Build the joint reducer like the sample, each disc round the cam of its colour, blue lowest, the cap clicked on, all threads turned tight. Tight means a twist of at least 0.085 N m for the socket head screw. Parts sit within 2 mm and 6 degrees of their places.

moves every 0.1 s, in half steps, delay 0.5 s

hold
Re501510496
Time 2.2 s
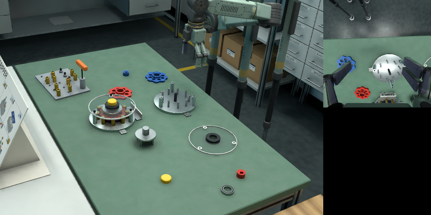C532 R542698656500600500546500411120e622658691

Re498526486
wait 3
B502500501
B511499507
B526498515
B541497524
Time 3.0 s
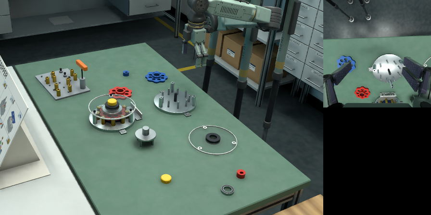C532 R542698656500600500546500411120e622661689

B551497530
B557497534
B557497534
B555497533
B548497528
B537498522
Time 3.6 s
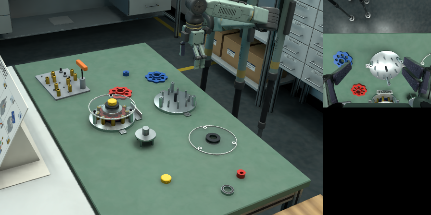C532 R537698647500600500550500414120e614661683

B523499515
B508500506
hold
hold
hold
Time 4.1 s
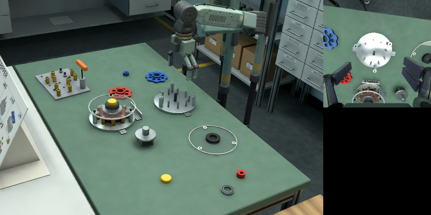C532 R527698624500600500560500420120e600661671

hold
hold
R496500501
R481498506500506500500
R460498514500512500500
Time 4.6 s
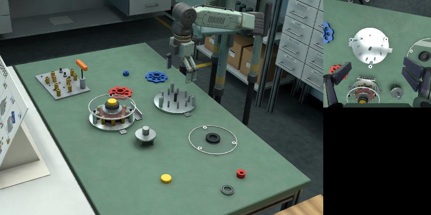C532 R527698622500600500562500421120e600661670

R429496522500520500500
R404494530500528500500e444486458
R393494535500532500500e433482457
R388494536500534500500e425484455
R386494537500534500500e418488455
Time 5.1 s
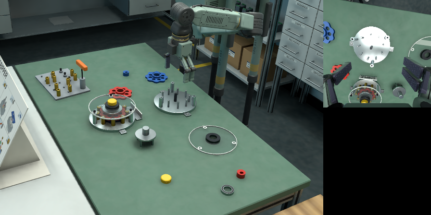C532 R523698623500600500558500419120e598661668

R386494537501534502500e411490457
R384492538501534502500e406490463
R386494537501534502500e401492468
R386494537499534502500e397494474
R384494538499534502500e392496479
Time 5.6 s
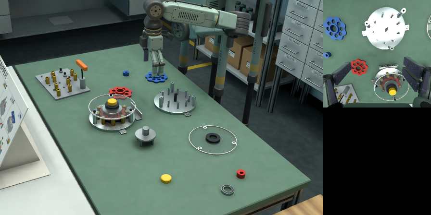C532 R494696632501600500532500405120e578657655

R386492537498534501500e392496487
R385494535500534500500e388498495
R389494534501532502500e390500502
R395494532501530502500e398502508
R422496525499524502500
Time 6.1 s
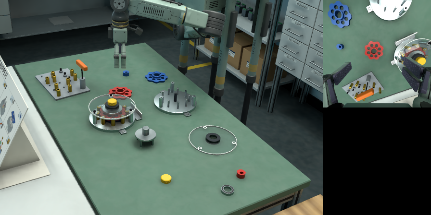C532 R463695642500600500500500400120e550655647

R447496517499516502500
R475500507499508502500
R494500500
hold
hold
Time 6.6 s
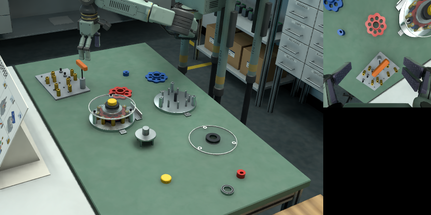C532 R435693652501600501471501404120e522655648

R494490495500508500500
R486480487500518500460
R470484475500538500460
R458494464500556500460e453512509
R450500458500568500460e444512514
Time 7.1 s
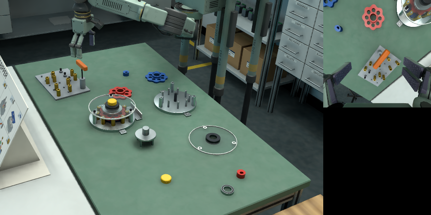C532 R431693652500600500468500405120e519655649

R447502455498572501460e438516518
R448510457498572501460e439518520
R448524457498572501460e440520522
R448550457498568501460e445530518
R453578461499562502460e458544506
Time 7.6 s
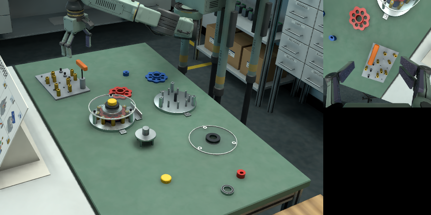C532 R423690645500600501433501426100e508657651

R467598472499544502462e483548492
R480600483498526501500
R491578492498512501500
R498552499
R501528498
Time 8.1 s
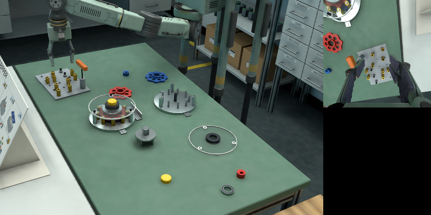C532 R409700634501600501402501481055e492665656

hold
hold
hold
R499518502500502500500
R499536502
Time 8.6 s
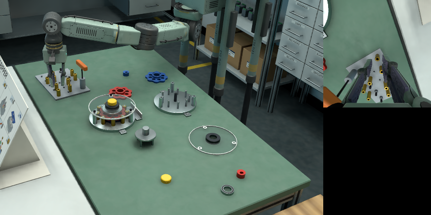C532 R407718632500600500400500493026e493674653

R500538500500500500500
R500528500
R500516500
hold
hold
R500498500500500500474
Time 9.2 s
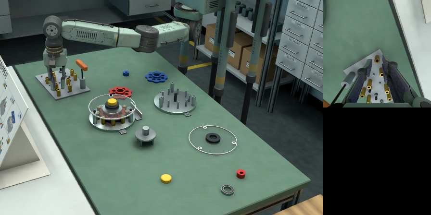C532 R406723632500600500400500494026e493677652

hold
hold
hold
hold
hold
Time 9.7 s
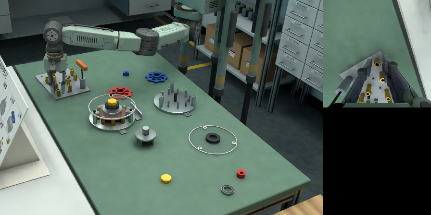C532 R406726632500600500400500494025e494679651

hold
hold
hold
hold
R500480500e501484504
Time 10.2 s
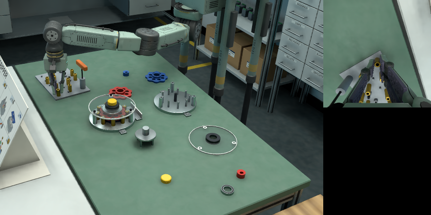C532 R406726632500600500400500494013e494679651

R504458501e504472505
R521434500e516466499
R544426500e540462488
R580450498
R608482498
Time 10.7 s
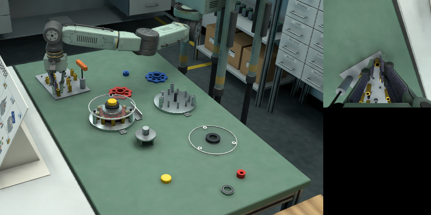C532 R406725632500600500400500494013e494677652

R620498497
R622502498e620502470
R622502498e619500480
R622500498e620500490
R622500498e622484504
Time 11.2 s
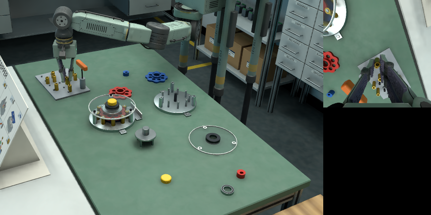C532 R423711632499600499400499494013e510670645

R625502499e623478515
R625500499e623490521
R622500498e615504525
R620502499e609510531
R622502498e610506541
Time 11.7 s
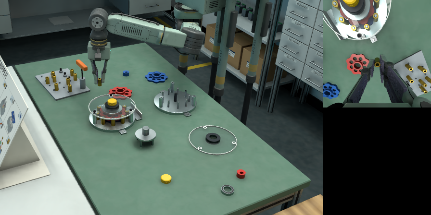C532 R456711631499600499400499494013e544669641

R624500498e610486558
R622500498e606488565
R625500499502502499500e598508565
R622502498e591512570
R622500498e585490584
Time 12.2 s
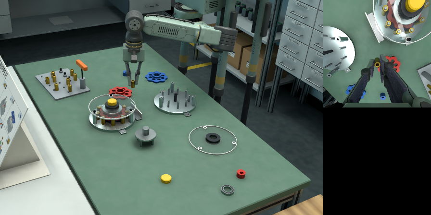C532 R489711631499600499400499494013e576669649

R618500499e574490585
R606504499e560510570
R582512497e544522550
R545520497e524518526
R515524500e509512508
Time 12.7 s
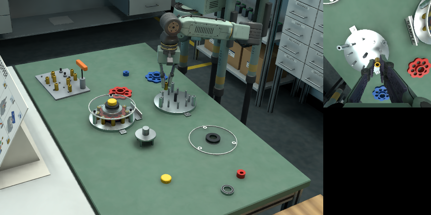C532 R522712630499600500400499495013e602668669

R500518500
hold
hold
hold
R499506498
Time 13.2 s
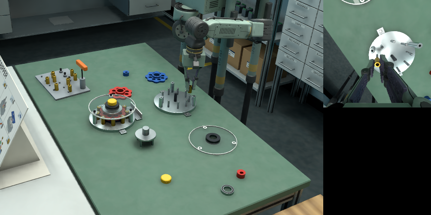C532 R540716630500600500400500495013e613672681

R499514498
R500526500
R500534500
R500532500
R500526500
R500516500
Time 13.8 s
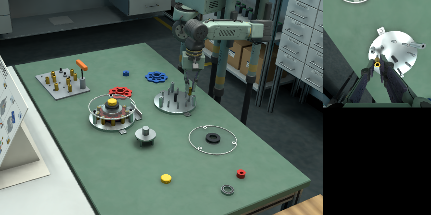C532 R540717630500600500400500495013e613673681

Re501496502
hold
hold
R500500500500500500510
hold
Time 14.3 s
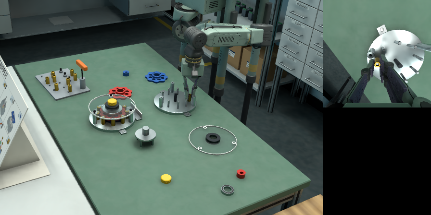C532 R540725630500600500400500495013e614678680

hold
hold
hold
hold
R500478500
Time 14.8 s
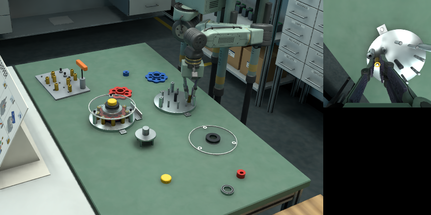C532 R540725630500600500400500495017e614677681

R498454501
R492424502e487458498
R483404505e479444493
R453404511500498500500e465438479
R423422520e450442462
R398454527500496500500e439448453
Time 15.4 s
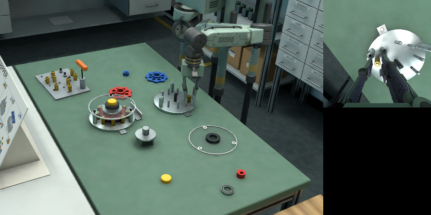C532 R540722630500600500400500495023e613675681

R384480529500496500503e431456447
R380494530500496500500e424486430
R380498532e416500426
R382502532501496502500e411490438
R382500532501496502500e403500438
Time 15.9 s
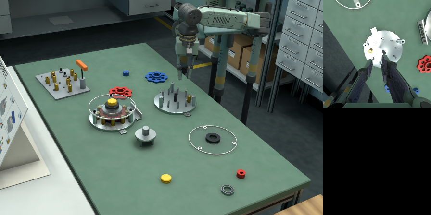C532 R524699634500600500400500493023e603659674

R380500532501496502500e394502443
R380502530501496502500e392492456
R380500530500496500500e390478471
R380500532498496501500e383496471
R378502531499496502500e380514472
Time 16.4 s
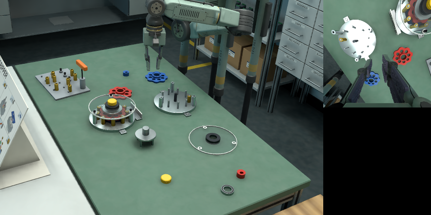C532 R495698642500600500401500489026e579656656

R378502531e381508484
R382500530501496502500e384496500
R380500532499496502500e382492511
R382502530499496502500e385496519
R380500530499496502500e383500527
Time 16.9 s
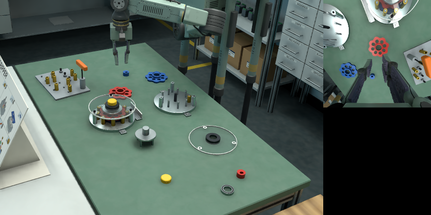C532 R462698651501600500401501486026e547655647

R381500528499496502500e385504535
R380502530e386508545
R384518529499498502500e389518549
R391536525499496502500e400528550
R412566519e423538535
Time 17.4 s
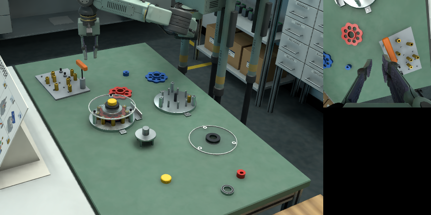C532 R426698660501600501402501482026e514654650

R439586513499498502500e451544516
R470578504e479536500
R489556499
R499530496
hold
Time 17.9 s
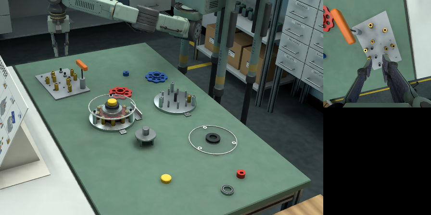C532 R399703668501600501402501479026e485661663

hold
hold
hold
R500518500
R500536500
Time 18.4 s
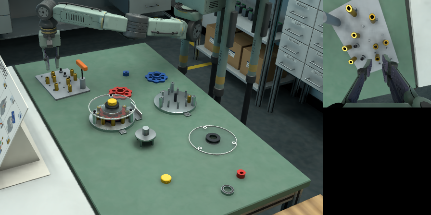C532 R393718669500600500402500478026e482667662

R499538498
R500528500
R500516500
R500506500
hold
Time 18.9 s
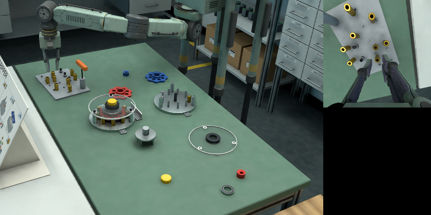C532 R393722669500600500402500479026e483669661

R500498500500500500473
hold
hold
hold
hold
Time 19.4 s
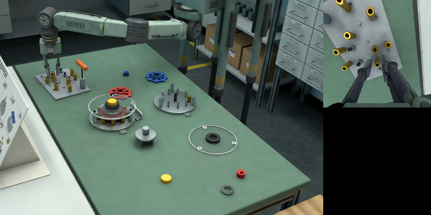C532 R393726669500600500402500479026e483671661

hold
hold
hold
hold
hold
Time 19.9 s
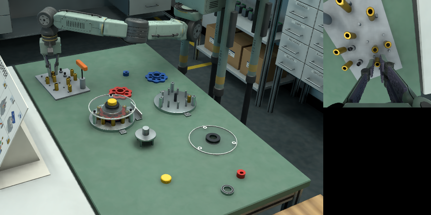C532 R393726669500600500402500479013e483671661

R500478500
R500452500e499472511
R506418500e502454514
R516394497500498500500e508446514
R539390491500496500500e529446500
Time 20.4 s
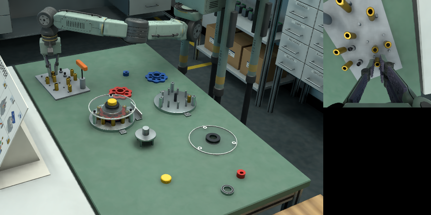C532 R393726669500600500402500479013e483671661

R566402485500494500500e553448483
R592432480499492498500e584458465
R614458476499490498500e606466455
R622482475501490498500e616478454
R624496475503490497500e613504453
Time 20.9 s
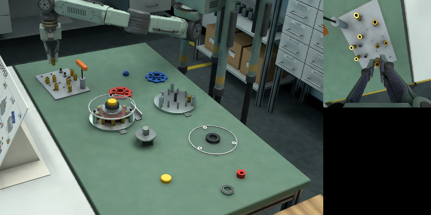C532 R397704668499600500403499477013e486659663

R628500474503490497500e616522454
R625502472501490498500e615518467
R623502473501490498500e617510481
R626502474501488498500e622510490
R626502474501488498500e618512499
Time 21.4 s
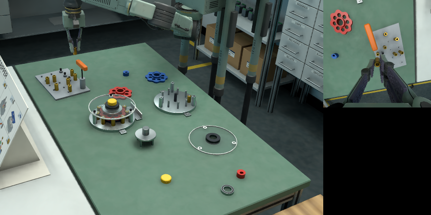C532 R427693662499600499405499469013e515652651

R626500474501490498500e622506513
R626500474501490498500e626504524
R626502474501490498500e621510532
R626502474501490498500e614520536
R626502474502490499500e612528543
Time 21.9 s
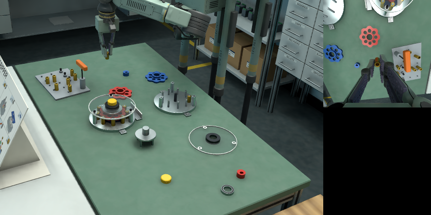C532 R461693655499600499409499459013e548656646

R626500474502488499500e610520556
R628502474501488498500e607500575
R628504474499490498500e600496586
R623512473499490498500e588498589
R614538476502490499500e579510586
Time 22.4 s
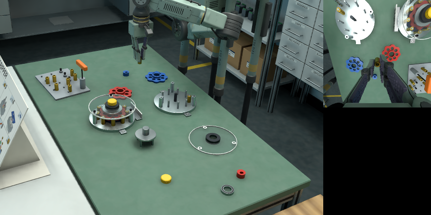C532 R494693648499600500413499451013e581660655

R598564480502492499500e566532569
R565580486499494498500e547548539
R531584493e528548517
R510564497e514534504
R502540499e507518502
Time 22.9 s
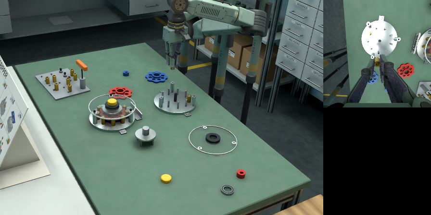C532 R527697641499600500418500442013e606662677

R500518500e502508499
hold
hold
hold
R501506502
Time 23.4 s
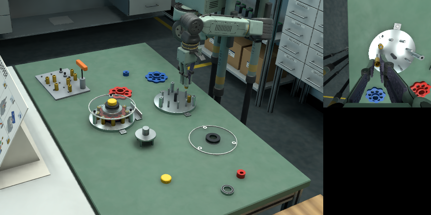C532 R537715639500600500420500440013e614672683

R501514502
R499524502
R498532501
R500534500
R500528500e505510503
R500516500
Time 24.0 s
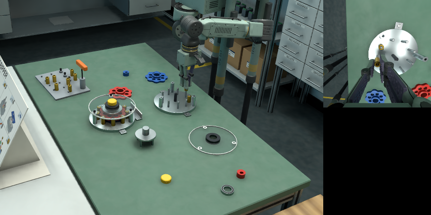C532 R537717639500600500420500440013e614673683

R500504500
hold
hold
R500500500500500500510
hold
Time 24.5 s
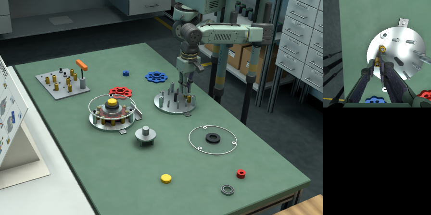C532 R537725639500600500420500440013e615676683

hold
hold
hold
hold
R500476500
R500450500
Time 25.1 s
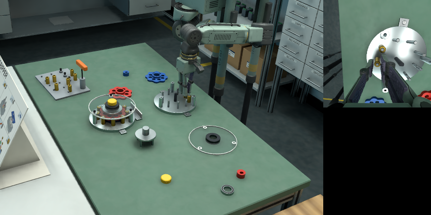C532 R537725639500600500420500440023e615677683

R494418500e487456498
R484396501e477440492
R459392501e462434476
R432402501e445432460
R402428501e428438444
R384458502e413468423
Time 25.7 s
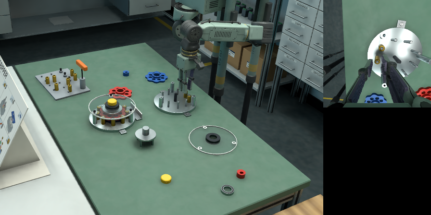C532 R537717640500600500420500440023e614671682

R373482501e405488415
R370494502501502502503e397498417
R372500504e396490434
R372502504e389480449
R371502502e389478461
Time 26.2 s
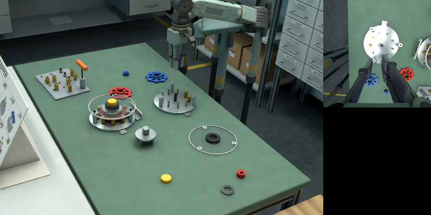C532 R519692640500600500420500440023e597656670

R370502502e385482469
R371500502498502501500
R371500502e375516469
R371502502
R369504500499500502500
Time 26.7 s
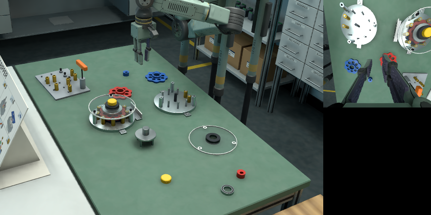C532 R484691641501600501419501441026e567652653

R371504502
R373508501e381508520
R382534501499502502500e390518521
R400564500e411532515
R439594497e451546497
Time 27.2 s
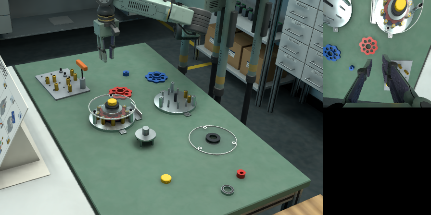C532 R449691641501600501419501442026e531653647

R472608498e491548484
R491592498
R499566498
R502534499
hold
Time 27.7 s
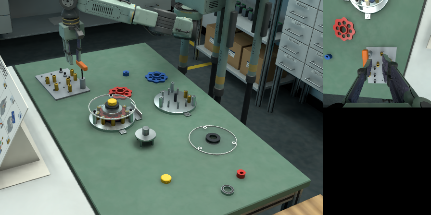C532 R418700642501600501418501443026e505660651

hold
hold
R498518501
R498536501
R500540500
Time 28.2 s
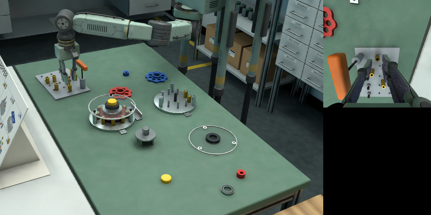C532 R416718642500600500418500443026e506667648

R499528498
R500516500
hold
hold
R500498500500500500474
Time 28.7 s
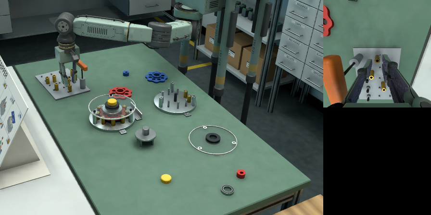C532 R416723642500600500418500443026e506671647

hold
hold
hold
hold
hold
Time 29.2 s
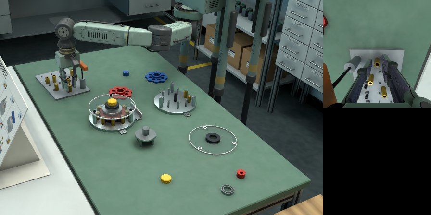C532 R416726642500600500418500443026e506672647

hold
hold
hold
hold
R500478500e499484504
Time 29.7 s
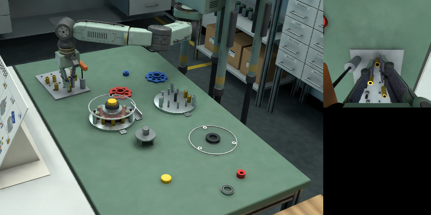C532 R416726642500600500418500443014e506672647

R500452500e498470509
R500416500e494456516
R504394499e493450521
R519382501500496500500e503446518
R540390501499492498500e524448512
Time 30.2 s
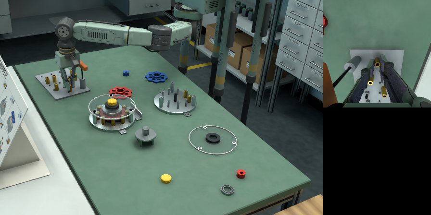C532 R416724642500600500418500443013e506671647

R575416501499486498500e566454498
R607452503500480500500e602464485
R623480502502478499500e624480481
R628494503504476499500e625488487
R628502503503476497500e626492497
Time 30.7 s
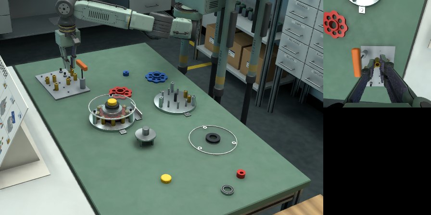C532 R420697642500600500420500440013e508657651

R630502502501476498500e624496506
R632502502501476498500e625498516
R628502503501476498500e619502524
R626502503501476498500e616516527
R628502503502476499500e615530529
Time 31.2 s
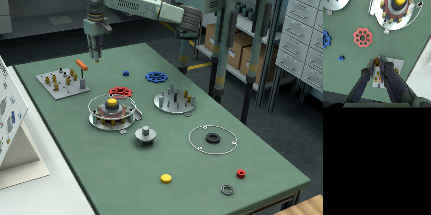C532 R452691643499600499433499425013e540651648

R627500501504476499500e612526541
R627502501503476497500e607520553
R628510503501478498500e605526561
R622520504502478499500e600536565
R609548502502480499500e591534570
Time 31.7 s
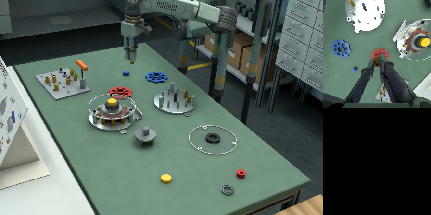C532 R487691643499600499452499412013e574654655

R592576501501482498500e578534569
R556588500499490498500e552516558
R528588502500496500500e531512537
R511568501500498500500e517514514
R504542499
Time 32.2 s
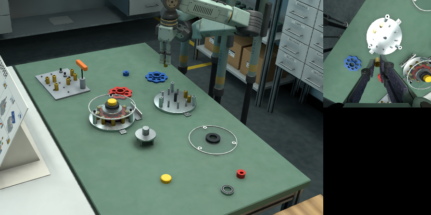C532 R520696644499600500472500404013e602662672

R502518499
hold
hold
hold
R498506501
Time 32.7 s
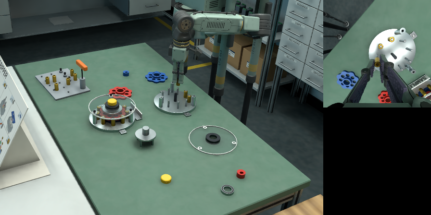C532 R528715644500600500477500403013e610667680

R498514501
R500526500
R500534500
R500536500
R500528500e502508501
R500516500
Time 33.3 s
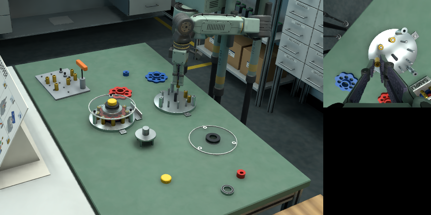C532 R528717644500600500477500403013e611668680

hold
hold
R498500501500500500510
hold
hold
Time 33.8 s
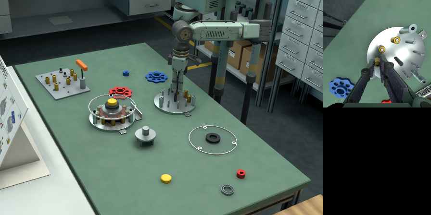C532 R528725644500600500477500403013e612671679

hold
hold
hold
R502480499
R500454500
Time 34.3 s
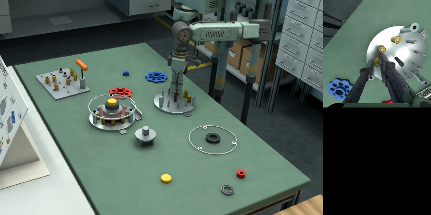C532 R528725644500600500477500403023e611671679

R494422500e488460501
R480402502e475446493
R449404504500498500500e455438473
R419422507500496500500e434444452
R394452508502496499500e416472424
R382480509502496499503e405490415
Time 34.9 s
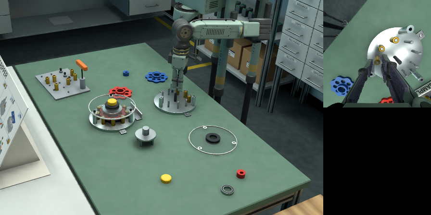C532 R528715644500600500477500403023e610667680

R376496509500496500500e396502413
R374500511498496501500e392496427
R374502511501496502500e388484445
R374500511501496502500e385484456
R376500511499496502500e381508455
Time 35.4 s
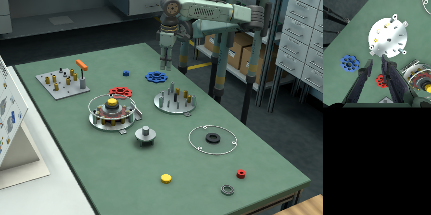C532 R509698646500600500479500402023e592656665

R376502511499494502500e379512464
R374504509e377500479
R376502511498496501500e381492493
R376500511499496502500e380494501
R377502508499496502500e384498510
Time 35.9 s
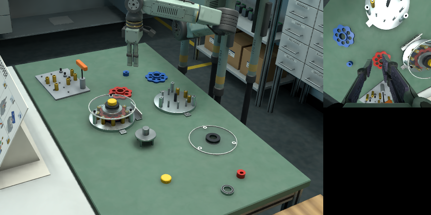C532 R475698649501600501483501401026e560654649

R377502508499496502500e382504517
R376502511499494502500e381508526
R376502511e379510537
R377504508499496502500e380514547
R379518508497496503500
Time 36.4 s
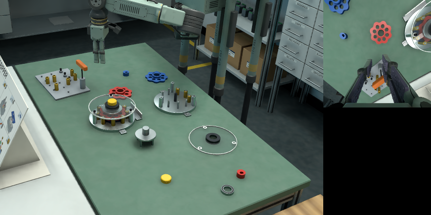C532 R441698652501600501487501401026e526654648

R388536507497496503500
R410566507
R438588503498498501500
R466580499e475538507
R487558498e499518496
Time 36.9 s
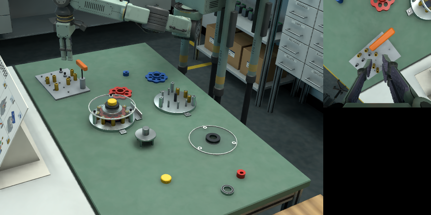C532 R408698655501600501492501400026e492658659

R498530499e510510491
R499510498
hold
hold
R500518500
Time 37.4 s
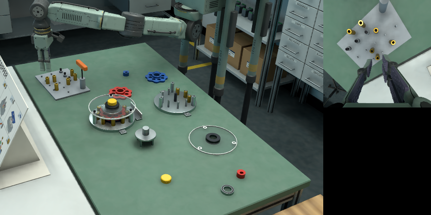C532 R390716656501600500494501400026e478668666

R500536500
R500540500
R500530500
R501516502
R501504502
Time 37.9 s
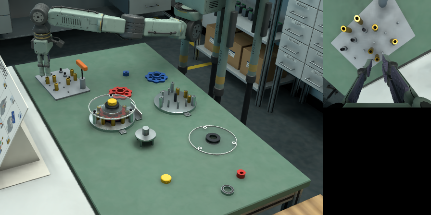C532 R389718656500600500493500400026e479669665

hold
hold
R500500500500500500473
hold
hold
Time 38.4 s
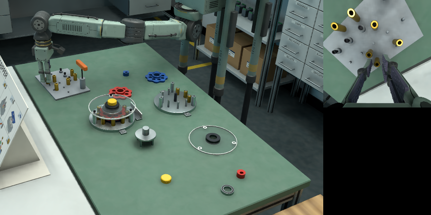C532 R390726656500600500493500400026e479673663

hold
hold
hold
hold
hold
hold
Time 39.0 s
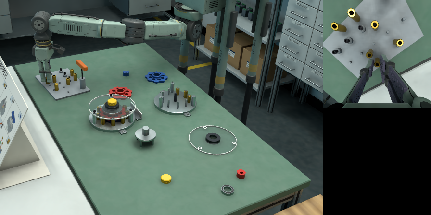C532 R390726656500600500493500400014e479672663

hold
R500478500
R500450500
R506414498e501458516
R517394495500498500500e509444516
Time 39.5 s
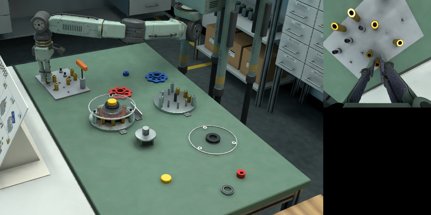C532 R390726656500600500493500400013e479672663

R543388490500496500500
R570404482500494500500
R597432476500494500500
R615464473501492498500e611466445
R623486471503492497500e621474449
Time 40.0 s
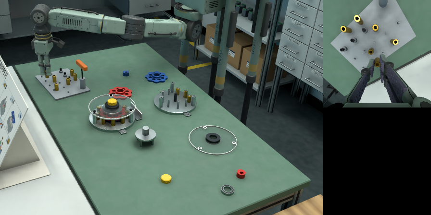C532 R391712656500600500494500400013e480664666

R629496469501492498500e627482455
R627500470502492499500e625488466
R627502470501490498500e626492476
R629502469503490497500e619516474
R629502469503492497500e617530479
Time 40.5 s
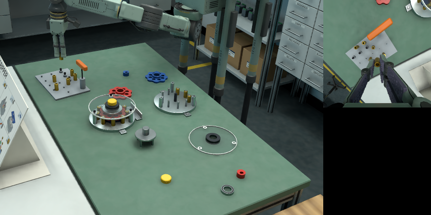C532 R414693650499600499500499400013e506653654

R626502468501492498500
R629502469501492498500
R631500471502490499500e619514516
R627500470502490499500e615500531
R629502469501492498500e611500539
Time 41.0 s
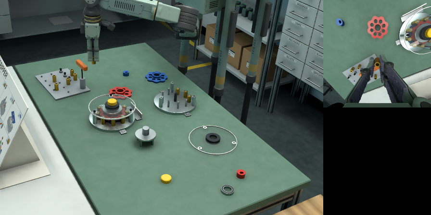C532 R449693642499600500508500400013e540654646

R629502469499492498500e605512540
R629502469499492498500e598520543
R625500470502492499500e588522545
R627504470502490499500e585522550
R625510470499490498500e579514558
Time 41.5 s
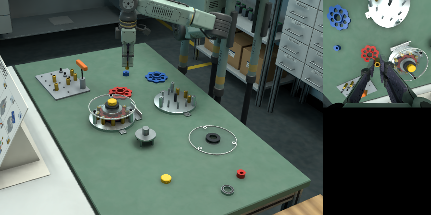C532 R483693634499600500516500401013e572657652

R617536473499492498500e572510562
R601562475499494498500e561508561
R568582483500496500500e545522541
R537586491500498500500e531536520
R514568498e516532506
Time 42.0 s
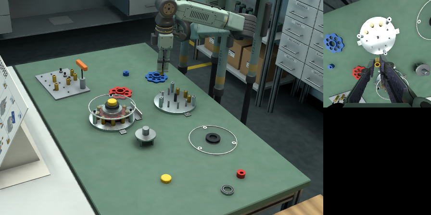C532 R517694626499600500524500403013e596662666

R504542499
R500520500
hold
hold
hold
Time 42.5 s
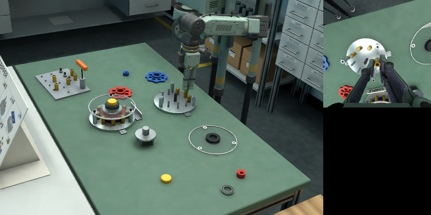C532 R537712621500600500528500404013e608669675

R498506501
R498514501
R500526500
R500534500
R500534500
R500528500
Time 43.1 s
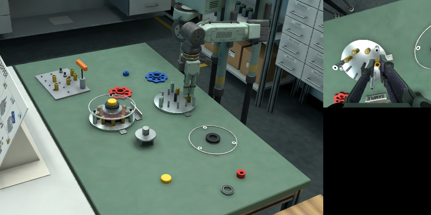C532 R537716621500600500528500404013e608670675

hold
R500504500
hold
hold
R500500500500500500510
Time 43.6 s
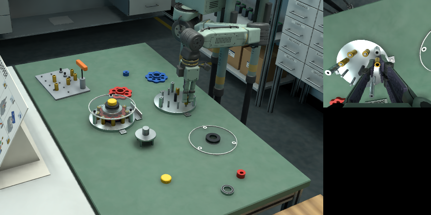C532 R536724621500600500528500404013e609675674

Re501494502
hold
hold
hold
hold
hold
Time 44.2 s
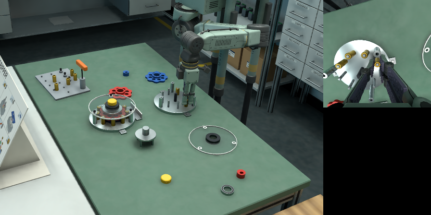C532 R536725621500600500528500404020e609675674

hold
R500480500
R498454501
R487422506e485456498
R472406512e475444493
R439424526e463448479
R408458541500498500503e450460464
R389482549e442466456
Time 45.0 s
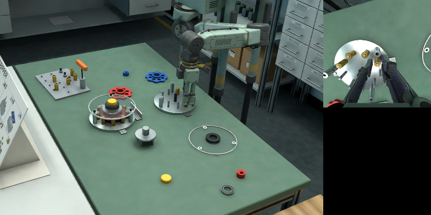C532 R536722621500600500528500404023e608673675

R385496550e435470454
R385500550e428472454
R386502552e422492445
R384500552e411506438
R385502550e406498448
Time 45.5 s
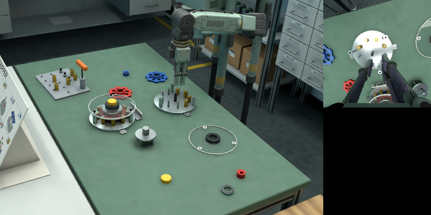C532 R521704628500600499529499404025e598660668

R385502550e397496455
R385500550e391512454
R383500550501498502500e386506464
R383502550e384492479
R385500550e384498488
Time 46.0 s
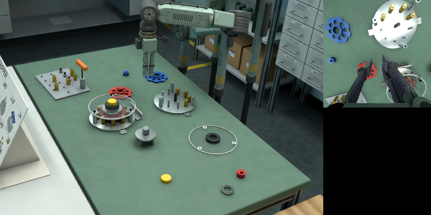C532 R489704642501600500529499404026e574656654

R387500549e380518489
R387500549
R383502550
R387502549
R389508549e390500532
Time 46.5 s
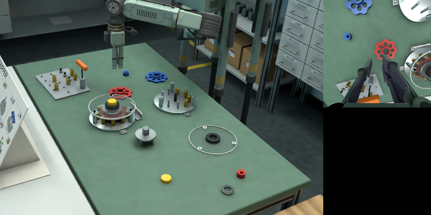C532 R457704656501600500530500405026e542656646

R404536542e408510528
R422560533e429524520
R455566517
R483554505501498502500
R498530499
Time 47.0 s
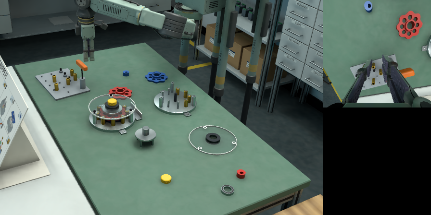C532 R426704670501600500530500404026e510658650

hold
hold
hold
hold
R500518500
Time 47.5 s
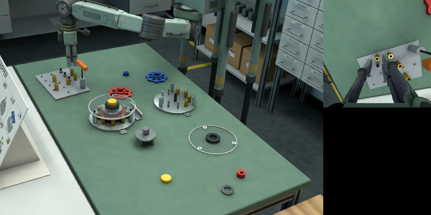C532 R412718676501600500531500405026e499664652

R500536500
R500538500
R500528500
R500516500e502500499
Re501492502
hold
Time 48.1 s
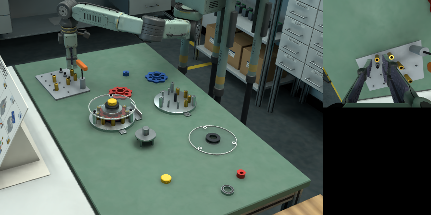C532 R412722676500600500530500405026e499667651

hold
R500500500500500500474
hold
hold
hold
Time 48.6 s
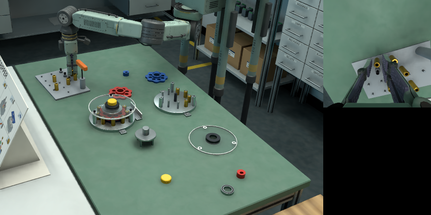C532 R412726676500600500530500405026e499667651

hold
hold
hold
hold
hold
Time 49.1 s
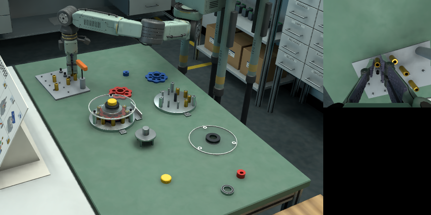C532 R412726676500600500530500405014e499667651

hold
R500476500
R502450499
R517420495
R538410487500498500500e537456500
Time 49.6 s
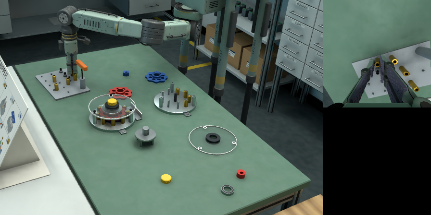C532 R412726676500600500530500405013e499667651

R574436476500496500500e572462483
R608468465500496500500e606480470
R622492461502496499500e622494467
R626500460501494498500e624500475
R628502461501494496500e627504484
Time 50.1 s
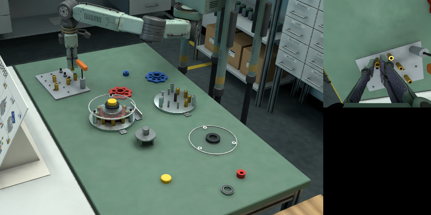C532 R415713675500600500531500405013e503661652

R626502462501494498500e627508495
R626502462501494498500
R626500462501494498500
R624500460501494498500e624520520
R626502460501494498500e628522532
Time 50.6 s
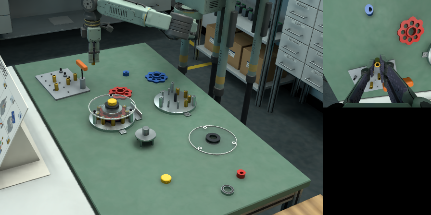C532 R444707666499600500535500406013e535658645

R626502462499494498500e620528540
R628502459499494498500e619514557
R626500460501494498500e615498573
R621504463501496498500e600508571
R599522469499496498500e579510565
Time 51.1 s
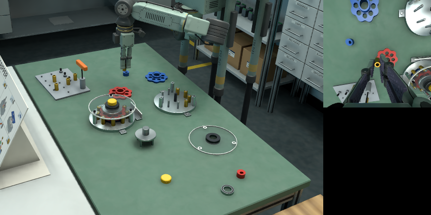C532 R478707655499600500540500408013e571663649

R576540476499496498500e560502558
R542542486e535504534
R513534496e513510509
R502520499
R500506500
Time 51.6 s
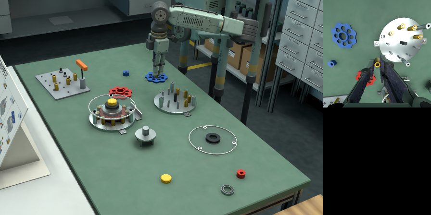C532 R511707645499600500545500411013e599667666

hold
hold
R500506500
R500514500
R500526500
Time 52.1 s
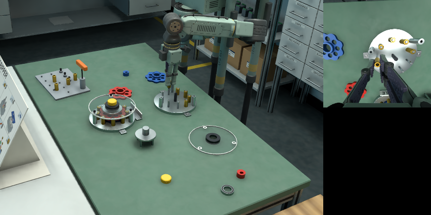C532 R519716643500600500546500411013e604668671

R500534500
R500534500
R500528500
R500516500
hold
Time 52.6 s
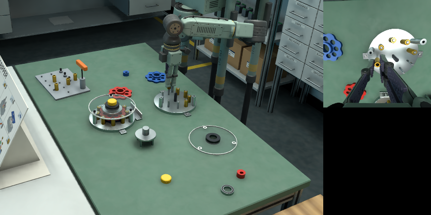C532 R519719643500600500546500411013e604670670

hold
hold
R500500500500500500510
hold
hold
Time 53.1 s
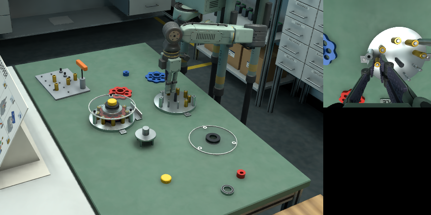C532 R519725643500600500546500411013e605673670

hold
hold
hold
hold
hold
R500478500e499484504
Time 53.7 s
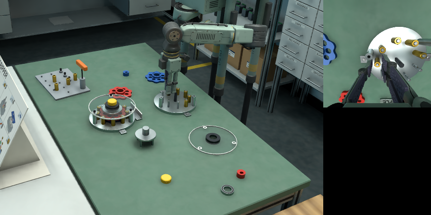C532 R519725643500600500546500411023e605673670

R500452500e495472506
R496420501e488458503
R488398501e479448500
R468390503500498500500e461438488
R443394506502496499500e444434479
R419416509502494499500e422458452
R398440513500494500500e403484432
R383466513500494500500e393490431
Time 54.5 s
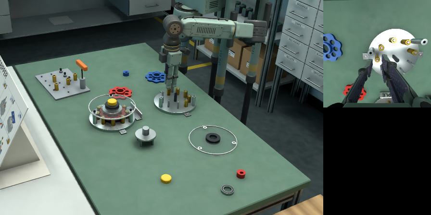C532 R518712643500600500546500411023e602665671

R375484515500492500503e385484441
R371496516500490500500e386476458
R371500516498492501500e386474472
R371500516499492502500e384478479
R373500516499492502500e378506473
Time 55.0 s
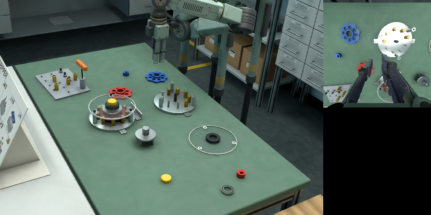C532 R499689645500600500550500413023e580655658

R375502515501492502500e376514480
R371504514501492502500e374504497
R375502513499492502500e380496510
R375502515499492502500e381498520
R373506516499492502500
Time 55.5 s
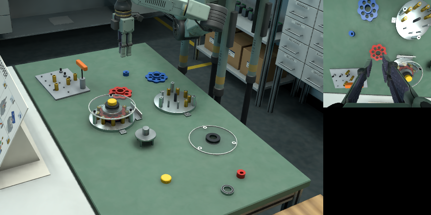C532 R461687650501600500557500418026e548650649

R381516513496492501500
R403548511498494501500
R431586507499496502500e447540503
R465612502e487544485
R491612498e507546475
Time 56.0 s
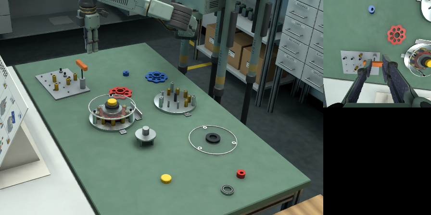C532 R430688654501600501562500422026e514651652

R501592498e512540478
R502564499
R500530500
R500508500
hold
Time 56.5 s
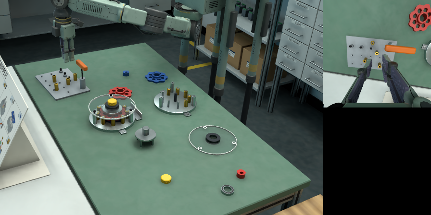C532 R411707656501600500565500424026e501661653

hold
R500520500
R499536502
R501538502
R500530500
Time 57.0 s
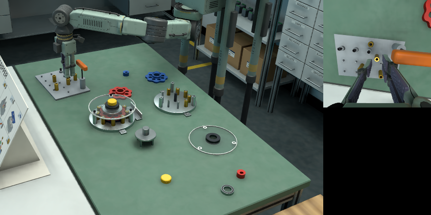C532 R412718656500600500565500424026e502665651

R500516500
hold
hold
R500500500500498500473
hold
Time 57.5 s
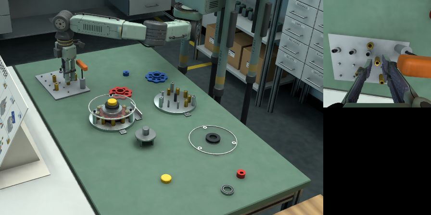C532 R412725656500600500565500424026e502669649

R500500500500500500500
hold
hold
hold
hold
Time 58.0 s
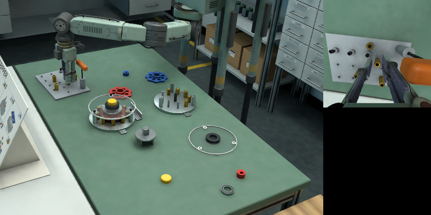C532 R412726656500600500566500425021e502669649

hold
hold
hold
R500480500e499484504
R500454500e500472508
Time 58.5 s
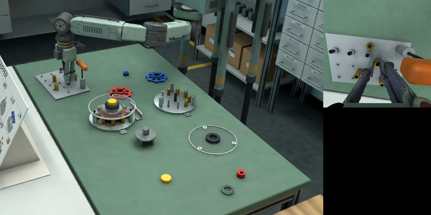C532 R412726656500600500566500425013e502669649

R500422500e496464514
R502400499e497454520
R508384498e500448523
R522388496500498500500e511450518
R557412488500492500500e546458499
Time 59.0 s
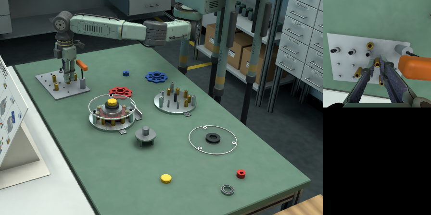C532 R412719656500600500566500425013e502666650

R590448480499488498500e582468483
R610476477502486499500e607478475
R618494476502484499500
R620502476501484498500
R622502475501484498500e616498492
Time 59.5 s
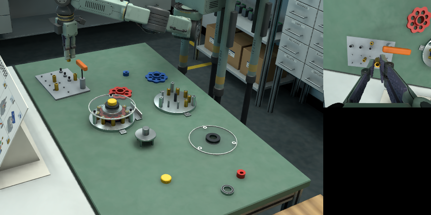C532 R418694655500600500568500426013e506654654

R619502474501484498500e615498500
R624502475501484498500e617502508
R624502475501484498500e617508514
R622502475501484498500e610512520
R622502475501484498500e610514527
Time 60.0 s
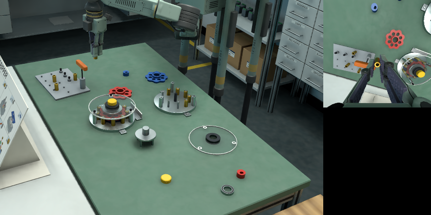C532 R449690648499600500577500437013e537650649

R620504476501484498500e605530526
R619514474501484498500
R614528476502484499500
R600554479500488500500
R579580484499490498500e571548531
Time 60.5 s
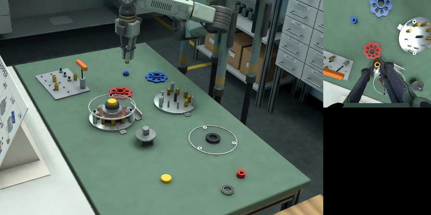C532 R482690642499600500586500449013e569652653

R547588491e549532525
R524584495499496498500e529526515
R508560500500498500500e516522506
R504536501
R502516499
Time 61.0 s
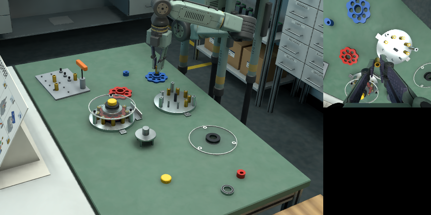C532 R509701636500600500592500460013e593665662

hold
hold
hold
R498506501
R498514501
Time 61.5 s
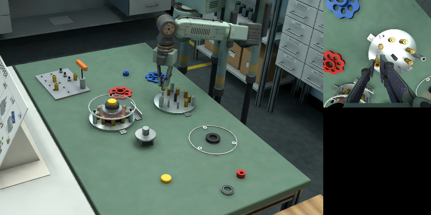C532 R513716635500600500592500462013e597670664

R498526501
R500532500
R500532500
R500528500
R500516500
R500506500
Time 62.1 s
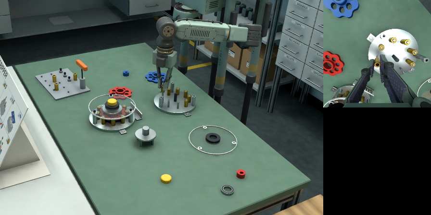C532 R513719635500600500592500462013e597672663

hold
hold
R500500500500500500510
hold
hold
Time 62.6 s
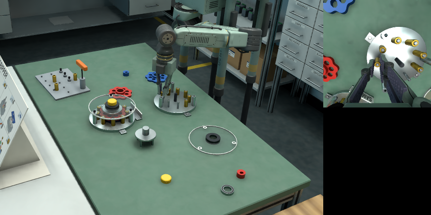C532 R513725635500600500592500461013e598675663

hold
hold
hold
R500478500
R500454500e495472504
R496424501e489454505
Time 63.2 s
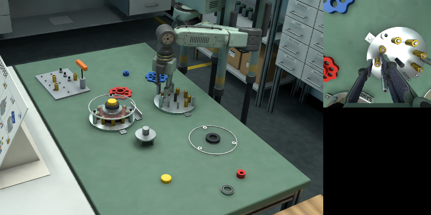C532 R513725635500600500592500461023e598675663

R490402503e482448503
R476392509e467444495
R458392514500498500500e453438489
R433406521
R412426527500498500500e416468460
R397450534502496499500e404478455
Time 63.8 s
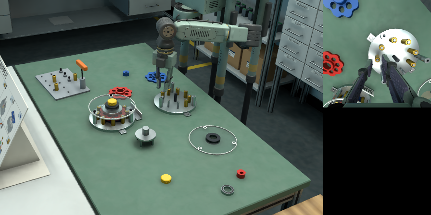C532 R512712635500600500592500462023e596666663

R388470536e398470463
R384486538500496500500e399466475
R384498538498496501503e399472481
R380502539e388496472
R380502539501496502500e384508473
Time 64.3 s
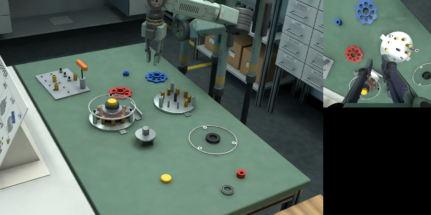C532 R492687642500600500593500463023e577654656

R382502538
R384502538499496502500
R382500538499496502500
R382504538e380518510
R386514537499496502500e381526513
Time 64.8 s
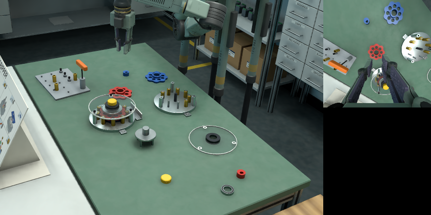C532 R464685651501600500594499466026e547649649

R393532535e400520521
R420566527
R452600514499498502500
R480616504e492550479
R494612500e504548478
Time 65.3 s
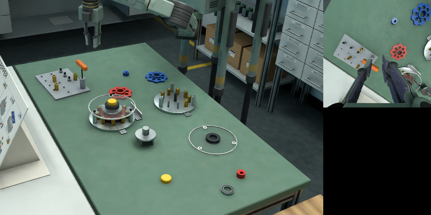C532 R432685662501600501595499469026e515651652

R500588500e507540481
R502560499e505526488
R502530499
R500508500
hold
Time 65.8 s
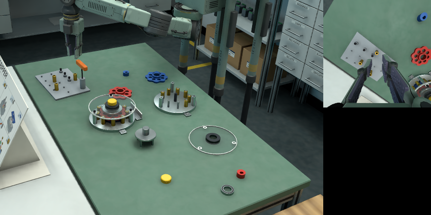C532 R417707667500600500596499471026e505662650

hold
R500518500
R500534500
R500538500
R500530500
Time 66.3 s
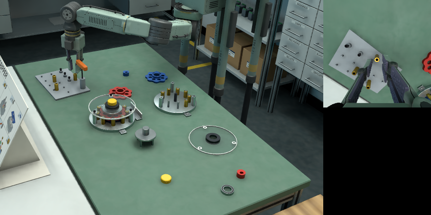C532 R417718667500600500596500471026e506665649

R500516500
R500504500
hold
R500500500500500500473
hold
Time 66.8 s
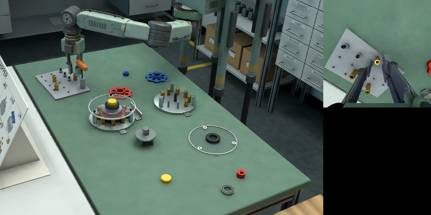C532 R417725667500600500596500471026e506669648

hold
hold
hold
hold
hold
hold
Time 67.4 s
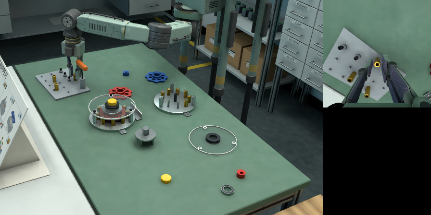C532 R417726667500600500596500471017e506670647

hold
hold
R500480500
R500456500e498478507
R500424500e498460513
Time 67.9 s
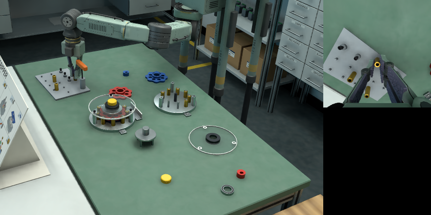C532 R417726667500600500596500471013e506670647

R502400499e495452518
R511386495500498500500e507446519
R528392490500496500500e518450513
R557416475501490498500e548460501
R585446463501484498500
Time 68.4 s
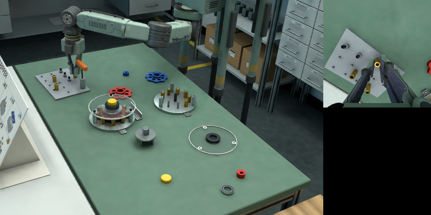C532 R417717667500600500596500471013e506665649

R604474456500482500500
R613492451500480500500e613494480
R611500451501480498500e613498488
R613502451501478498500
R611502451501480498500
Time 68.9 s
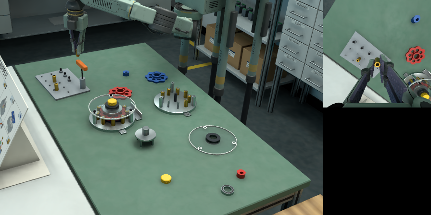C532 R426693663500600500597500476013e516653650

R615502450501480498500e606510507
R613502451501480498500e604508516
R613502451499478498500e602512521
R611502453499480498500e596516524
R611502453501480498500e591518528
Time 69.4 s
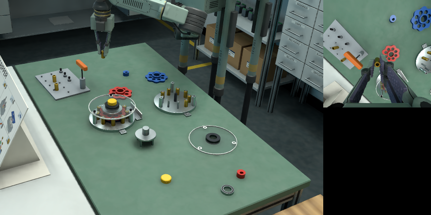C532 R456691650499600500600501495013e547654647

R613512451502480499500e588524531
R607526453499480498500e582528533
R589554462499484498500e571536530
R570580469499488498500e562518536
R543586482499492498500e543514527
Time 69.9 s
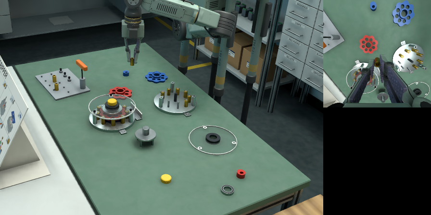C532 R487691637500600500599500514013e574658653

R523580491e529524513
R508560498500498500500e515526502
R501536498e510520499
R500518500e504508499
hold
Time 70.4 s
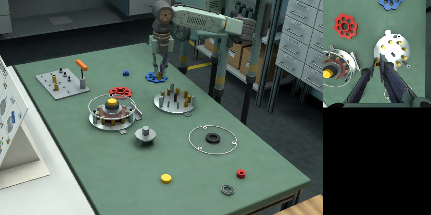C532 R511704626500600500596500529013e592664661

hold
hold
R499506498
R499514498
R500526500
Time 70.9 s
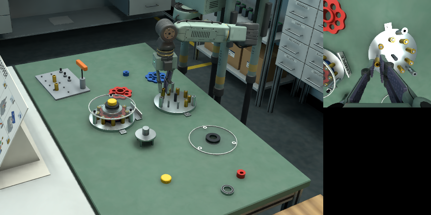C532 R513716626500600500595500530013e594668661

R500534500
R500532500
R500526500
R500516500
hold
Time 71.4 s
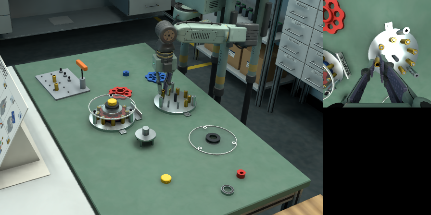C532 R513720626501600500595499530013e595670661

hold
hold
R500498500500500500510
hold
R500500500
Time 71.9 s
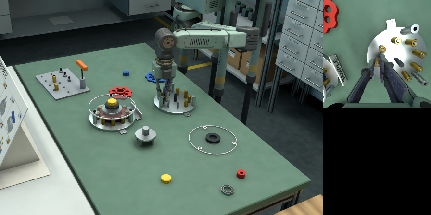C532 R513725626500600500595500530013e595673660

hold
hold
hold
R500478500
R498454501e495474504
R492424502500502500500e488460503
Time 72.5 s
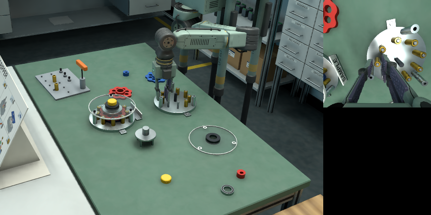C532 R513725626500600500595500530023e595673660

R482404503500506500500e477452498
R452406508500514500500e454452484
R420422513500524500500e429456469
R396454515500532500500e413470458
R380478518500536500503
R378496518500536500500
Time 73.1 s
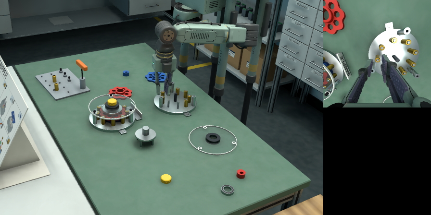C532 R511712626500600500596500529023e592665661

R381500520500536500500
R379502520500536500500e392496471
R376502519501536502500e388496478
R374500519499538502500e385502485
R374502519499538502500e381506493
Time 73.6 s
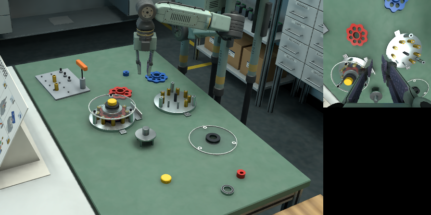C532 R486698630500600500600500503026e568659650

R376502519499536502500e382506501
R374502519499538502500e378508510
R380502518498536501500e381510520
R376504519498536501500e376512532
R380518518499536502500e384516538
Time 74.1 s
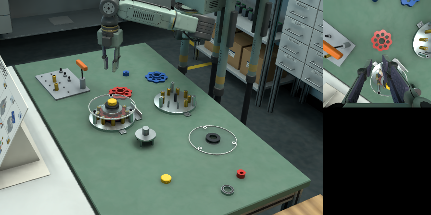C532 R453698635501600501595499469026e537658645

R387538518499534502500e393526541
R410566513499528502500e421538529
R440586507499518502500e453544511
R467582501499510502500
R487558499
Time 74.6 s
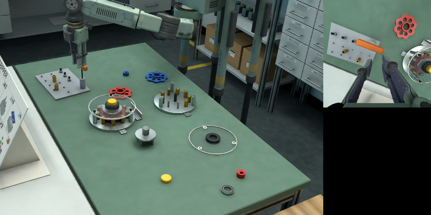C532 R420698640501600501579500439026e503661651

R498532501
hold
hold
hold
R499520498
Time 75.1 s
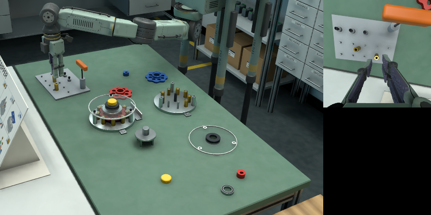C532 R402716643500600501566500425026e490671655

R499536498
R500538500
R500528500
R500516500
R500506500
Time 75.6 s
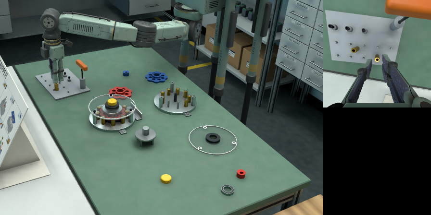C532 R402718643500600500566500425026e491673654

hold
R500500500500500500474
hold
hold
hold
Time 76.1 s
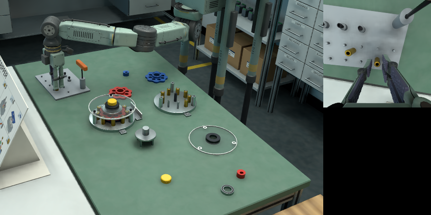C532 R402726643500600500566500425026e491676653

hold
hold
hold
hold
hold
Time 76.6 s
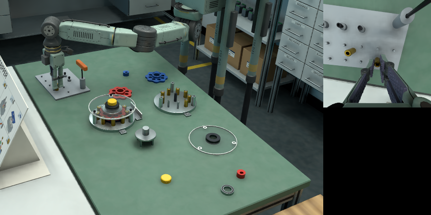C532 R402726643500600500566500425014e491676653

hold
R500478500e499482504
R502452499
R506420498500502500500
R514400498500504500500
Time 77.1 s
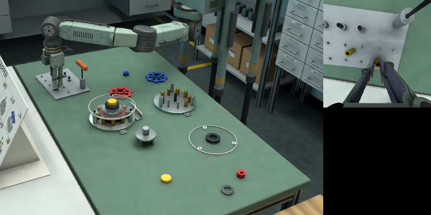C532 R402726643500600500566500425013e491676653

R536392494499506498500e521442508
R563402486499512498500
R588430481500518500500
R608458477502520499500
R618482474502522499500e611492460
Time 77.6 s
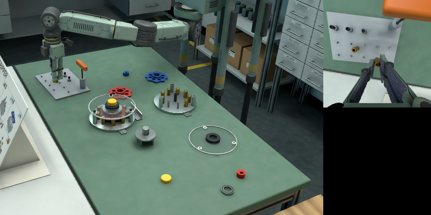C532 R403710643500600500565500424013e491668655

R621496473501524498500e617498466
R624500475501524498500e615506473
R622502475501522498500e613512480
R621502473501524498500e611514489
R623502473501524498500e612510499
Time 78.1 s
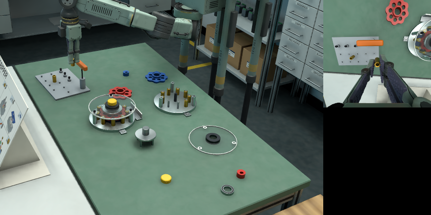C532 R428693638499600499552500415013e514660648

R622502475502524499500e615492515
R620502476502524499500e610494520
R624500475501524498500e604508522
R621500473501522498500e602496535
R619502474502522499500e597498541
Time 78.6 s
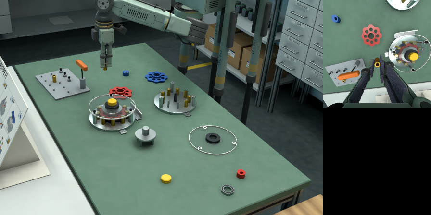C532 R461693631500600499532499405013e546662644

R624502475502524499500e595496550
R624504475500524500500e590498553
R618512474499522498500e580512548
R606538478499520498500e572514548
R590566480501518498500e563520544
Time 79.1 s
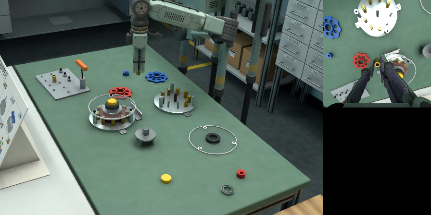C532 R494693624500600500510500401013e575661652

R559580487499512498500e546532528
R529582494500506500500e531540514
R510562497
R502536499
R499516502
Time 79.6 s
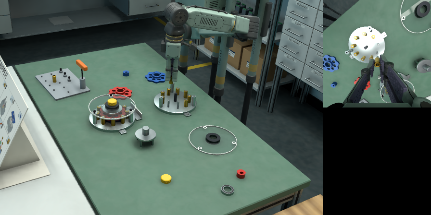C532 R526704617500600500489500401013e597664666

hold
R500500500
hold
R499500498
R499506498
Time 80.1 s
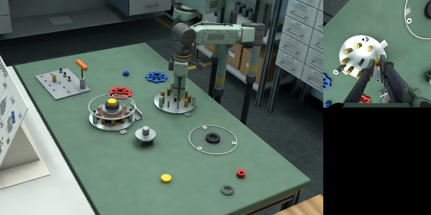C532 R528716617500600500487500401013e602671667

R499514498
R500526500
R500534500
R500536500
R500528500e505506503
R500516500e503498503
hold
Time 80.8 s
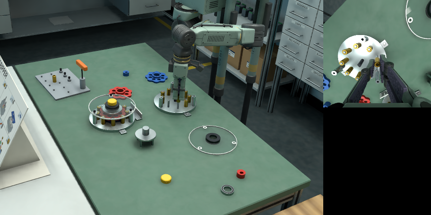C532 R528718617500600500487500401013e602673667

hold
R500500500500500500510
hold
hold
hold
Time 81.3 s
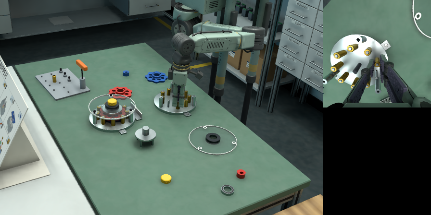C532 R528725617500600500487500401013e603675667

hold
hold
hold
hold
R500480500
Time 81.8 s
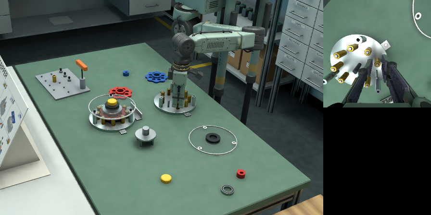C532 R528725617500600500487500401023e603675667

R500454500
R494422502
R481402506e476448495
R452406514e460442484
R424422524e447448474
R399452533e436458464
R386480539500498500503e428468460
R384496538e424476461
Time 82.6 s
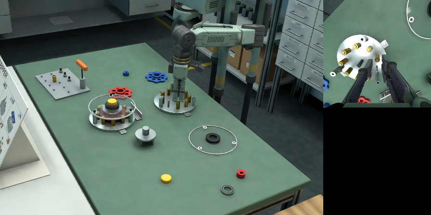C532 R527712617500600500487500401023e600668666

R382500538e416478462
R382500538e413480465
R382502540500498500500e408482468
R384502538e403496468
R380500539e396516463
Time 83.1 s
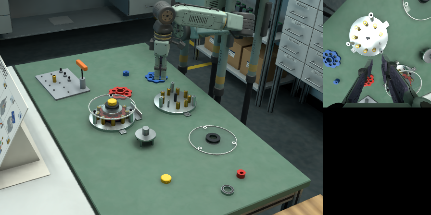C532 R503698625500600500488500401025e582657657

R382500538e394514472
R382502540501498502500e392500487
R382500540e391494498
R382500538e390496507
R382500538e387498514
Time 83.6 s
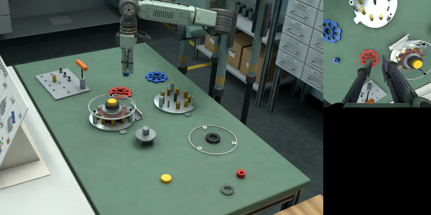C532 R471698635501600500489500401026e555655648

R384500538499498502500e390502521
R380500539e385504529
R384504538e388508536
R388516536e394514543
R395534532
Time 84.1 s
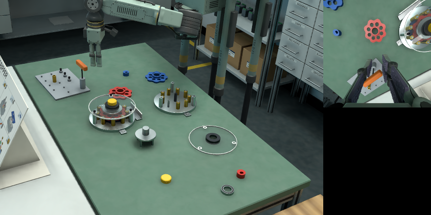C532 R439698646501600501490501401026e524654648

R415564524
R440586517499498502500
R469580507e479536500
R488558501e496524493
R499528498e504510493
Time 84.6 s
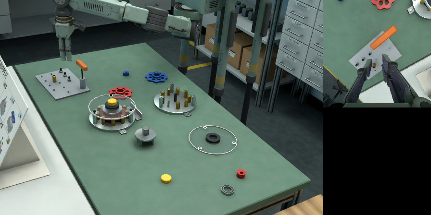C532 R407700657501600501491501400026e493658659

R501510498
hold
hold
R500518500
R500536500
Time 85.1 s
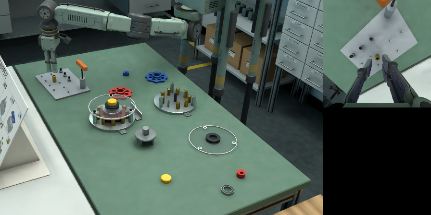C532 R396718661500600500492500400026e486667660

R500538500
R500530500
R502516499
hold
hold
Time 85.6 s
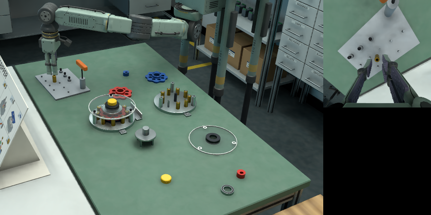C532 R396721660500600500492500400026e486668659

R500500500500500500473
hold
hold
hold
hold
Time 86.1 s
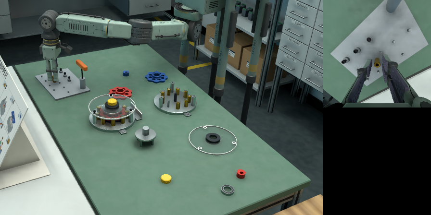C532 R396726660500600500492500400026e487671658

hold
hold
hold
hold
hold
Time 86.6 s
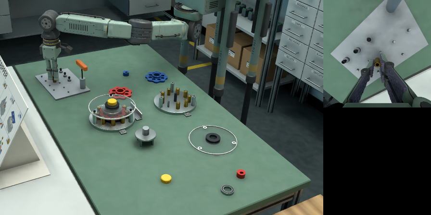C532 R396726660500600500492500400014e487671658

R500478500
R500452500
R504418499e498458515
R513398496e504448515
R536392488e522446504
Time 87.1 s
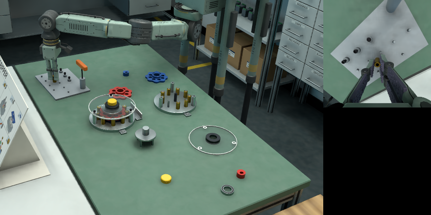C532 R396726660500600500492500400013e487671658

R560404478499498498500e549450490
R589428468499496498500e580454473
R606456463502496499500
R616480460502496499500
R618494460501496498500e614490463
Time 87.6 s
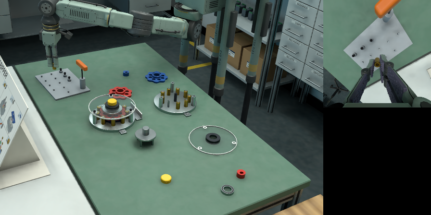C532 R400705659500600500492500400013e489660660

R618500460501496498500e613492474
R621502459501496498500e617498479
R619502459501494498500e615502486
R617502458e609502496
R618502460501496498500e609508502
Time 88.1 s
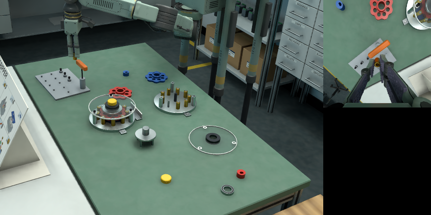C532 R428693650499600499495499400013e516652650

R619500459502496499500e609512508
R619500459502496499500e604512514
R619502459501494498500e600514521
R618502460e593516525
R617502458501496498500e589520528
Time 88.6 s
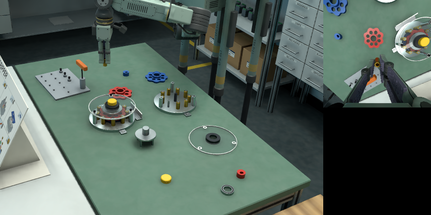C532 R460693638500600499500499400013e548653648

R617504458500496500500e586522531
R616514460500496500500e581526535
R604540464499496498500e574536533
R585566471501496498500e562544526
R557580480e546548516
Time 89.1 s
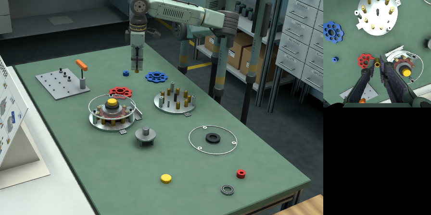C532 R492693627500600500504500400013e575657654

R530582489e529546506
R510562497e515532502
R502540499e509518502
R500518500
R500504500
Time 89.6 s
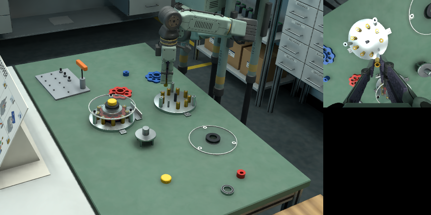C532 R518706619500600501507501400013e594668661

hold
hold
R498506501
R498514501
R500526500
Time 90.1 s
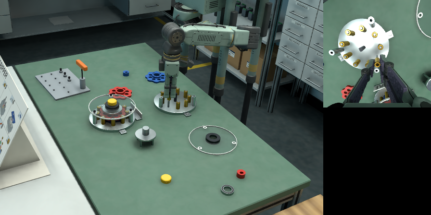C532 R519716618500600500507500400013e596672662

R500534500
R500534500
R500526500
R500516500
hold
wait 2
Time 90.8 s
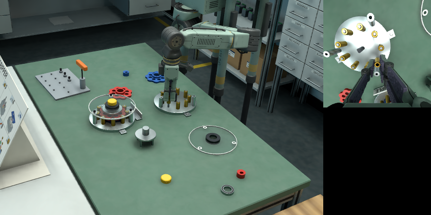C532 R519722618500600501507500400013e597676661

R500500500498500501510
hold
hold
hold
hold
hold
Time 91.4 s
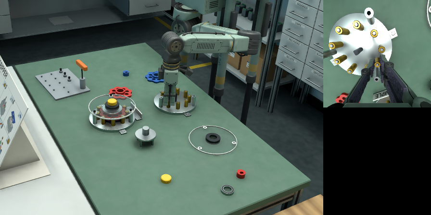C532 R519725618500600500507500400013e597678661

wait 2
R500478500e496484501
R497456505e494472502
R485440521e490464501
R470436542500498500519e485464498
R452458570e482466497
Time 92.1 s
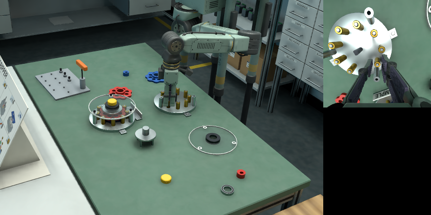C532 R519725618500600500507500400023e597678661

R437486591e476474490
R431500599e470480484
R431502599e463480479
R429500602e454472478
R429500602502498501500e445470476
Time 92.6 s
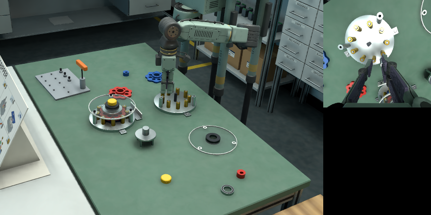C532 R511711630500600499508499400030e594669661

R429502602e435466477
R429502602e424486466
R429500602e409500458
R431506599e398510457
R439528586e402518464
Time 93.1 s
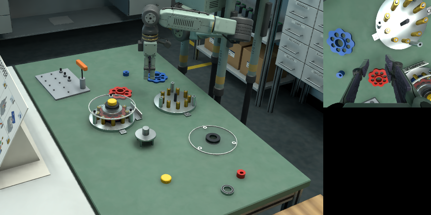C532 R494711655500600499508499400042e583661656

R449548575e411516474
R468554547502498501500
R487546518
R497528503
R500510500
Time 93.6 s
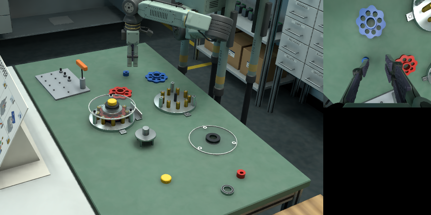C532 R475714681501600499509499400042e558660646

hold
hold
R500516500
R498532501
R498534501
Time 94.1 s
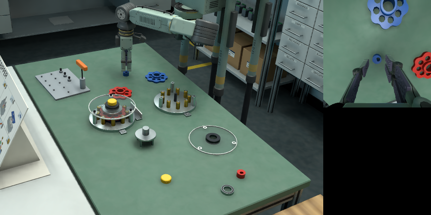C532 R471723687500600500510500400042e550663644

R500526500
R500514500
R500506500
hold
hold
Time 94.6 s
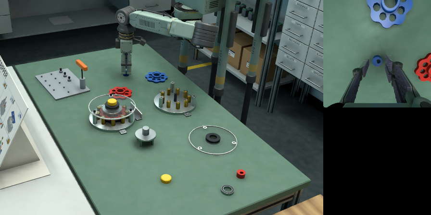C532 R471729687500600500510500400042e550665643

R502500499500500500460
R502500499500500500460
R500500500500500500460
R500500500500500500464
hold
R500500500
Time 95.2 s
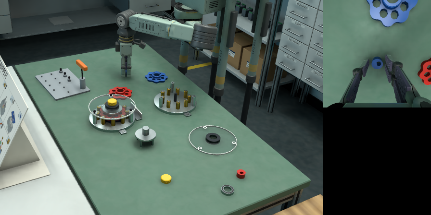C532 R471731687500600500510500400042e550666643

hold
hold
hold
hold
R500480500e502484506
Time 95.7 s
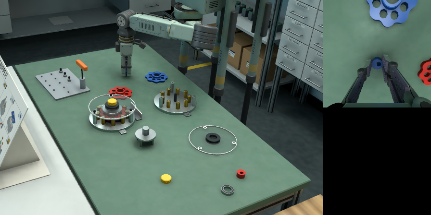C532 R471731687500600500510500400026e550666643

R501456498
R515432485
R529420469500498500500
R553438445500494500500e579496521
R572464425499492498500e601514525
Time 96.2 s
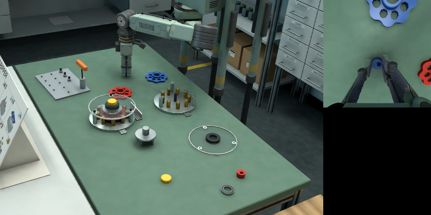C532 R471730687500600500510500400025e550665643

R581486414499492498500e610530529
R582498416499492498500e601536531
R583502414499490498500e598524543
R583500414499490498500e591500557
R585500413499492498500e581504556
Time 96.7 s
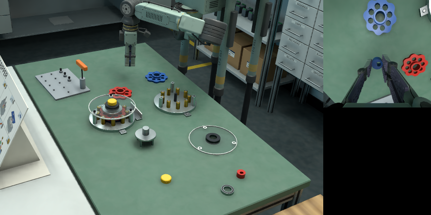C532 R480714679499600500512500401025e567664648

R582500416499492498500e567498553
R583502414498492499500e558488556
R582502416498492499500e547496547
R571504428498492499500e534512530
R556512440499494498500e524516518
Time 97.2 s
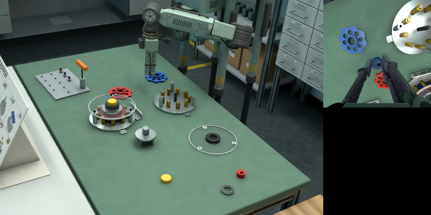C532 R502713655500600501520501402025e593669660

R530520466
R511524488
R502518499498500501500
hold
R498500501
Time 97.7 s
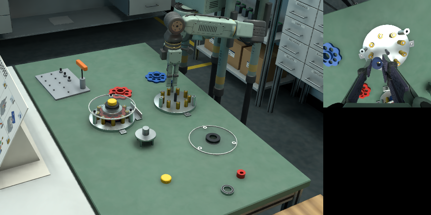C532 R523713634500600500527500404025e604670670

hold
hold
hold
R502508499500498500500
R502516499
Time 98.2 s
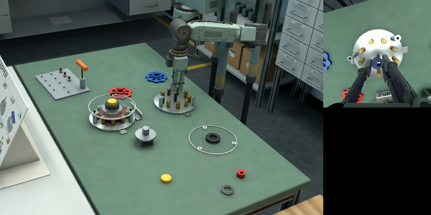C532 R526717631500600500528500404025e605673671

R500530500500498500500
R500540500
R500540500
R500534500e502508501
R500520500e502504501
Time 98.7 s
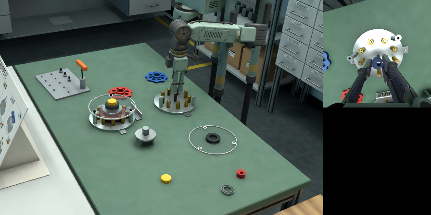C532 R526719631500600500529500404025e605673671

hold
hold
R500502500500500500510
hold
hold
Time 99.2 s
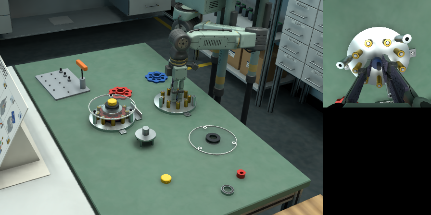C532 R526728631500600500529500404025e606677671

hold
hold
hold
hold
hold
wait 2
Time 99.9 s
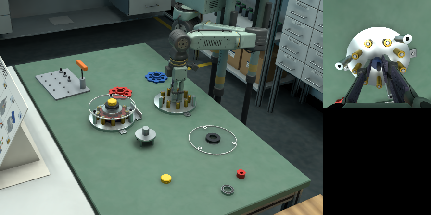C532 R526728631500600500529500404033e606678670

R500486500
R500468500
R500450500
R500442500e492468502
R500446500e492468502
R500464500e494480500
R500480500
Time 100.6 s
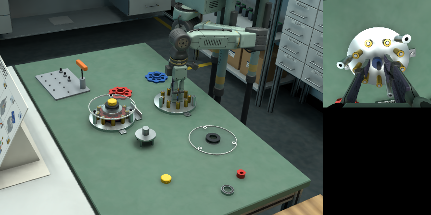C532 R526724631500600500529500404036e606676671

hold
hold
R500502500
hold
hold
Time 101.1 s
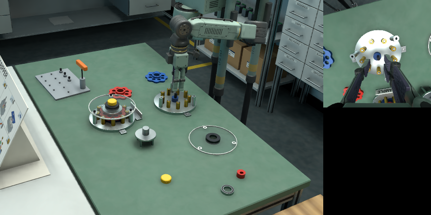C532 R526713631500600500529500404036e605670671

B499501500
B499504500
B499508500
B500512500
B500516500
B499519500
B498523500
B498527500
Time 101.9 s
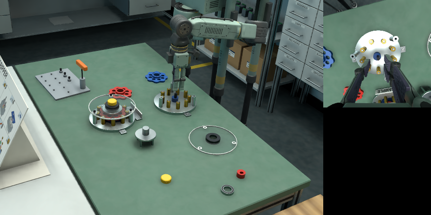C532 R527713631500600500529500404036e606670670

B499530499
B499532499
B498535500
B498538500
B498539500
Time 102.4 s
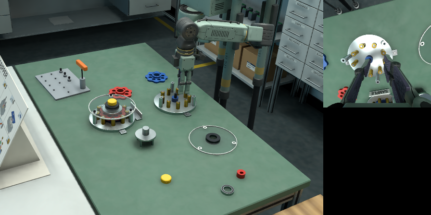C532 R533713623500600500529500404036e614670661

B498541500
B497542500
B497543500
B498544499
B498543499
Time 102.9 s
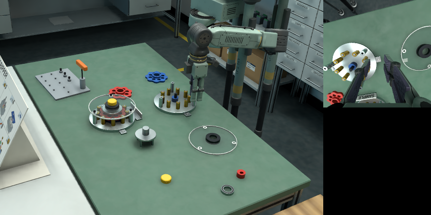C532 R546713609500600500529500404036e626670646

B498543500
B498543500
B498542500
B498541500
B498539500
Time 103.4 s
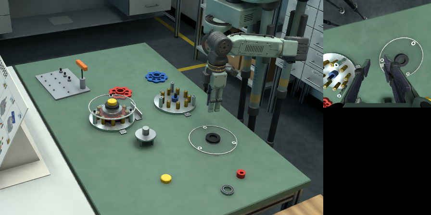C532 R561713591500600500529500404036e642670629

B498537500
B498534500
B498531500
B498528499
B498526499
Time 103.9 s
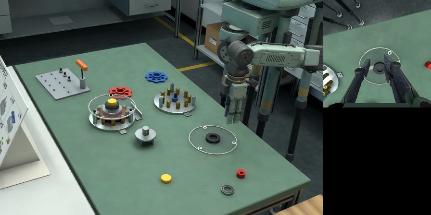C532 R576713573500600500529500404036e657670611

B499522500
B499519500
B499514500
B500510500
B500506500
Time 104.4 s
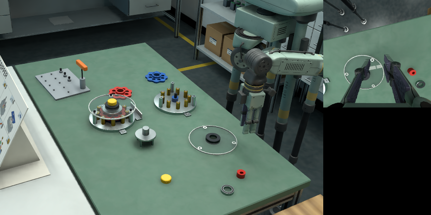C532 R587713560500600500529500404036e668670599

hold
hold
hold
hold
hold
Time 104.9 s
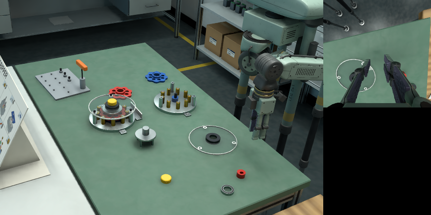C532 R593713554500600500529500404036e672670593

R491486513
R477476529500502500518
R455482559500504500500e483478490
R435494585500504500500e475474484
R424500599500506500500e464470477
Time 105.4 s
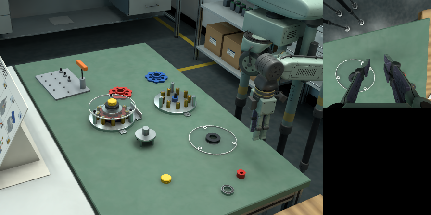C532 R593713554500600500529500404036e672670593

R423500601500506500500e456468471
R420500606502506501500e443462467
R422500604502506501500e432468459
R420500606502506501500e413488444
R420500606502506501500e394504435
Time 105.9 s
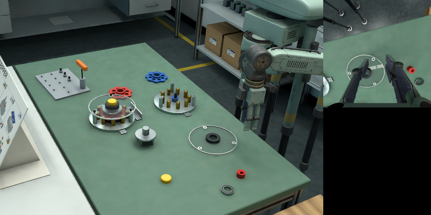C532 R582710569500600499526499404052e667664590

R424502605502506501500e381500441
R427500606502506501500e366502447
R426500611501506502500e350500458
R425500609501506502500e340506471
R429500608502506501500e334510487
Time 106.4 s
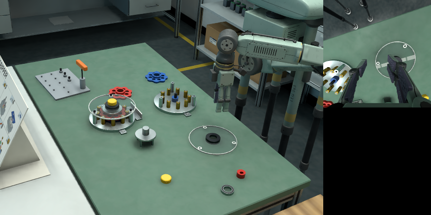C532 R560710597500600499521499402054e645657577

R432500609502506501500e332514503
R430500612502506501500e336504524
R429500614502506501500e341506542
R431500614501506502500e350508556
R431500616501508502500e362504569
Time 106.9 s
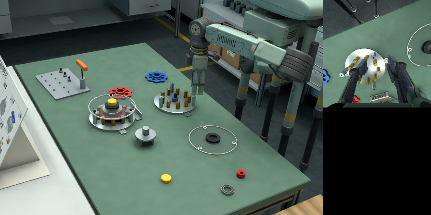C532 R540710627500600499515499401054e603657568

R431500614502506501500e369516579
R430506612502506501500e383516586
R438532601502506501500
R450556581501504502500
R470562548
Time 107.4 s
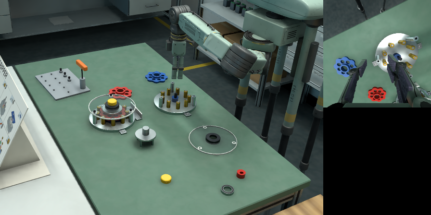C532 R522710657501600499509499400054e561658581

R487554518
R495532504
R498512501
hold
hold
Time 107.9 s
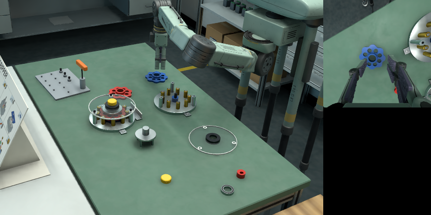C532 R507718683501600499504499400054e538663599

hold
hold
hold
R498502501
hold
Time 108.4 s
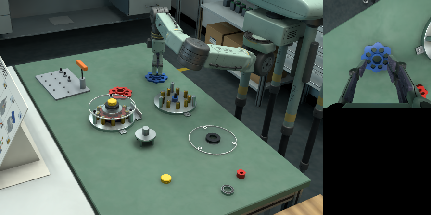C532 R506724684500600500504500400054e537665599

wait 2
R502514499
R502526499
R500528500e499508496
R500524500e499504498
hold
R500504500
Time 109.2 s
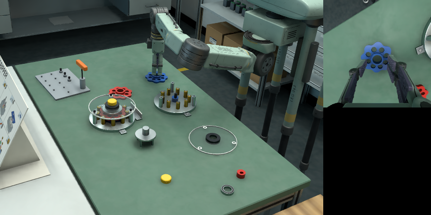C532 R506725684500600500504500400054e537666599

R500500500501500502460
R500500500500500500460
R500498500500500500460
R500500500500500500460
R500500500500500500461
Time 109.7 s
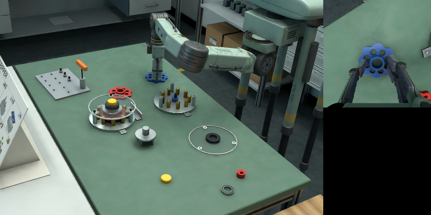C532 R506730684500600500504500400054e537667599

hold
hold
hold
hold
hold
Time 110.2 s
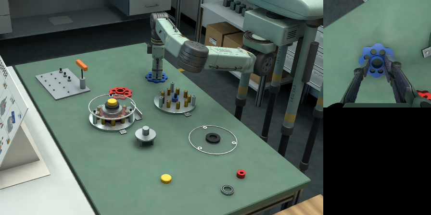C532 R506730684500600500504500400038e537668599

R500478500
R503454495500498500500
R509430474500488500500
R517418451500476500500e548456465
R529438421500460500500e573462442
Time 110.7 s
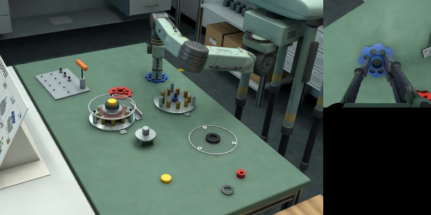C532 R506730684500600500504500400037e537668599

R540470395499448498500e594476423
R543492382499442498500
R545498381499440498500
R545500381499440498500
R543502383499442498500e621504444
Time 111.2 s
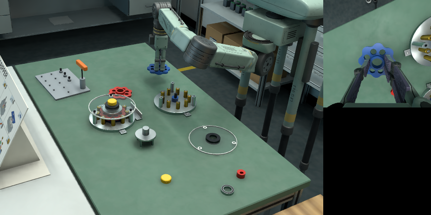C532 R510713674499600500522500402037e547659591

R538512400499448498500e609502460
R530522423499460498500
R516528456498478499500
R504528484498492501500
R499518498
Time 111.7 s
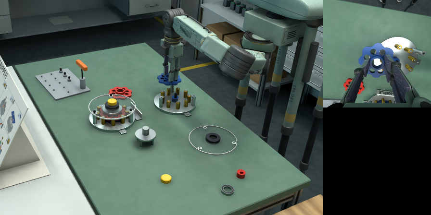C532 R521712642500600500570501428037e578659572

R500506500500500500500
hold
hold
R500508500
R501516502500498500500
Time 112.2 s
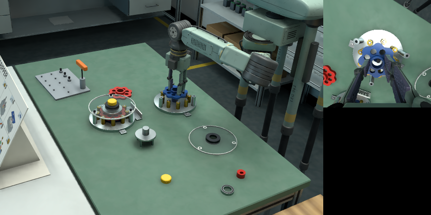C532 R525718631500600500582500443037e590662568

R501522502
R500526500
R500528500
R500526500
R500516500
hold
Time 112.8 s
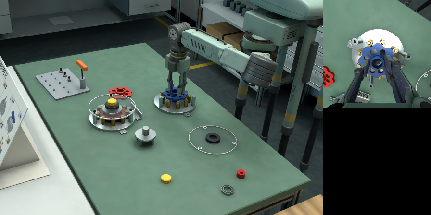C532 R525721631500600500583500444037e589663567

hold
R500500500
R500500500500500500510
hold
R500500500
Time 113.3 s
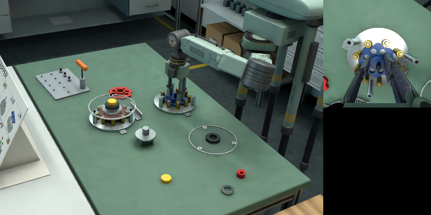C532 R525727631500600500583500444037e589665566

hold
hold
hold
R500478500
R503456495
R516448468
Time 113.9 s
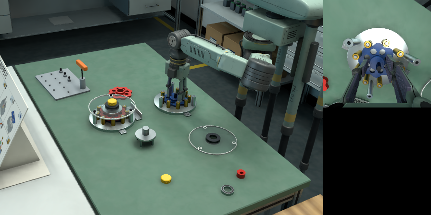C532 R525727631500600500583500444047e589665566

R531456435500500500494e576498491
R544476408e602514487
R552492391e615534488
R556500384e615542494
R556502384e608530506
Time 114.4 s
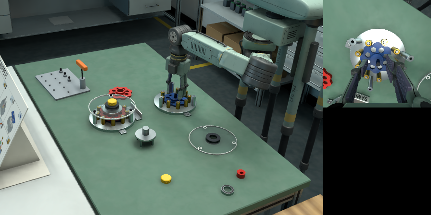C532 R527719629500600500583500444047e593664566

R554500385e606500521
R556500382499502498500e595502525
R555500386e581500527
R553502387e571486531
R556500384e560492528
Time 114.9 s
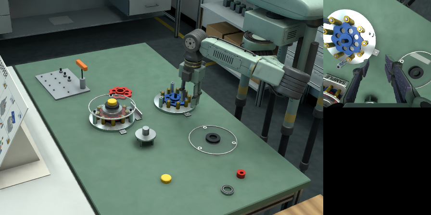C532 R540716600499600501583501444041e623671565

R556500384e545510518
R554502385e535518513
R554502385e525494516
R554500385e517478516
R554500383e509488508
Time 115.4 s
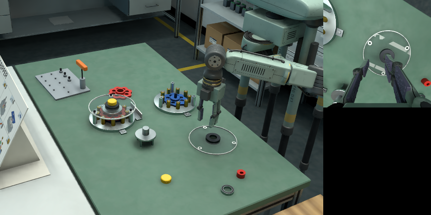C532 R557716566500600501582501443041e645671572

R553508387e499506498
R546520399e496512495
R529532435e498520494
R514540469e501520496
R501528489498502499500e501514498
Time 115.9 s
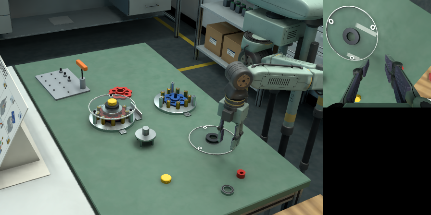C532 R571716537500600501582501443041e651670575

hold
R498502501498500501500
hold
R500504500
R499516498
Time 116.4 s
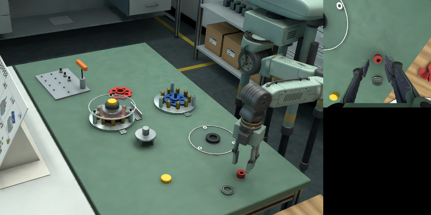C532 R578723522500600501582501442041e650675574

R499530498
R500532500
R500528500
R502516499
hold
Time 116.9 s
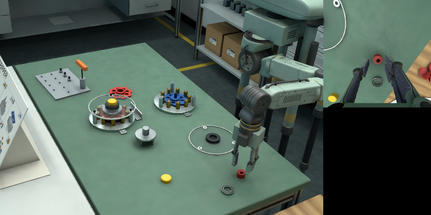C532 R578725522500600500582500442041e651676574

R500500500
R498500501500500500460
R498500501500500500460
R500500500500500500460
R500500500500500500462
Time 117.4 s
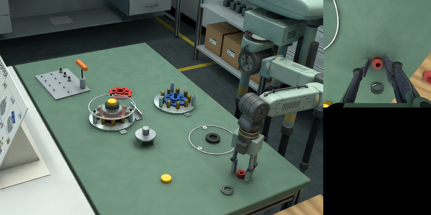C532 R578731522500600500582500442041e651679574

hold
hold
hold
hold
hold
hold
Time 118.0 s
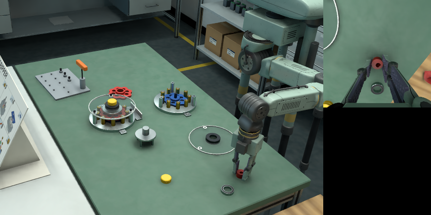C532 R578731522500600500582500442026e651679574

R500478500
R499452504500504500500e497468505
R490426524500518500500
R478414546500534500500
R463440573500554500500
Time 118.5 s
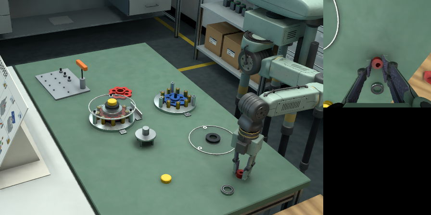C532 R578731522500600500582500442026e651679574

R453472597502572499500e498492501
R450492608502580499500e498472507
R448498609502580499500e493472504
R450500608502578499500e483494492
R448502609502580499500e477508484
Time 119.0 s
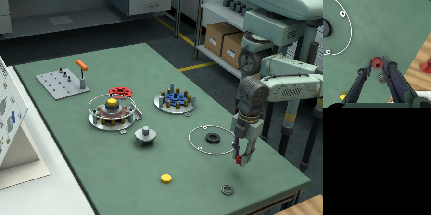C532 R574715529499600499570500428026e651672575

R448502609502580499500e465508479
R446502609502582501500e455510475
R447500607502580501500
R448502609502580499500
R448502609502578499500e423504472
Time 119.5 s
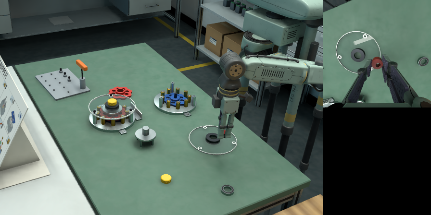C532 R561712557500600499504499400025e647668574

R449502606502578499500e416504474
R447500607502580501500e402504478
R447500607502580501500e393504483
R448500609500580500500e383500490
R451502606500576500500e381502499
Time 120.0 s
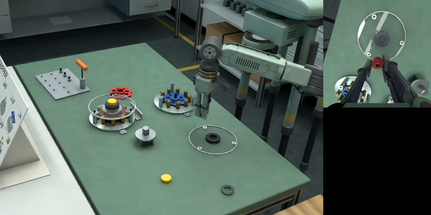C532 R547713587500600499434500425025e631670567

R455504596502570501500e390504507
R462508578502558501500
R477518544502532501500
R492526517
R498518501
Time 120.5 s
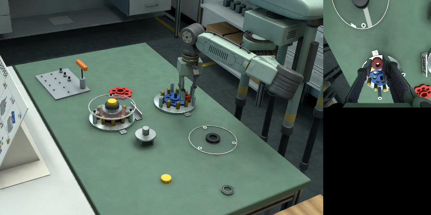C532 R532713619500600499400500497025e600669564

R499506498500500500500
hold
hold
R501506498500498500500
R501512498
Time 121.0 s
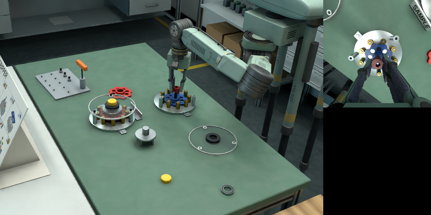C532 R526717630500600500403500524025e588672565

R500518500
R500520500
R500522500
R500522500
R500514500
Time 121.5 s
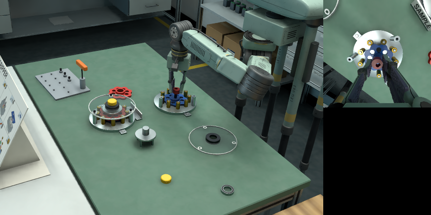C532 R527718630500600500403500524025e588673565

hold
hold
R500502500500500500510
Re502492501
hold
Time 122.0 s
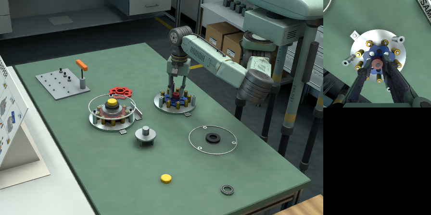C532 R526724630500600500403500524026e587676564

hold
hold
hold
hold
hold
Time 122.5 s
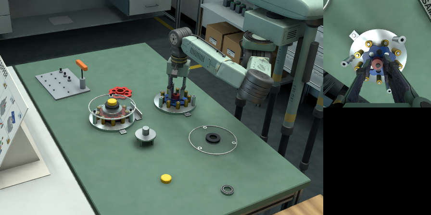C532 R526724630500600500403500524036e588675564

R500480500
R494464502
R461464509500498500500
R424476520500494500518
R401488526500494500500e412478536
R391496527498494501500e410480541
R387500528499494502500e409486547
R387502528501492502500
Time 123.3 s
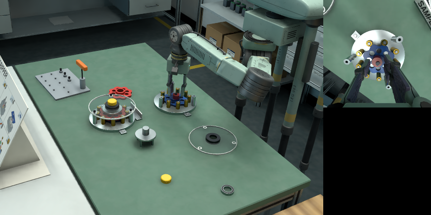C532 R525719630500600500403500524036e584672566

R387500528501492502500
R385502529499494502500
R394514529499494502500e426504561
R409526524501494502500e440510553
R442534515e463516531
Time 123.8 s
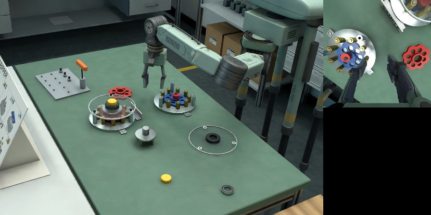C532 R497716637501600500402501518054e560668577

R473538506
R494524500
hold
hold
hold
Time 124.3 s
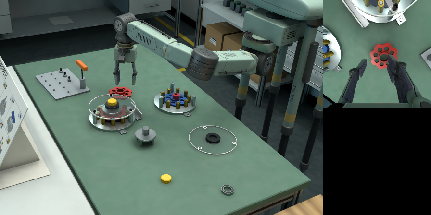C532 R470720644501600501401501512054e541671592

R498514499
R498528499
R500530500
R500522500
R500512500
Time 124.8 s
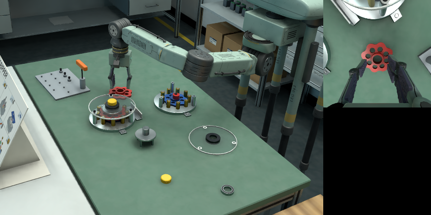C532 R468724645500600500401500512054e541673592

hold
hold
R500500500500500500460
R500500500500500500460
R500500500500500500460
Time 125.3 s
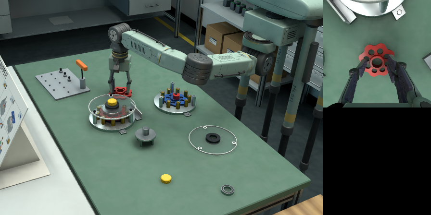C532 R468730644500600500401500512054e541676591

R500500500500500500460
R500500500500500500460
R500500500500500500490
R500500500500500500490
R500500500500500500490
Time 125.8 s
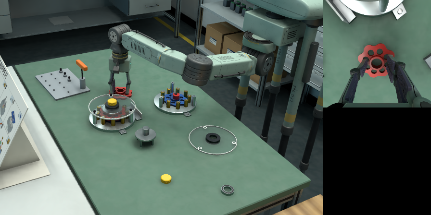C532 R468730644500600500401500512043e541676591

hold
hold
R500478500
R506454498e507468502
R529428492500498500500
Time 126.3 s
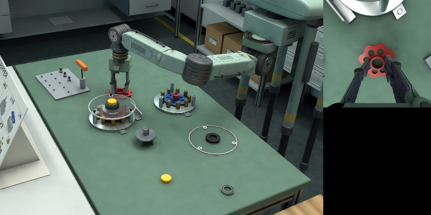C532 R468730644500600500401500512037e541676591

R558418485500496500500
R590444478500494500500
R613474472499494498500e580482439
R622494467499494498500e591488439
R628498467501492498500e597498441
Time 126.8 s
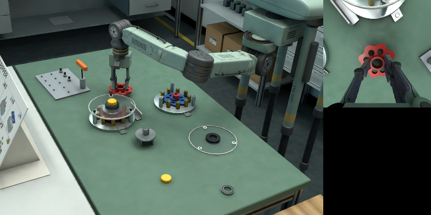C532 R471721644500600500401500512037e543670590

R626500468501492496500e598502449
R624502468501494496500e603504454
R611506472501494498500e596508464
R593510477499494498500
R554520486
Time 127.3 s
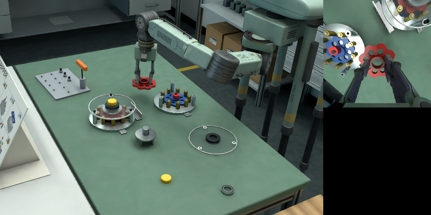C532 R500713636498600500400498506037e566666575

R519526494
R500518500
hold
hold
hold
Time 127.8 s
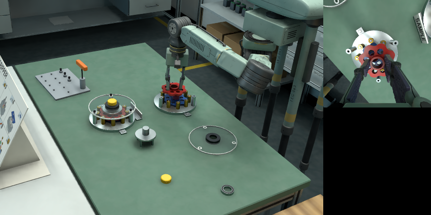C532 R526715630499600500400499501037e589668565

R502504499500502500500
R504510499
R502514499500502500500
R500516500
R500516500
R500518500
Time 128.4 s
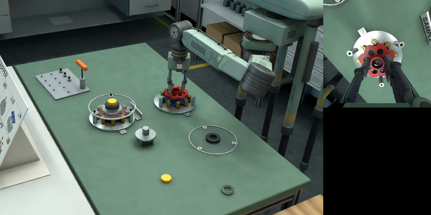C532 R526717630500600500400500501037e588670565

hold
hold
hold
R500500500500500500510
hold
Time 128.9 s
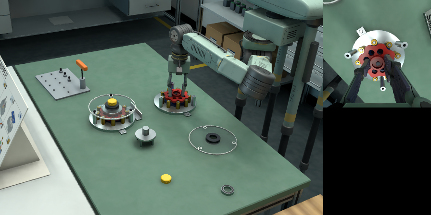C532 R527722630500600500400500502037e588673565

hold
hold
hold
hold
hold
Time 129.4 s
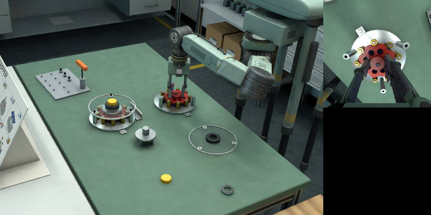C532 R527723630500600500400500502041e588673564

hold
R500480500e501486504
R498462494e506478505
R488458464e518488499
R477464428e527504494
R468480403e541488497
R463494392500502500500e543482498
R462498388e527496499
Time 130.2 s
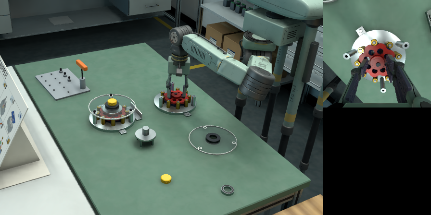C532 R527720629500600500400500502047e589670565

R462500384e513510496
R463502386e501516496
R460502384498500501500e495512497
R462502388e485508500
R462500388e482506501
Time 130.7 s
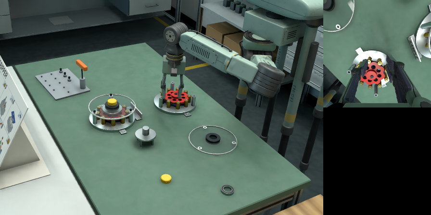C532 R519713607500600500400500503047e598669564

R460500384498502501500e470504503
R461500386e462502505
R462500388e459502508
R465502400e455502509
R473508427e465504508
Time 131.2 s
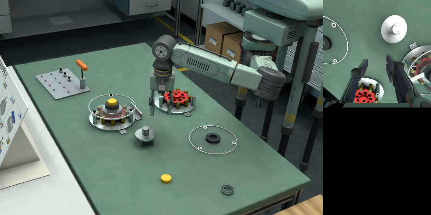C532 R509713576500600501400500503047e595672564

R483514455
R490512480
hold
hold
R500500500
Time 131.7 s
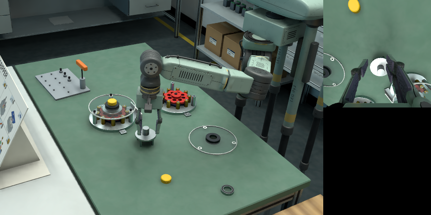C532 R499713547501600502400501504047e584673565

R501500502
R501502516
R501502533
R501504554
R503506568e515500496
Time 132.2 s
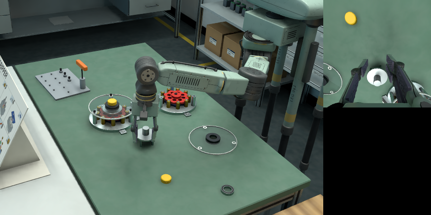C532 R497715543500600500400500504047e583674566

R502510566e512502497
R501514556e508504498
R499520534e508508498
R499520513
R501512502
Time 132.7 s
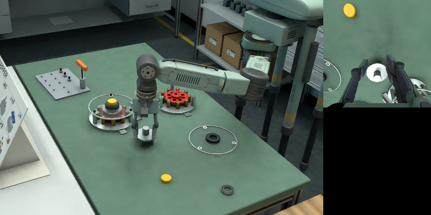C532 R498716552500600500400500504047e586674565

hold
hold
R500500500500500500460
R500500500500500500460
R500500500500500500460
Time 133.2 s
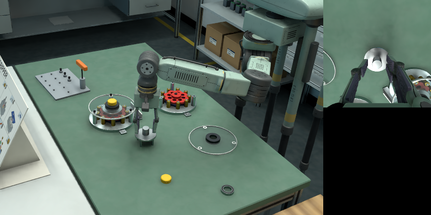C532 R498721562500600500400500504047e587676564

R500500500500500500460
hold
hold
hold
hold
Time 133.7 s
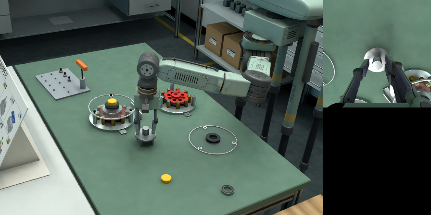C532 R498721562500600500400500504033e587676564

hold
hold
hold
hold
R500476500
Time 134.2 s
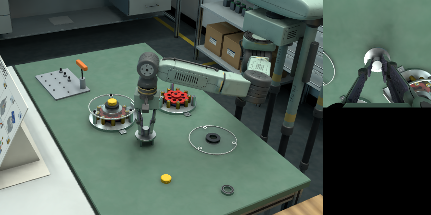C532 R498721562500600500400500504023e587676564

R502450506500502500500
R512424528500508500500e502462508
R522416556500514500500e513454509
R535438586500520500500e530444510
R544472608500524500500e538454508
R549494619502528499500e532476503
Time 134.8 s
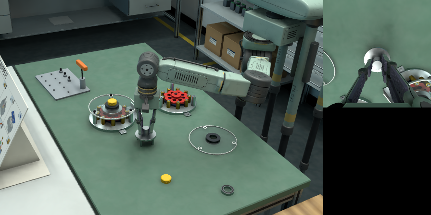C532 R498717562500600500400500504023e587674565

R550500623501530498500e521490500
R550500623501530498500e508494500
R550500623502528499500e501494502
R549500621504528499500e491494505
R548504617503528497500e481492506
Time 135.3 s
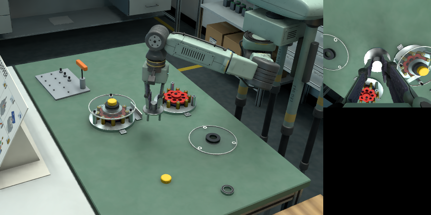C532 R507703583499600499402499521023e594662567

R543516606501524498500e474496505
R533528584502520499500e476502503
R520534546
R507532517
R501520502
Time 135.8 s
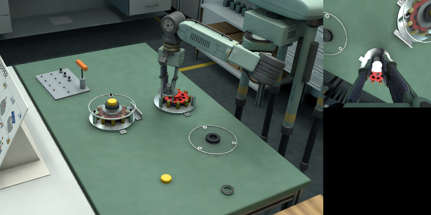C532 R520703616499600499412500547023e594660568

hold
hold
hold
R500506500500502500500
R500514500
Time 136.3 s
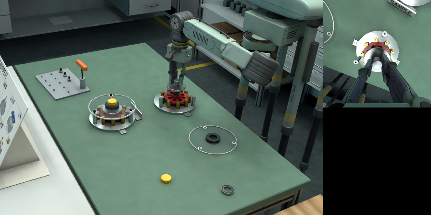C532 R526710630500600500418500557023e590661568

R501522502
R500524500
R500522500
R500518500e502502499
R500510500
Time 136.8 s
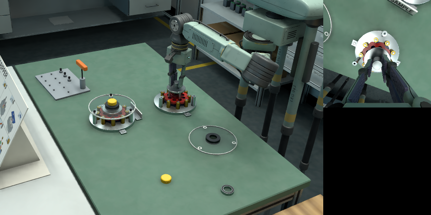C532 R526712630500600500418500557023e590663567

hold
hold
R500500500500500500510
hold
hold
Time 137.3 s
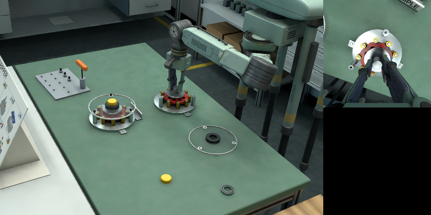C532 R526717630500600500418500557023e590664567

hold
hold
hold
hold
hold
R500480500
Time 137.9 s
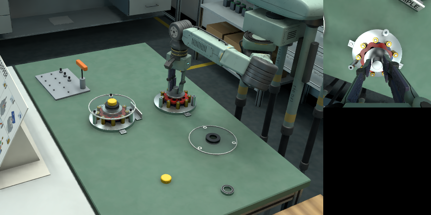C532 R526717630500600500418500557033e590664567

R501454498
R504422491e511470509
R508404477e522464510
R516408446500496500500e542478502
R526430416499494498500e562498492
R532460393499494498500e576514489
R535484384499492498523e594506496
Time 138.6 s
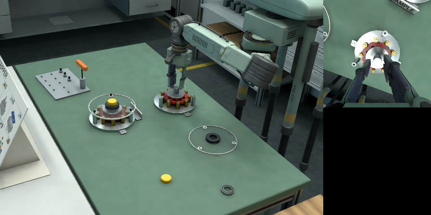C532 R526707630499600500418500557033e591661568

R536498379500492500500e594504502
R538500379500492500500e591494511
R538502379498492499500e577498513
R537502381498492499500e559506510
R535500382498494501500e554494516
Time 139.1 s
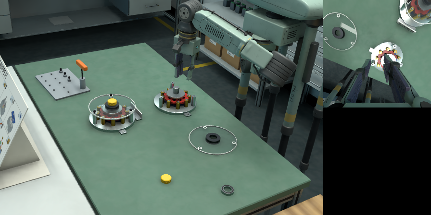C532 R533692607500600500415500553034e609660567

R537500377498494501500e546492516
R538500379498492499500e529506506
R535502377498492499500e517510501
R535504377498492501500e508512498
R537502381498492501500e504506499
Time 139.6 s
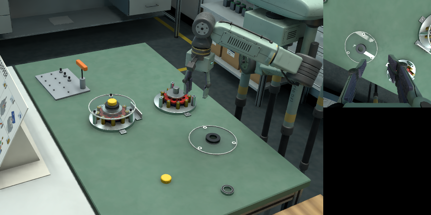C532 R543692574500600501412499547056e629660570

R537504381498492499500e497484505
R536510379498492499500e488486501
R535526382498494499500e481506493
R532544389498494501500e479524485
R527568405496494501500e484536482
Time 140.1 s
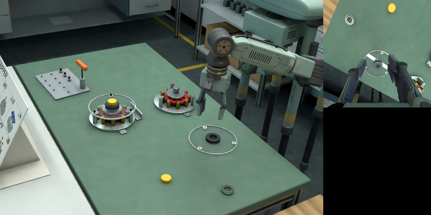C532 R553691542499600501409499541056e633662570

R523590421496494499500e491546482
R517606443e499554484
R508608464498498499500e507552490
R503588482
R500564494
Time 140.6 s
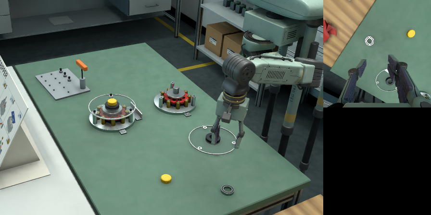C532 R562700512499600501406499535056e628665568

R500532500
R500510500
hold
hold
R500514500
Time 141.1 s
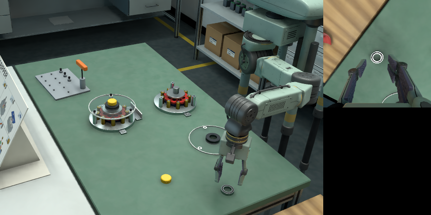C532 R565725503500600500406500533056e629677565

R500528500
R500530500
R500524500
R500514500
hold
hold
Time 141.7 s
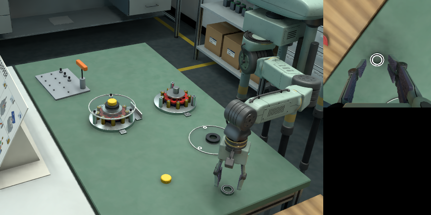C532 R565728503500600500406500533056e630679565

R500498500500500500460
R500498500500500500460
R500500500500500500460
R500500500500500500460
R500500500500500500460
R500500500500500500490
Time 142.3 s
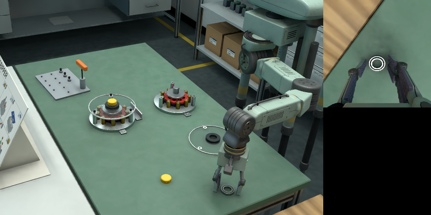C532 R565732503500600500406500533056e630681564

R500500500500500500490
R500500500500500500490
hold
hold
hold
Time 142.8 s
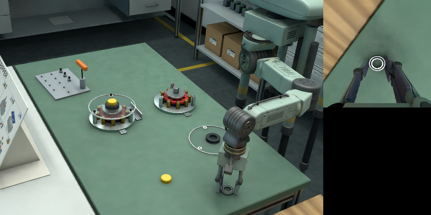C532 R565732503500600500406500533040e630681564

hold
R500478500e499484502
R499454502e497470505
R496422514e498456509
R490406532
R482408561
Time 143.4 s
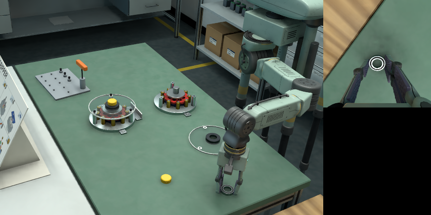C532 R565732503500600500406500533039e630681564

R475432586e519462515
R468462605e525474516
R463484617e525484514
R464496621e522492510
R464500621e512492507
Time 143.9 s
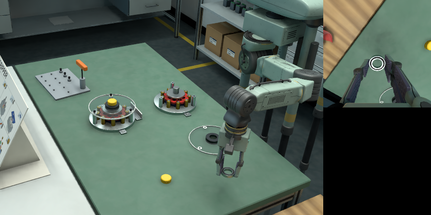C532 R563712510500600499406500533039e631670567

R464500621e504488505
R462502621e497486503
R462500619e490486501
R462500619e479484498
R462500619e472480498
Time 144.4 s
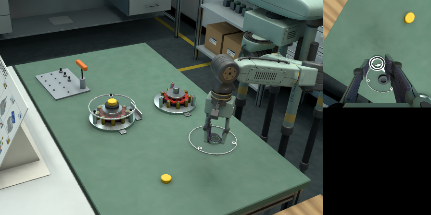C532 R553707541500600499406501533039e637665570

R462502621e462478497
R462502621e458474498
R463500623502502501500e443490489
R463500623e427504484
R462502621e415500487
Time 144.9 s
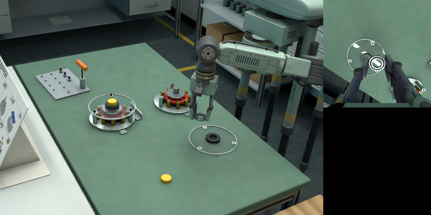C532 R543707573500600499406501533039e632660571

R462502619e401504489
R463500619e395500497
R466504607e396510501
R474510582e416514503
R485520548
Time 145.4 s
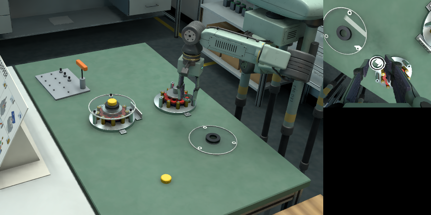C532 R534707606500600499406500534039e615656569

R495524518
R501516502
R499506498
hold
hold
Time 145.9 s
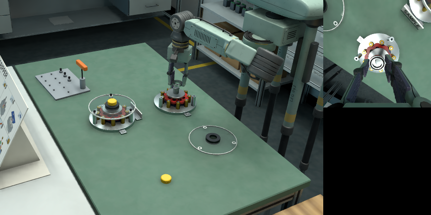C532 R526710631500600499406500534039e591658569

R500506500
R500512500
R500520500
R500526500
R500528500
R500524500
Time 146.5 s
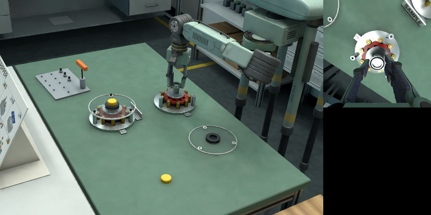C532 R526711630500600500406500534039e591659568

R500514500e502500499
hold
hold
hold
R500500500500500500510
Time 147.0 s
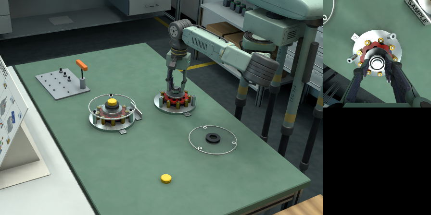C532 R526718630500600500406500534039e590662567

hold
hold
hold
hold
hold
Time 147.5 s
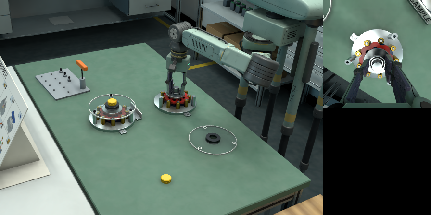C532 R526719630500600500406500534039e591662567

R500478500
R503452495
R512428478e530478504
R524420454e554482499
R542448423e582508489
R557482396500500500518e603538483
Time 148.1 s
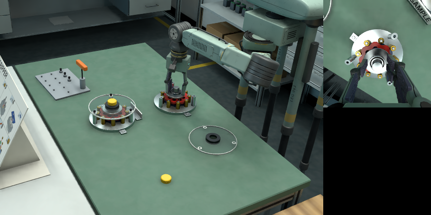C532 R526718630500600500406500534049e591661568

R564498384e618538491
R563500386e619516509
R565502386e618496526
R565504386e606498530
R564518388499498498500e595498533
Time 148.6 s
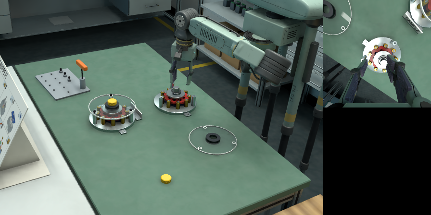C532 R533702618499600500406499534049e609662566

R559540394e582510531
R547570416e559536516
R533594441e541554505
R516586470e523544500
R507562488
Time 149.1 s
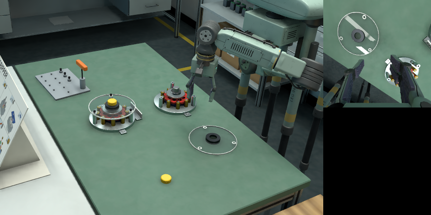C532 R550703587499600501406499534067e639665571

R501532498
hold
hold
hold
R500514500
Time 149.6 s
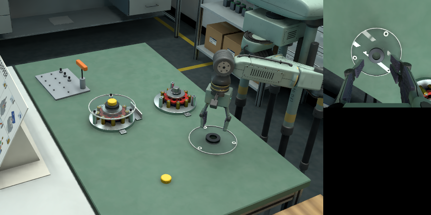C532 R559722570500600501406500533067e649675573

R499528498
R499530498
R498524501
hold
R500504500
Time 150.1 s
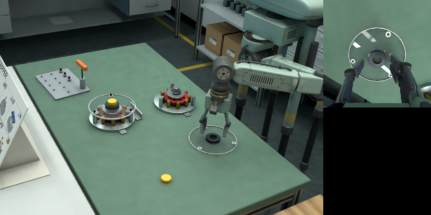C532 R560726570500600500406500533067e649677573

hold
R500500500500500500460
R500498500500500500460
R500500500500500500460
R500500500500500500460
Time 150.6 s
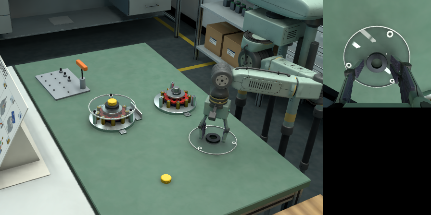C532 R559731570500600500406500533067e649679572

R500500500500500500460
R500500500500500500490
R500500500500500500490
R500500500500500500490
hold
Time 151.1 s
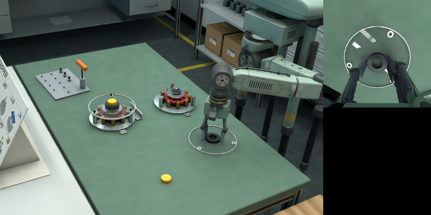C532 R559731570500600500406500533052e649679572

hold
hold
hold
R500478500e499484502
R499452502e497466505
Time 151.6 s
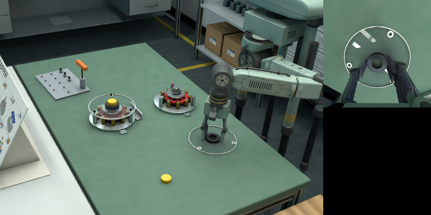C532 R559731570500600500406500533052e649679572

R492420515500502500500e488454503
R482398532e475444501
R466406562500504500500e457442496
R453434589500506500500e441448490
R443466604499508498500e429454485
R438486611502508499500e417458486
R438498611502508499500e412458490
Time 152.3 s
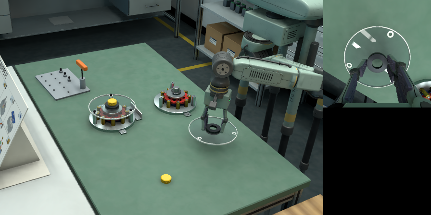C532 R558715573500600500406500534052e647670573

R437500614502508501500e396480484
R437500614502508501500e380496482
R438502611501508502500e370504490
R445504599501506502500e377508498
R453508584502504501500e400502508
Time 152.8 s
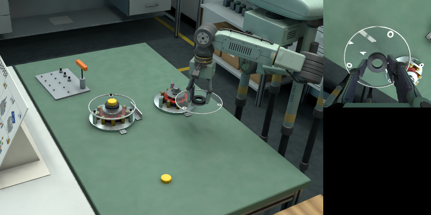C532 R542706600501600499408501540052e626657570

R473518550
R490526517
R501518502
R500506500500502500500
hold
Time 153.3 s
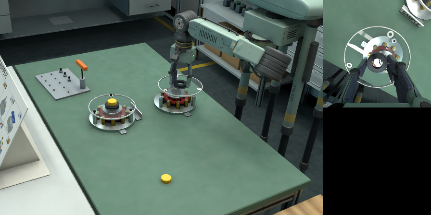C532 R527707628500600499411500546052e594656569

hold
R501506498
R501514498
R500520500500498500500
R500520500
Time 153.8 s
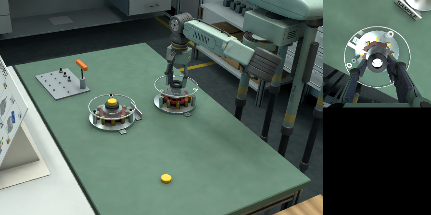C532 R526710631500600500412500547052e592657569

R500518500e501504498
R500516500e501502498
R500510500e501502498
Re500500500
hold
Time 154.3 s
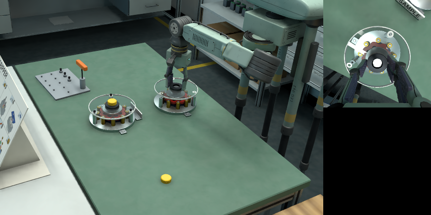C532 R526714630500600500411500546052e591659568

hold
R500500500500500500510
hold
hold
hold
hold
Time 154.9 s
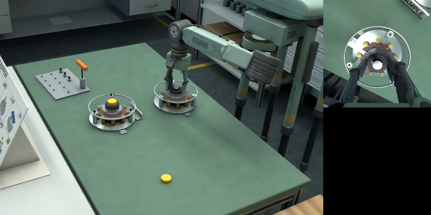C532 R526717630500600500411500546052e592659568

hold
R500478500
R500458494
R496458457e529494498
R493468417500502500486e547508491
R491484390e552526485
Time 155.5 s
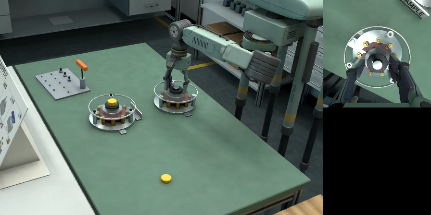C532 R526717630500600500411500546062e592659568

R490494378e547532484
R489500374e540528488
R491502374e533522493
R491502374e523522493
R490500370e515516496
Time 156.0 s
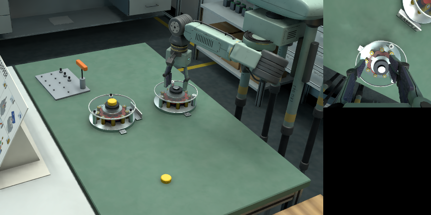C532 R525708615499600500412499547056e600661567

R488502370e505514496
R488502372e498506499
R488502372e493484504
R488500372e483480505
R490500372e473494501
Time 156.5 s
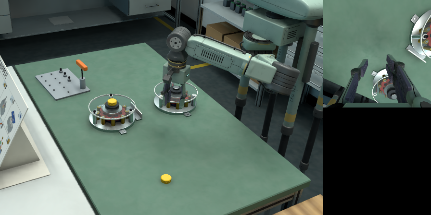C532 R522708580500600501412499547048e608667564

R488502370e458504500
R488506372498502501500e448508500
R487516377e438514501
R489546395e446526499
R491572424
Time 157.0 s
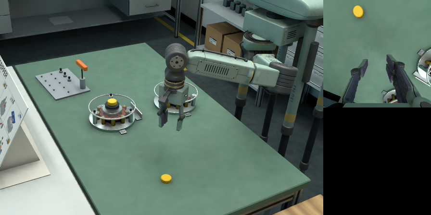C532 R519708545500600501412499547048e605667564

R495574454
R496558480
R497530497
hold
R498502501
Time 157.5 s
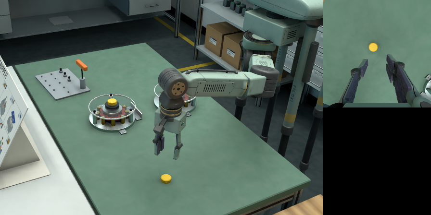C532 R517717516500600502412499547048e591673564

hold
R500502500
R501516496
R504530491
R502536491
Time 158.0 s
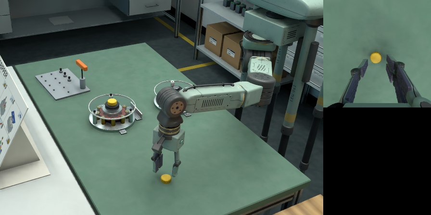C532 R516725514500600500412500547048e591677563

R501526496
R500514500
R501506502
hold
R500500500
R500498500500500500460
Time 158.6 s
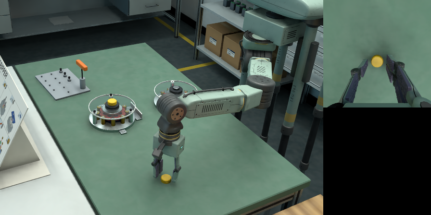C532 R517730512500600500412500547048e591681563

R500500500500500500460e498492501
R500500500500500500460
R500500500500500500460
R500498500500500500462
hold
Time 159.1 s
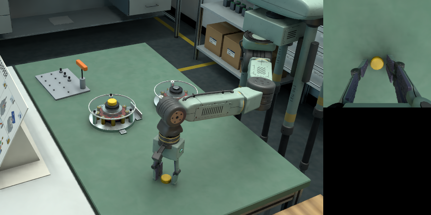C532 R517732512500600500412500547048e591681563

R499500498
hold
hold
hold
R501478502
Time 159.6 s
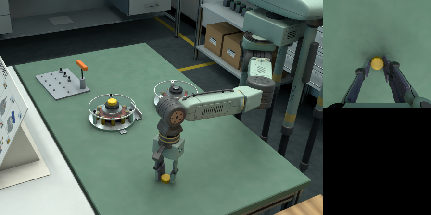C532 R517732512500600500412500547032e591680563

R501454504
R502422514
R503406530e507450509
R503412562e525446507
R507432590
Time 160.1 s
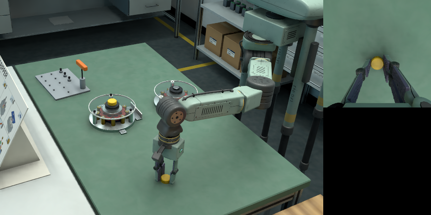C532 R517730512500600500412500547032e591679563

R510460607
R511484618
R510496622e544488502
R509500626502498499500e537486504
R509500624e526490503
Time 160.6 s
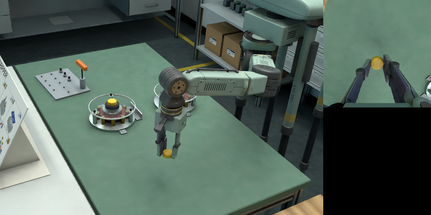C532 R518708528500600499412500547032e597668564

R509502626e518492503
R509502624e509490504
R508500623e501488504
R509500626e493482506
R510502622e485482506
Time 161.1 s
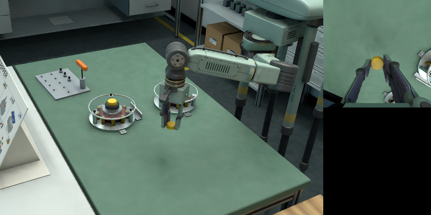C532 R521706562500600498412500547031e609664565

R509500626e477480507
R507500625e467478509
R507500627e451500502
R508502623e438506501
R508506606504498499500
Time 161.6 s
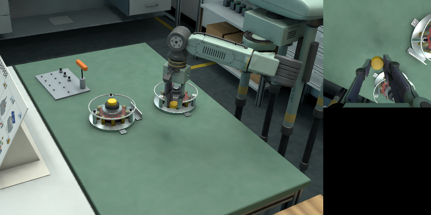C532 R523707595500600499412500547031e609660567

R506510586e447504505
R504518551e457532494
R501524516e478536490
R499518502
R498506501
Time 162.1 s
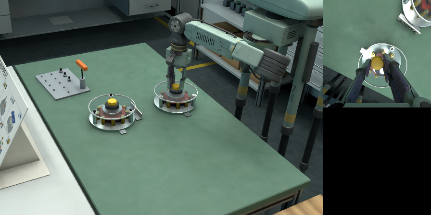C532 R526707624500600499411500546031e596656569

hold
hold
R499504498
R499508498
R500512500
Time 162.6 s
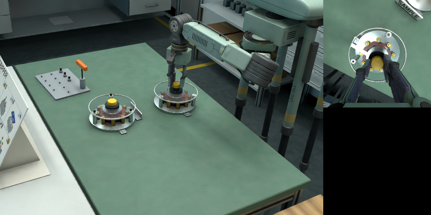C532 R526711630500600500411500546031e590662568

R500512500
R500508500
hold
hold
R500506500
R500508500
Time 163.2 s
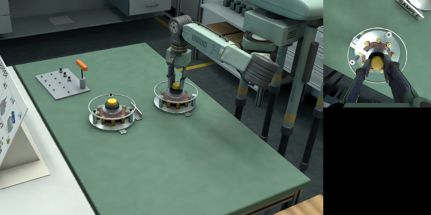C532 R526713630500600500411500546031e590663567

R500512500
R500514500
R500514500
R500512500
R500508500
R500502500
hold
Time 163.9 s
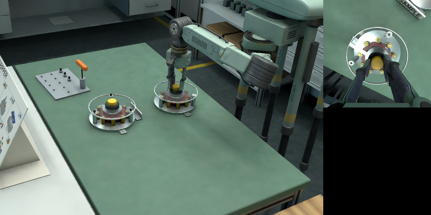C532 R526714630500600500411500546032e590663567

hold
R500500500500500500510
hold
hold
hold
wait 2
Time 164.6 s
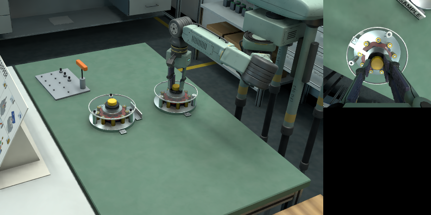C532 R526714630500600500411500546032e590663567

R500484500
R500466500e504480505
R500458500e504476507
R500460500
R500478500
hold
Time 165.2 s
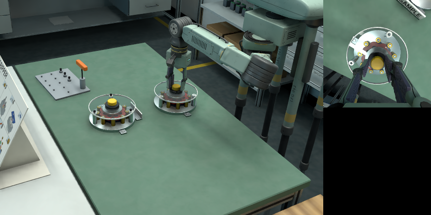C532 R526713630500600500411500546042e590663567

hold
hold
B500499500
B500496500
B500491500
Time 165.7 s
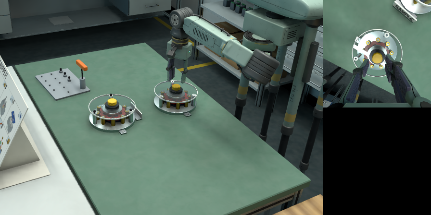C532 R526705630500600500411500546042e590659568

R498500501 B499487500
B499483500
B499479500
B500475500
B499471500
B499468500
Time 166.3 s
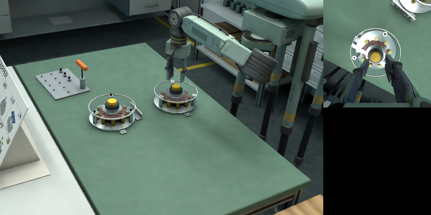C532 R524705633500600500411500546042e588659571

B499465500
B499462499
B498460499
B498459500
B499457500
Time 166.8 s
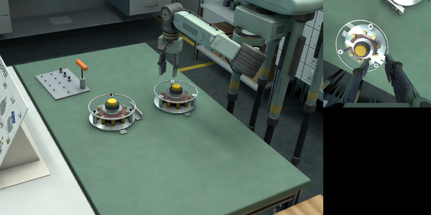C532 R516705644500600500411500546042e580659583

B499456500
B499456500
B498457500
B498458500
B499458500
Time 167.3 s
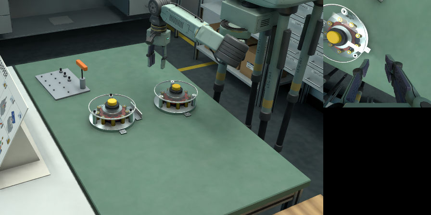C532 R503705662500600500411500546042e567659600

B499459500
B499461499
B499465499
B499467500
B499470500
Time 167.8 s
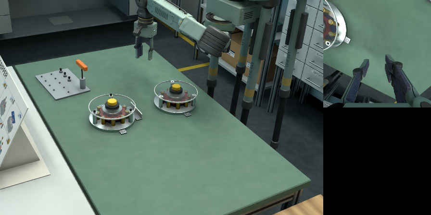C532 R489705682500600500411500546042e553659620

B499473500
B499477500
B499481500
B499485500
B500489500
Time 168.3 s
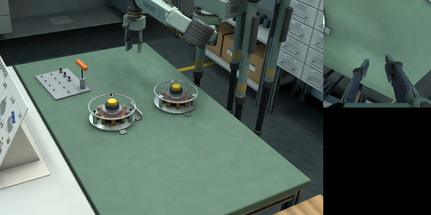C532 R477705697500600500411500546042e541659635

B500494500
hold
hold
hold
hold
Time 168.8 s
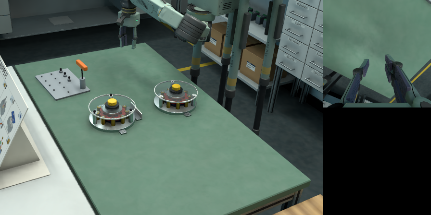C532 R472705705500600500411500546042e536659643

R491486496500492500500
R478476490500478500480
R457482479500458500500
R439496470500440500500e476488511
R427500465500430500500e465498510
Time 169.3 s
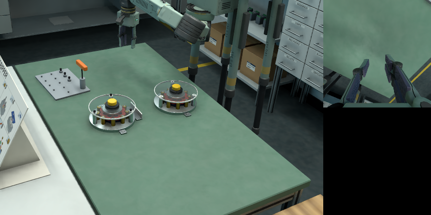C532 R472705706500600500411500546042e536659644

R422500462500424500500
R424500461498424501500e457504510
R422500462498424501500e453510511
R422502462499424502500e457498517
R422502462499424502500e461486524
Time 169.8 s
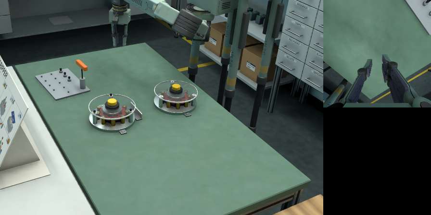C532 R459701699501600501400501504022e530656646

R422500462499422502500e455494523
R422500462498422501500e445516520
R422502462498424501500
R422504460498424501500
R422512462499424502500
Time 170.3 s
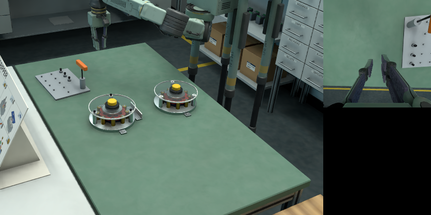C532 R438702689501600501422501438022e518655651

R425528463499426502500e449512531
R440560472499440502500e460522520
R455586480499456502500e471536506
R474582489499476502500e484536496
R490560495
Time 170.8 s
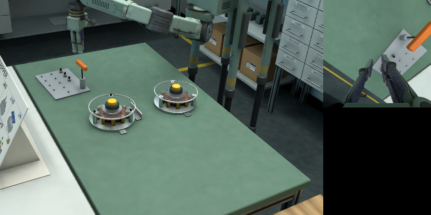C532 R417702678501600501483501401022e503658658

R500530500501498502500
hold
R500500500500500500500
hold
hold
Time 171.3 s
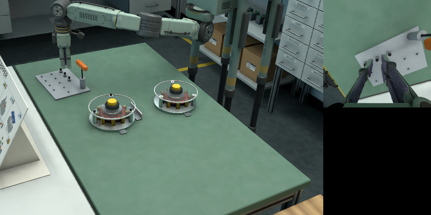C532 R406720673500600500517500401022e496666661

hold
hold
hold
R502502499
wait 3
R498512501
R497522503
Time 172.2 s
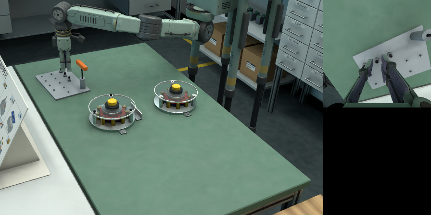C532 R407721673500600500518500402022e496667660

R499524502
R500520500
R499512498
hold
hold
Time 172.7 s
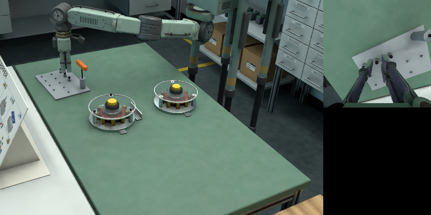C532 R407724674500600501518500402022e496668660

R500500500500500500478
hold
hold
hold
hold
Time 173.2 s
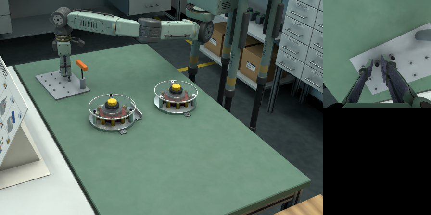C532 R406727674500600500518500402022e495669659

hold
hold
hold
hold
hold
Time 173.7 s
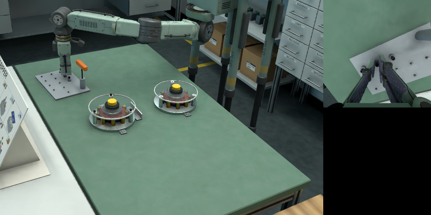C532 R406727674500600500518500402009e495669659

R500478500
R502454499e502474508
R509424495498494501500e509458510
R520402490500484500500e517450508
R541400478500468500500e536446496
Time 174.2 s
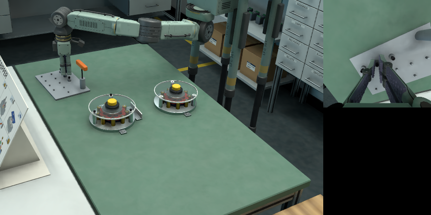C532 R406726673500600501518500402008e495669659

R563410467500452500500e558446483
R582440458502438499500e573472464
R594466450501428498500e585488455
R599486445501424498500e592496453
R597496447501424498500e594506456
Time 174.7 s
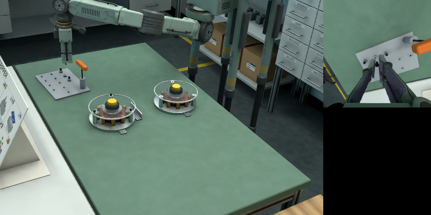C532 R411706671500600500531500405008e500658660

R597502447501426498500
R599502447501424498500
R599500447502424499500e598504478
R600500448500424500500e597510482
R599502447499422498500e598502493
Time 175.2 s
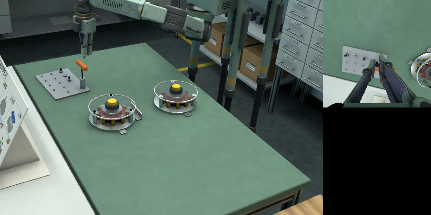C532 R436696658499600500582500443008e524654649

R599502447501422498500e595490506
R597502447502424499500
R599502447500424500500e589512506
R597500447499426498500e583516507
R597502447501426498500e581500520
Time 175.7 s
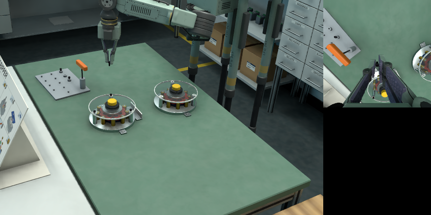C532 R463696643500600499599501512007e552654644

R597502447502426499500
R594506450500426500500e574504525
R583534455499436498500e563518517
R565560465499450498500
R538562479499470498500
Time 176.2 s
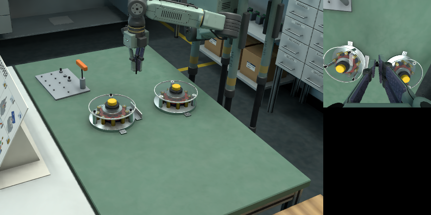C532 R490697629500600500567500574007e576654648

R513546494500490500500
R502526499
hold
hold
hold
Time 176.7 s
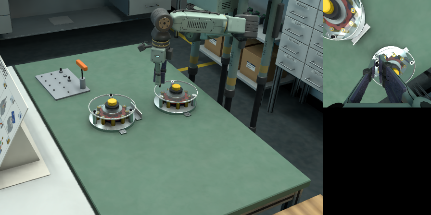C532 R509707618500600500521500598007e592659652

R500512500
R502524499
R502522499
R501512502
R501512502
R500514500
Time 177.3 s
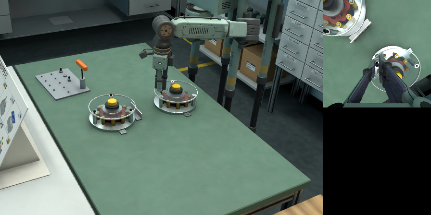C532 R509710618500600500521500598007e593661651

hold
hold
R503502503500546500500e502508499
R504502505500594500500
R504502505500610500500e504532491
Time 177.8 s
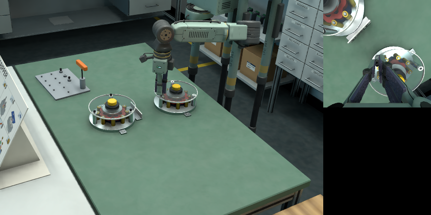C532 R510716618500600500521500598007e593664651

R506502505500616500500
R505502503500616500500e502528493
R505502503501612498500e502506499
R506502500501612498500e503494503
R506502498500614500500
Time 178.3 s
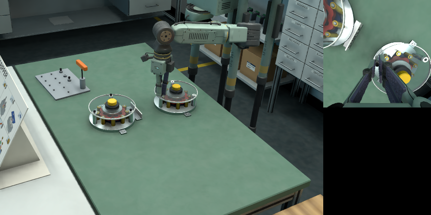C532 R510716619500600500561500579007e594668650

R506502498500616500500e502502501
R505502496500614500500e503494503
R503502497500614500500e499506498
R503502495500614500500e498496501
R501502496500612500500e498494501
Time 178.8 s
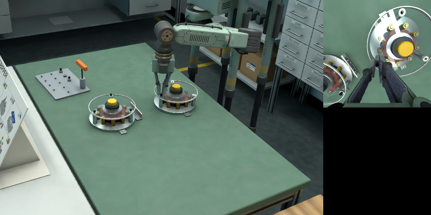C532 R511716620500600500596500474007e595672649

R501502496500612500500e499512496
R498502494500616500500e498500499
R499502496500616500500e498496501
R497502497498612501500e497506497
R495502497500612500500e496494499
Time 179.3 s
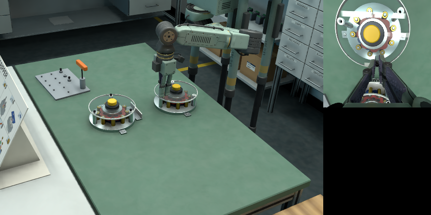C532 R513716619500600500533500406007e596671650

R495502497500616500500e495498497
R494502500500614500500e494514493
R494502500500614500500e498500499
R494502502500612500500e496494499
R495502504500614500500e496512495
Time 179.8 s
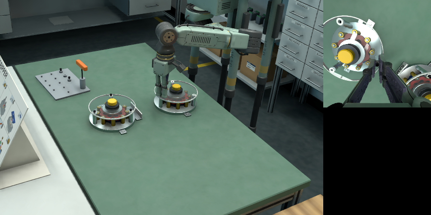C532 R512716617500600500433500426007e595671649

R495502504502614499500e495526491
R495502506502616499500e495528491
R497502505502606499500
R499502504502566499500
R501502502501524502500e500502500
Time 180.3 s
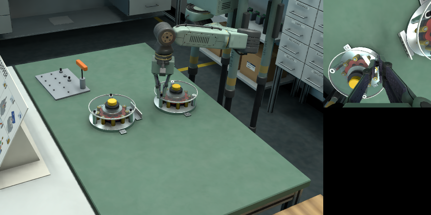C532 R511716617500600499403500523007e593672648

hold
hold
R501502502502498499510
hold
hold
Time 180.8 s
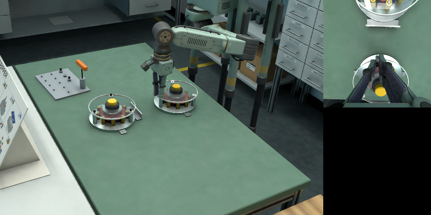C532 R510716617500600500452500588007e592677647

hold
R501500498500492500500
R501500498500450500500
R503500497500406500500e508462512
R505500496500386500500e508436521
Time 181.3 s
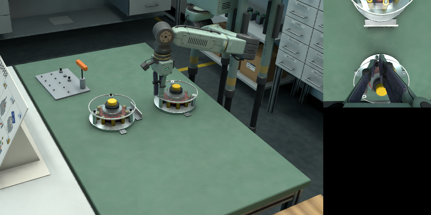C532 R510716618500600500452500588016e592677647

R505498496498382501500e508444521
R506498498500380500500
R506500500500382500500
R506500500500380500500
R505500503500382500500e504470513
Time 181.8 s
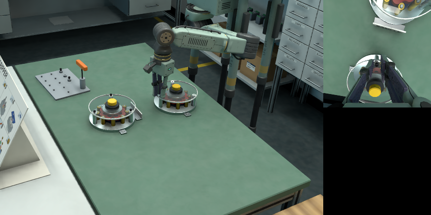C532 R510716617500600500418500557017e594670649

R504498505500382500500
R504498505500382500500e505500503
R502500506500384500500
R502502506500382500500e502500501
R500500506500382500500e502504499
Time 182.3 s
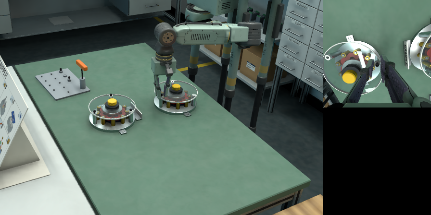C532 R512716617500600500419500441017e595662652

R499500504500382500500
R497500505500384500500e499504498
R497498505500384500500
R495500504500384500500e497504497
R494500502500380500500
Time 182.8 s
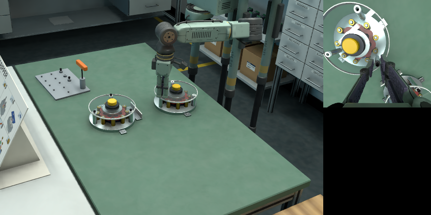C532 R513716618500600500506500400017e596661653

R494500502500380500500e496508495
R494498500500380500500
R493500498500382500500e497504497
R495500497500382500500
R497502497500382500500e498498499
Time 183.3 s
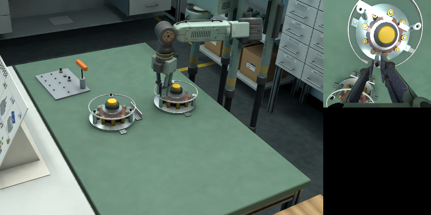C532 R512716620500600500592500461017e595661653

R496500495498380501500e497502497
R496500495498382501500
R499500496500390500500
R501498498500432500500
R499498498500476500482
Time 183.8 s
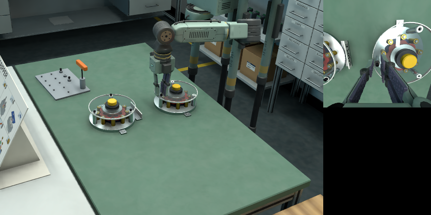C532 R510716619500600500576499565017e594661652

hold
R500502500
hold
hold
hold
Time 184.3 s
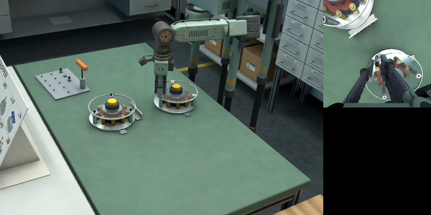C532 R510716618500600500500500600017e593658653

hold
hold
R501500502500508500500
R501500504500550500500e503510497
R502500506500594500500
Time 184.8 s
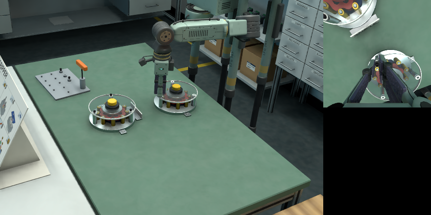C532 R510716618500600500499500600009e593658653

R504500505500616500500e507536490
R504500505502620499500
R506500505502618499500e505536490
R505500503500618500500
R507500502500618500500e504532493
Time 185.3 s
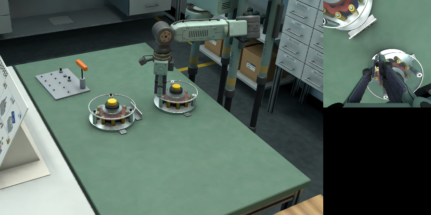C532 R510716619500600500524500597008e593661652

R506500500502618499500e503516497
R506500498500620500500e505500503
R506500498500620500500e504506501
R503500497500618500500e502504499
R503500497500618500500e501494502
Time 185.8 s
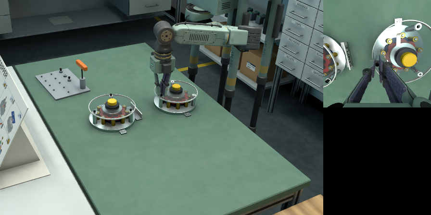C532 R511716620500600500598500521008e595671649

R503500495500618500500e502506499
R501500496500620500500e498496501
R501500496500620500500e498494501
R498500494500618500500e497506497
R497500497500616500500e496496499
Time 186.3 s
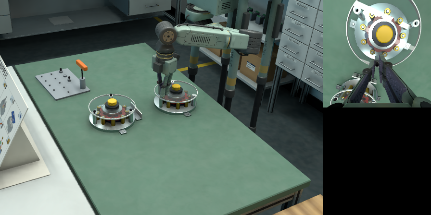C532 R512716619500600500561500421008e596671650

R497500497500618500500e498498499
R495500497500620500500e496510495
R496500499500622500500e496496499
R494500500500618500500e496496499
R494500502500616500500e497506497
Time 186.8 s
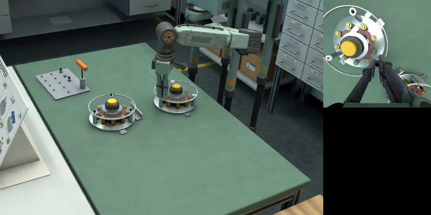C532 R512716617500600500456500410008e595671649

R494500502500618500500e498498499
R495500504502618499500e498500499
R495500506502620499500e498518494
R497500505502610499500e495526491
R499500504500568500500
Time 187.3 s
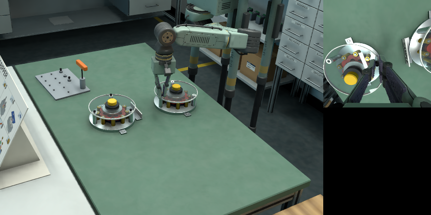C532 R511716617500600500400500502008e594672649

hold
hold
R501500502502500499500
hold
R501500502502500499510
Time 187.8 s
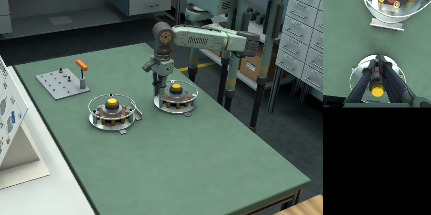C532 R510716617500600499454501589008e593675647

R501500502500500500509
hold
hold
R499502498502490499500
R501502498502450499500e501486504
R503500497500406500500
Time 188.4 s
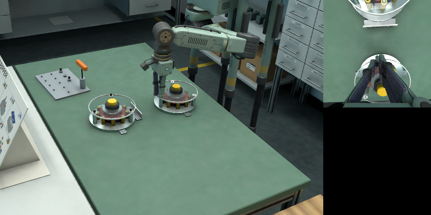C532 R510716618500600500455500590014e593675647

R505498496498386501500e508468512
R505500496500380500500
R506500498500382500500e508472512
R506500498500384500500e506466515
R506498500500382500500
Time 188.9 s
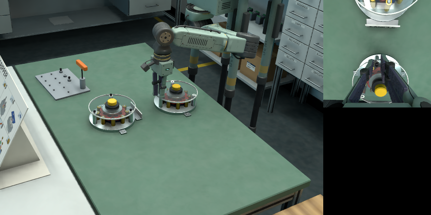C532 R510716617500600500434500575017e593673648

R505498503500382500500e504464515
R506500505500380500500e506474513
R504500505500382500500e506496505
R502500506500382500500
R501500504500384500500e502502501
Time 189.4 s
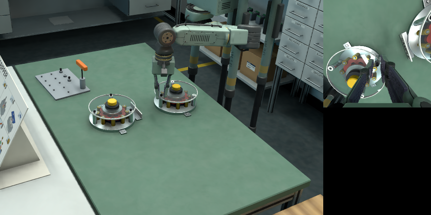C532 R511716617500600500403500474017e595664651

R500500506500382500500
R498500507500384500500e501506498
R497500505500380500500
R497502503500380500500e499504498
R497500503500380500500
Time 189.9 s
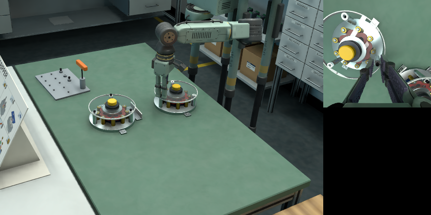C532 R513716618500600500493500400017e596661653

R495500504500382500500e497504497
R494498502500380500500
R494500500500382500500e496510493
R494500500500382500500
R495502497500382500500e495502497
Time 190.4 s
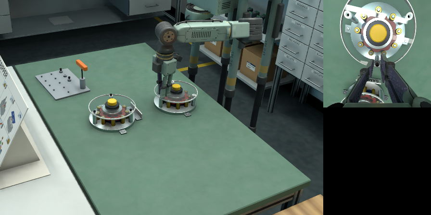C532 R512716619500600500580500440017e595661653

R496498495500384500500e495500497
R496500495500384500500
R496500495500380500500e495484504
R499500496498390501500e498498501
R499500498498432501500
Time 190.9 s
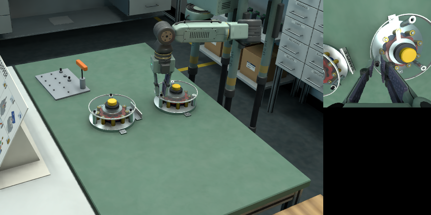C532 R510716620500600500588500547017e594661652

R500500500500478500482
hold
R500500500500500500500
hold
hold
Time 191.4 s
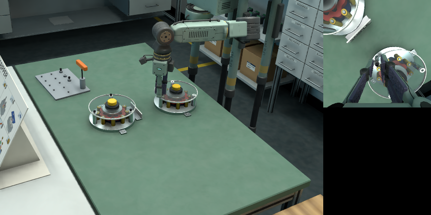C532 R510716618500600500502500600017e593660652

hold
hold
hold
R501500502500508500500
R501500504500550500500
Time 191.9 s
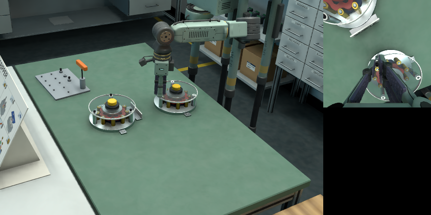C532 R510716618500600500500500600008e593660652

R502500506502594499500e503530489
R502500506502616499500
R504500505502620499500e503536489
R504500505502618499500
R506500505500620500500e504534493
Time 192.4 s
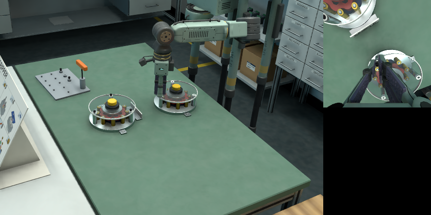C532 R510716618500600499515501599007e594661652

R505500503500618500500e503524495
R506500500502618499500e506494505
R506500500502618499500
R506500498500618500500e505500503
R506500498500620500500e503494503
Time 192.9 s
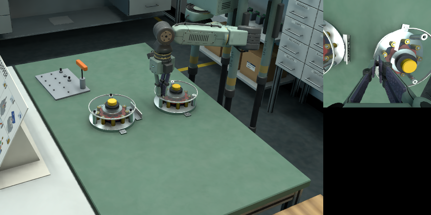C532 R511716619500600500595500531007e595671649

R503500497500620500500e499506498
R503500495500618500500e500500500
R501500496500618500500e501494502
R501500496500620500500e499506498
R499500496500616500500e498494501
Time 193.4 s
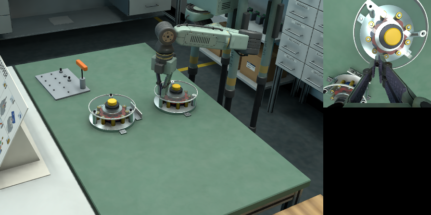C532 R512716619500600500577500436007e596671650

R499500496500620500500e496494499
R497500497500620500500e497506497
R495500497500618500500e498498499
R495500497500618500500e495500497
R494500500500620500500e496512495
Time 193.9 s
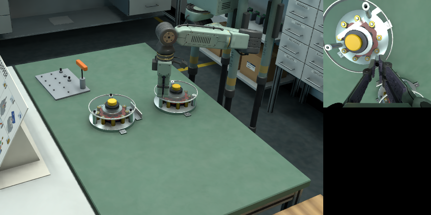C532 R512716618500600500477500403007e595671650

R494500502500618500500e498500499
R494500502500618500500e498498499
R495500504501618502500e496514495
R495500504502618501500
R497500505502610499500e495528491
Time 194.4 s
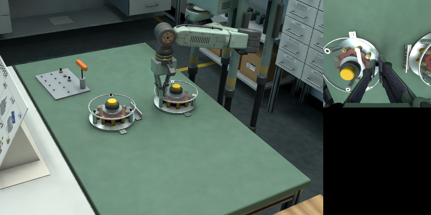C532 R511716617500600500402500479007e594672648

R499500502500570500500
R499500502
hold
hold
R500500500500500500510
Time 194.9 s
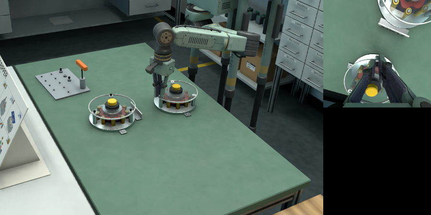C532 R510716617500600500438500579007e593676647

hold
hold
hold
R502500499500472500500
R503500497500426500500e506484507
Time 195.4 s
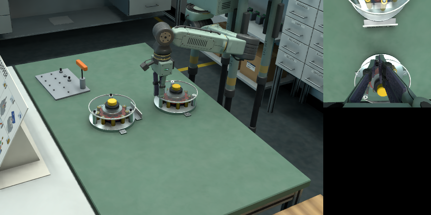C532 R510716618500600500455500589008e592677647

R503500497500392500500e507472510
R505500496500382500500e507472510
R505500496500380500500e508468512
R506500498500384500500
R506498500500384500500e508472512
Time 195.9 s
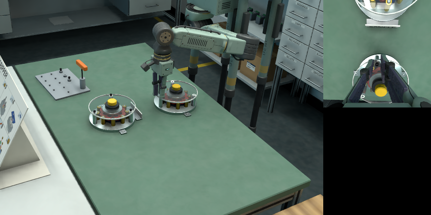C532 R510716617500600500434500575017e593675647

R505500503500382500500e506466515
R506500505500380500500
R504500505500382500500e505466517
R503500503500382500500e505484509
R502500506500382500500
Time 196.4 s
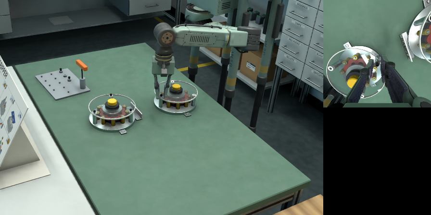C532 R511716617500600500403500475017e594667650

R500500506500382500500e504506499
R500500506500384500500
R497500505500382500500e500502500
R497500505500380500500e498500499
R497500503500380500500e497504497
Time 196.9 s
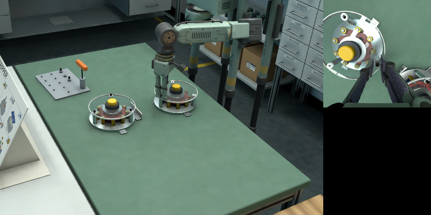C532 R512716618500600500482500402017e595661653

R497500503500382500500e497502497
R495500504500382500500
R492500502500382500500e495500497
R494500500500380500500e494504495
R495500497500380500500e496510495
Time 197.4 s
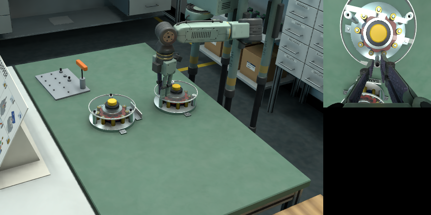C532 R512716619500600500580500441017e596661653

R495500497500380500500
R494500495500382500500e497502497
R496498495500380500500
R498500494500380500500
R501500496500408500500
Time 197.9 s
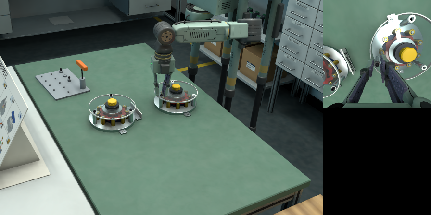C532 R510716620500600500589500546017e594662652

R499500498500456500500
R500500500500490500482
R500500500
hold
hold
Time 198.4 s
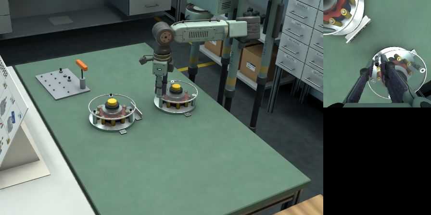C532 R510716618500600500505500600017e593658653

R500500500500500500500
hold
hold
hold
R501500502500526500500
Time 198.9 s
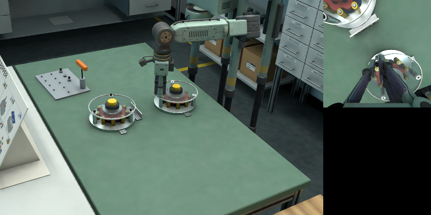C532 R510716618500600500500500600009e593658653

R501500504500574500500e507522494
R502500506500606500500
R502500506500616500500e507536490
R504500505500620500500
R506500505500620500500e506534492
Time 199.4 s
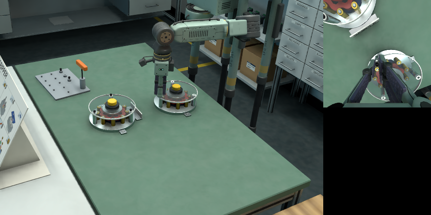C532 R510716618500600500508500600008e593659653

R505500503502620499500
R505500503502616499500e502528493
R506500500500618500500e504512499
R506500500500620500500e505500503
R506500498500620500500e502506499
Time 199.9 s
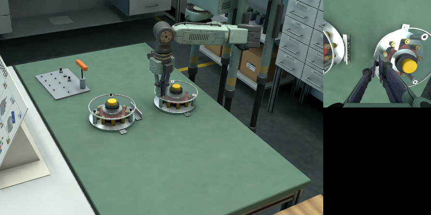C532 R510716619500600499591500540008e595668650

R503500497502620499500e501494502
R503500497500620500500e501494502
R503500495500620500500e499508498
R501500496500620500500e498496501
R501500496500618500500e498496501
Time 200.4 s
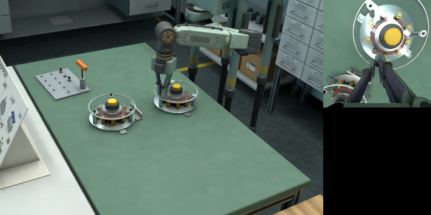C532 R512716619500600500577500436008e596672649

R499500496500616500500e497506497
R497500497500616500500e498498499
R497500497500618500500e495500497
R495500497500618500500e495500497
R496500499500620500500e496494499
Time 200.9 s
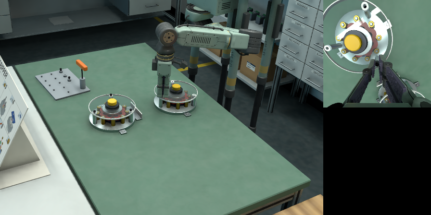C532 R512716618500600500475500403008e595672650

R494500500500618500500e497504497
R494500502500620500500e495500497
R494500502500620500500e498494501
R495500504500620500500e497506497
R495500506500618500500e496520493
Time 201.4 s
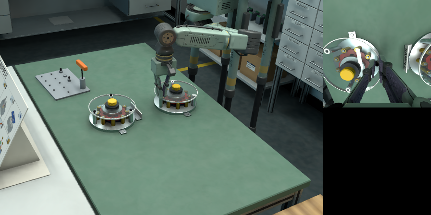C532 R511716617500600500402500479008e594671649

R497500505502592499500
R499500502502546499500
hold
hold
R500500500501500502510
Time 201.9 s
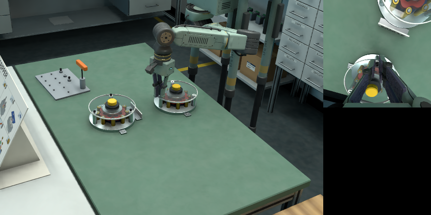C532 R510716617500600500438501579008e593673648

R500500500501500502509
hold
hold
hold
hold
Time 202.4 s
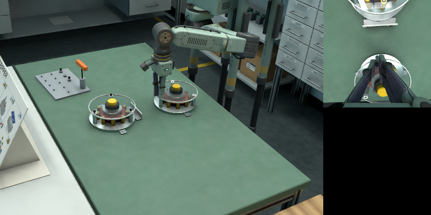C532 R510716618500600500456500590010e593675647

R500480500
R497456503500498500500e492472502
R482430511499490498500e477454500
R462416521500482500500e460444497
R434434538500468500500e444446493
R411462551500458500504e430452489
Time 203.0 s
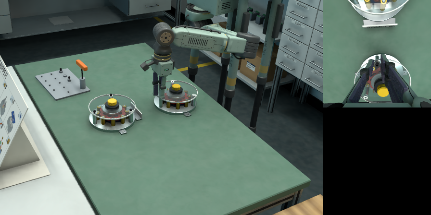C532 R510716618500600500456500590017e593675647

R398484558500452500500e422458489
R397496561500450500500e419464492
R395500561500450500500e413466496
R396500559501450502500e410472497
R394500560501450502500e404498490
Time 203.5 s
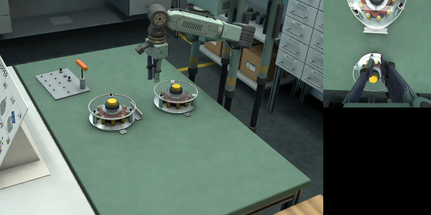C532 R499699624500600500440500580017e580661646

R395502561501450502500
R395502561498450501500
R394500560498448501500e392506508
R394498560501448502500e394508516
R394502560501450502500e396496530
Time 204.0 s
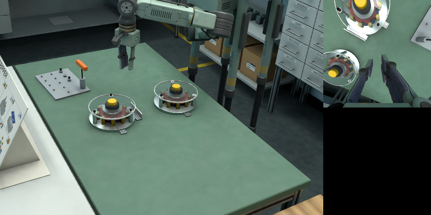C532 R470697640501600500410500544021e556654644

R397500561498450501500e401488541
R395500561499450502500e401490547
R396504559499450502500e403498553
R396510559499450502500e400508558
R401528555499452502500e408518558
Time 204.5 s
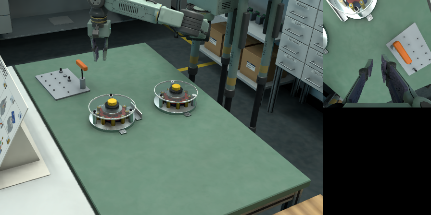C532 R441698657501600501400501497021e526654648

R411552551499456502500e417532551
R433578536499468502500e442538531
R457594523501480502500e464540512
R479580508501490502500
R492556500
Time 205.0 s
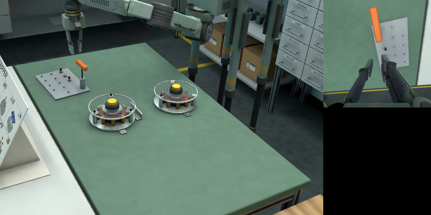C532 R413699674501600500412501452021e498655664

R499528498
R501510498
hold
hold
R498512501
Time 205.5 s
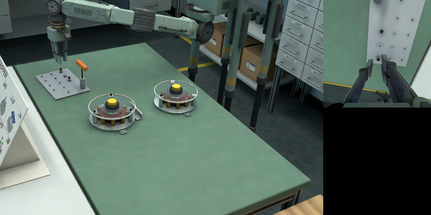C532 R400719682501600500425501434021e489665668

R498522501
R500526500
R499520498
R499512498
hold
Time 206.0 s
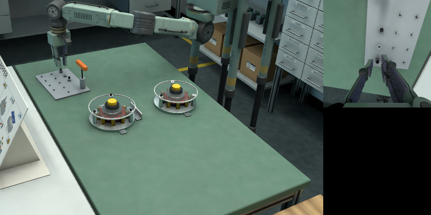C532 R400722681500600500425500434021e489666667

hold
R501500502500500500478
hold
hold
hold
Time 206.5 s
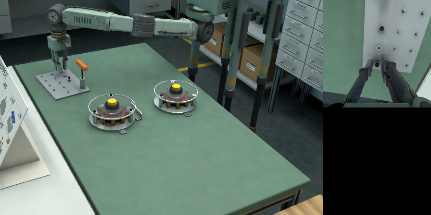C532 R399727681500600500425500434021e489668666

hold
hold
hold
hold
hold
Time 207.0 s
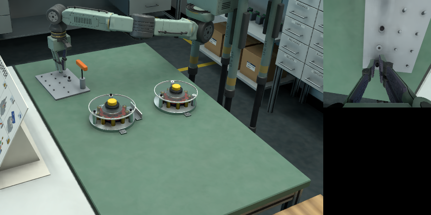C532 R400727681500600500425500434009e489668666

hold
R500476500
R504450499500496500500e505470509
R521422494500482500500e520452503
R542410488500464500500e538450487
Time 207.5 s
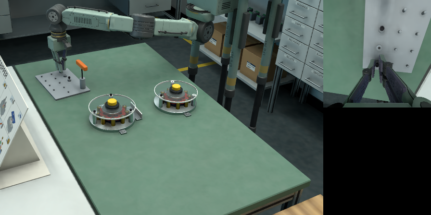C532 R400727681500600500425500434008e489668666

R568434483500442500500e559468460
R587468477499426498500e575492441
R595490475501422498500e581496441
R595498475501420498500e584504445
R597500474501418498500e586506450
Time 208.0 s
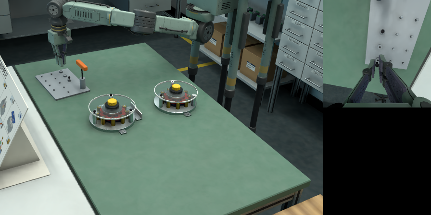C532 R402714680500600500431500427008e493659666

R595502475501420498500e588500460
R595502477501420498500e587510462
R597500476502418499500
R595500475502420499500
R595500475501420498500e593502482
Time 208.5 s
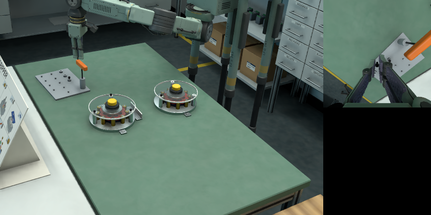C532 R429707674499600499502499400008e516658651

R597502474501418498500e594508486
R595502475501420498500e599496497
R595500477502420499500e599498503
R595500477502418499500e599512503
R597502474501418498500
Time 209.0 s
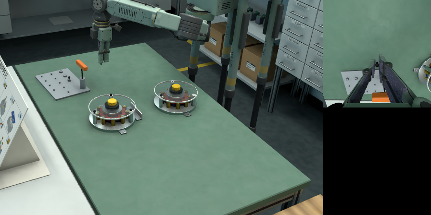C532 R453707668499600499565500424008e542658643

R597500474501420498500
R595500477500420500500
R595500477499420498500
R593500475501422498500e592512536
R593500475502420499500e591518542
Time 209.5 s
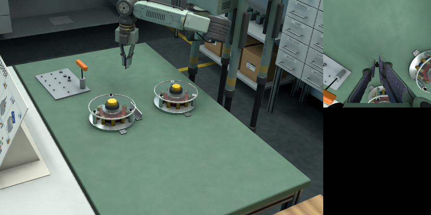C532 R479707661499600500600501490008e570659644

R591500476500422500500
R588502479499428498500
R562512484501448498500
R533520491501470498500
R513516496499488498500
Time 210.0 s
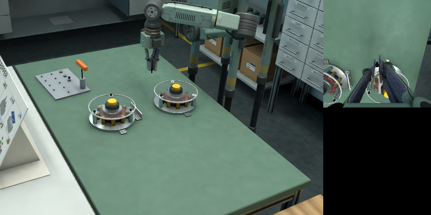C532 R504707655500600500579500561008e597659655

R504506499
hold
hold
R498510499
R498520499
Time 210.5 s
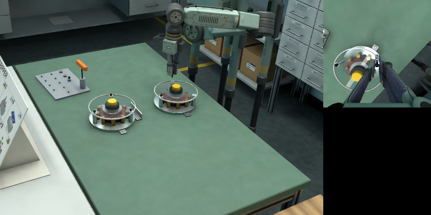C532 R521710650500600500541499591008e610659665

R499522498
R500518500
R500514500
R500512500
hold
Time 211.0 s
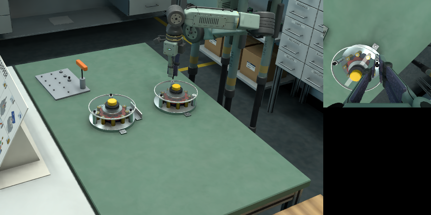C532 R521712650500600500541500591008e609660664

hold
R501502502501548502500e502522493
R503502503501594502500
R503502503500612500500
R505502503500616500500e501538487
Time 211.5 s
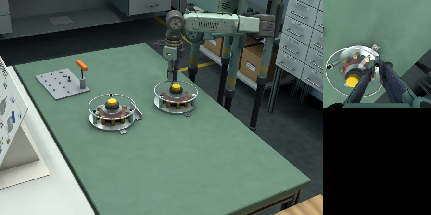C532 R521716650501600500541500591008e610661664

R504502501500616500500e503518497
R506504498500614500500e506498507
R505504496500614500500e506502505
R505504496500614500500e501500504
R505502494500616500500e503502503
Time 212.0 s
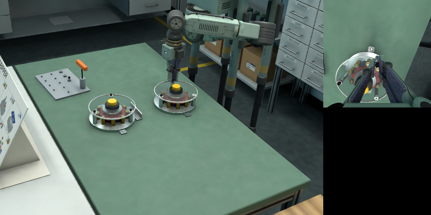C532 R522716651500600500589500546008e611671661

R503502495500614500500e502504501
R502504493500614500500e501498502
R500504492500614500500e499504498
R500504492500612500500e498498501
R498504492500616500500e498500499
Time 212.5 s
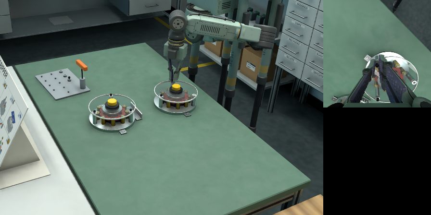C532 R524716651500600500583500444008e612671662

R496504493500616500500e497500497
R494504493500614500500e499496498
R494504493500612500500e496502495
R493504496500614500500e495494497
R493504496500614500500e494504493
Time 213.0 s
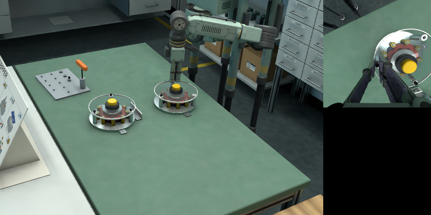C532 R524716649500600500480500402008e612671662

R491504498501616502500e494502495
R492504500501614502500e493512491
R492504500500614500500e494498495
R492504502500614500500e494504493
R493504504501614502500e497504497
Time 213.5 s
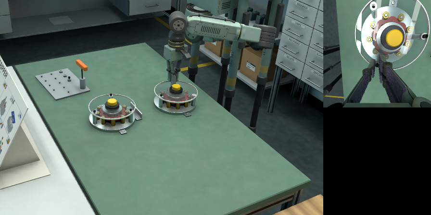C532 R523716648501600500408501460008e611671661

R495504504501616502500e496512495
R495504506500606500500
R497504503500568500500e495524489
hold
R499502498501504502500
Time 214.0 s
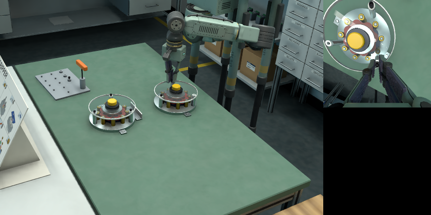C532 R522716648501600500421500562008e609671659

hold
hold
R499504498500500500510
R499504498500500500509
hold
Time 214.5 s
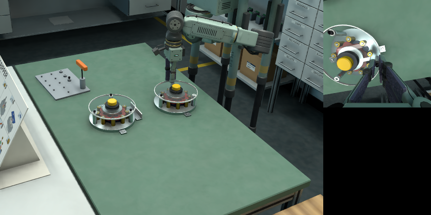C532 R521716649501600500472500596008e609675658

R498504501
R498502501500492500500
R501498498500450500500
R505498494500406500500e510460520
R505500496500388500500e512446528
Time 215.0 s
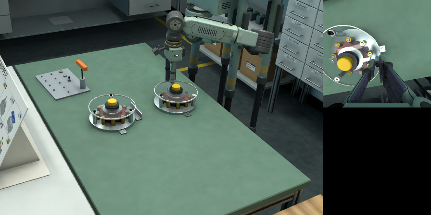C532 R521716649500600500472500596017e609675658

R505500496500382500500
R505498496500382500500e506446529
R508498498500384500500e507462523
R508500500498384501500e508486514
R507500502500382500500e507504504
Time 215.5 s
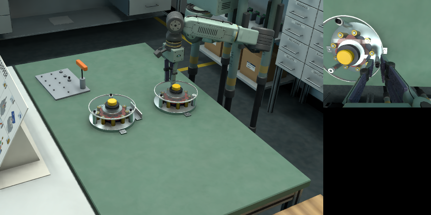C532 R521717648500600500424500565017e610668661

R506500505500382500500e506504505
R506500505500382500500e504496507
R504500505500384500500e504498505
R504498505500384500500e502490508
R502500506500382500500e501496504
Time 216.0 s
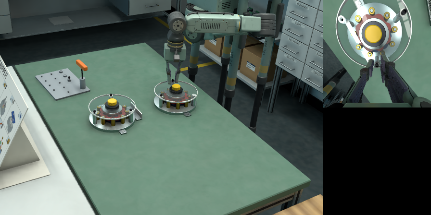C532 R523716648500600500404500471017e612661666

R500500506500384500500e501506498
R498500507500382500500e498496501
R498500507500384500500e498496501
R495500506500382500500e499500498
R495500504500384500500e495498497
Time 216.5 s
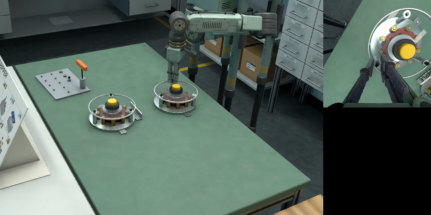C532 R524716649500600500484500401017e613659668

R494500502500382500500e494502493
R492500502500382500500e495506491
R492500500501382502500e495512489
R493500498500384500500e496504493
R495500497500382500500e494500495
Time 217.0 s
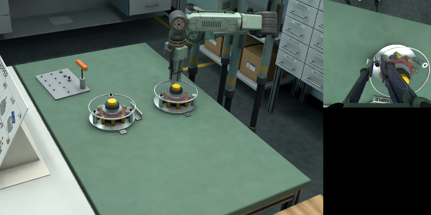C532 R524716651500600500581500441017e612659667

R495500497500382500500e496488501
R496500495500384500500e498496499
R496500495500392500500
R497500497500432500500
R499498498500476500482
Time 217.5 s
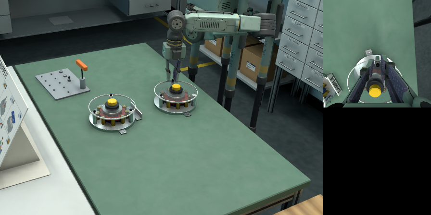C532 R522716651500600500589500546017e611660665

hold
hold
R500500500500500500500
hold
hold
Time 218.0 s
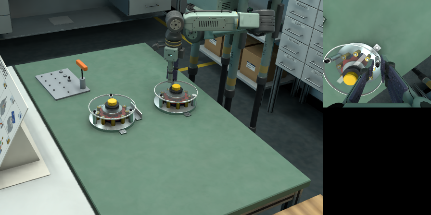C532 R521716650500600500523500597017e609656666

hold
hold
R500500500498508501500
R502500501498550501500
R503500503500594500500
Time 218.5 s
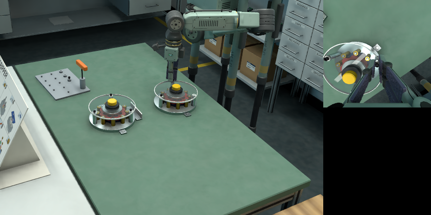C532 R521716650500600501523499597008e609656666

R505500503500614500500
R505500503500620500500e501562475
R506500500500620500500e502540487
R506500498500620500500e503520495
R505500496500620500500e505502503
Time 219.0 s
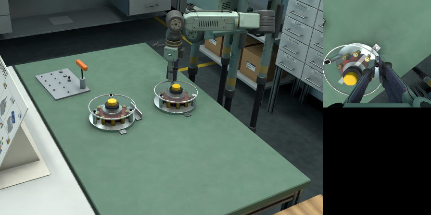C532 R521716650500600500546500589007e610662664

R505500496500620500500e504508501
R505500494498620501500e502508501
R504500493498618501500e503502503
R502500491498618501500e503498503
R500500492500620500500e505496503
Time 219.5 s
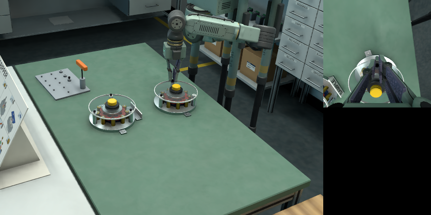C532 R523716651500600501600500498007e611671661

R500500492500622500500e500498500
R498500492501618502500e501496502
R496500493501618502500e502484506
R494500493499618502500e496496499
R492500494499620502500e495498497
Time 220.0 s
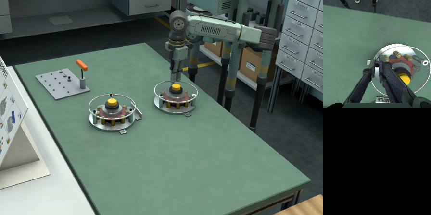C532 R525716650501600500541500409007e612672661

R493500496501622502500e494502495
R491500496500620500500e494500493
R491500498500618500500e495492497
R492500500501618502500e494500495
R490500503501620502500e496504495
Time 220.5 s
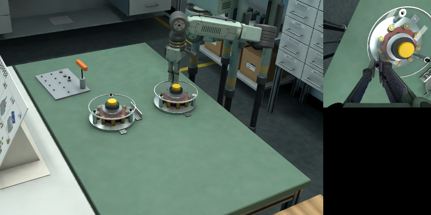C532 R524716648500600500437500423007e612671661

R493500504501618502500e494508493
R493500506500618500500e492526486
R495500506500616500500e490544480
R495502506502612499500e488546479
R499500504502570499500
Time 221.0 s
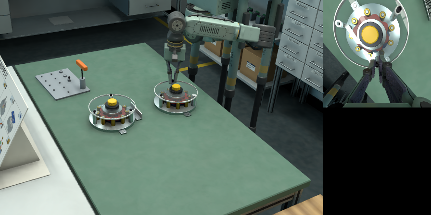C532 R522716647500600500403500524007e610671660

R500500500501524502500
hold
R500502500500500500500
R500502500499500498510
hold
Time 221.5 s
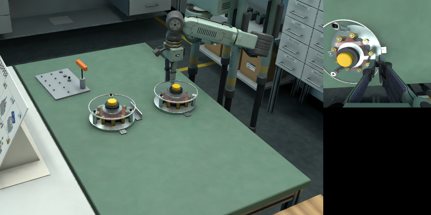C532 R521716649501600500473500596007e607679656

hold
hold
R500500500501492502500
R501498498501450502500e505476511
R503498495500406500500
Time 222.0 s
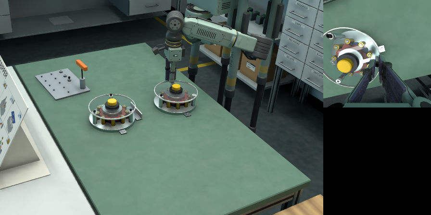C532 R521716649500600500477500597012e607680656

R505500494500386500500e510452522
R505500494500384500500e512448526
R505500496500382500500e510444528
R508500498500382500500
R508498500500384500500e508454529
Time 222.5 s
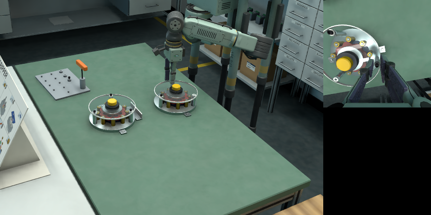C532 R521716648500600500453500588017e609676658

R507500502500384500500e507476519
R506500505500382500500e507494509
R506500505500382500500e506496507
R506500505500380500500e504498505
R504500505500384500500e502492508
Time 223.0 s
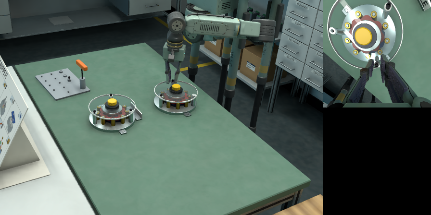C532 R523716647500600500400500497017e611662665

R502500506500384500500e501498504
R500500506500380500500e500504500
R498500507500380500500e499494502
R498500507500382500500e498494501
R495500506500382500500e497500497
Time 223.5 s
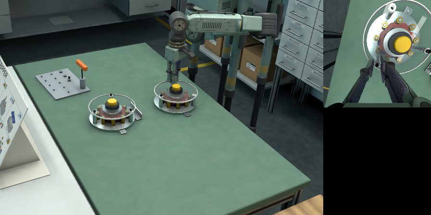C532 R524716649500600500458500409017e613660667

R495500504500382500500e495498497
R494500502500380500500e494500495
R494500502500382500500e495508491
R492500500500382500500e493502491
R491500498500380500500e494500493
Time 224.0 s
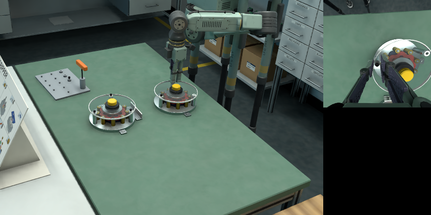C532 R524716650500600500563500422017e612659667

R493500498500380500500e498506492
R495500497500380500500e498496499
R496500495500380500500e498496499
R496500495500388500500
R499500496500432500500
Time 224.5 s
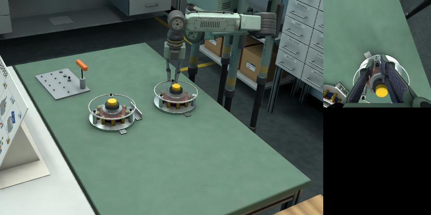C532 R522716651500600500598500522017e611659666

R499500498500474500482
R500500500
hold
hold
hold
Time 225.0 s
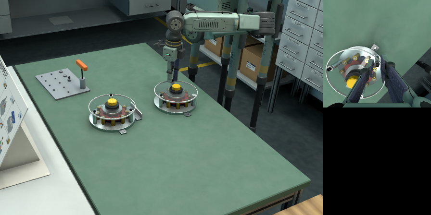C532 R521716650500600500529500596017e609656666

hold
hold
hold
hold
hold
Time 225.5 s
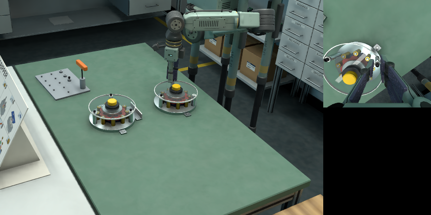C532 R521716650500600501525499597010e610656666

R500500500498508501500
R501500502498550501500
R501500504500596500500
R503500503500614500500
R505500503500618500500e502560477
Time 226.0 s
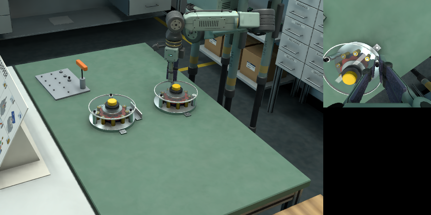C532 R521716650500600501525499597008e610656666

R504500501500618500500e502538487
R506500500500618500500e503518497
R506500498500620500500e504514499
R505500496500618500500e504514499
R505500494500620500500e503500503
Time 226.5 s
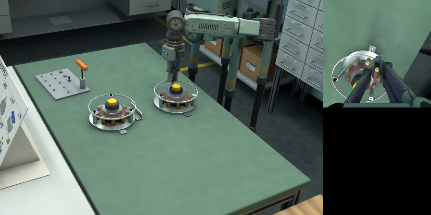C532 R522716651500600500582500558008e610669661

R504500493500620500500e504494505
R502500493500620500500e503496503
R500500492500618500500e502496501
R500500492501620502500e501498502
R498500492499616502500e501494504
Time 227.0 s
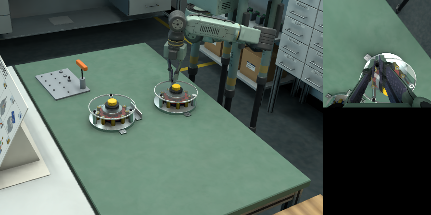C532 R524716651500600500588500452008e612673661

R496500493499616502500e499488504
R494500493498620501500e497498497
R494500493498620501500e498496499
R493500496501620502500e495498497
R491500496501618502500e495498497
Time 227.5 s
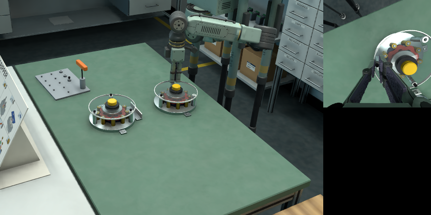C532 R525716649500600501495501400008e612672662

R491500498501620502500e494506493
R492500500501620502500e494504493
R492500502501620502500e495498497
R492500502501616502500e494502495
R493500504500618500500e492524486
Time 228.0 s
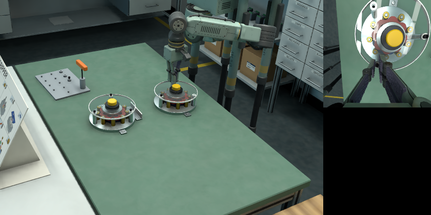C532 R523716648501600500408501460008e611671661

R495500506500618500500e492546479
R495500506501612502500e490550480
R497500503501570502500
hold
hold
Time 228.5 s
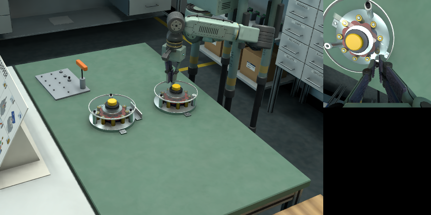C532 R521716648501600500424500565008e609673659

hold
R499500498500500500510
R499500498500500500509
R500500500
hold
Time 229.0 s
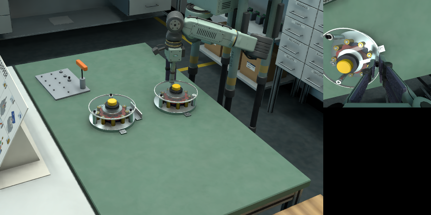C532 R521716649500600500480500598008e608680656

R502500499500472500500
R501500496500424500500e510468514
R503500495500392500500e512452521
R505500494500382500500e511448524
R507500496500382500500e512450526
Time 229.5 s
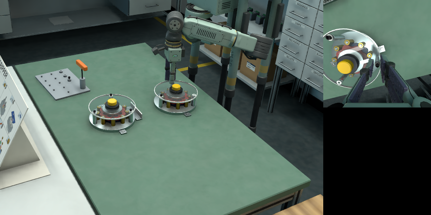C532 R521716649500600500480500598018e608680656

R508500498501382502500e511448530
R508498500501380502500e509448533
R506498500500382500500e506470519
R506500500500382500500
R505502503500384500500e506498507
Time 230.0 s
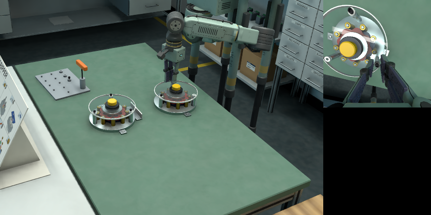C532 R522716648501600500415501553017e610668661

R506500507500380500500e504498507
R504500505500380500500e504498505
R504498505500380500500e504496505
R500500506500380500500e503496503
R500500506500382500500e500500500
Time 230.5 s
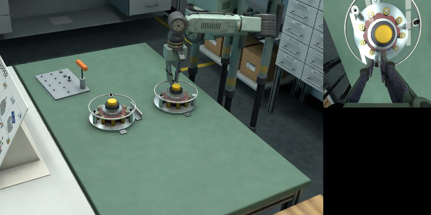C532 R524716648500600500416500446017e612660666

R498500507500380500500e498496501
R496500507500384500500e499492502
R495500506500382500500e497502497
R495500504500382500500e496506493
R494500502500382500500e494498495
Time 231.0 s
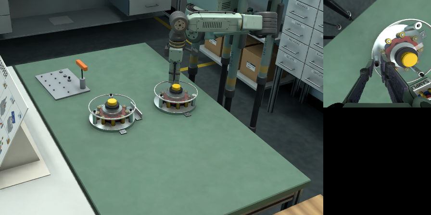C532 R524716649500600500512500401017e613659668

R494500502500380500500e494500495
R494500500500382500500e495508491
R493500498500384500500e494512487
R493500496500382500500e496502493
R494502495500380500500e496502495
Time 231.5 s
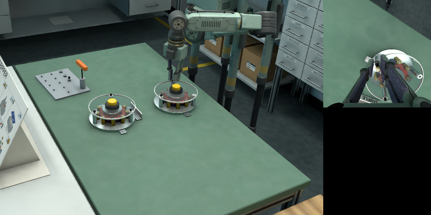C532 R523716651500600500595500468017e612659667

R496500495500380500500
R496500495500408500500e499474511
R499498498498454501500
R500500500500488500482
R500500500500500500500
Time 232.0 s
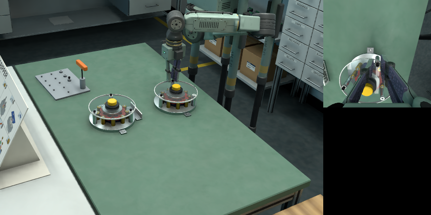C532 R521716650500600500571500570017e610660665

hold
hold
hold
hold
hold
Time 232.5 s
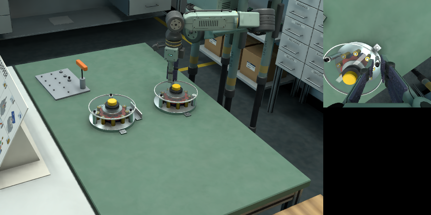C532 R521716650500600500525500597015e609656666

hold
R500500500500526500500
R503502503500574500500
R503502503500608500500
R505502503500620500500e504560476
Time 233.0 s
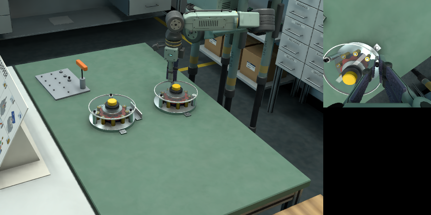C532 R521716650500600500525500597008e609656666

R504502501500620500500
R506502500500618500500e504534491
R506502498500618500500e504516499
R505502496500618500500e506502505
R505502494500618500500e504514499
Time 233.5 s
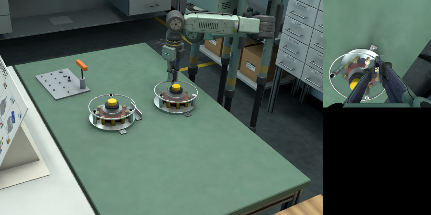C532 R521716651500600500575500567007e610667662

R504502493500622500500e504508501
R502502493500622500500e506496505
R502502491500618500500e502500501
R500502492500622500500e502498501
R498502492498620501500e501494502
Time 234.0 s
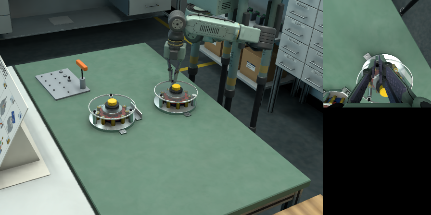C532 R523716651500600500593500463007e612673661

R496502493499620502500e501496502
R494502493501620502500e499490502
R494502493501620502500e496496499
R492502494500622500500e497496497
R491502496500620500500e495508491
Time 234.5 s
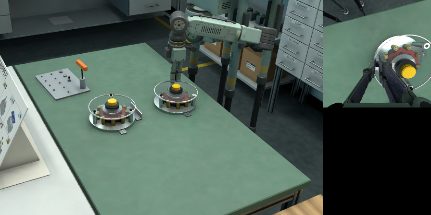C532 R525716649501600501506501400007e612672662

R491502498501622502500e494506493
R492502500501618502500e495498497
R492502502501620502500e494502495
R492502502500618500500e495494497
R493502504500620500500e496508493
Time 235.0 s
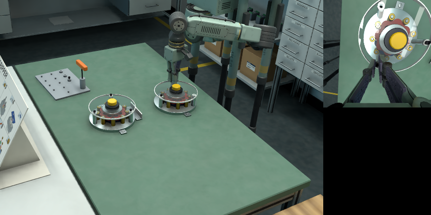C532 R524716648501600500413501451007e611671661

R493502506501620502500e494532485
R495502506501620502500e493548481
R497502505500590500500
R499502502500542500500
hold
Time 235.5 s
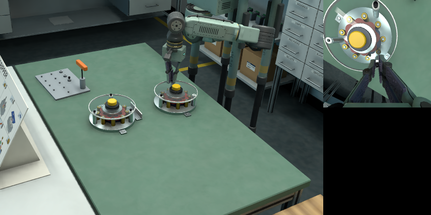C532 R522716648501600500417501556007e609671659

hold
R500502500500500500510
hold
hold
hold
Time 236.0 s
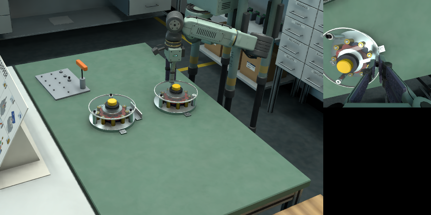C532 R521716649500600500480500598007e608679656

hold
hold
R500478500
R498452499500496500500e494468502
R488424501500484500500e484444501
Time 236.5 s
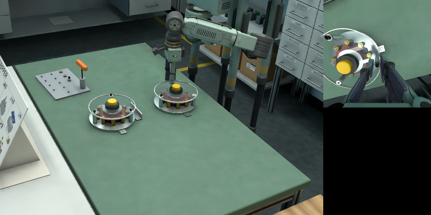C532 R521717649500600500480500598017e608679656

R476408503500468500500e471426500
R462428505500448500500e465424500
R450460508500432500504e459426501
R442484508500424500500e457434502
R442496508501422502500e453466489
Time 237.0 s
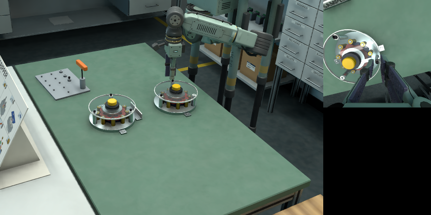C532 R520707649500600500474500597017e606672656

R444500508501422502500e450500471
R444502508500422500500e449494473
R444502508500424500500e448492478
R445500510498424501500e450484485
R444500508499422502500e447492484
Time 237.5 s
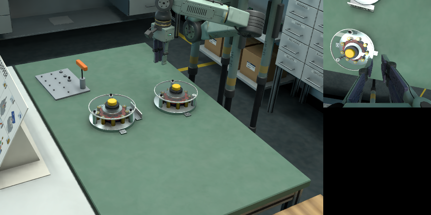C532 R507696651500600500423500564021e594655655

R442498508501422502500e446494484
R444500508501422502500e443500483
R444500508500422500500e441506482
R445500510500422500500e442504486
R444502508498424501500e440508486
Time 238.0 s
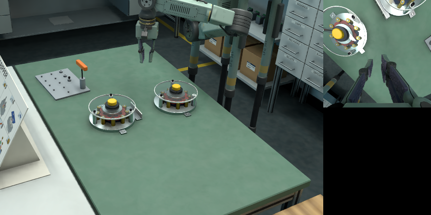C532 R491696653500600500400500496021e579653649

R444500508498424501500e444498493
R444500508501424502500e448502494
R445500510501422502500e447500497
R445500510498422501500e443508496
R444500508498424501500
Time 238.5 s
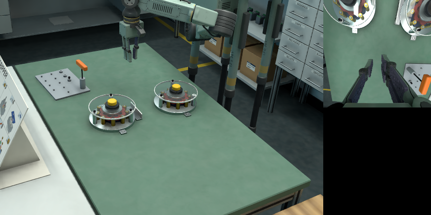C532 R476696655501600500428501430021e563654645

R444500508500424500500e445502503
R444500508500424500500e445504503
R442500508499422502500
R444500508499422502500e448500509
R446500509500424500500e446506509
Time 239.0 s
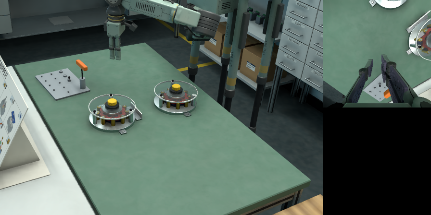C532 R460696658500600500493500400021e547654645

R444502508500424500500
R444500508498424501500
R443498510499420502500e446506515
R445500510499422502500
R444502508500422500500
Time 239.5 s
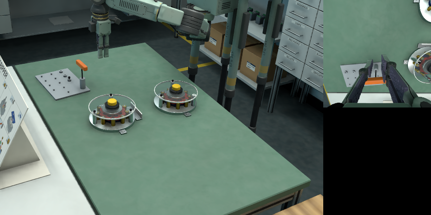C532 R445696660501600501562500421021e532654647

R442500508498422501500
R442502508498422501500
R444508508499424502500e453494530
R446528507499424502500e458500527
R448552509501428502500e456516519
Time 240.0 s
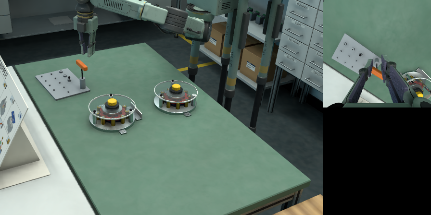C532 R429696662501600501598499483021e517654652

R458584506500444500500e468536505
R472604504498464501500e481542493
R488590501499482502500e496534487
R497558503501494502500e503522489
R500528500501498502500
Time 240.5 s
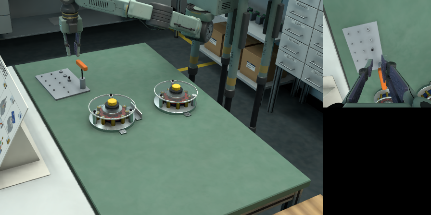C532 R413704665501600501583499556021e503655660

hold
hold
hold
R500512500
R499524502
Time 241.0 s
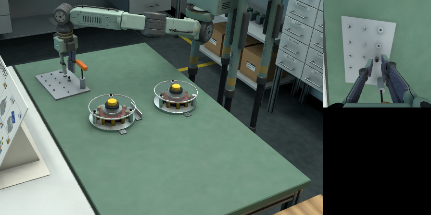C532 R410721665500600500575500566021e500663658

R501526502
R500520500
R500510500
R500504500
hold
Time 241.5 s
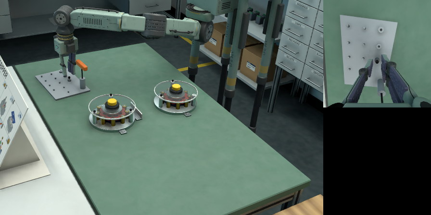C532 R410724665500600500575500566021e500664658

R500500500500500500478
hold
hold
hold
hold
hold
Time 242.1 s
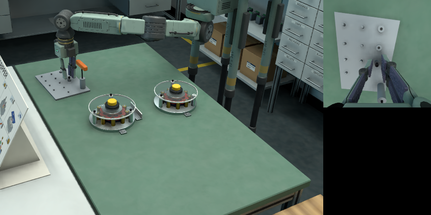C532 R410727665500600500575500566021e500665657

hold
hold
hold
hold
R500478500
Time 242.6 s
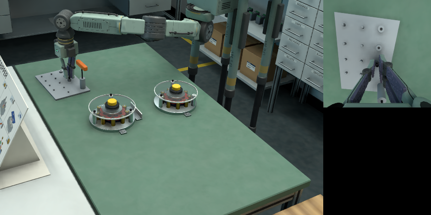C532 R410727665500600500575500566009e500665657

R502450499
R508416498500498500500e508458512
R519394493500496500500e515446515
R540384486500494500500e534448503
R561392480499490498500e548466486
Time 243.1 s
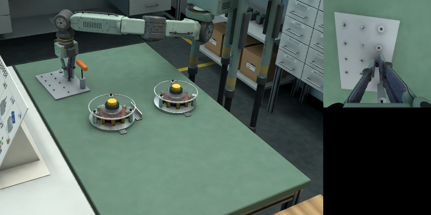C532 R410726665500600500575500566008e500665657

R582412474501484498500e570468476
R599436467501480498500
R614460463501480498500e605486459
R621480463501478498500e610504456
R622494461501476498500e617504466
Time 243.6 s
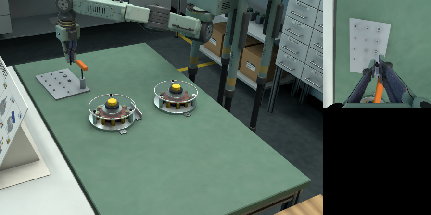C532 R416701663499600500572501569008e508653658

R626498460501476498500e622500477
R624500462501478498500e619500488
R626502460501478498500e622500498
R622502461501478498500
R622502461502476499500
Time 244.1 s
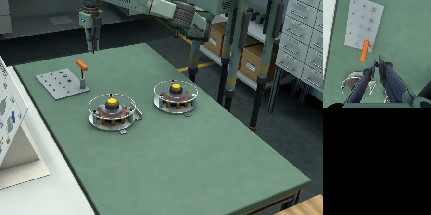C532 R445688654499600500558501581008e537649648

R622502463502478499500
R626502462501478498500
R622502461501476498500
R622502461501476498500
R624504460501478498500e592514546
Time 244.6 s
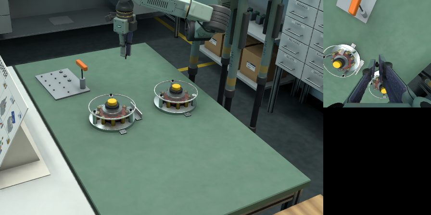C532 R482688642499600500538501593008e570650648

R622506461499478498500e588500560
R619522464499478498500e582508560
R611544466500480500500e575528551
R583574472500484500500e559534539
R555592482499488498500e543518535
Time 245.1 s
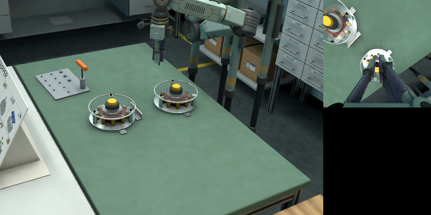C532 R512688633499600500519500598008e598656657

R525580493e524512520
R508556498e512516507
R502528499e504512501
Re502504501
hold
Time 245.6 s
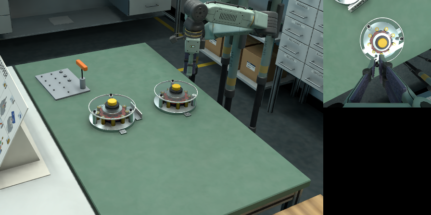C532 R541703624500600500500500600008e616661670

hold
R500510500
R498520501
R498520501
R500516500
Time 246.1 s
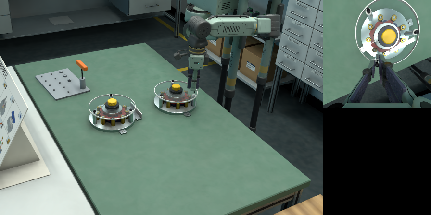C532 R542710624500600500500500600008e618663671

R500514500
R500512500
hold
R500502500
hold
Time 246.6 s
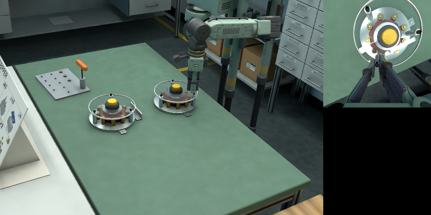C532 R542714624500600500500500600008e618665671

hold
R499502502501548502500e503514497
R500502506501596502500
R502502506500614500500
R504502505500616500500e502510499
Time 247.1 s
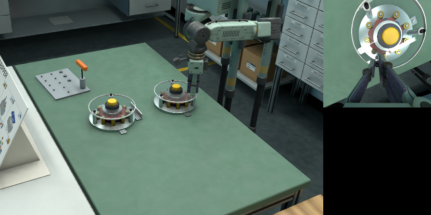C532 R542716624500600500500500600008e618666671

R503502503500614500500e504498505
R505502503500612500500e504494507
R504502501500612500500e504498505
R504502501500614500500e504498505
R506502498500614500500e503502503
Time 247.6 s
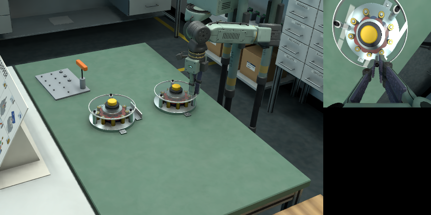C532 R543716625500600500571500571008e619671670

R505502496500612500500e502508499
R503502497500614500500e501500502
R503502495500614500500e499504498
R503502495500614500500e498496501
R500502494500614500500e499502498
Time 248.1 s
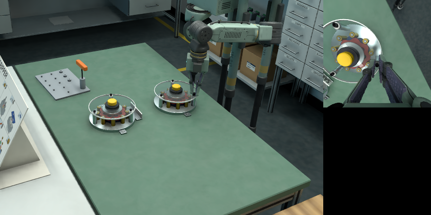C532 R544716625500600500596500472008e621671671

R498502494500614500500e498496499
R498502494500614500500e497498497
R496502495500614500500e498512492
R494502495500616500500e496500495
R494502495500616500500e496504493
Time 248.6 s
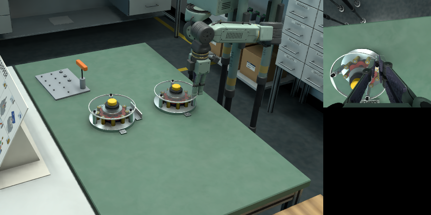C532 R546716624500600500521500402008e621671671

R493502496500612500500e497496497
R493502498501614502500e497500497
R492502500501616502500e496506495
R492502500500616500500e497498497
R492502502500614500500e496504495
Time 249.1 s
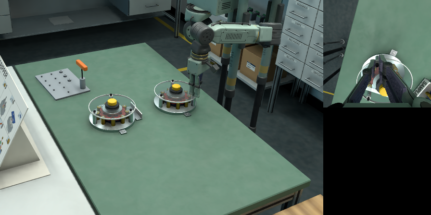C532 R545716622500600500424500435008e620671670

R493502504500614500500e499526490
R493502504501606502500e499534488
R497502503501568502500
R498502501500522500500
hold
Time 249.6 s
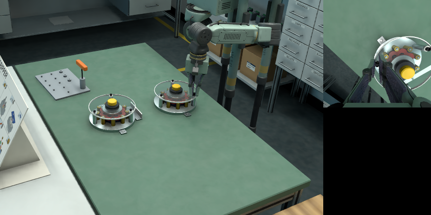C532 R543716622500600500407500537008e619671669

hold
R498502501500500500510
R498502501500500500509
R500502500
hold
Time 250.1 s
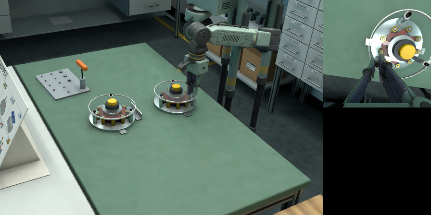C532 R543716623500600500437500578008e618676667

R502500499500472500500
R503498497500424500500e503476510
R505500496500392500500
R508500498500382500500e503464516
R506500500500384500500e504460520
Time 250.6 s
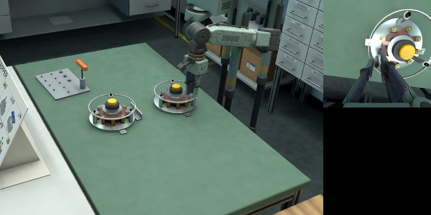C532 R542716623500600500438500578017e618676667

R506498500500382500500e502458520
R507498502500382500500e500458521
R507500502500384500500
R506500505498380501500e503488512
R504500505500380500500
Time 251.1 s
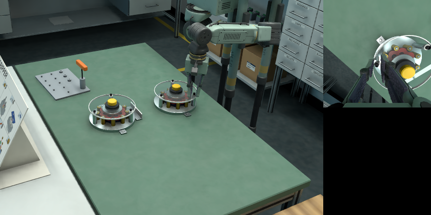C532 R544716622500600500400500497017e619668670

R502500506500382500500e503502503
R500498506500384500500e504506501
R498500507500382500500e504506501
R498500507500382500500e501498502
R498500507500380500500e501500502
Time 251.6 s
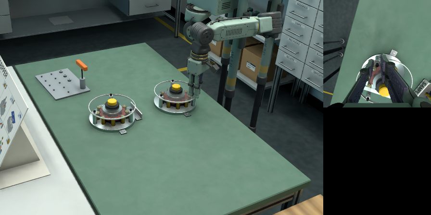C532 R545716623500600500459500409017e619661675

R495498506500380500500e501496502
R495500504500384500500e498498499
R494500502500384500500e498506494
R494500500500384500500
R494500500500382500500e496500495
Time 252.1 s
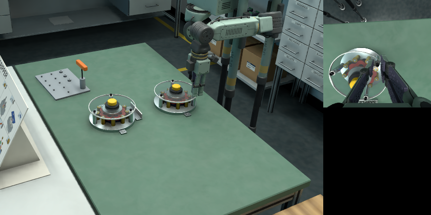C532 R545716625500600500564500423017e620661675

R493500498500382500500e496502495
R493500496500384500500e498508492
R494498495500380500500
R496500495500382500500e499502496
R498500494500384500500
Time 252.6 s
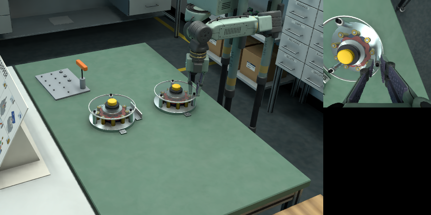C532 R543716625500600500597500524017e619661674

R498500494500384500500e496490501
R501500496500410500500e499504496
R501500498500454500500
R499500498498488501482
hold
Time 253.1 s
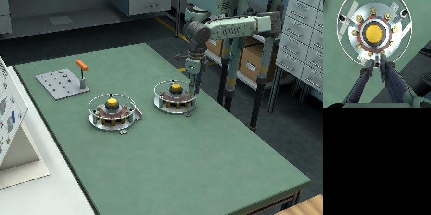C532 R542716624500600501522499598017e618660673

R500500500
hold
hold
hold
hold
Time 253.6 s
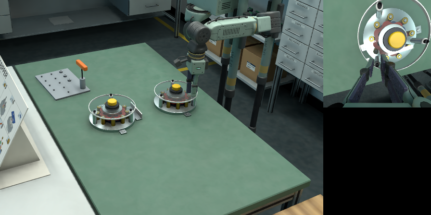C532 R542716623500600500480500598014e618660673

hold
R501502502502528499500
R501502504502574499500
R502502506500606500500
R504502507500618500500e507542490
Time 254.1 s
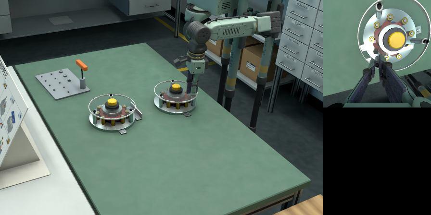C532 R542716623500600500480500598007e618660673

R506500505500620500500e506536492
R505502503500620500500e504510501
R507502502500618500500e505508503
R506502500500618500500e503502503
R506502498500620500500e503502503
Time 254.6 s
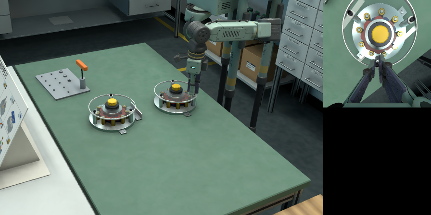C532 R542716625500600500548500588007e619668670

R505502496500620500500e504494505
R505502494498620501500e503500503
R505502494498618501500e502506501
R502502493500620500500e500500500
R500502492500622500500e499506496
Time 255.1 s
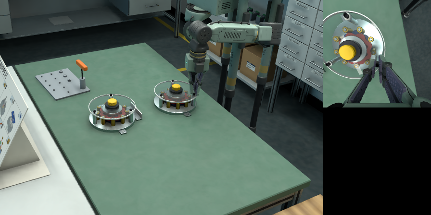C532 R544716626500600501600500495007e620671671

R498502492498620501500e498498499
R496502493499618502500e499504498
R496502493501620502500e498496499
R494502493501622502500e496502495
R493502496500622500500e496500495
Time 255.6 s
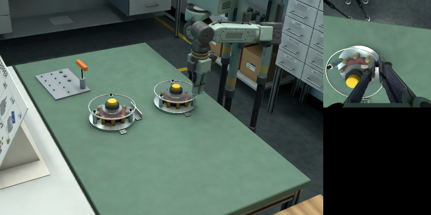C532 R546716624501600501539500408007e621671671

R491502496500620500500e496500495
R491502498501618502500e496506493
R490502501501622502500e497498497
R490502503501618502500e496506495
R491502505500618500500e497502497
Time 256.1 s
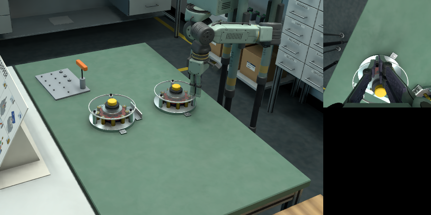C532 R545716622501600500434500425007e620671670

R491502505502622499500e497498497
R493502506502620499500e500518492
R495502506502594501500e499526490
R499502504502546501500
hold
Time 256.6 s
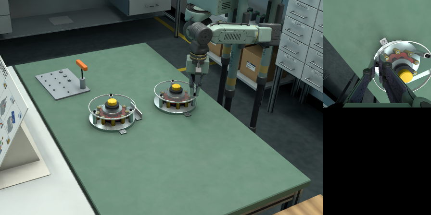C532 R543716622500600499403500526007e619671669

R501502502500502500500
hold
R501502502500500500510
hold
hold
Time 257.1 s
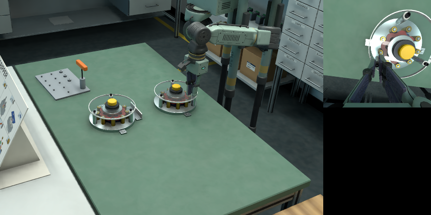C532 R542716622500600500439500579007e618674667

hold
hold
hold
R502498499500474500500
R503500497500426500500e500476508
R505500496500392500500e500462515
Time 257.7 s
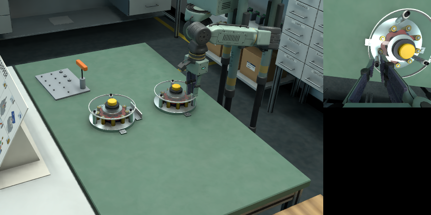C532 R543716623500600500439500579017e619674668

R506500498500384500500e501462516
R506500498500380500500e501460518
R506498500500382500500e499458519
R507500502500382500500e498458521
R506500505500380500500e503486512
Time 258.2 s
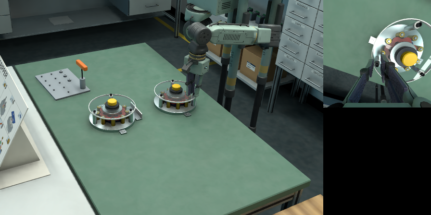C532 R543716622500600500410500543017e619670669

R506500505500380500500
R504500505500382500500e505506503
R504500505500380500500
R502500506500382500500e505506503
R500500506500380500500
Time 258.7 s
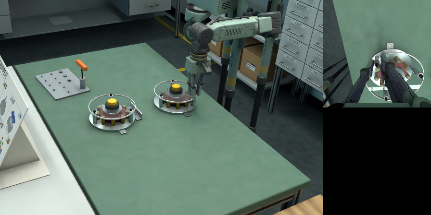C532 R545716623500600500430500429017e619661674

R498500507500380500500e502504499
R496500507500382500500
R495500506500382500500e500500500
R495500504500380500500
R494500502501382502500e497502497
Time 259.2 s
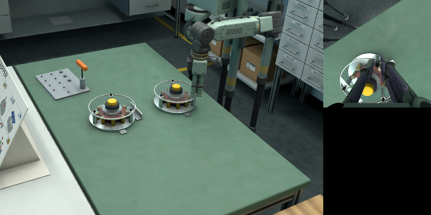C532 R545716624500600500523500403017e620661675

R494500500500380500500e497510490
R493500498500380500500e496504493
R493500498500384500500e498506492
R493500498500382500500
R494500495500382500500e496500495
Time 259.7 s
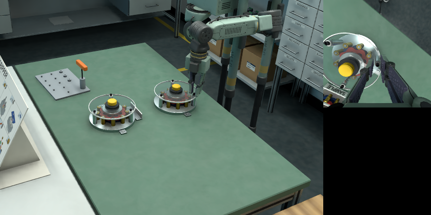C532 R544716625500600500598500478017e619660675

R496500495500380500500
R498500494500382500500e499504496
R500500494500380500500
R500500494500406500500
R499500498500456500500
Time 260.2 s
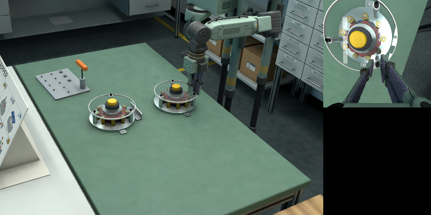C532 R542716625500600500562500579017e618660673

R500500500498488501482
R500500500
hold
hold
hold
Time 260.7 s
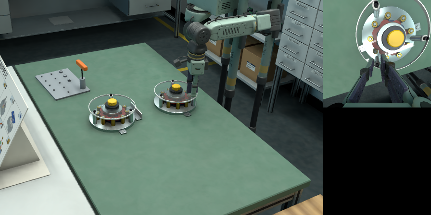C532 R542716623500600500481500598017e617658673

hold
hold
hold
R501500502500528500500
R499500504500574500500
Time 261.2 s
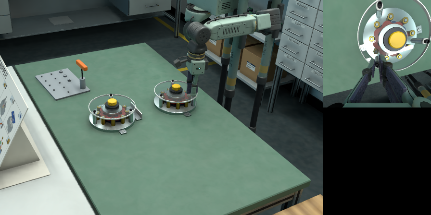C532 R542716623500600500480500598009e617658674

R502500506502608499500
R502500506502618499500e506542486
R504500505500618500500
R504500505500616500500
R505500503500616500500e504512501
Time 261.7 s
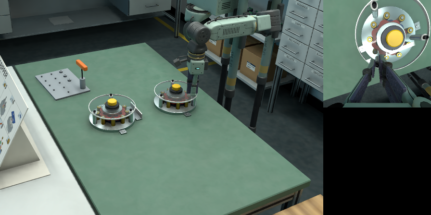C532 R542716624500600500517500599008e618661673

R506500500500618500500e504498505
R506500498500618500500e504492507
R506500498500618500500e503500503
R505500496500618500500e501500502
R503500495500618500500e501498502
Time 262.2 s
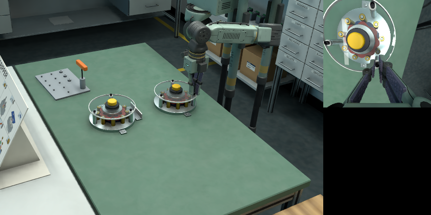C532 R543716625500600500592500539008e620671670

R503500495500618500500e501496502
R500500494500618500500e500496500
R500500494501618502500e499502498
R498500492501618502500e498496499
R496500493498616501500e496504495
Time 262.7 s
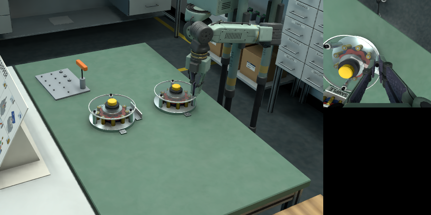C532 R545716625500600500575500434008e621671671

R494500493498618501500e498494499
R494500495501616502500e497500497
R493500496501620502500e496506493
R491500498501620502500e496502495
R491500498500618500500e496504493
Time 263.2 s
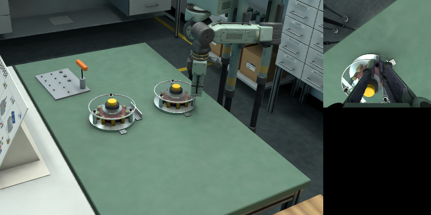C532 R546716623501600500473500404008e620671671

R492500500500618500500e495494497
R492500502501620502500e497502497
R493500504501620502500e497520490
R493500506502618499500e496532485
R495500506502594499500e497526488
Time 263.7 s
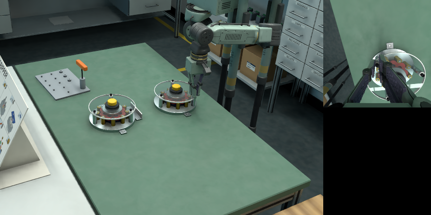C532 R544716622500600500402500481008e619672669

R497500503501544502500
hold
hold
R500500500502500499510
hold
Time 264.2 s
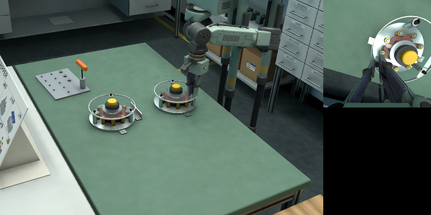C532 R543716622500600500435500576008e618676667

hold
R500500500
R500500500500490500500
R502500499500450500500
R505500496500406500500e503474512
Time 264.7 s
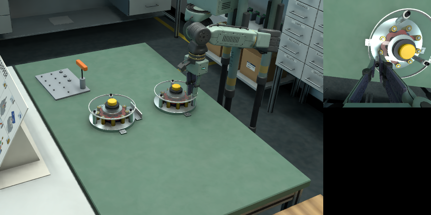C532 R542716623500600500439500579015e618677667

R507500496500386500500e505462517
R506500498500382500500e503460518
R506500500500382500500
R507500502500380500500e502460520
R507498502500380500500
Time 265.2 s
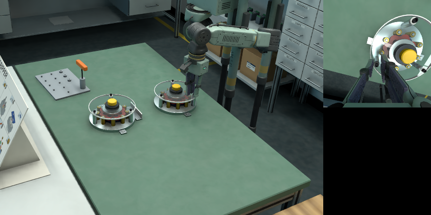C532 R543716622500600500415500552018e619674668

R506498505500380500500
R504500505500382500500e501486510
R504500505500382500500
R502500506500382500500e503500503
R500500506500380500500
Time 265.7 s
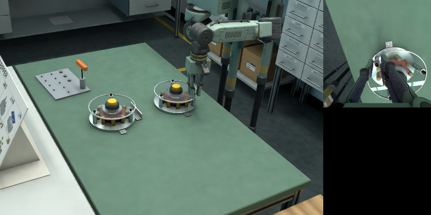C532 R545716622500600500416500446018e619664673

R498500507500382500500e502502501
R498500507500380500500e501500502
R497500505500382500500e499504498
R497500505502380499500
R495500504500382500500e498498499
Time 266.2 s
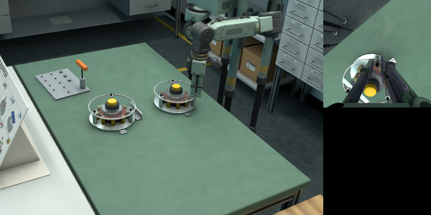C532 R545716624500600500511500401018e620661675

R494500502500382500500e498506494
R492500500500380500500e498504494
R493500498500382500500e497508490
R493500498500380500500
R494500495500382500500e496502495
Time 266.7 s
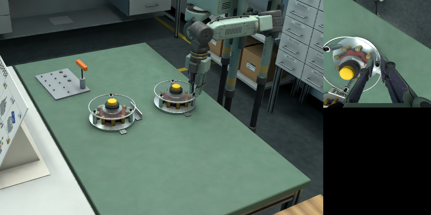C532 R544716625500600500594500466018e619660675

R496500495500382500500e496504495
R496500495500382500500e498508492
R498500494500380500500
R498500494498388501500
R501500496500430500500
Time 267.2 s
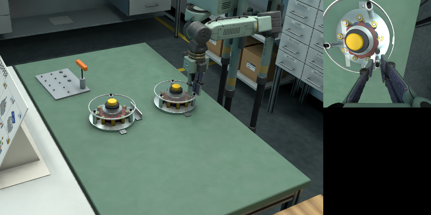C532 R543716625500600500571500570018e618661673

R499500498500476500481
hold
R500500500
hold
hold
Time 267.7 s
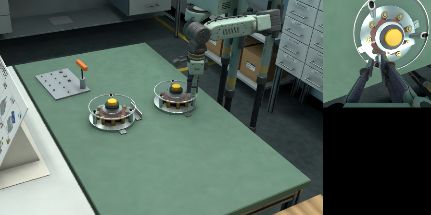C532 R542716623500600500481500598018e617658674

hold
hold
hold
R501500502500508500500
R501500504500550500500
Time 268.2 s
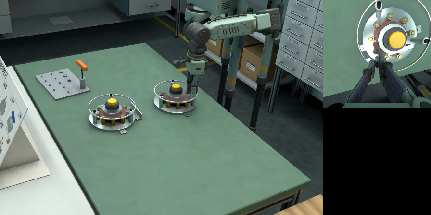C532 R542716623500600500481500598008e617658673

R502500506500594500500e507534490
R502500506500612500500
R504500505500616500500e507542488
R506500505500620500500
R505500503500618500500e505540490
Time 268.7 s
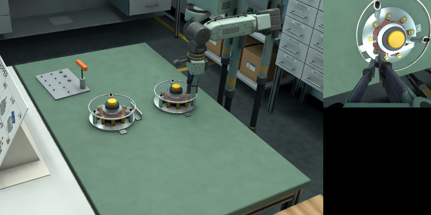C532 R542716624500600500508500600007e618660673

R506500500500620500500e502510499
R506500500500618500500e503502503
R506500498500620500500e504496505
R505500496500618500500e501498502
R505500494500618500500e500500500
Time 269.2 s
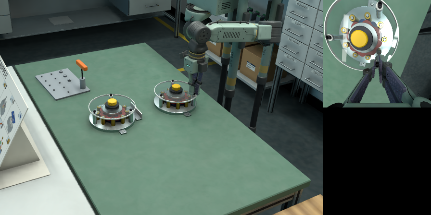C532 R543716625500600500588500548007e620671670

R502500493498620501500e501498502
R500500494498620501500e499504498
R500500492498620501500e500498500
R498500492500618500500e499504496
R496500493501618502500e498494499
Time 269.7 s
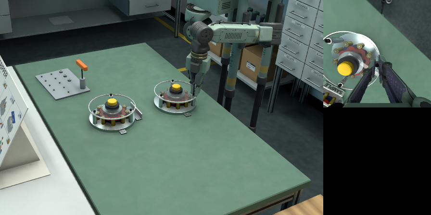C532 R545716625500600501582501443007e621672671

R494500493501620502500e497498497
R493500496499618502500e497500497
R493500496499622502500e497500497
R491500498500620500500e496504493
R491500498500616500500e494496495
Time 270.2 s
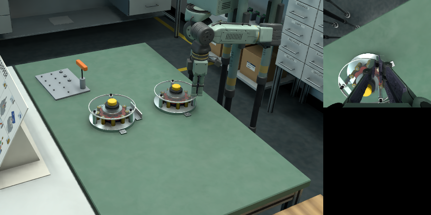C532 R546716623500600501483501401007e621671671

R490500501501618502500e496504495
R490502503501618502500e497500497
R491502505502620499500e496500495
R493502506502620499500e497518490
R493500506502610499500e499530488
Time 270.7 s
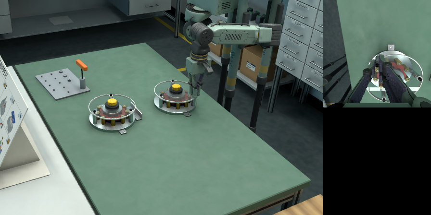C532 R544716622500600500402500482007e619671670

R497500505502570501500e498520492
R499500502501524502500
R501500502500504500500
hold
R501500502500498500510
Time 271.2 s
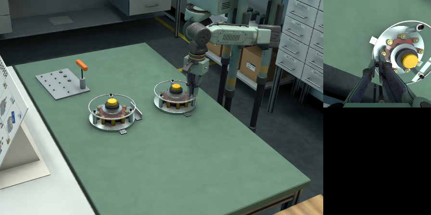C532 R542716622500600500431501572007e618675667

hold
hold
hold
hold
hold
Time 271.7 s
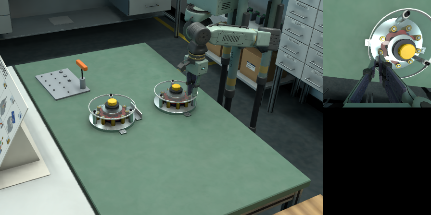C532 R542716623500600500439500580008e619675667

R500480500
R496456501500498500500
R480428504500486500500e477450492
R459414510502468499500e463432486
R432436516502448499500e450432479
R412466521500432500540e443436477
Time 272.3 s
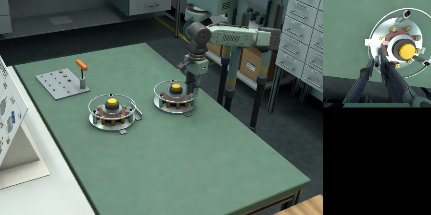C532 R542715623500600500439500579017e618675667

R403488524500424500540e437452470
R405498523500426500540e435478461
R404500521500424500540e430496453
R402500522500424500540e427498455
R403502524499424502540e423502458
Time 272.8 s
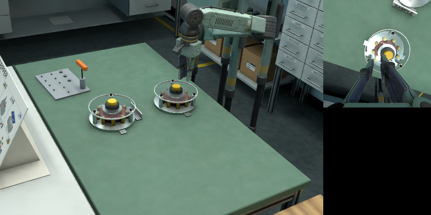C532 R528698626500600500414500551018e608659663

R403500524499424502540
R405500523501424502538e417490472
R405500523500424500500e413496473
R404502521500424500500e411508474
R400500522499424502500
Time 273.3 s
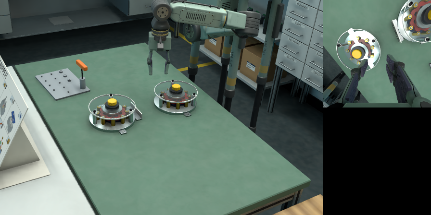C532 R502698632500600500402500482057e588656652

R403500524499424502500e411500488
R405498523498424501500e409500493
R403500524500424500500e406502498
R400500522499422502500e405508502
R404500521499424502500e410502511
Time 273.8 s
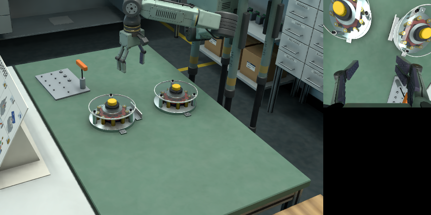C532 R472698639500600500443500418095e563654645

R407502523501426502500e412492521
R405500523499426502500e413486529
R412500521498432501500e418502528
R435506514499448502500e433522513
R461516509499468502500
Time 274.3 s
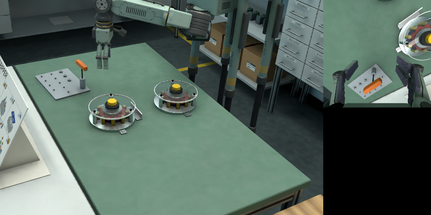C532 R449698645501600500505500400095e537654645

R484512503501486502500
hold
hold
R500514500498500501500
R500528500
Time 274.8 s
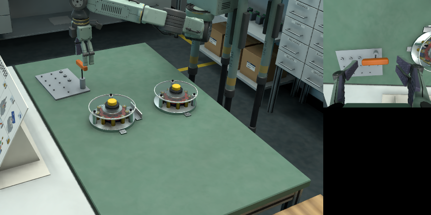C532 R429700650500600500556500417095e517656651

R500530500
R500522500
R500512500
hold
hold
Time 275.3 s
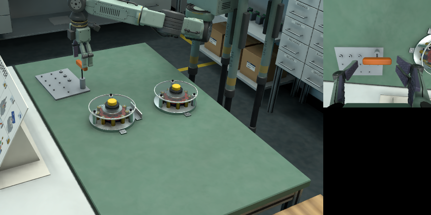C532 R428704650500600500558500418095e517658650

R500500500500500500460
R500500500500500500460
R500500500500500500460
R500500500500500500460
R500500500500500500460
R500500500500500500490
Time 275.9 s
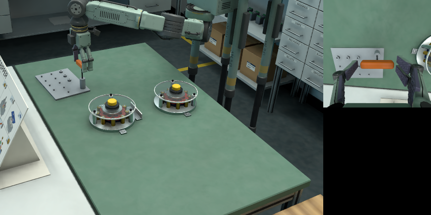C532 R428706650500600500558500418095e517659649

R500500500500500500490
R500500500500500500490
hold
hold
R500480500
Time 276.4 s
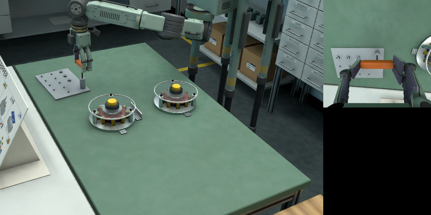C532 R428706650500600500558500418079e517659649

R500454500
R502418499e493462521
R511396501500498500500e497450526
R542398500500492500500e527450515
R575418499500484500500e560456499
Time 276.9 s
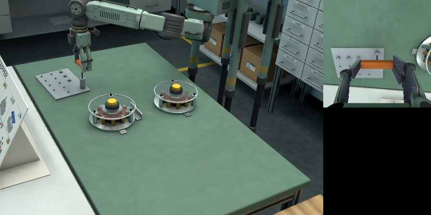C532 R428706650500600500558500418079e517659650

R603454497502478499500e591484476
R620482499501476498500e609502467
R624498498501476498500e618504474
R625502499501474498500e621500486
R627502499501474498500e624500496
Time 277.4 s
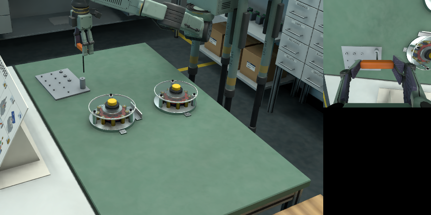C532 R434683650499600500561500421079e523647653

R629502498501474498500e624500506
R627502499503474497500e621506515
R625502499503474497500e615522515
R625500499502474499500e612530520
R624500498501474498500e611526531
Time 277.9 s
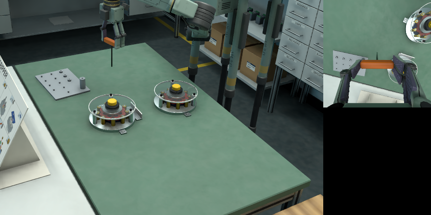C532 R466679650499600499578500437079e556647648

R624502498501474498500e607524540
R613504501501476498500e596524543
R581514500501482498500e571522536
R548524499501490498500e548508530
R521520500e524498520
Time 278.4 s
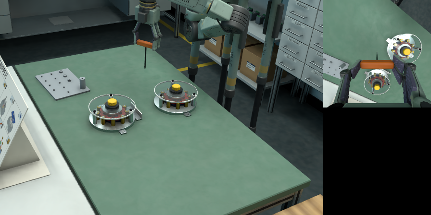C532 R501679649499600499591501458079e588652653

R506508500500498500500
hold
hold
R500518500
R500534500
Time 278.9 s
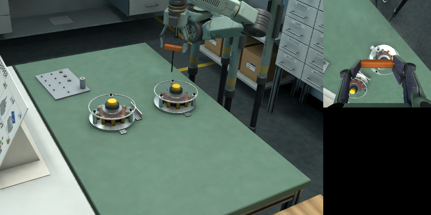C532 R522682649500600500596500472079e605656662

R500538500
R500530500
R500516500
hold
R500506500
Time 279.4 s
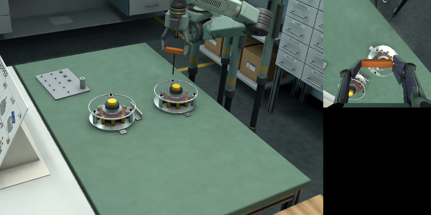C532 R523685649500600500596500473079e606658662

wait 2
R500510500
R502514499
R502518499
R500522500
R500524500
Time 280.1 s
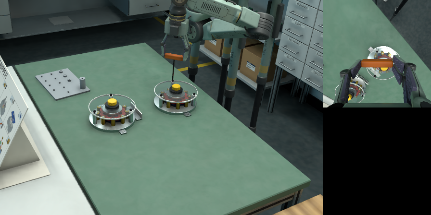C532 R523690649500600500596500473079e607660662

hold
R499524498
hold
R499524498501504498500e502502501
R499524498501516498500e506496507
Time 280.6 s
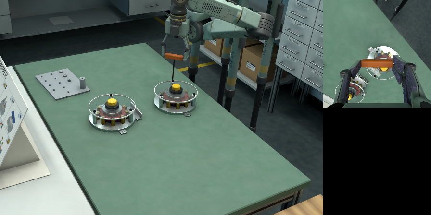C532 R523690649499600499596501473079e607660662

R499524498501528498500e507492509
R499524498501532498500e502502501
R500524500501532498500
R500524500501520498500
hold
hold
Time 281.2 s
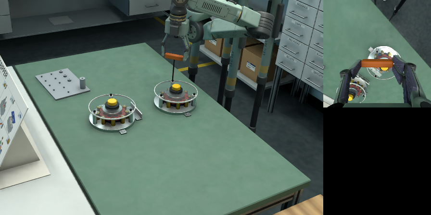C532 R523690649499600500594501465079e607658663

R499524498501516498500e505500503
R499524498501530498500e506496507
R499524498501534498500e502504501
R499524498499532498500e500518492
R499524498499522498500e502518491
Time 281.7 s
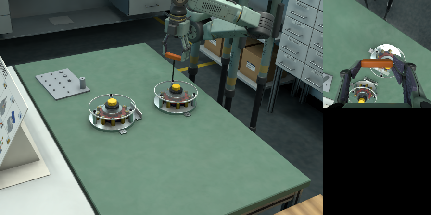C532 R523690649499600500586500449079e607660662

hold
hold
hold
R500514500502514499500e504498505
R500514500502530499500e505492509
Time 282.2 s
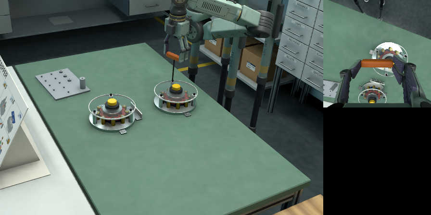C532 R523690649499600500571500430079e607660662

R498514501500534500500e502504499
R498514501499532498500e499514490
R500514500502520499500e500514492
R499514498502508499500
hold
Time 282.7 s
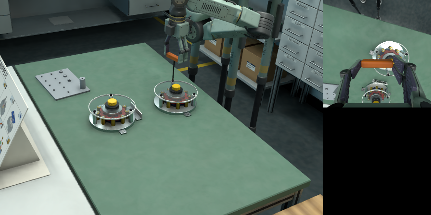C532 R523691649499600500562500422079e607659663

hold
R500514500502516499500e504498505
R500514500502530499500e507492510
R498514501500534500500e502502501
R498514501500532500500e500516492
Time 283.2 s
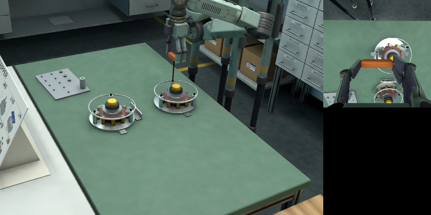C532 R523691649500600500549500413079e607660662

R500514500502520499500
hold
hold
R499508498
R499502498502510499500
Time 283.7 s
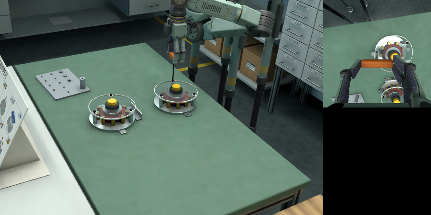C532 R522691649500600499528499404079e607659662

R499500498500548500500e498500499
R498500501500590500500e502490506
R499500502500608500500e502488508
R501500502498612501500e500500500
R501500502498612501500e501506498
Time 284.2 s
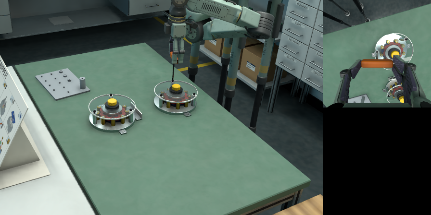C532 R523691649500600500525500403079e607660662

R501500502500612500500e500500500
R502500499500614500500e501496504
R502500499500612500500e502500501
R502500499500612500500e502502499
R502502501500610500500e500502500
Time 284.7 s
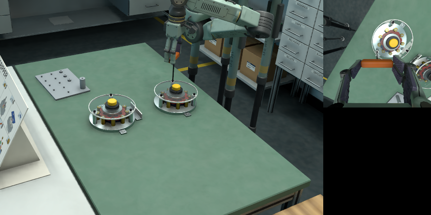C532 R522691650500600500442500418079e607660662

R502502501500594500500e502496506
R502502499500572500500e498502499
R502502499499542498500
hold
hold
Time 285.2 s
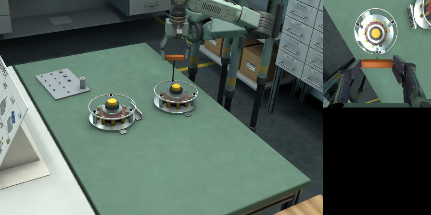C532 R523691650500600500401500511079e607660662

R500500500500494500500
R500500500500486500500
R500500500499488498500
hold
hold
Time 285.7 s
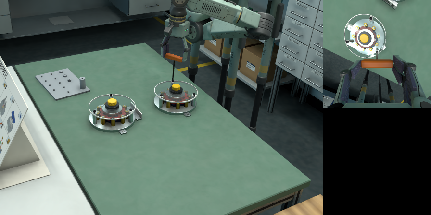C532 R523691650500600500414500551079e607660662

R502480499500494500500e500484508
R505462496500486500500e498472513
R508470491499462498500e503474516
R512490484500436500500e505492511
R515500481500424500500e509498510
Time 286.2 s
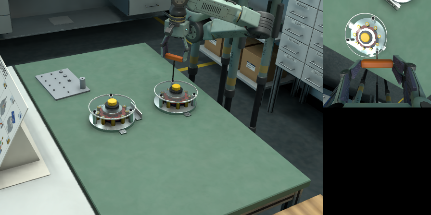C532 R523691650500600500411500546079e607659663

R515500481500424500500e510504505
R515500481500424500500e508502506
R515500479500422500500e508502506
R517500479500420500500e509500508
R515500481500420500500e508502506
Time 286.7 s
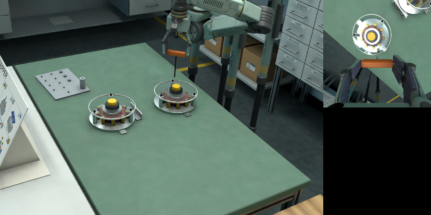C532 R525685647500600500401500511079e608655666

R515500481499420498500e506500507
R517500480499420498500e507498509
R515500481500422500500e508502506
R515498481498420501500e506502505
R515500481500420500500e505504503
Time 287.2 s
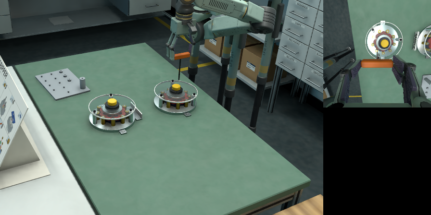C532 R529685642500600500420500441079e611656668

R515500481500420500500e505502503
R517500479500420500500e504498505
R517500480500422500500e504496507
R515500481500422500500e503500503
R515500481500420500500e502502501
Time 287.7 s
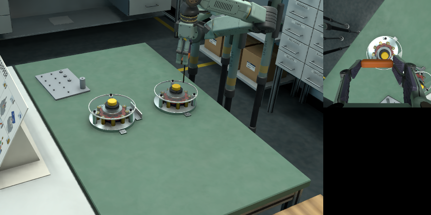C532 R534685636500600500483500401079e612656669

R515500481500420500500e502504501
R515500479500420500500e502502501
R515500479500420500500e502502501
R515500481499420498500e503500503
R515500481499426498500e502502501
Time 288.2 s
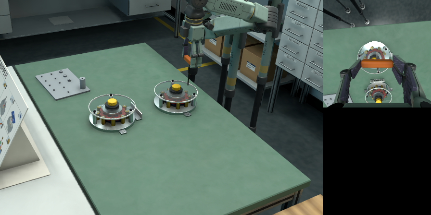C532 R539685630500600500561500421079e613656670

R514500483498432501500e502504499
R509512489498454501500e505504503
R505524494500476500500e505494511
R501518498e503490512
R500506500
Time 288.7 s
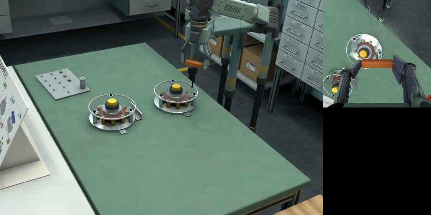C532 R543685625500600500599500484079e614656671

hold
R500500500500500500500
R500500500
R500506500
R500510500
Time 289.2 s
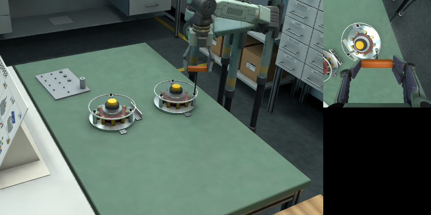C532 R544689623500600500600500507079e615656672

R500508500
hold
hold
hold
R498498501500548500500
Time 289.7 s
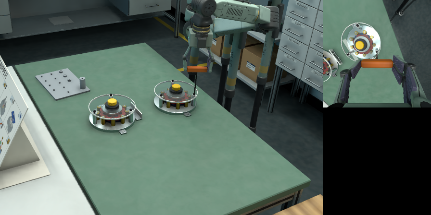C532 R544690623500600500600500507079e615656672

R498500501500596500500e500520485
R498500501500612500500e498506494
R499500502500616500500e501498502
R499500502500616500500e500500500
R499500502502616499500e499504496
R499500502502614499500e500500500
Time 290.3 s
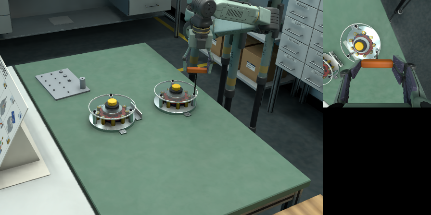C532 R544690623500600500598500482079e615659670

R499500502502616499500e501498502
R501500502502618501500e502502501
R501500502502616501500e502502501
R501500504502614499500e502502501
R501500504500612500500e501496504
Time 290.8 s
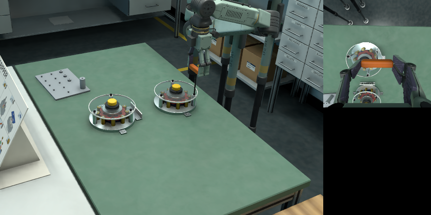C532 R544690624500600500531499405079e615659670

R501500502502596499500e501506498
R501500502502574499500e499506496
R501500502502540499500
R501500502502514499500
hold
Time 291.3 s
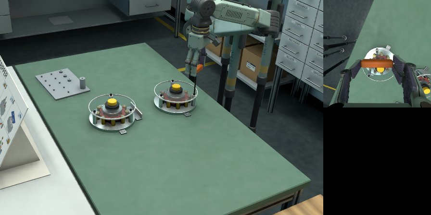C532 R544691624500600499430500429079e615659671

hold
R501500502502492499500e499492502
R501500502502486499500e500488506
R501500502502488499500
hold
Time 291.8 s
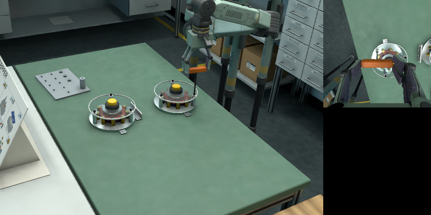C532 R544691624500600499406500466079e615660670

R500500500
hold
R500496500
R498480501502494499500
R494464502502484499500
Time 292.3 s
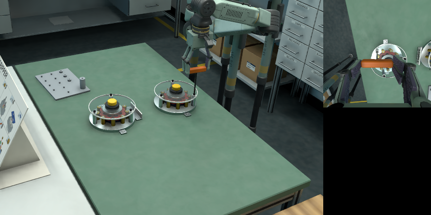C532 R544691624500600499409499459079e616659671

R485472498500462500500e485488490
R477490494500438500500e483496484
R473498491500424500500e482500480
R471500494500422500500e482498482
R472500496498422501500e482500482
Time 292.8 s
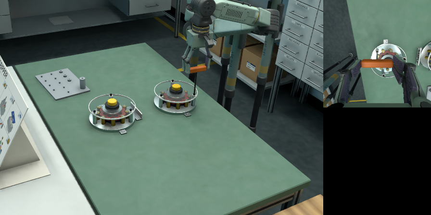C532 R543688624500600500410500456079e614656671

R471500494498422501500e480498483
R469500494501422502500e480500483
R469500494501418502500e479498483
R472500496500420500500e478502481
R474500495500422500500e478500481
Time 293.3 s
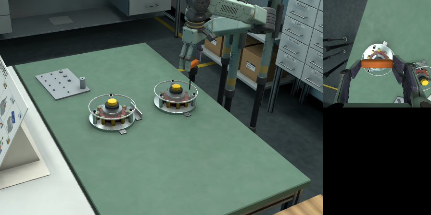C532 R537685623500600500454500411079e609656666

R471500494500420500500e478502481
R471500494500420500500e477498484
R471500494500420500500e476502482
R469498494498420501500e477500484
R471500494498422501500e478496488
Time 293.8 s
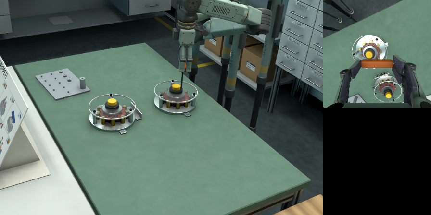C532 R529685621500600500527500404079e603655661

R472500496500420500500e477502484
R472500496501420502500e477502484
R471500494501422502500e478500488
R471500494500422500500e475500486
R476502495500432500500e479494492
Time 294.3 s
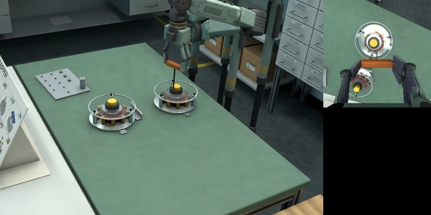C532 R521685620500600500586500449079e596655657

R482512497498454501500e491496496
R492522500498476501500
R498518501
hold
R500500500500500500500
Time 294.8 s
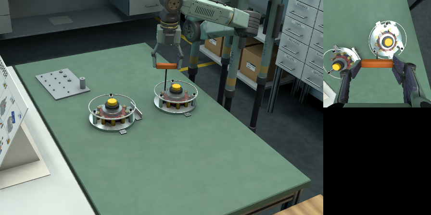C532 R513685618500600500598500520079e590655653

hold
hold
R500502500
R501506502
R501508502
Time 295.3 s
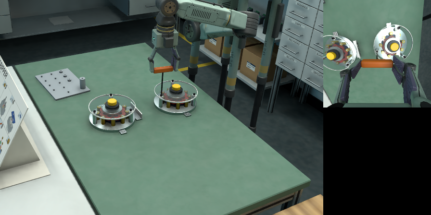C532 R511689618500600500593500536079e590655653

R500508500
hold
hold
hold
R498500501502548499500
R498500501502598499500e493530483
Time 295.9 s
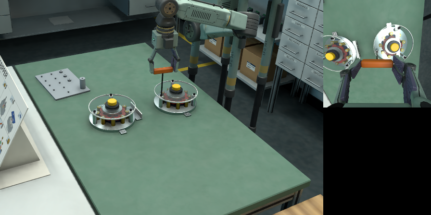C532 R511690618500600499593500536079e591656653

R498500501502614499500e496508495
R499500502501616502500e499506498
R499500502500618500500e501498502
R499500502502616499500e497504497
R499500502502616499500e500498500
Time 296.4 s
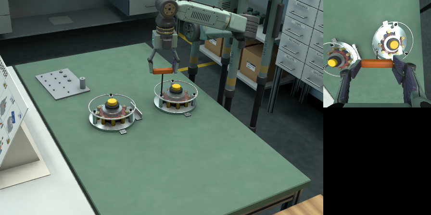C532 R511690618500600500600500500079e590659651

R499500502502616501500e499504498
R499500502502616501500e500500500
R499500502502616499500e499506498
R499500504502616499500e502498501
R501500504502614501500e504502501
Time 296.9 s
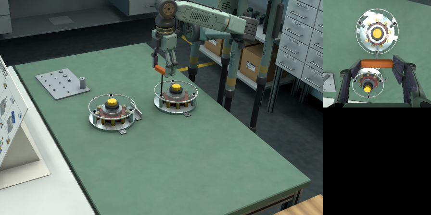C532 R511690618500600499545499411079e589659651

R501500504502594501500e504492505
R501500502502572499500e501494504
R499500502502542499500
R499500502502514499500
hold
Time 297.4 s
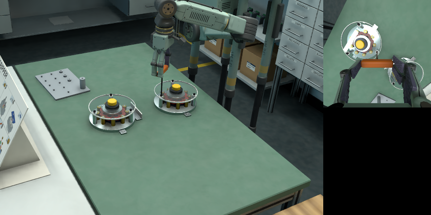C532 R511690619500600499442499418079e590660651

hold
R501500502502492501500
R501500502502486501500
R499500502502488501500
hold
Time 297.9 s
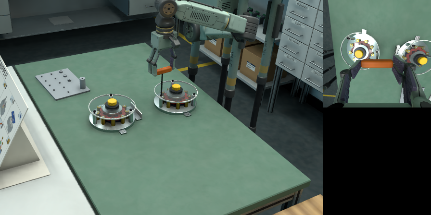C532 R511690619500600499419500442079e590659651

hold
R495482504504496499500
R483466507504490501500
R449472519501472502500e460466497
R413490531498456501500e438458495
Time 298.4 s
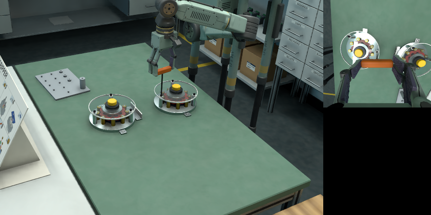C532 R511690619500600499423499436079e590659651

R393498539499446498500e421458492
R387498543500442500500e412480484
R389498542499442502500e409494480
R387500541499442502500e403504482
R386500543501442502500e399504488
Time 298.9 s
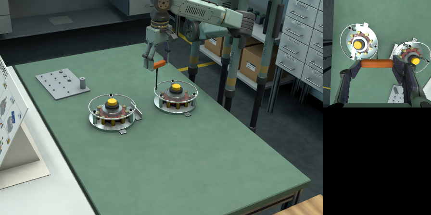C532 R500686623500600500436500423079e582652650

R386502543501440502500
R387500541498440501500e395502503
R389500542498442501500e393508510
R387500543501442502500e392500523
R389502540499442502500e397494532
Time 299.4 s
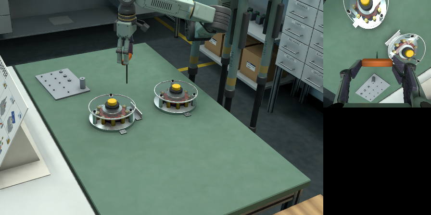C532 R469685634500600500486500401079e555650646

R404510536499450502500e413498531
R421520529499460502500
R456528515499478502500
R485530504499492502500
R501518498
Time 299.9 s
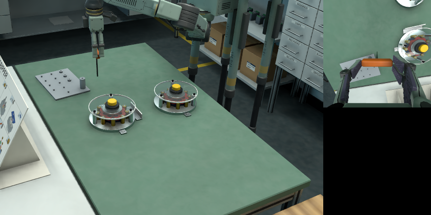C532 R436686647501600501545500411079e525649651

hold
hold
hold
R500504500
R500510500
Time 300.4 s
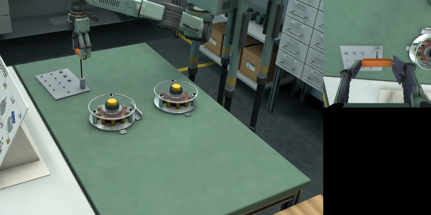C532 R428692650500600500557500418079e516652654

R500520500
R500526500
R500538500e506510492
R500546500
R500540500
R500528500
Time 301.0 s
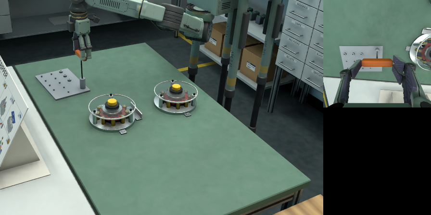C532 R428693650500600500557500418079e516653653

R500512500
R500508500
hold
hold
R500508500502498499517
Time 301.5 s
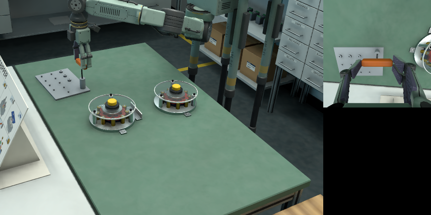C532 R428703650500600500557500418079e517656651

hold
hold
hold
hold
hold
hold
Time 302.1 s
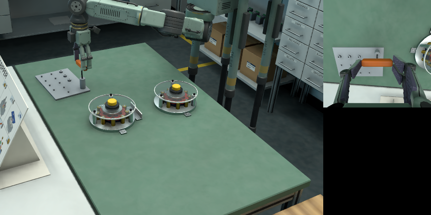C532 R428704650500600500558500418082e517657650

hold
hold
R499474498
R499446498
R501436502e493470519
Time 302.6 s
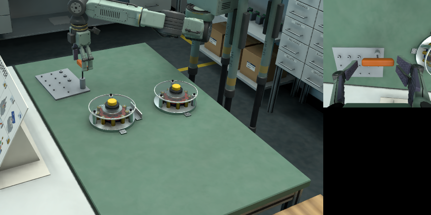C532 R428705650500600500558500418096e518657650

R501442502e493470519
R500464500
hold
hold
hold
hold
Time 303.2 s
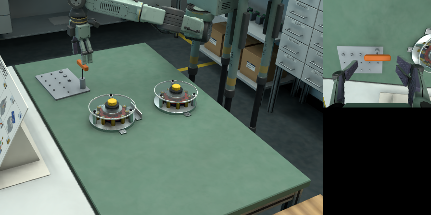C532 R428692650500600500558500419096e516652654

hold
R500500500
hold
hold
hold
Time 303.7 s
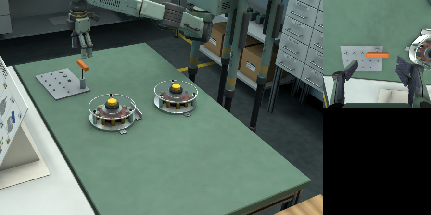C532 R428691650500600500558500418096e516651654

hold
hold
hold
hold
hold
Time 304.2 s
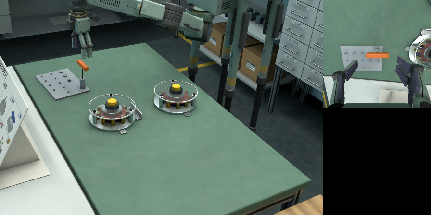C532 R428691650500600500558500418096e516651654

done
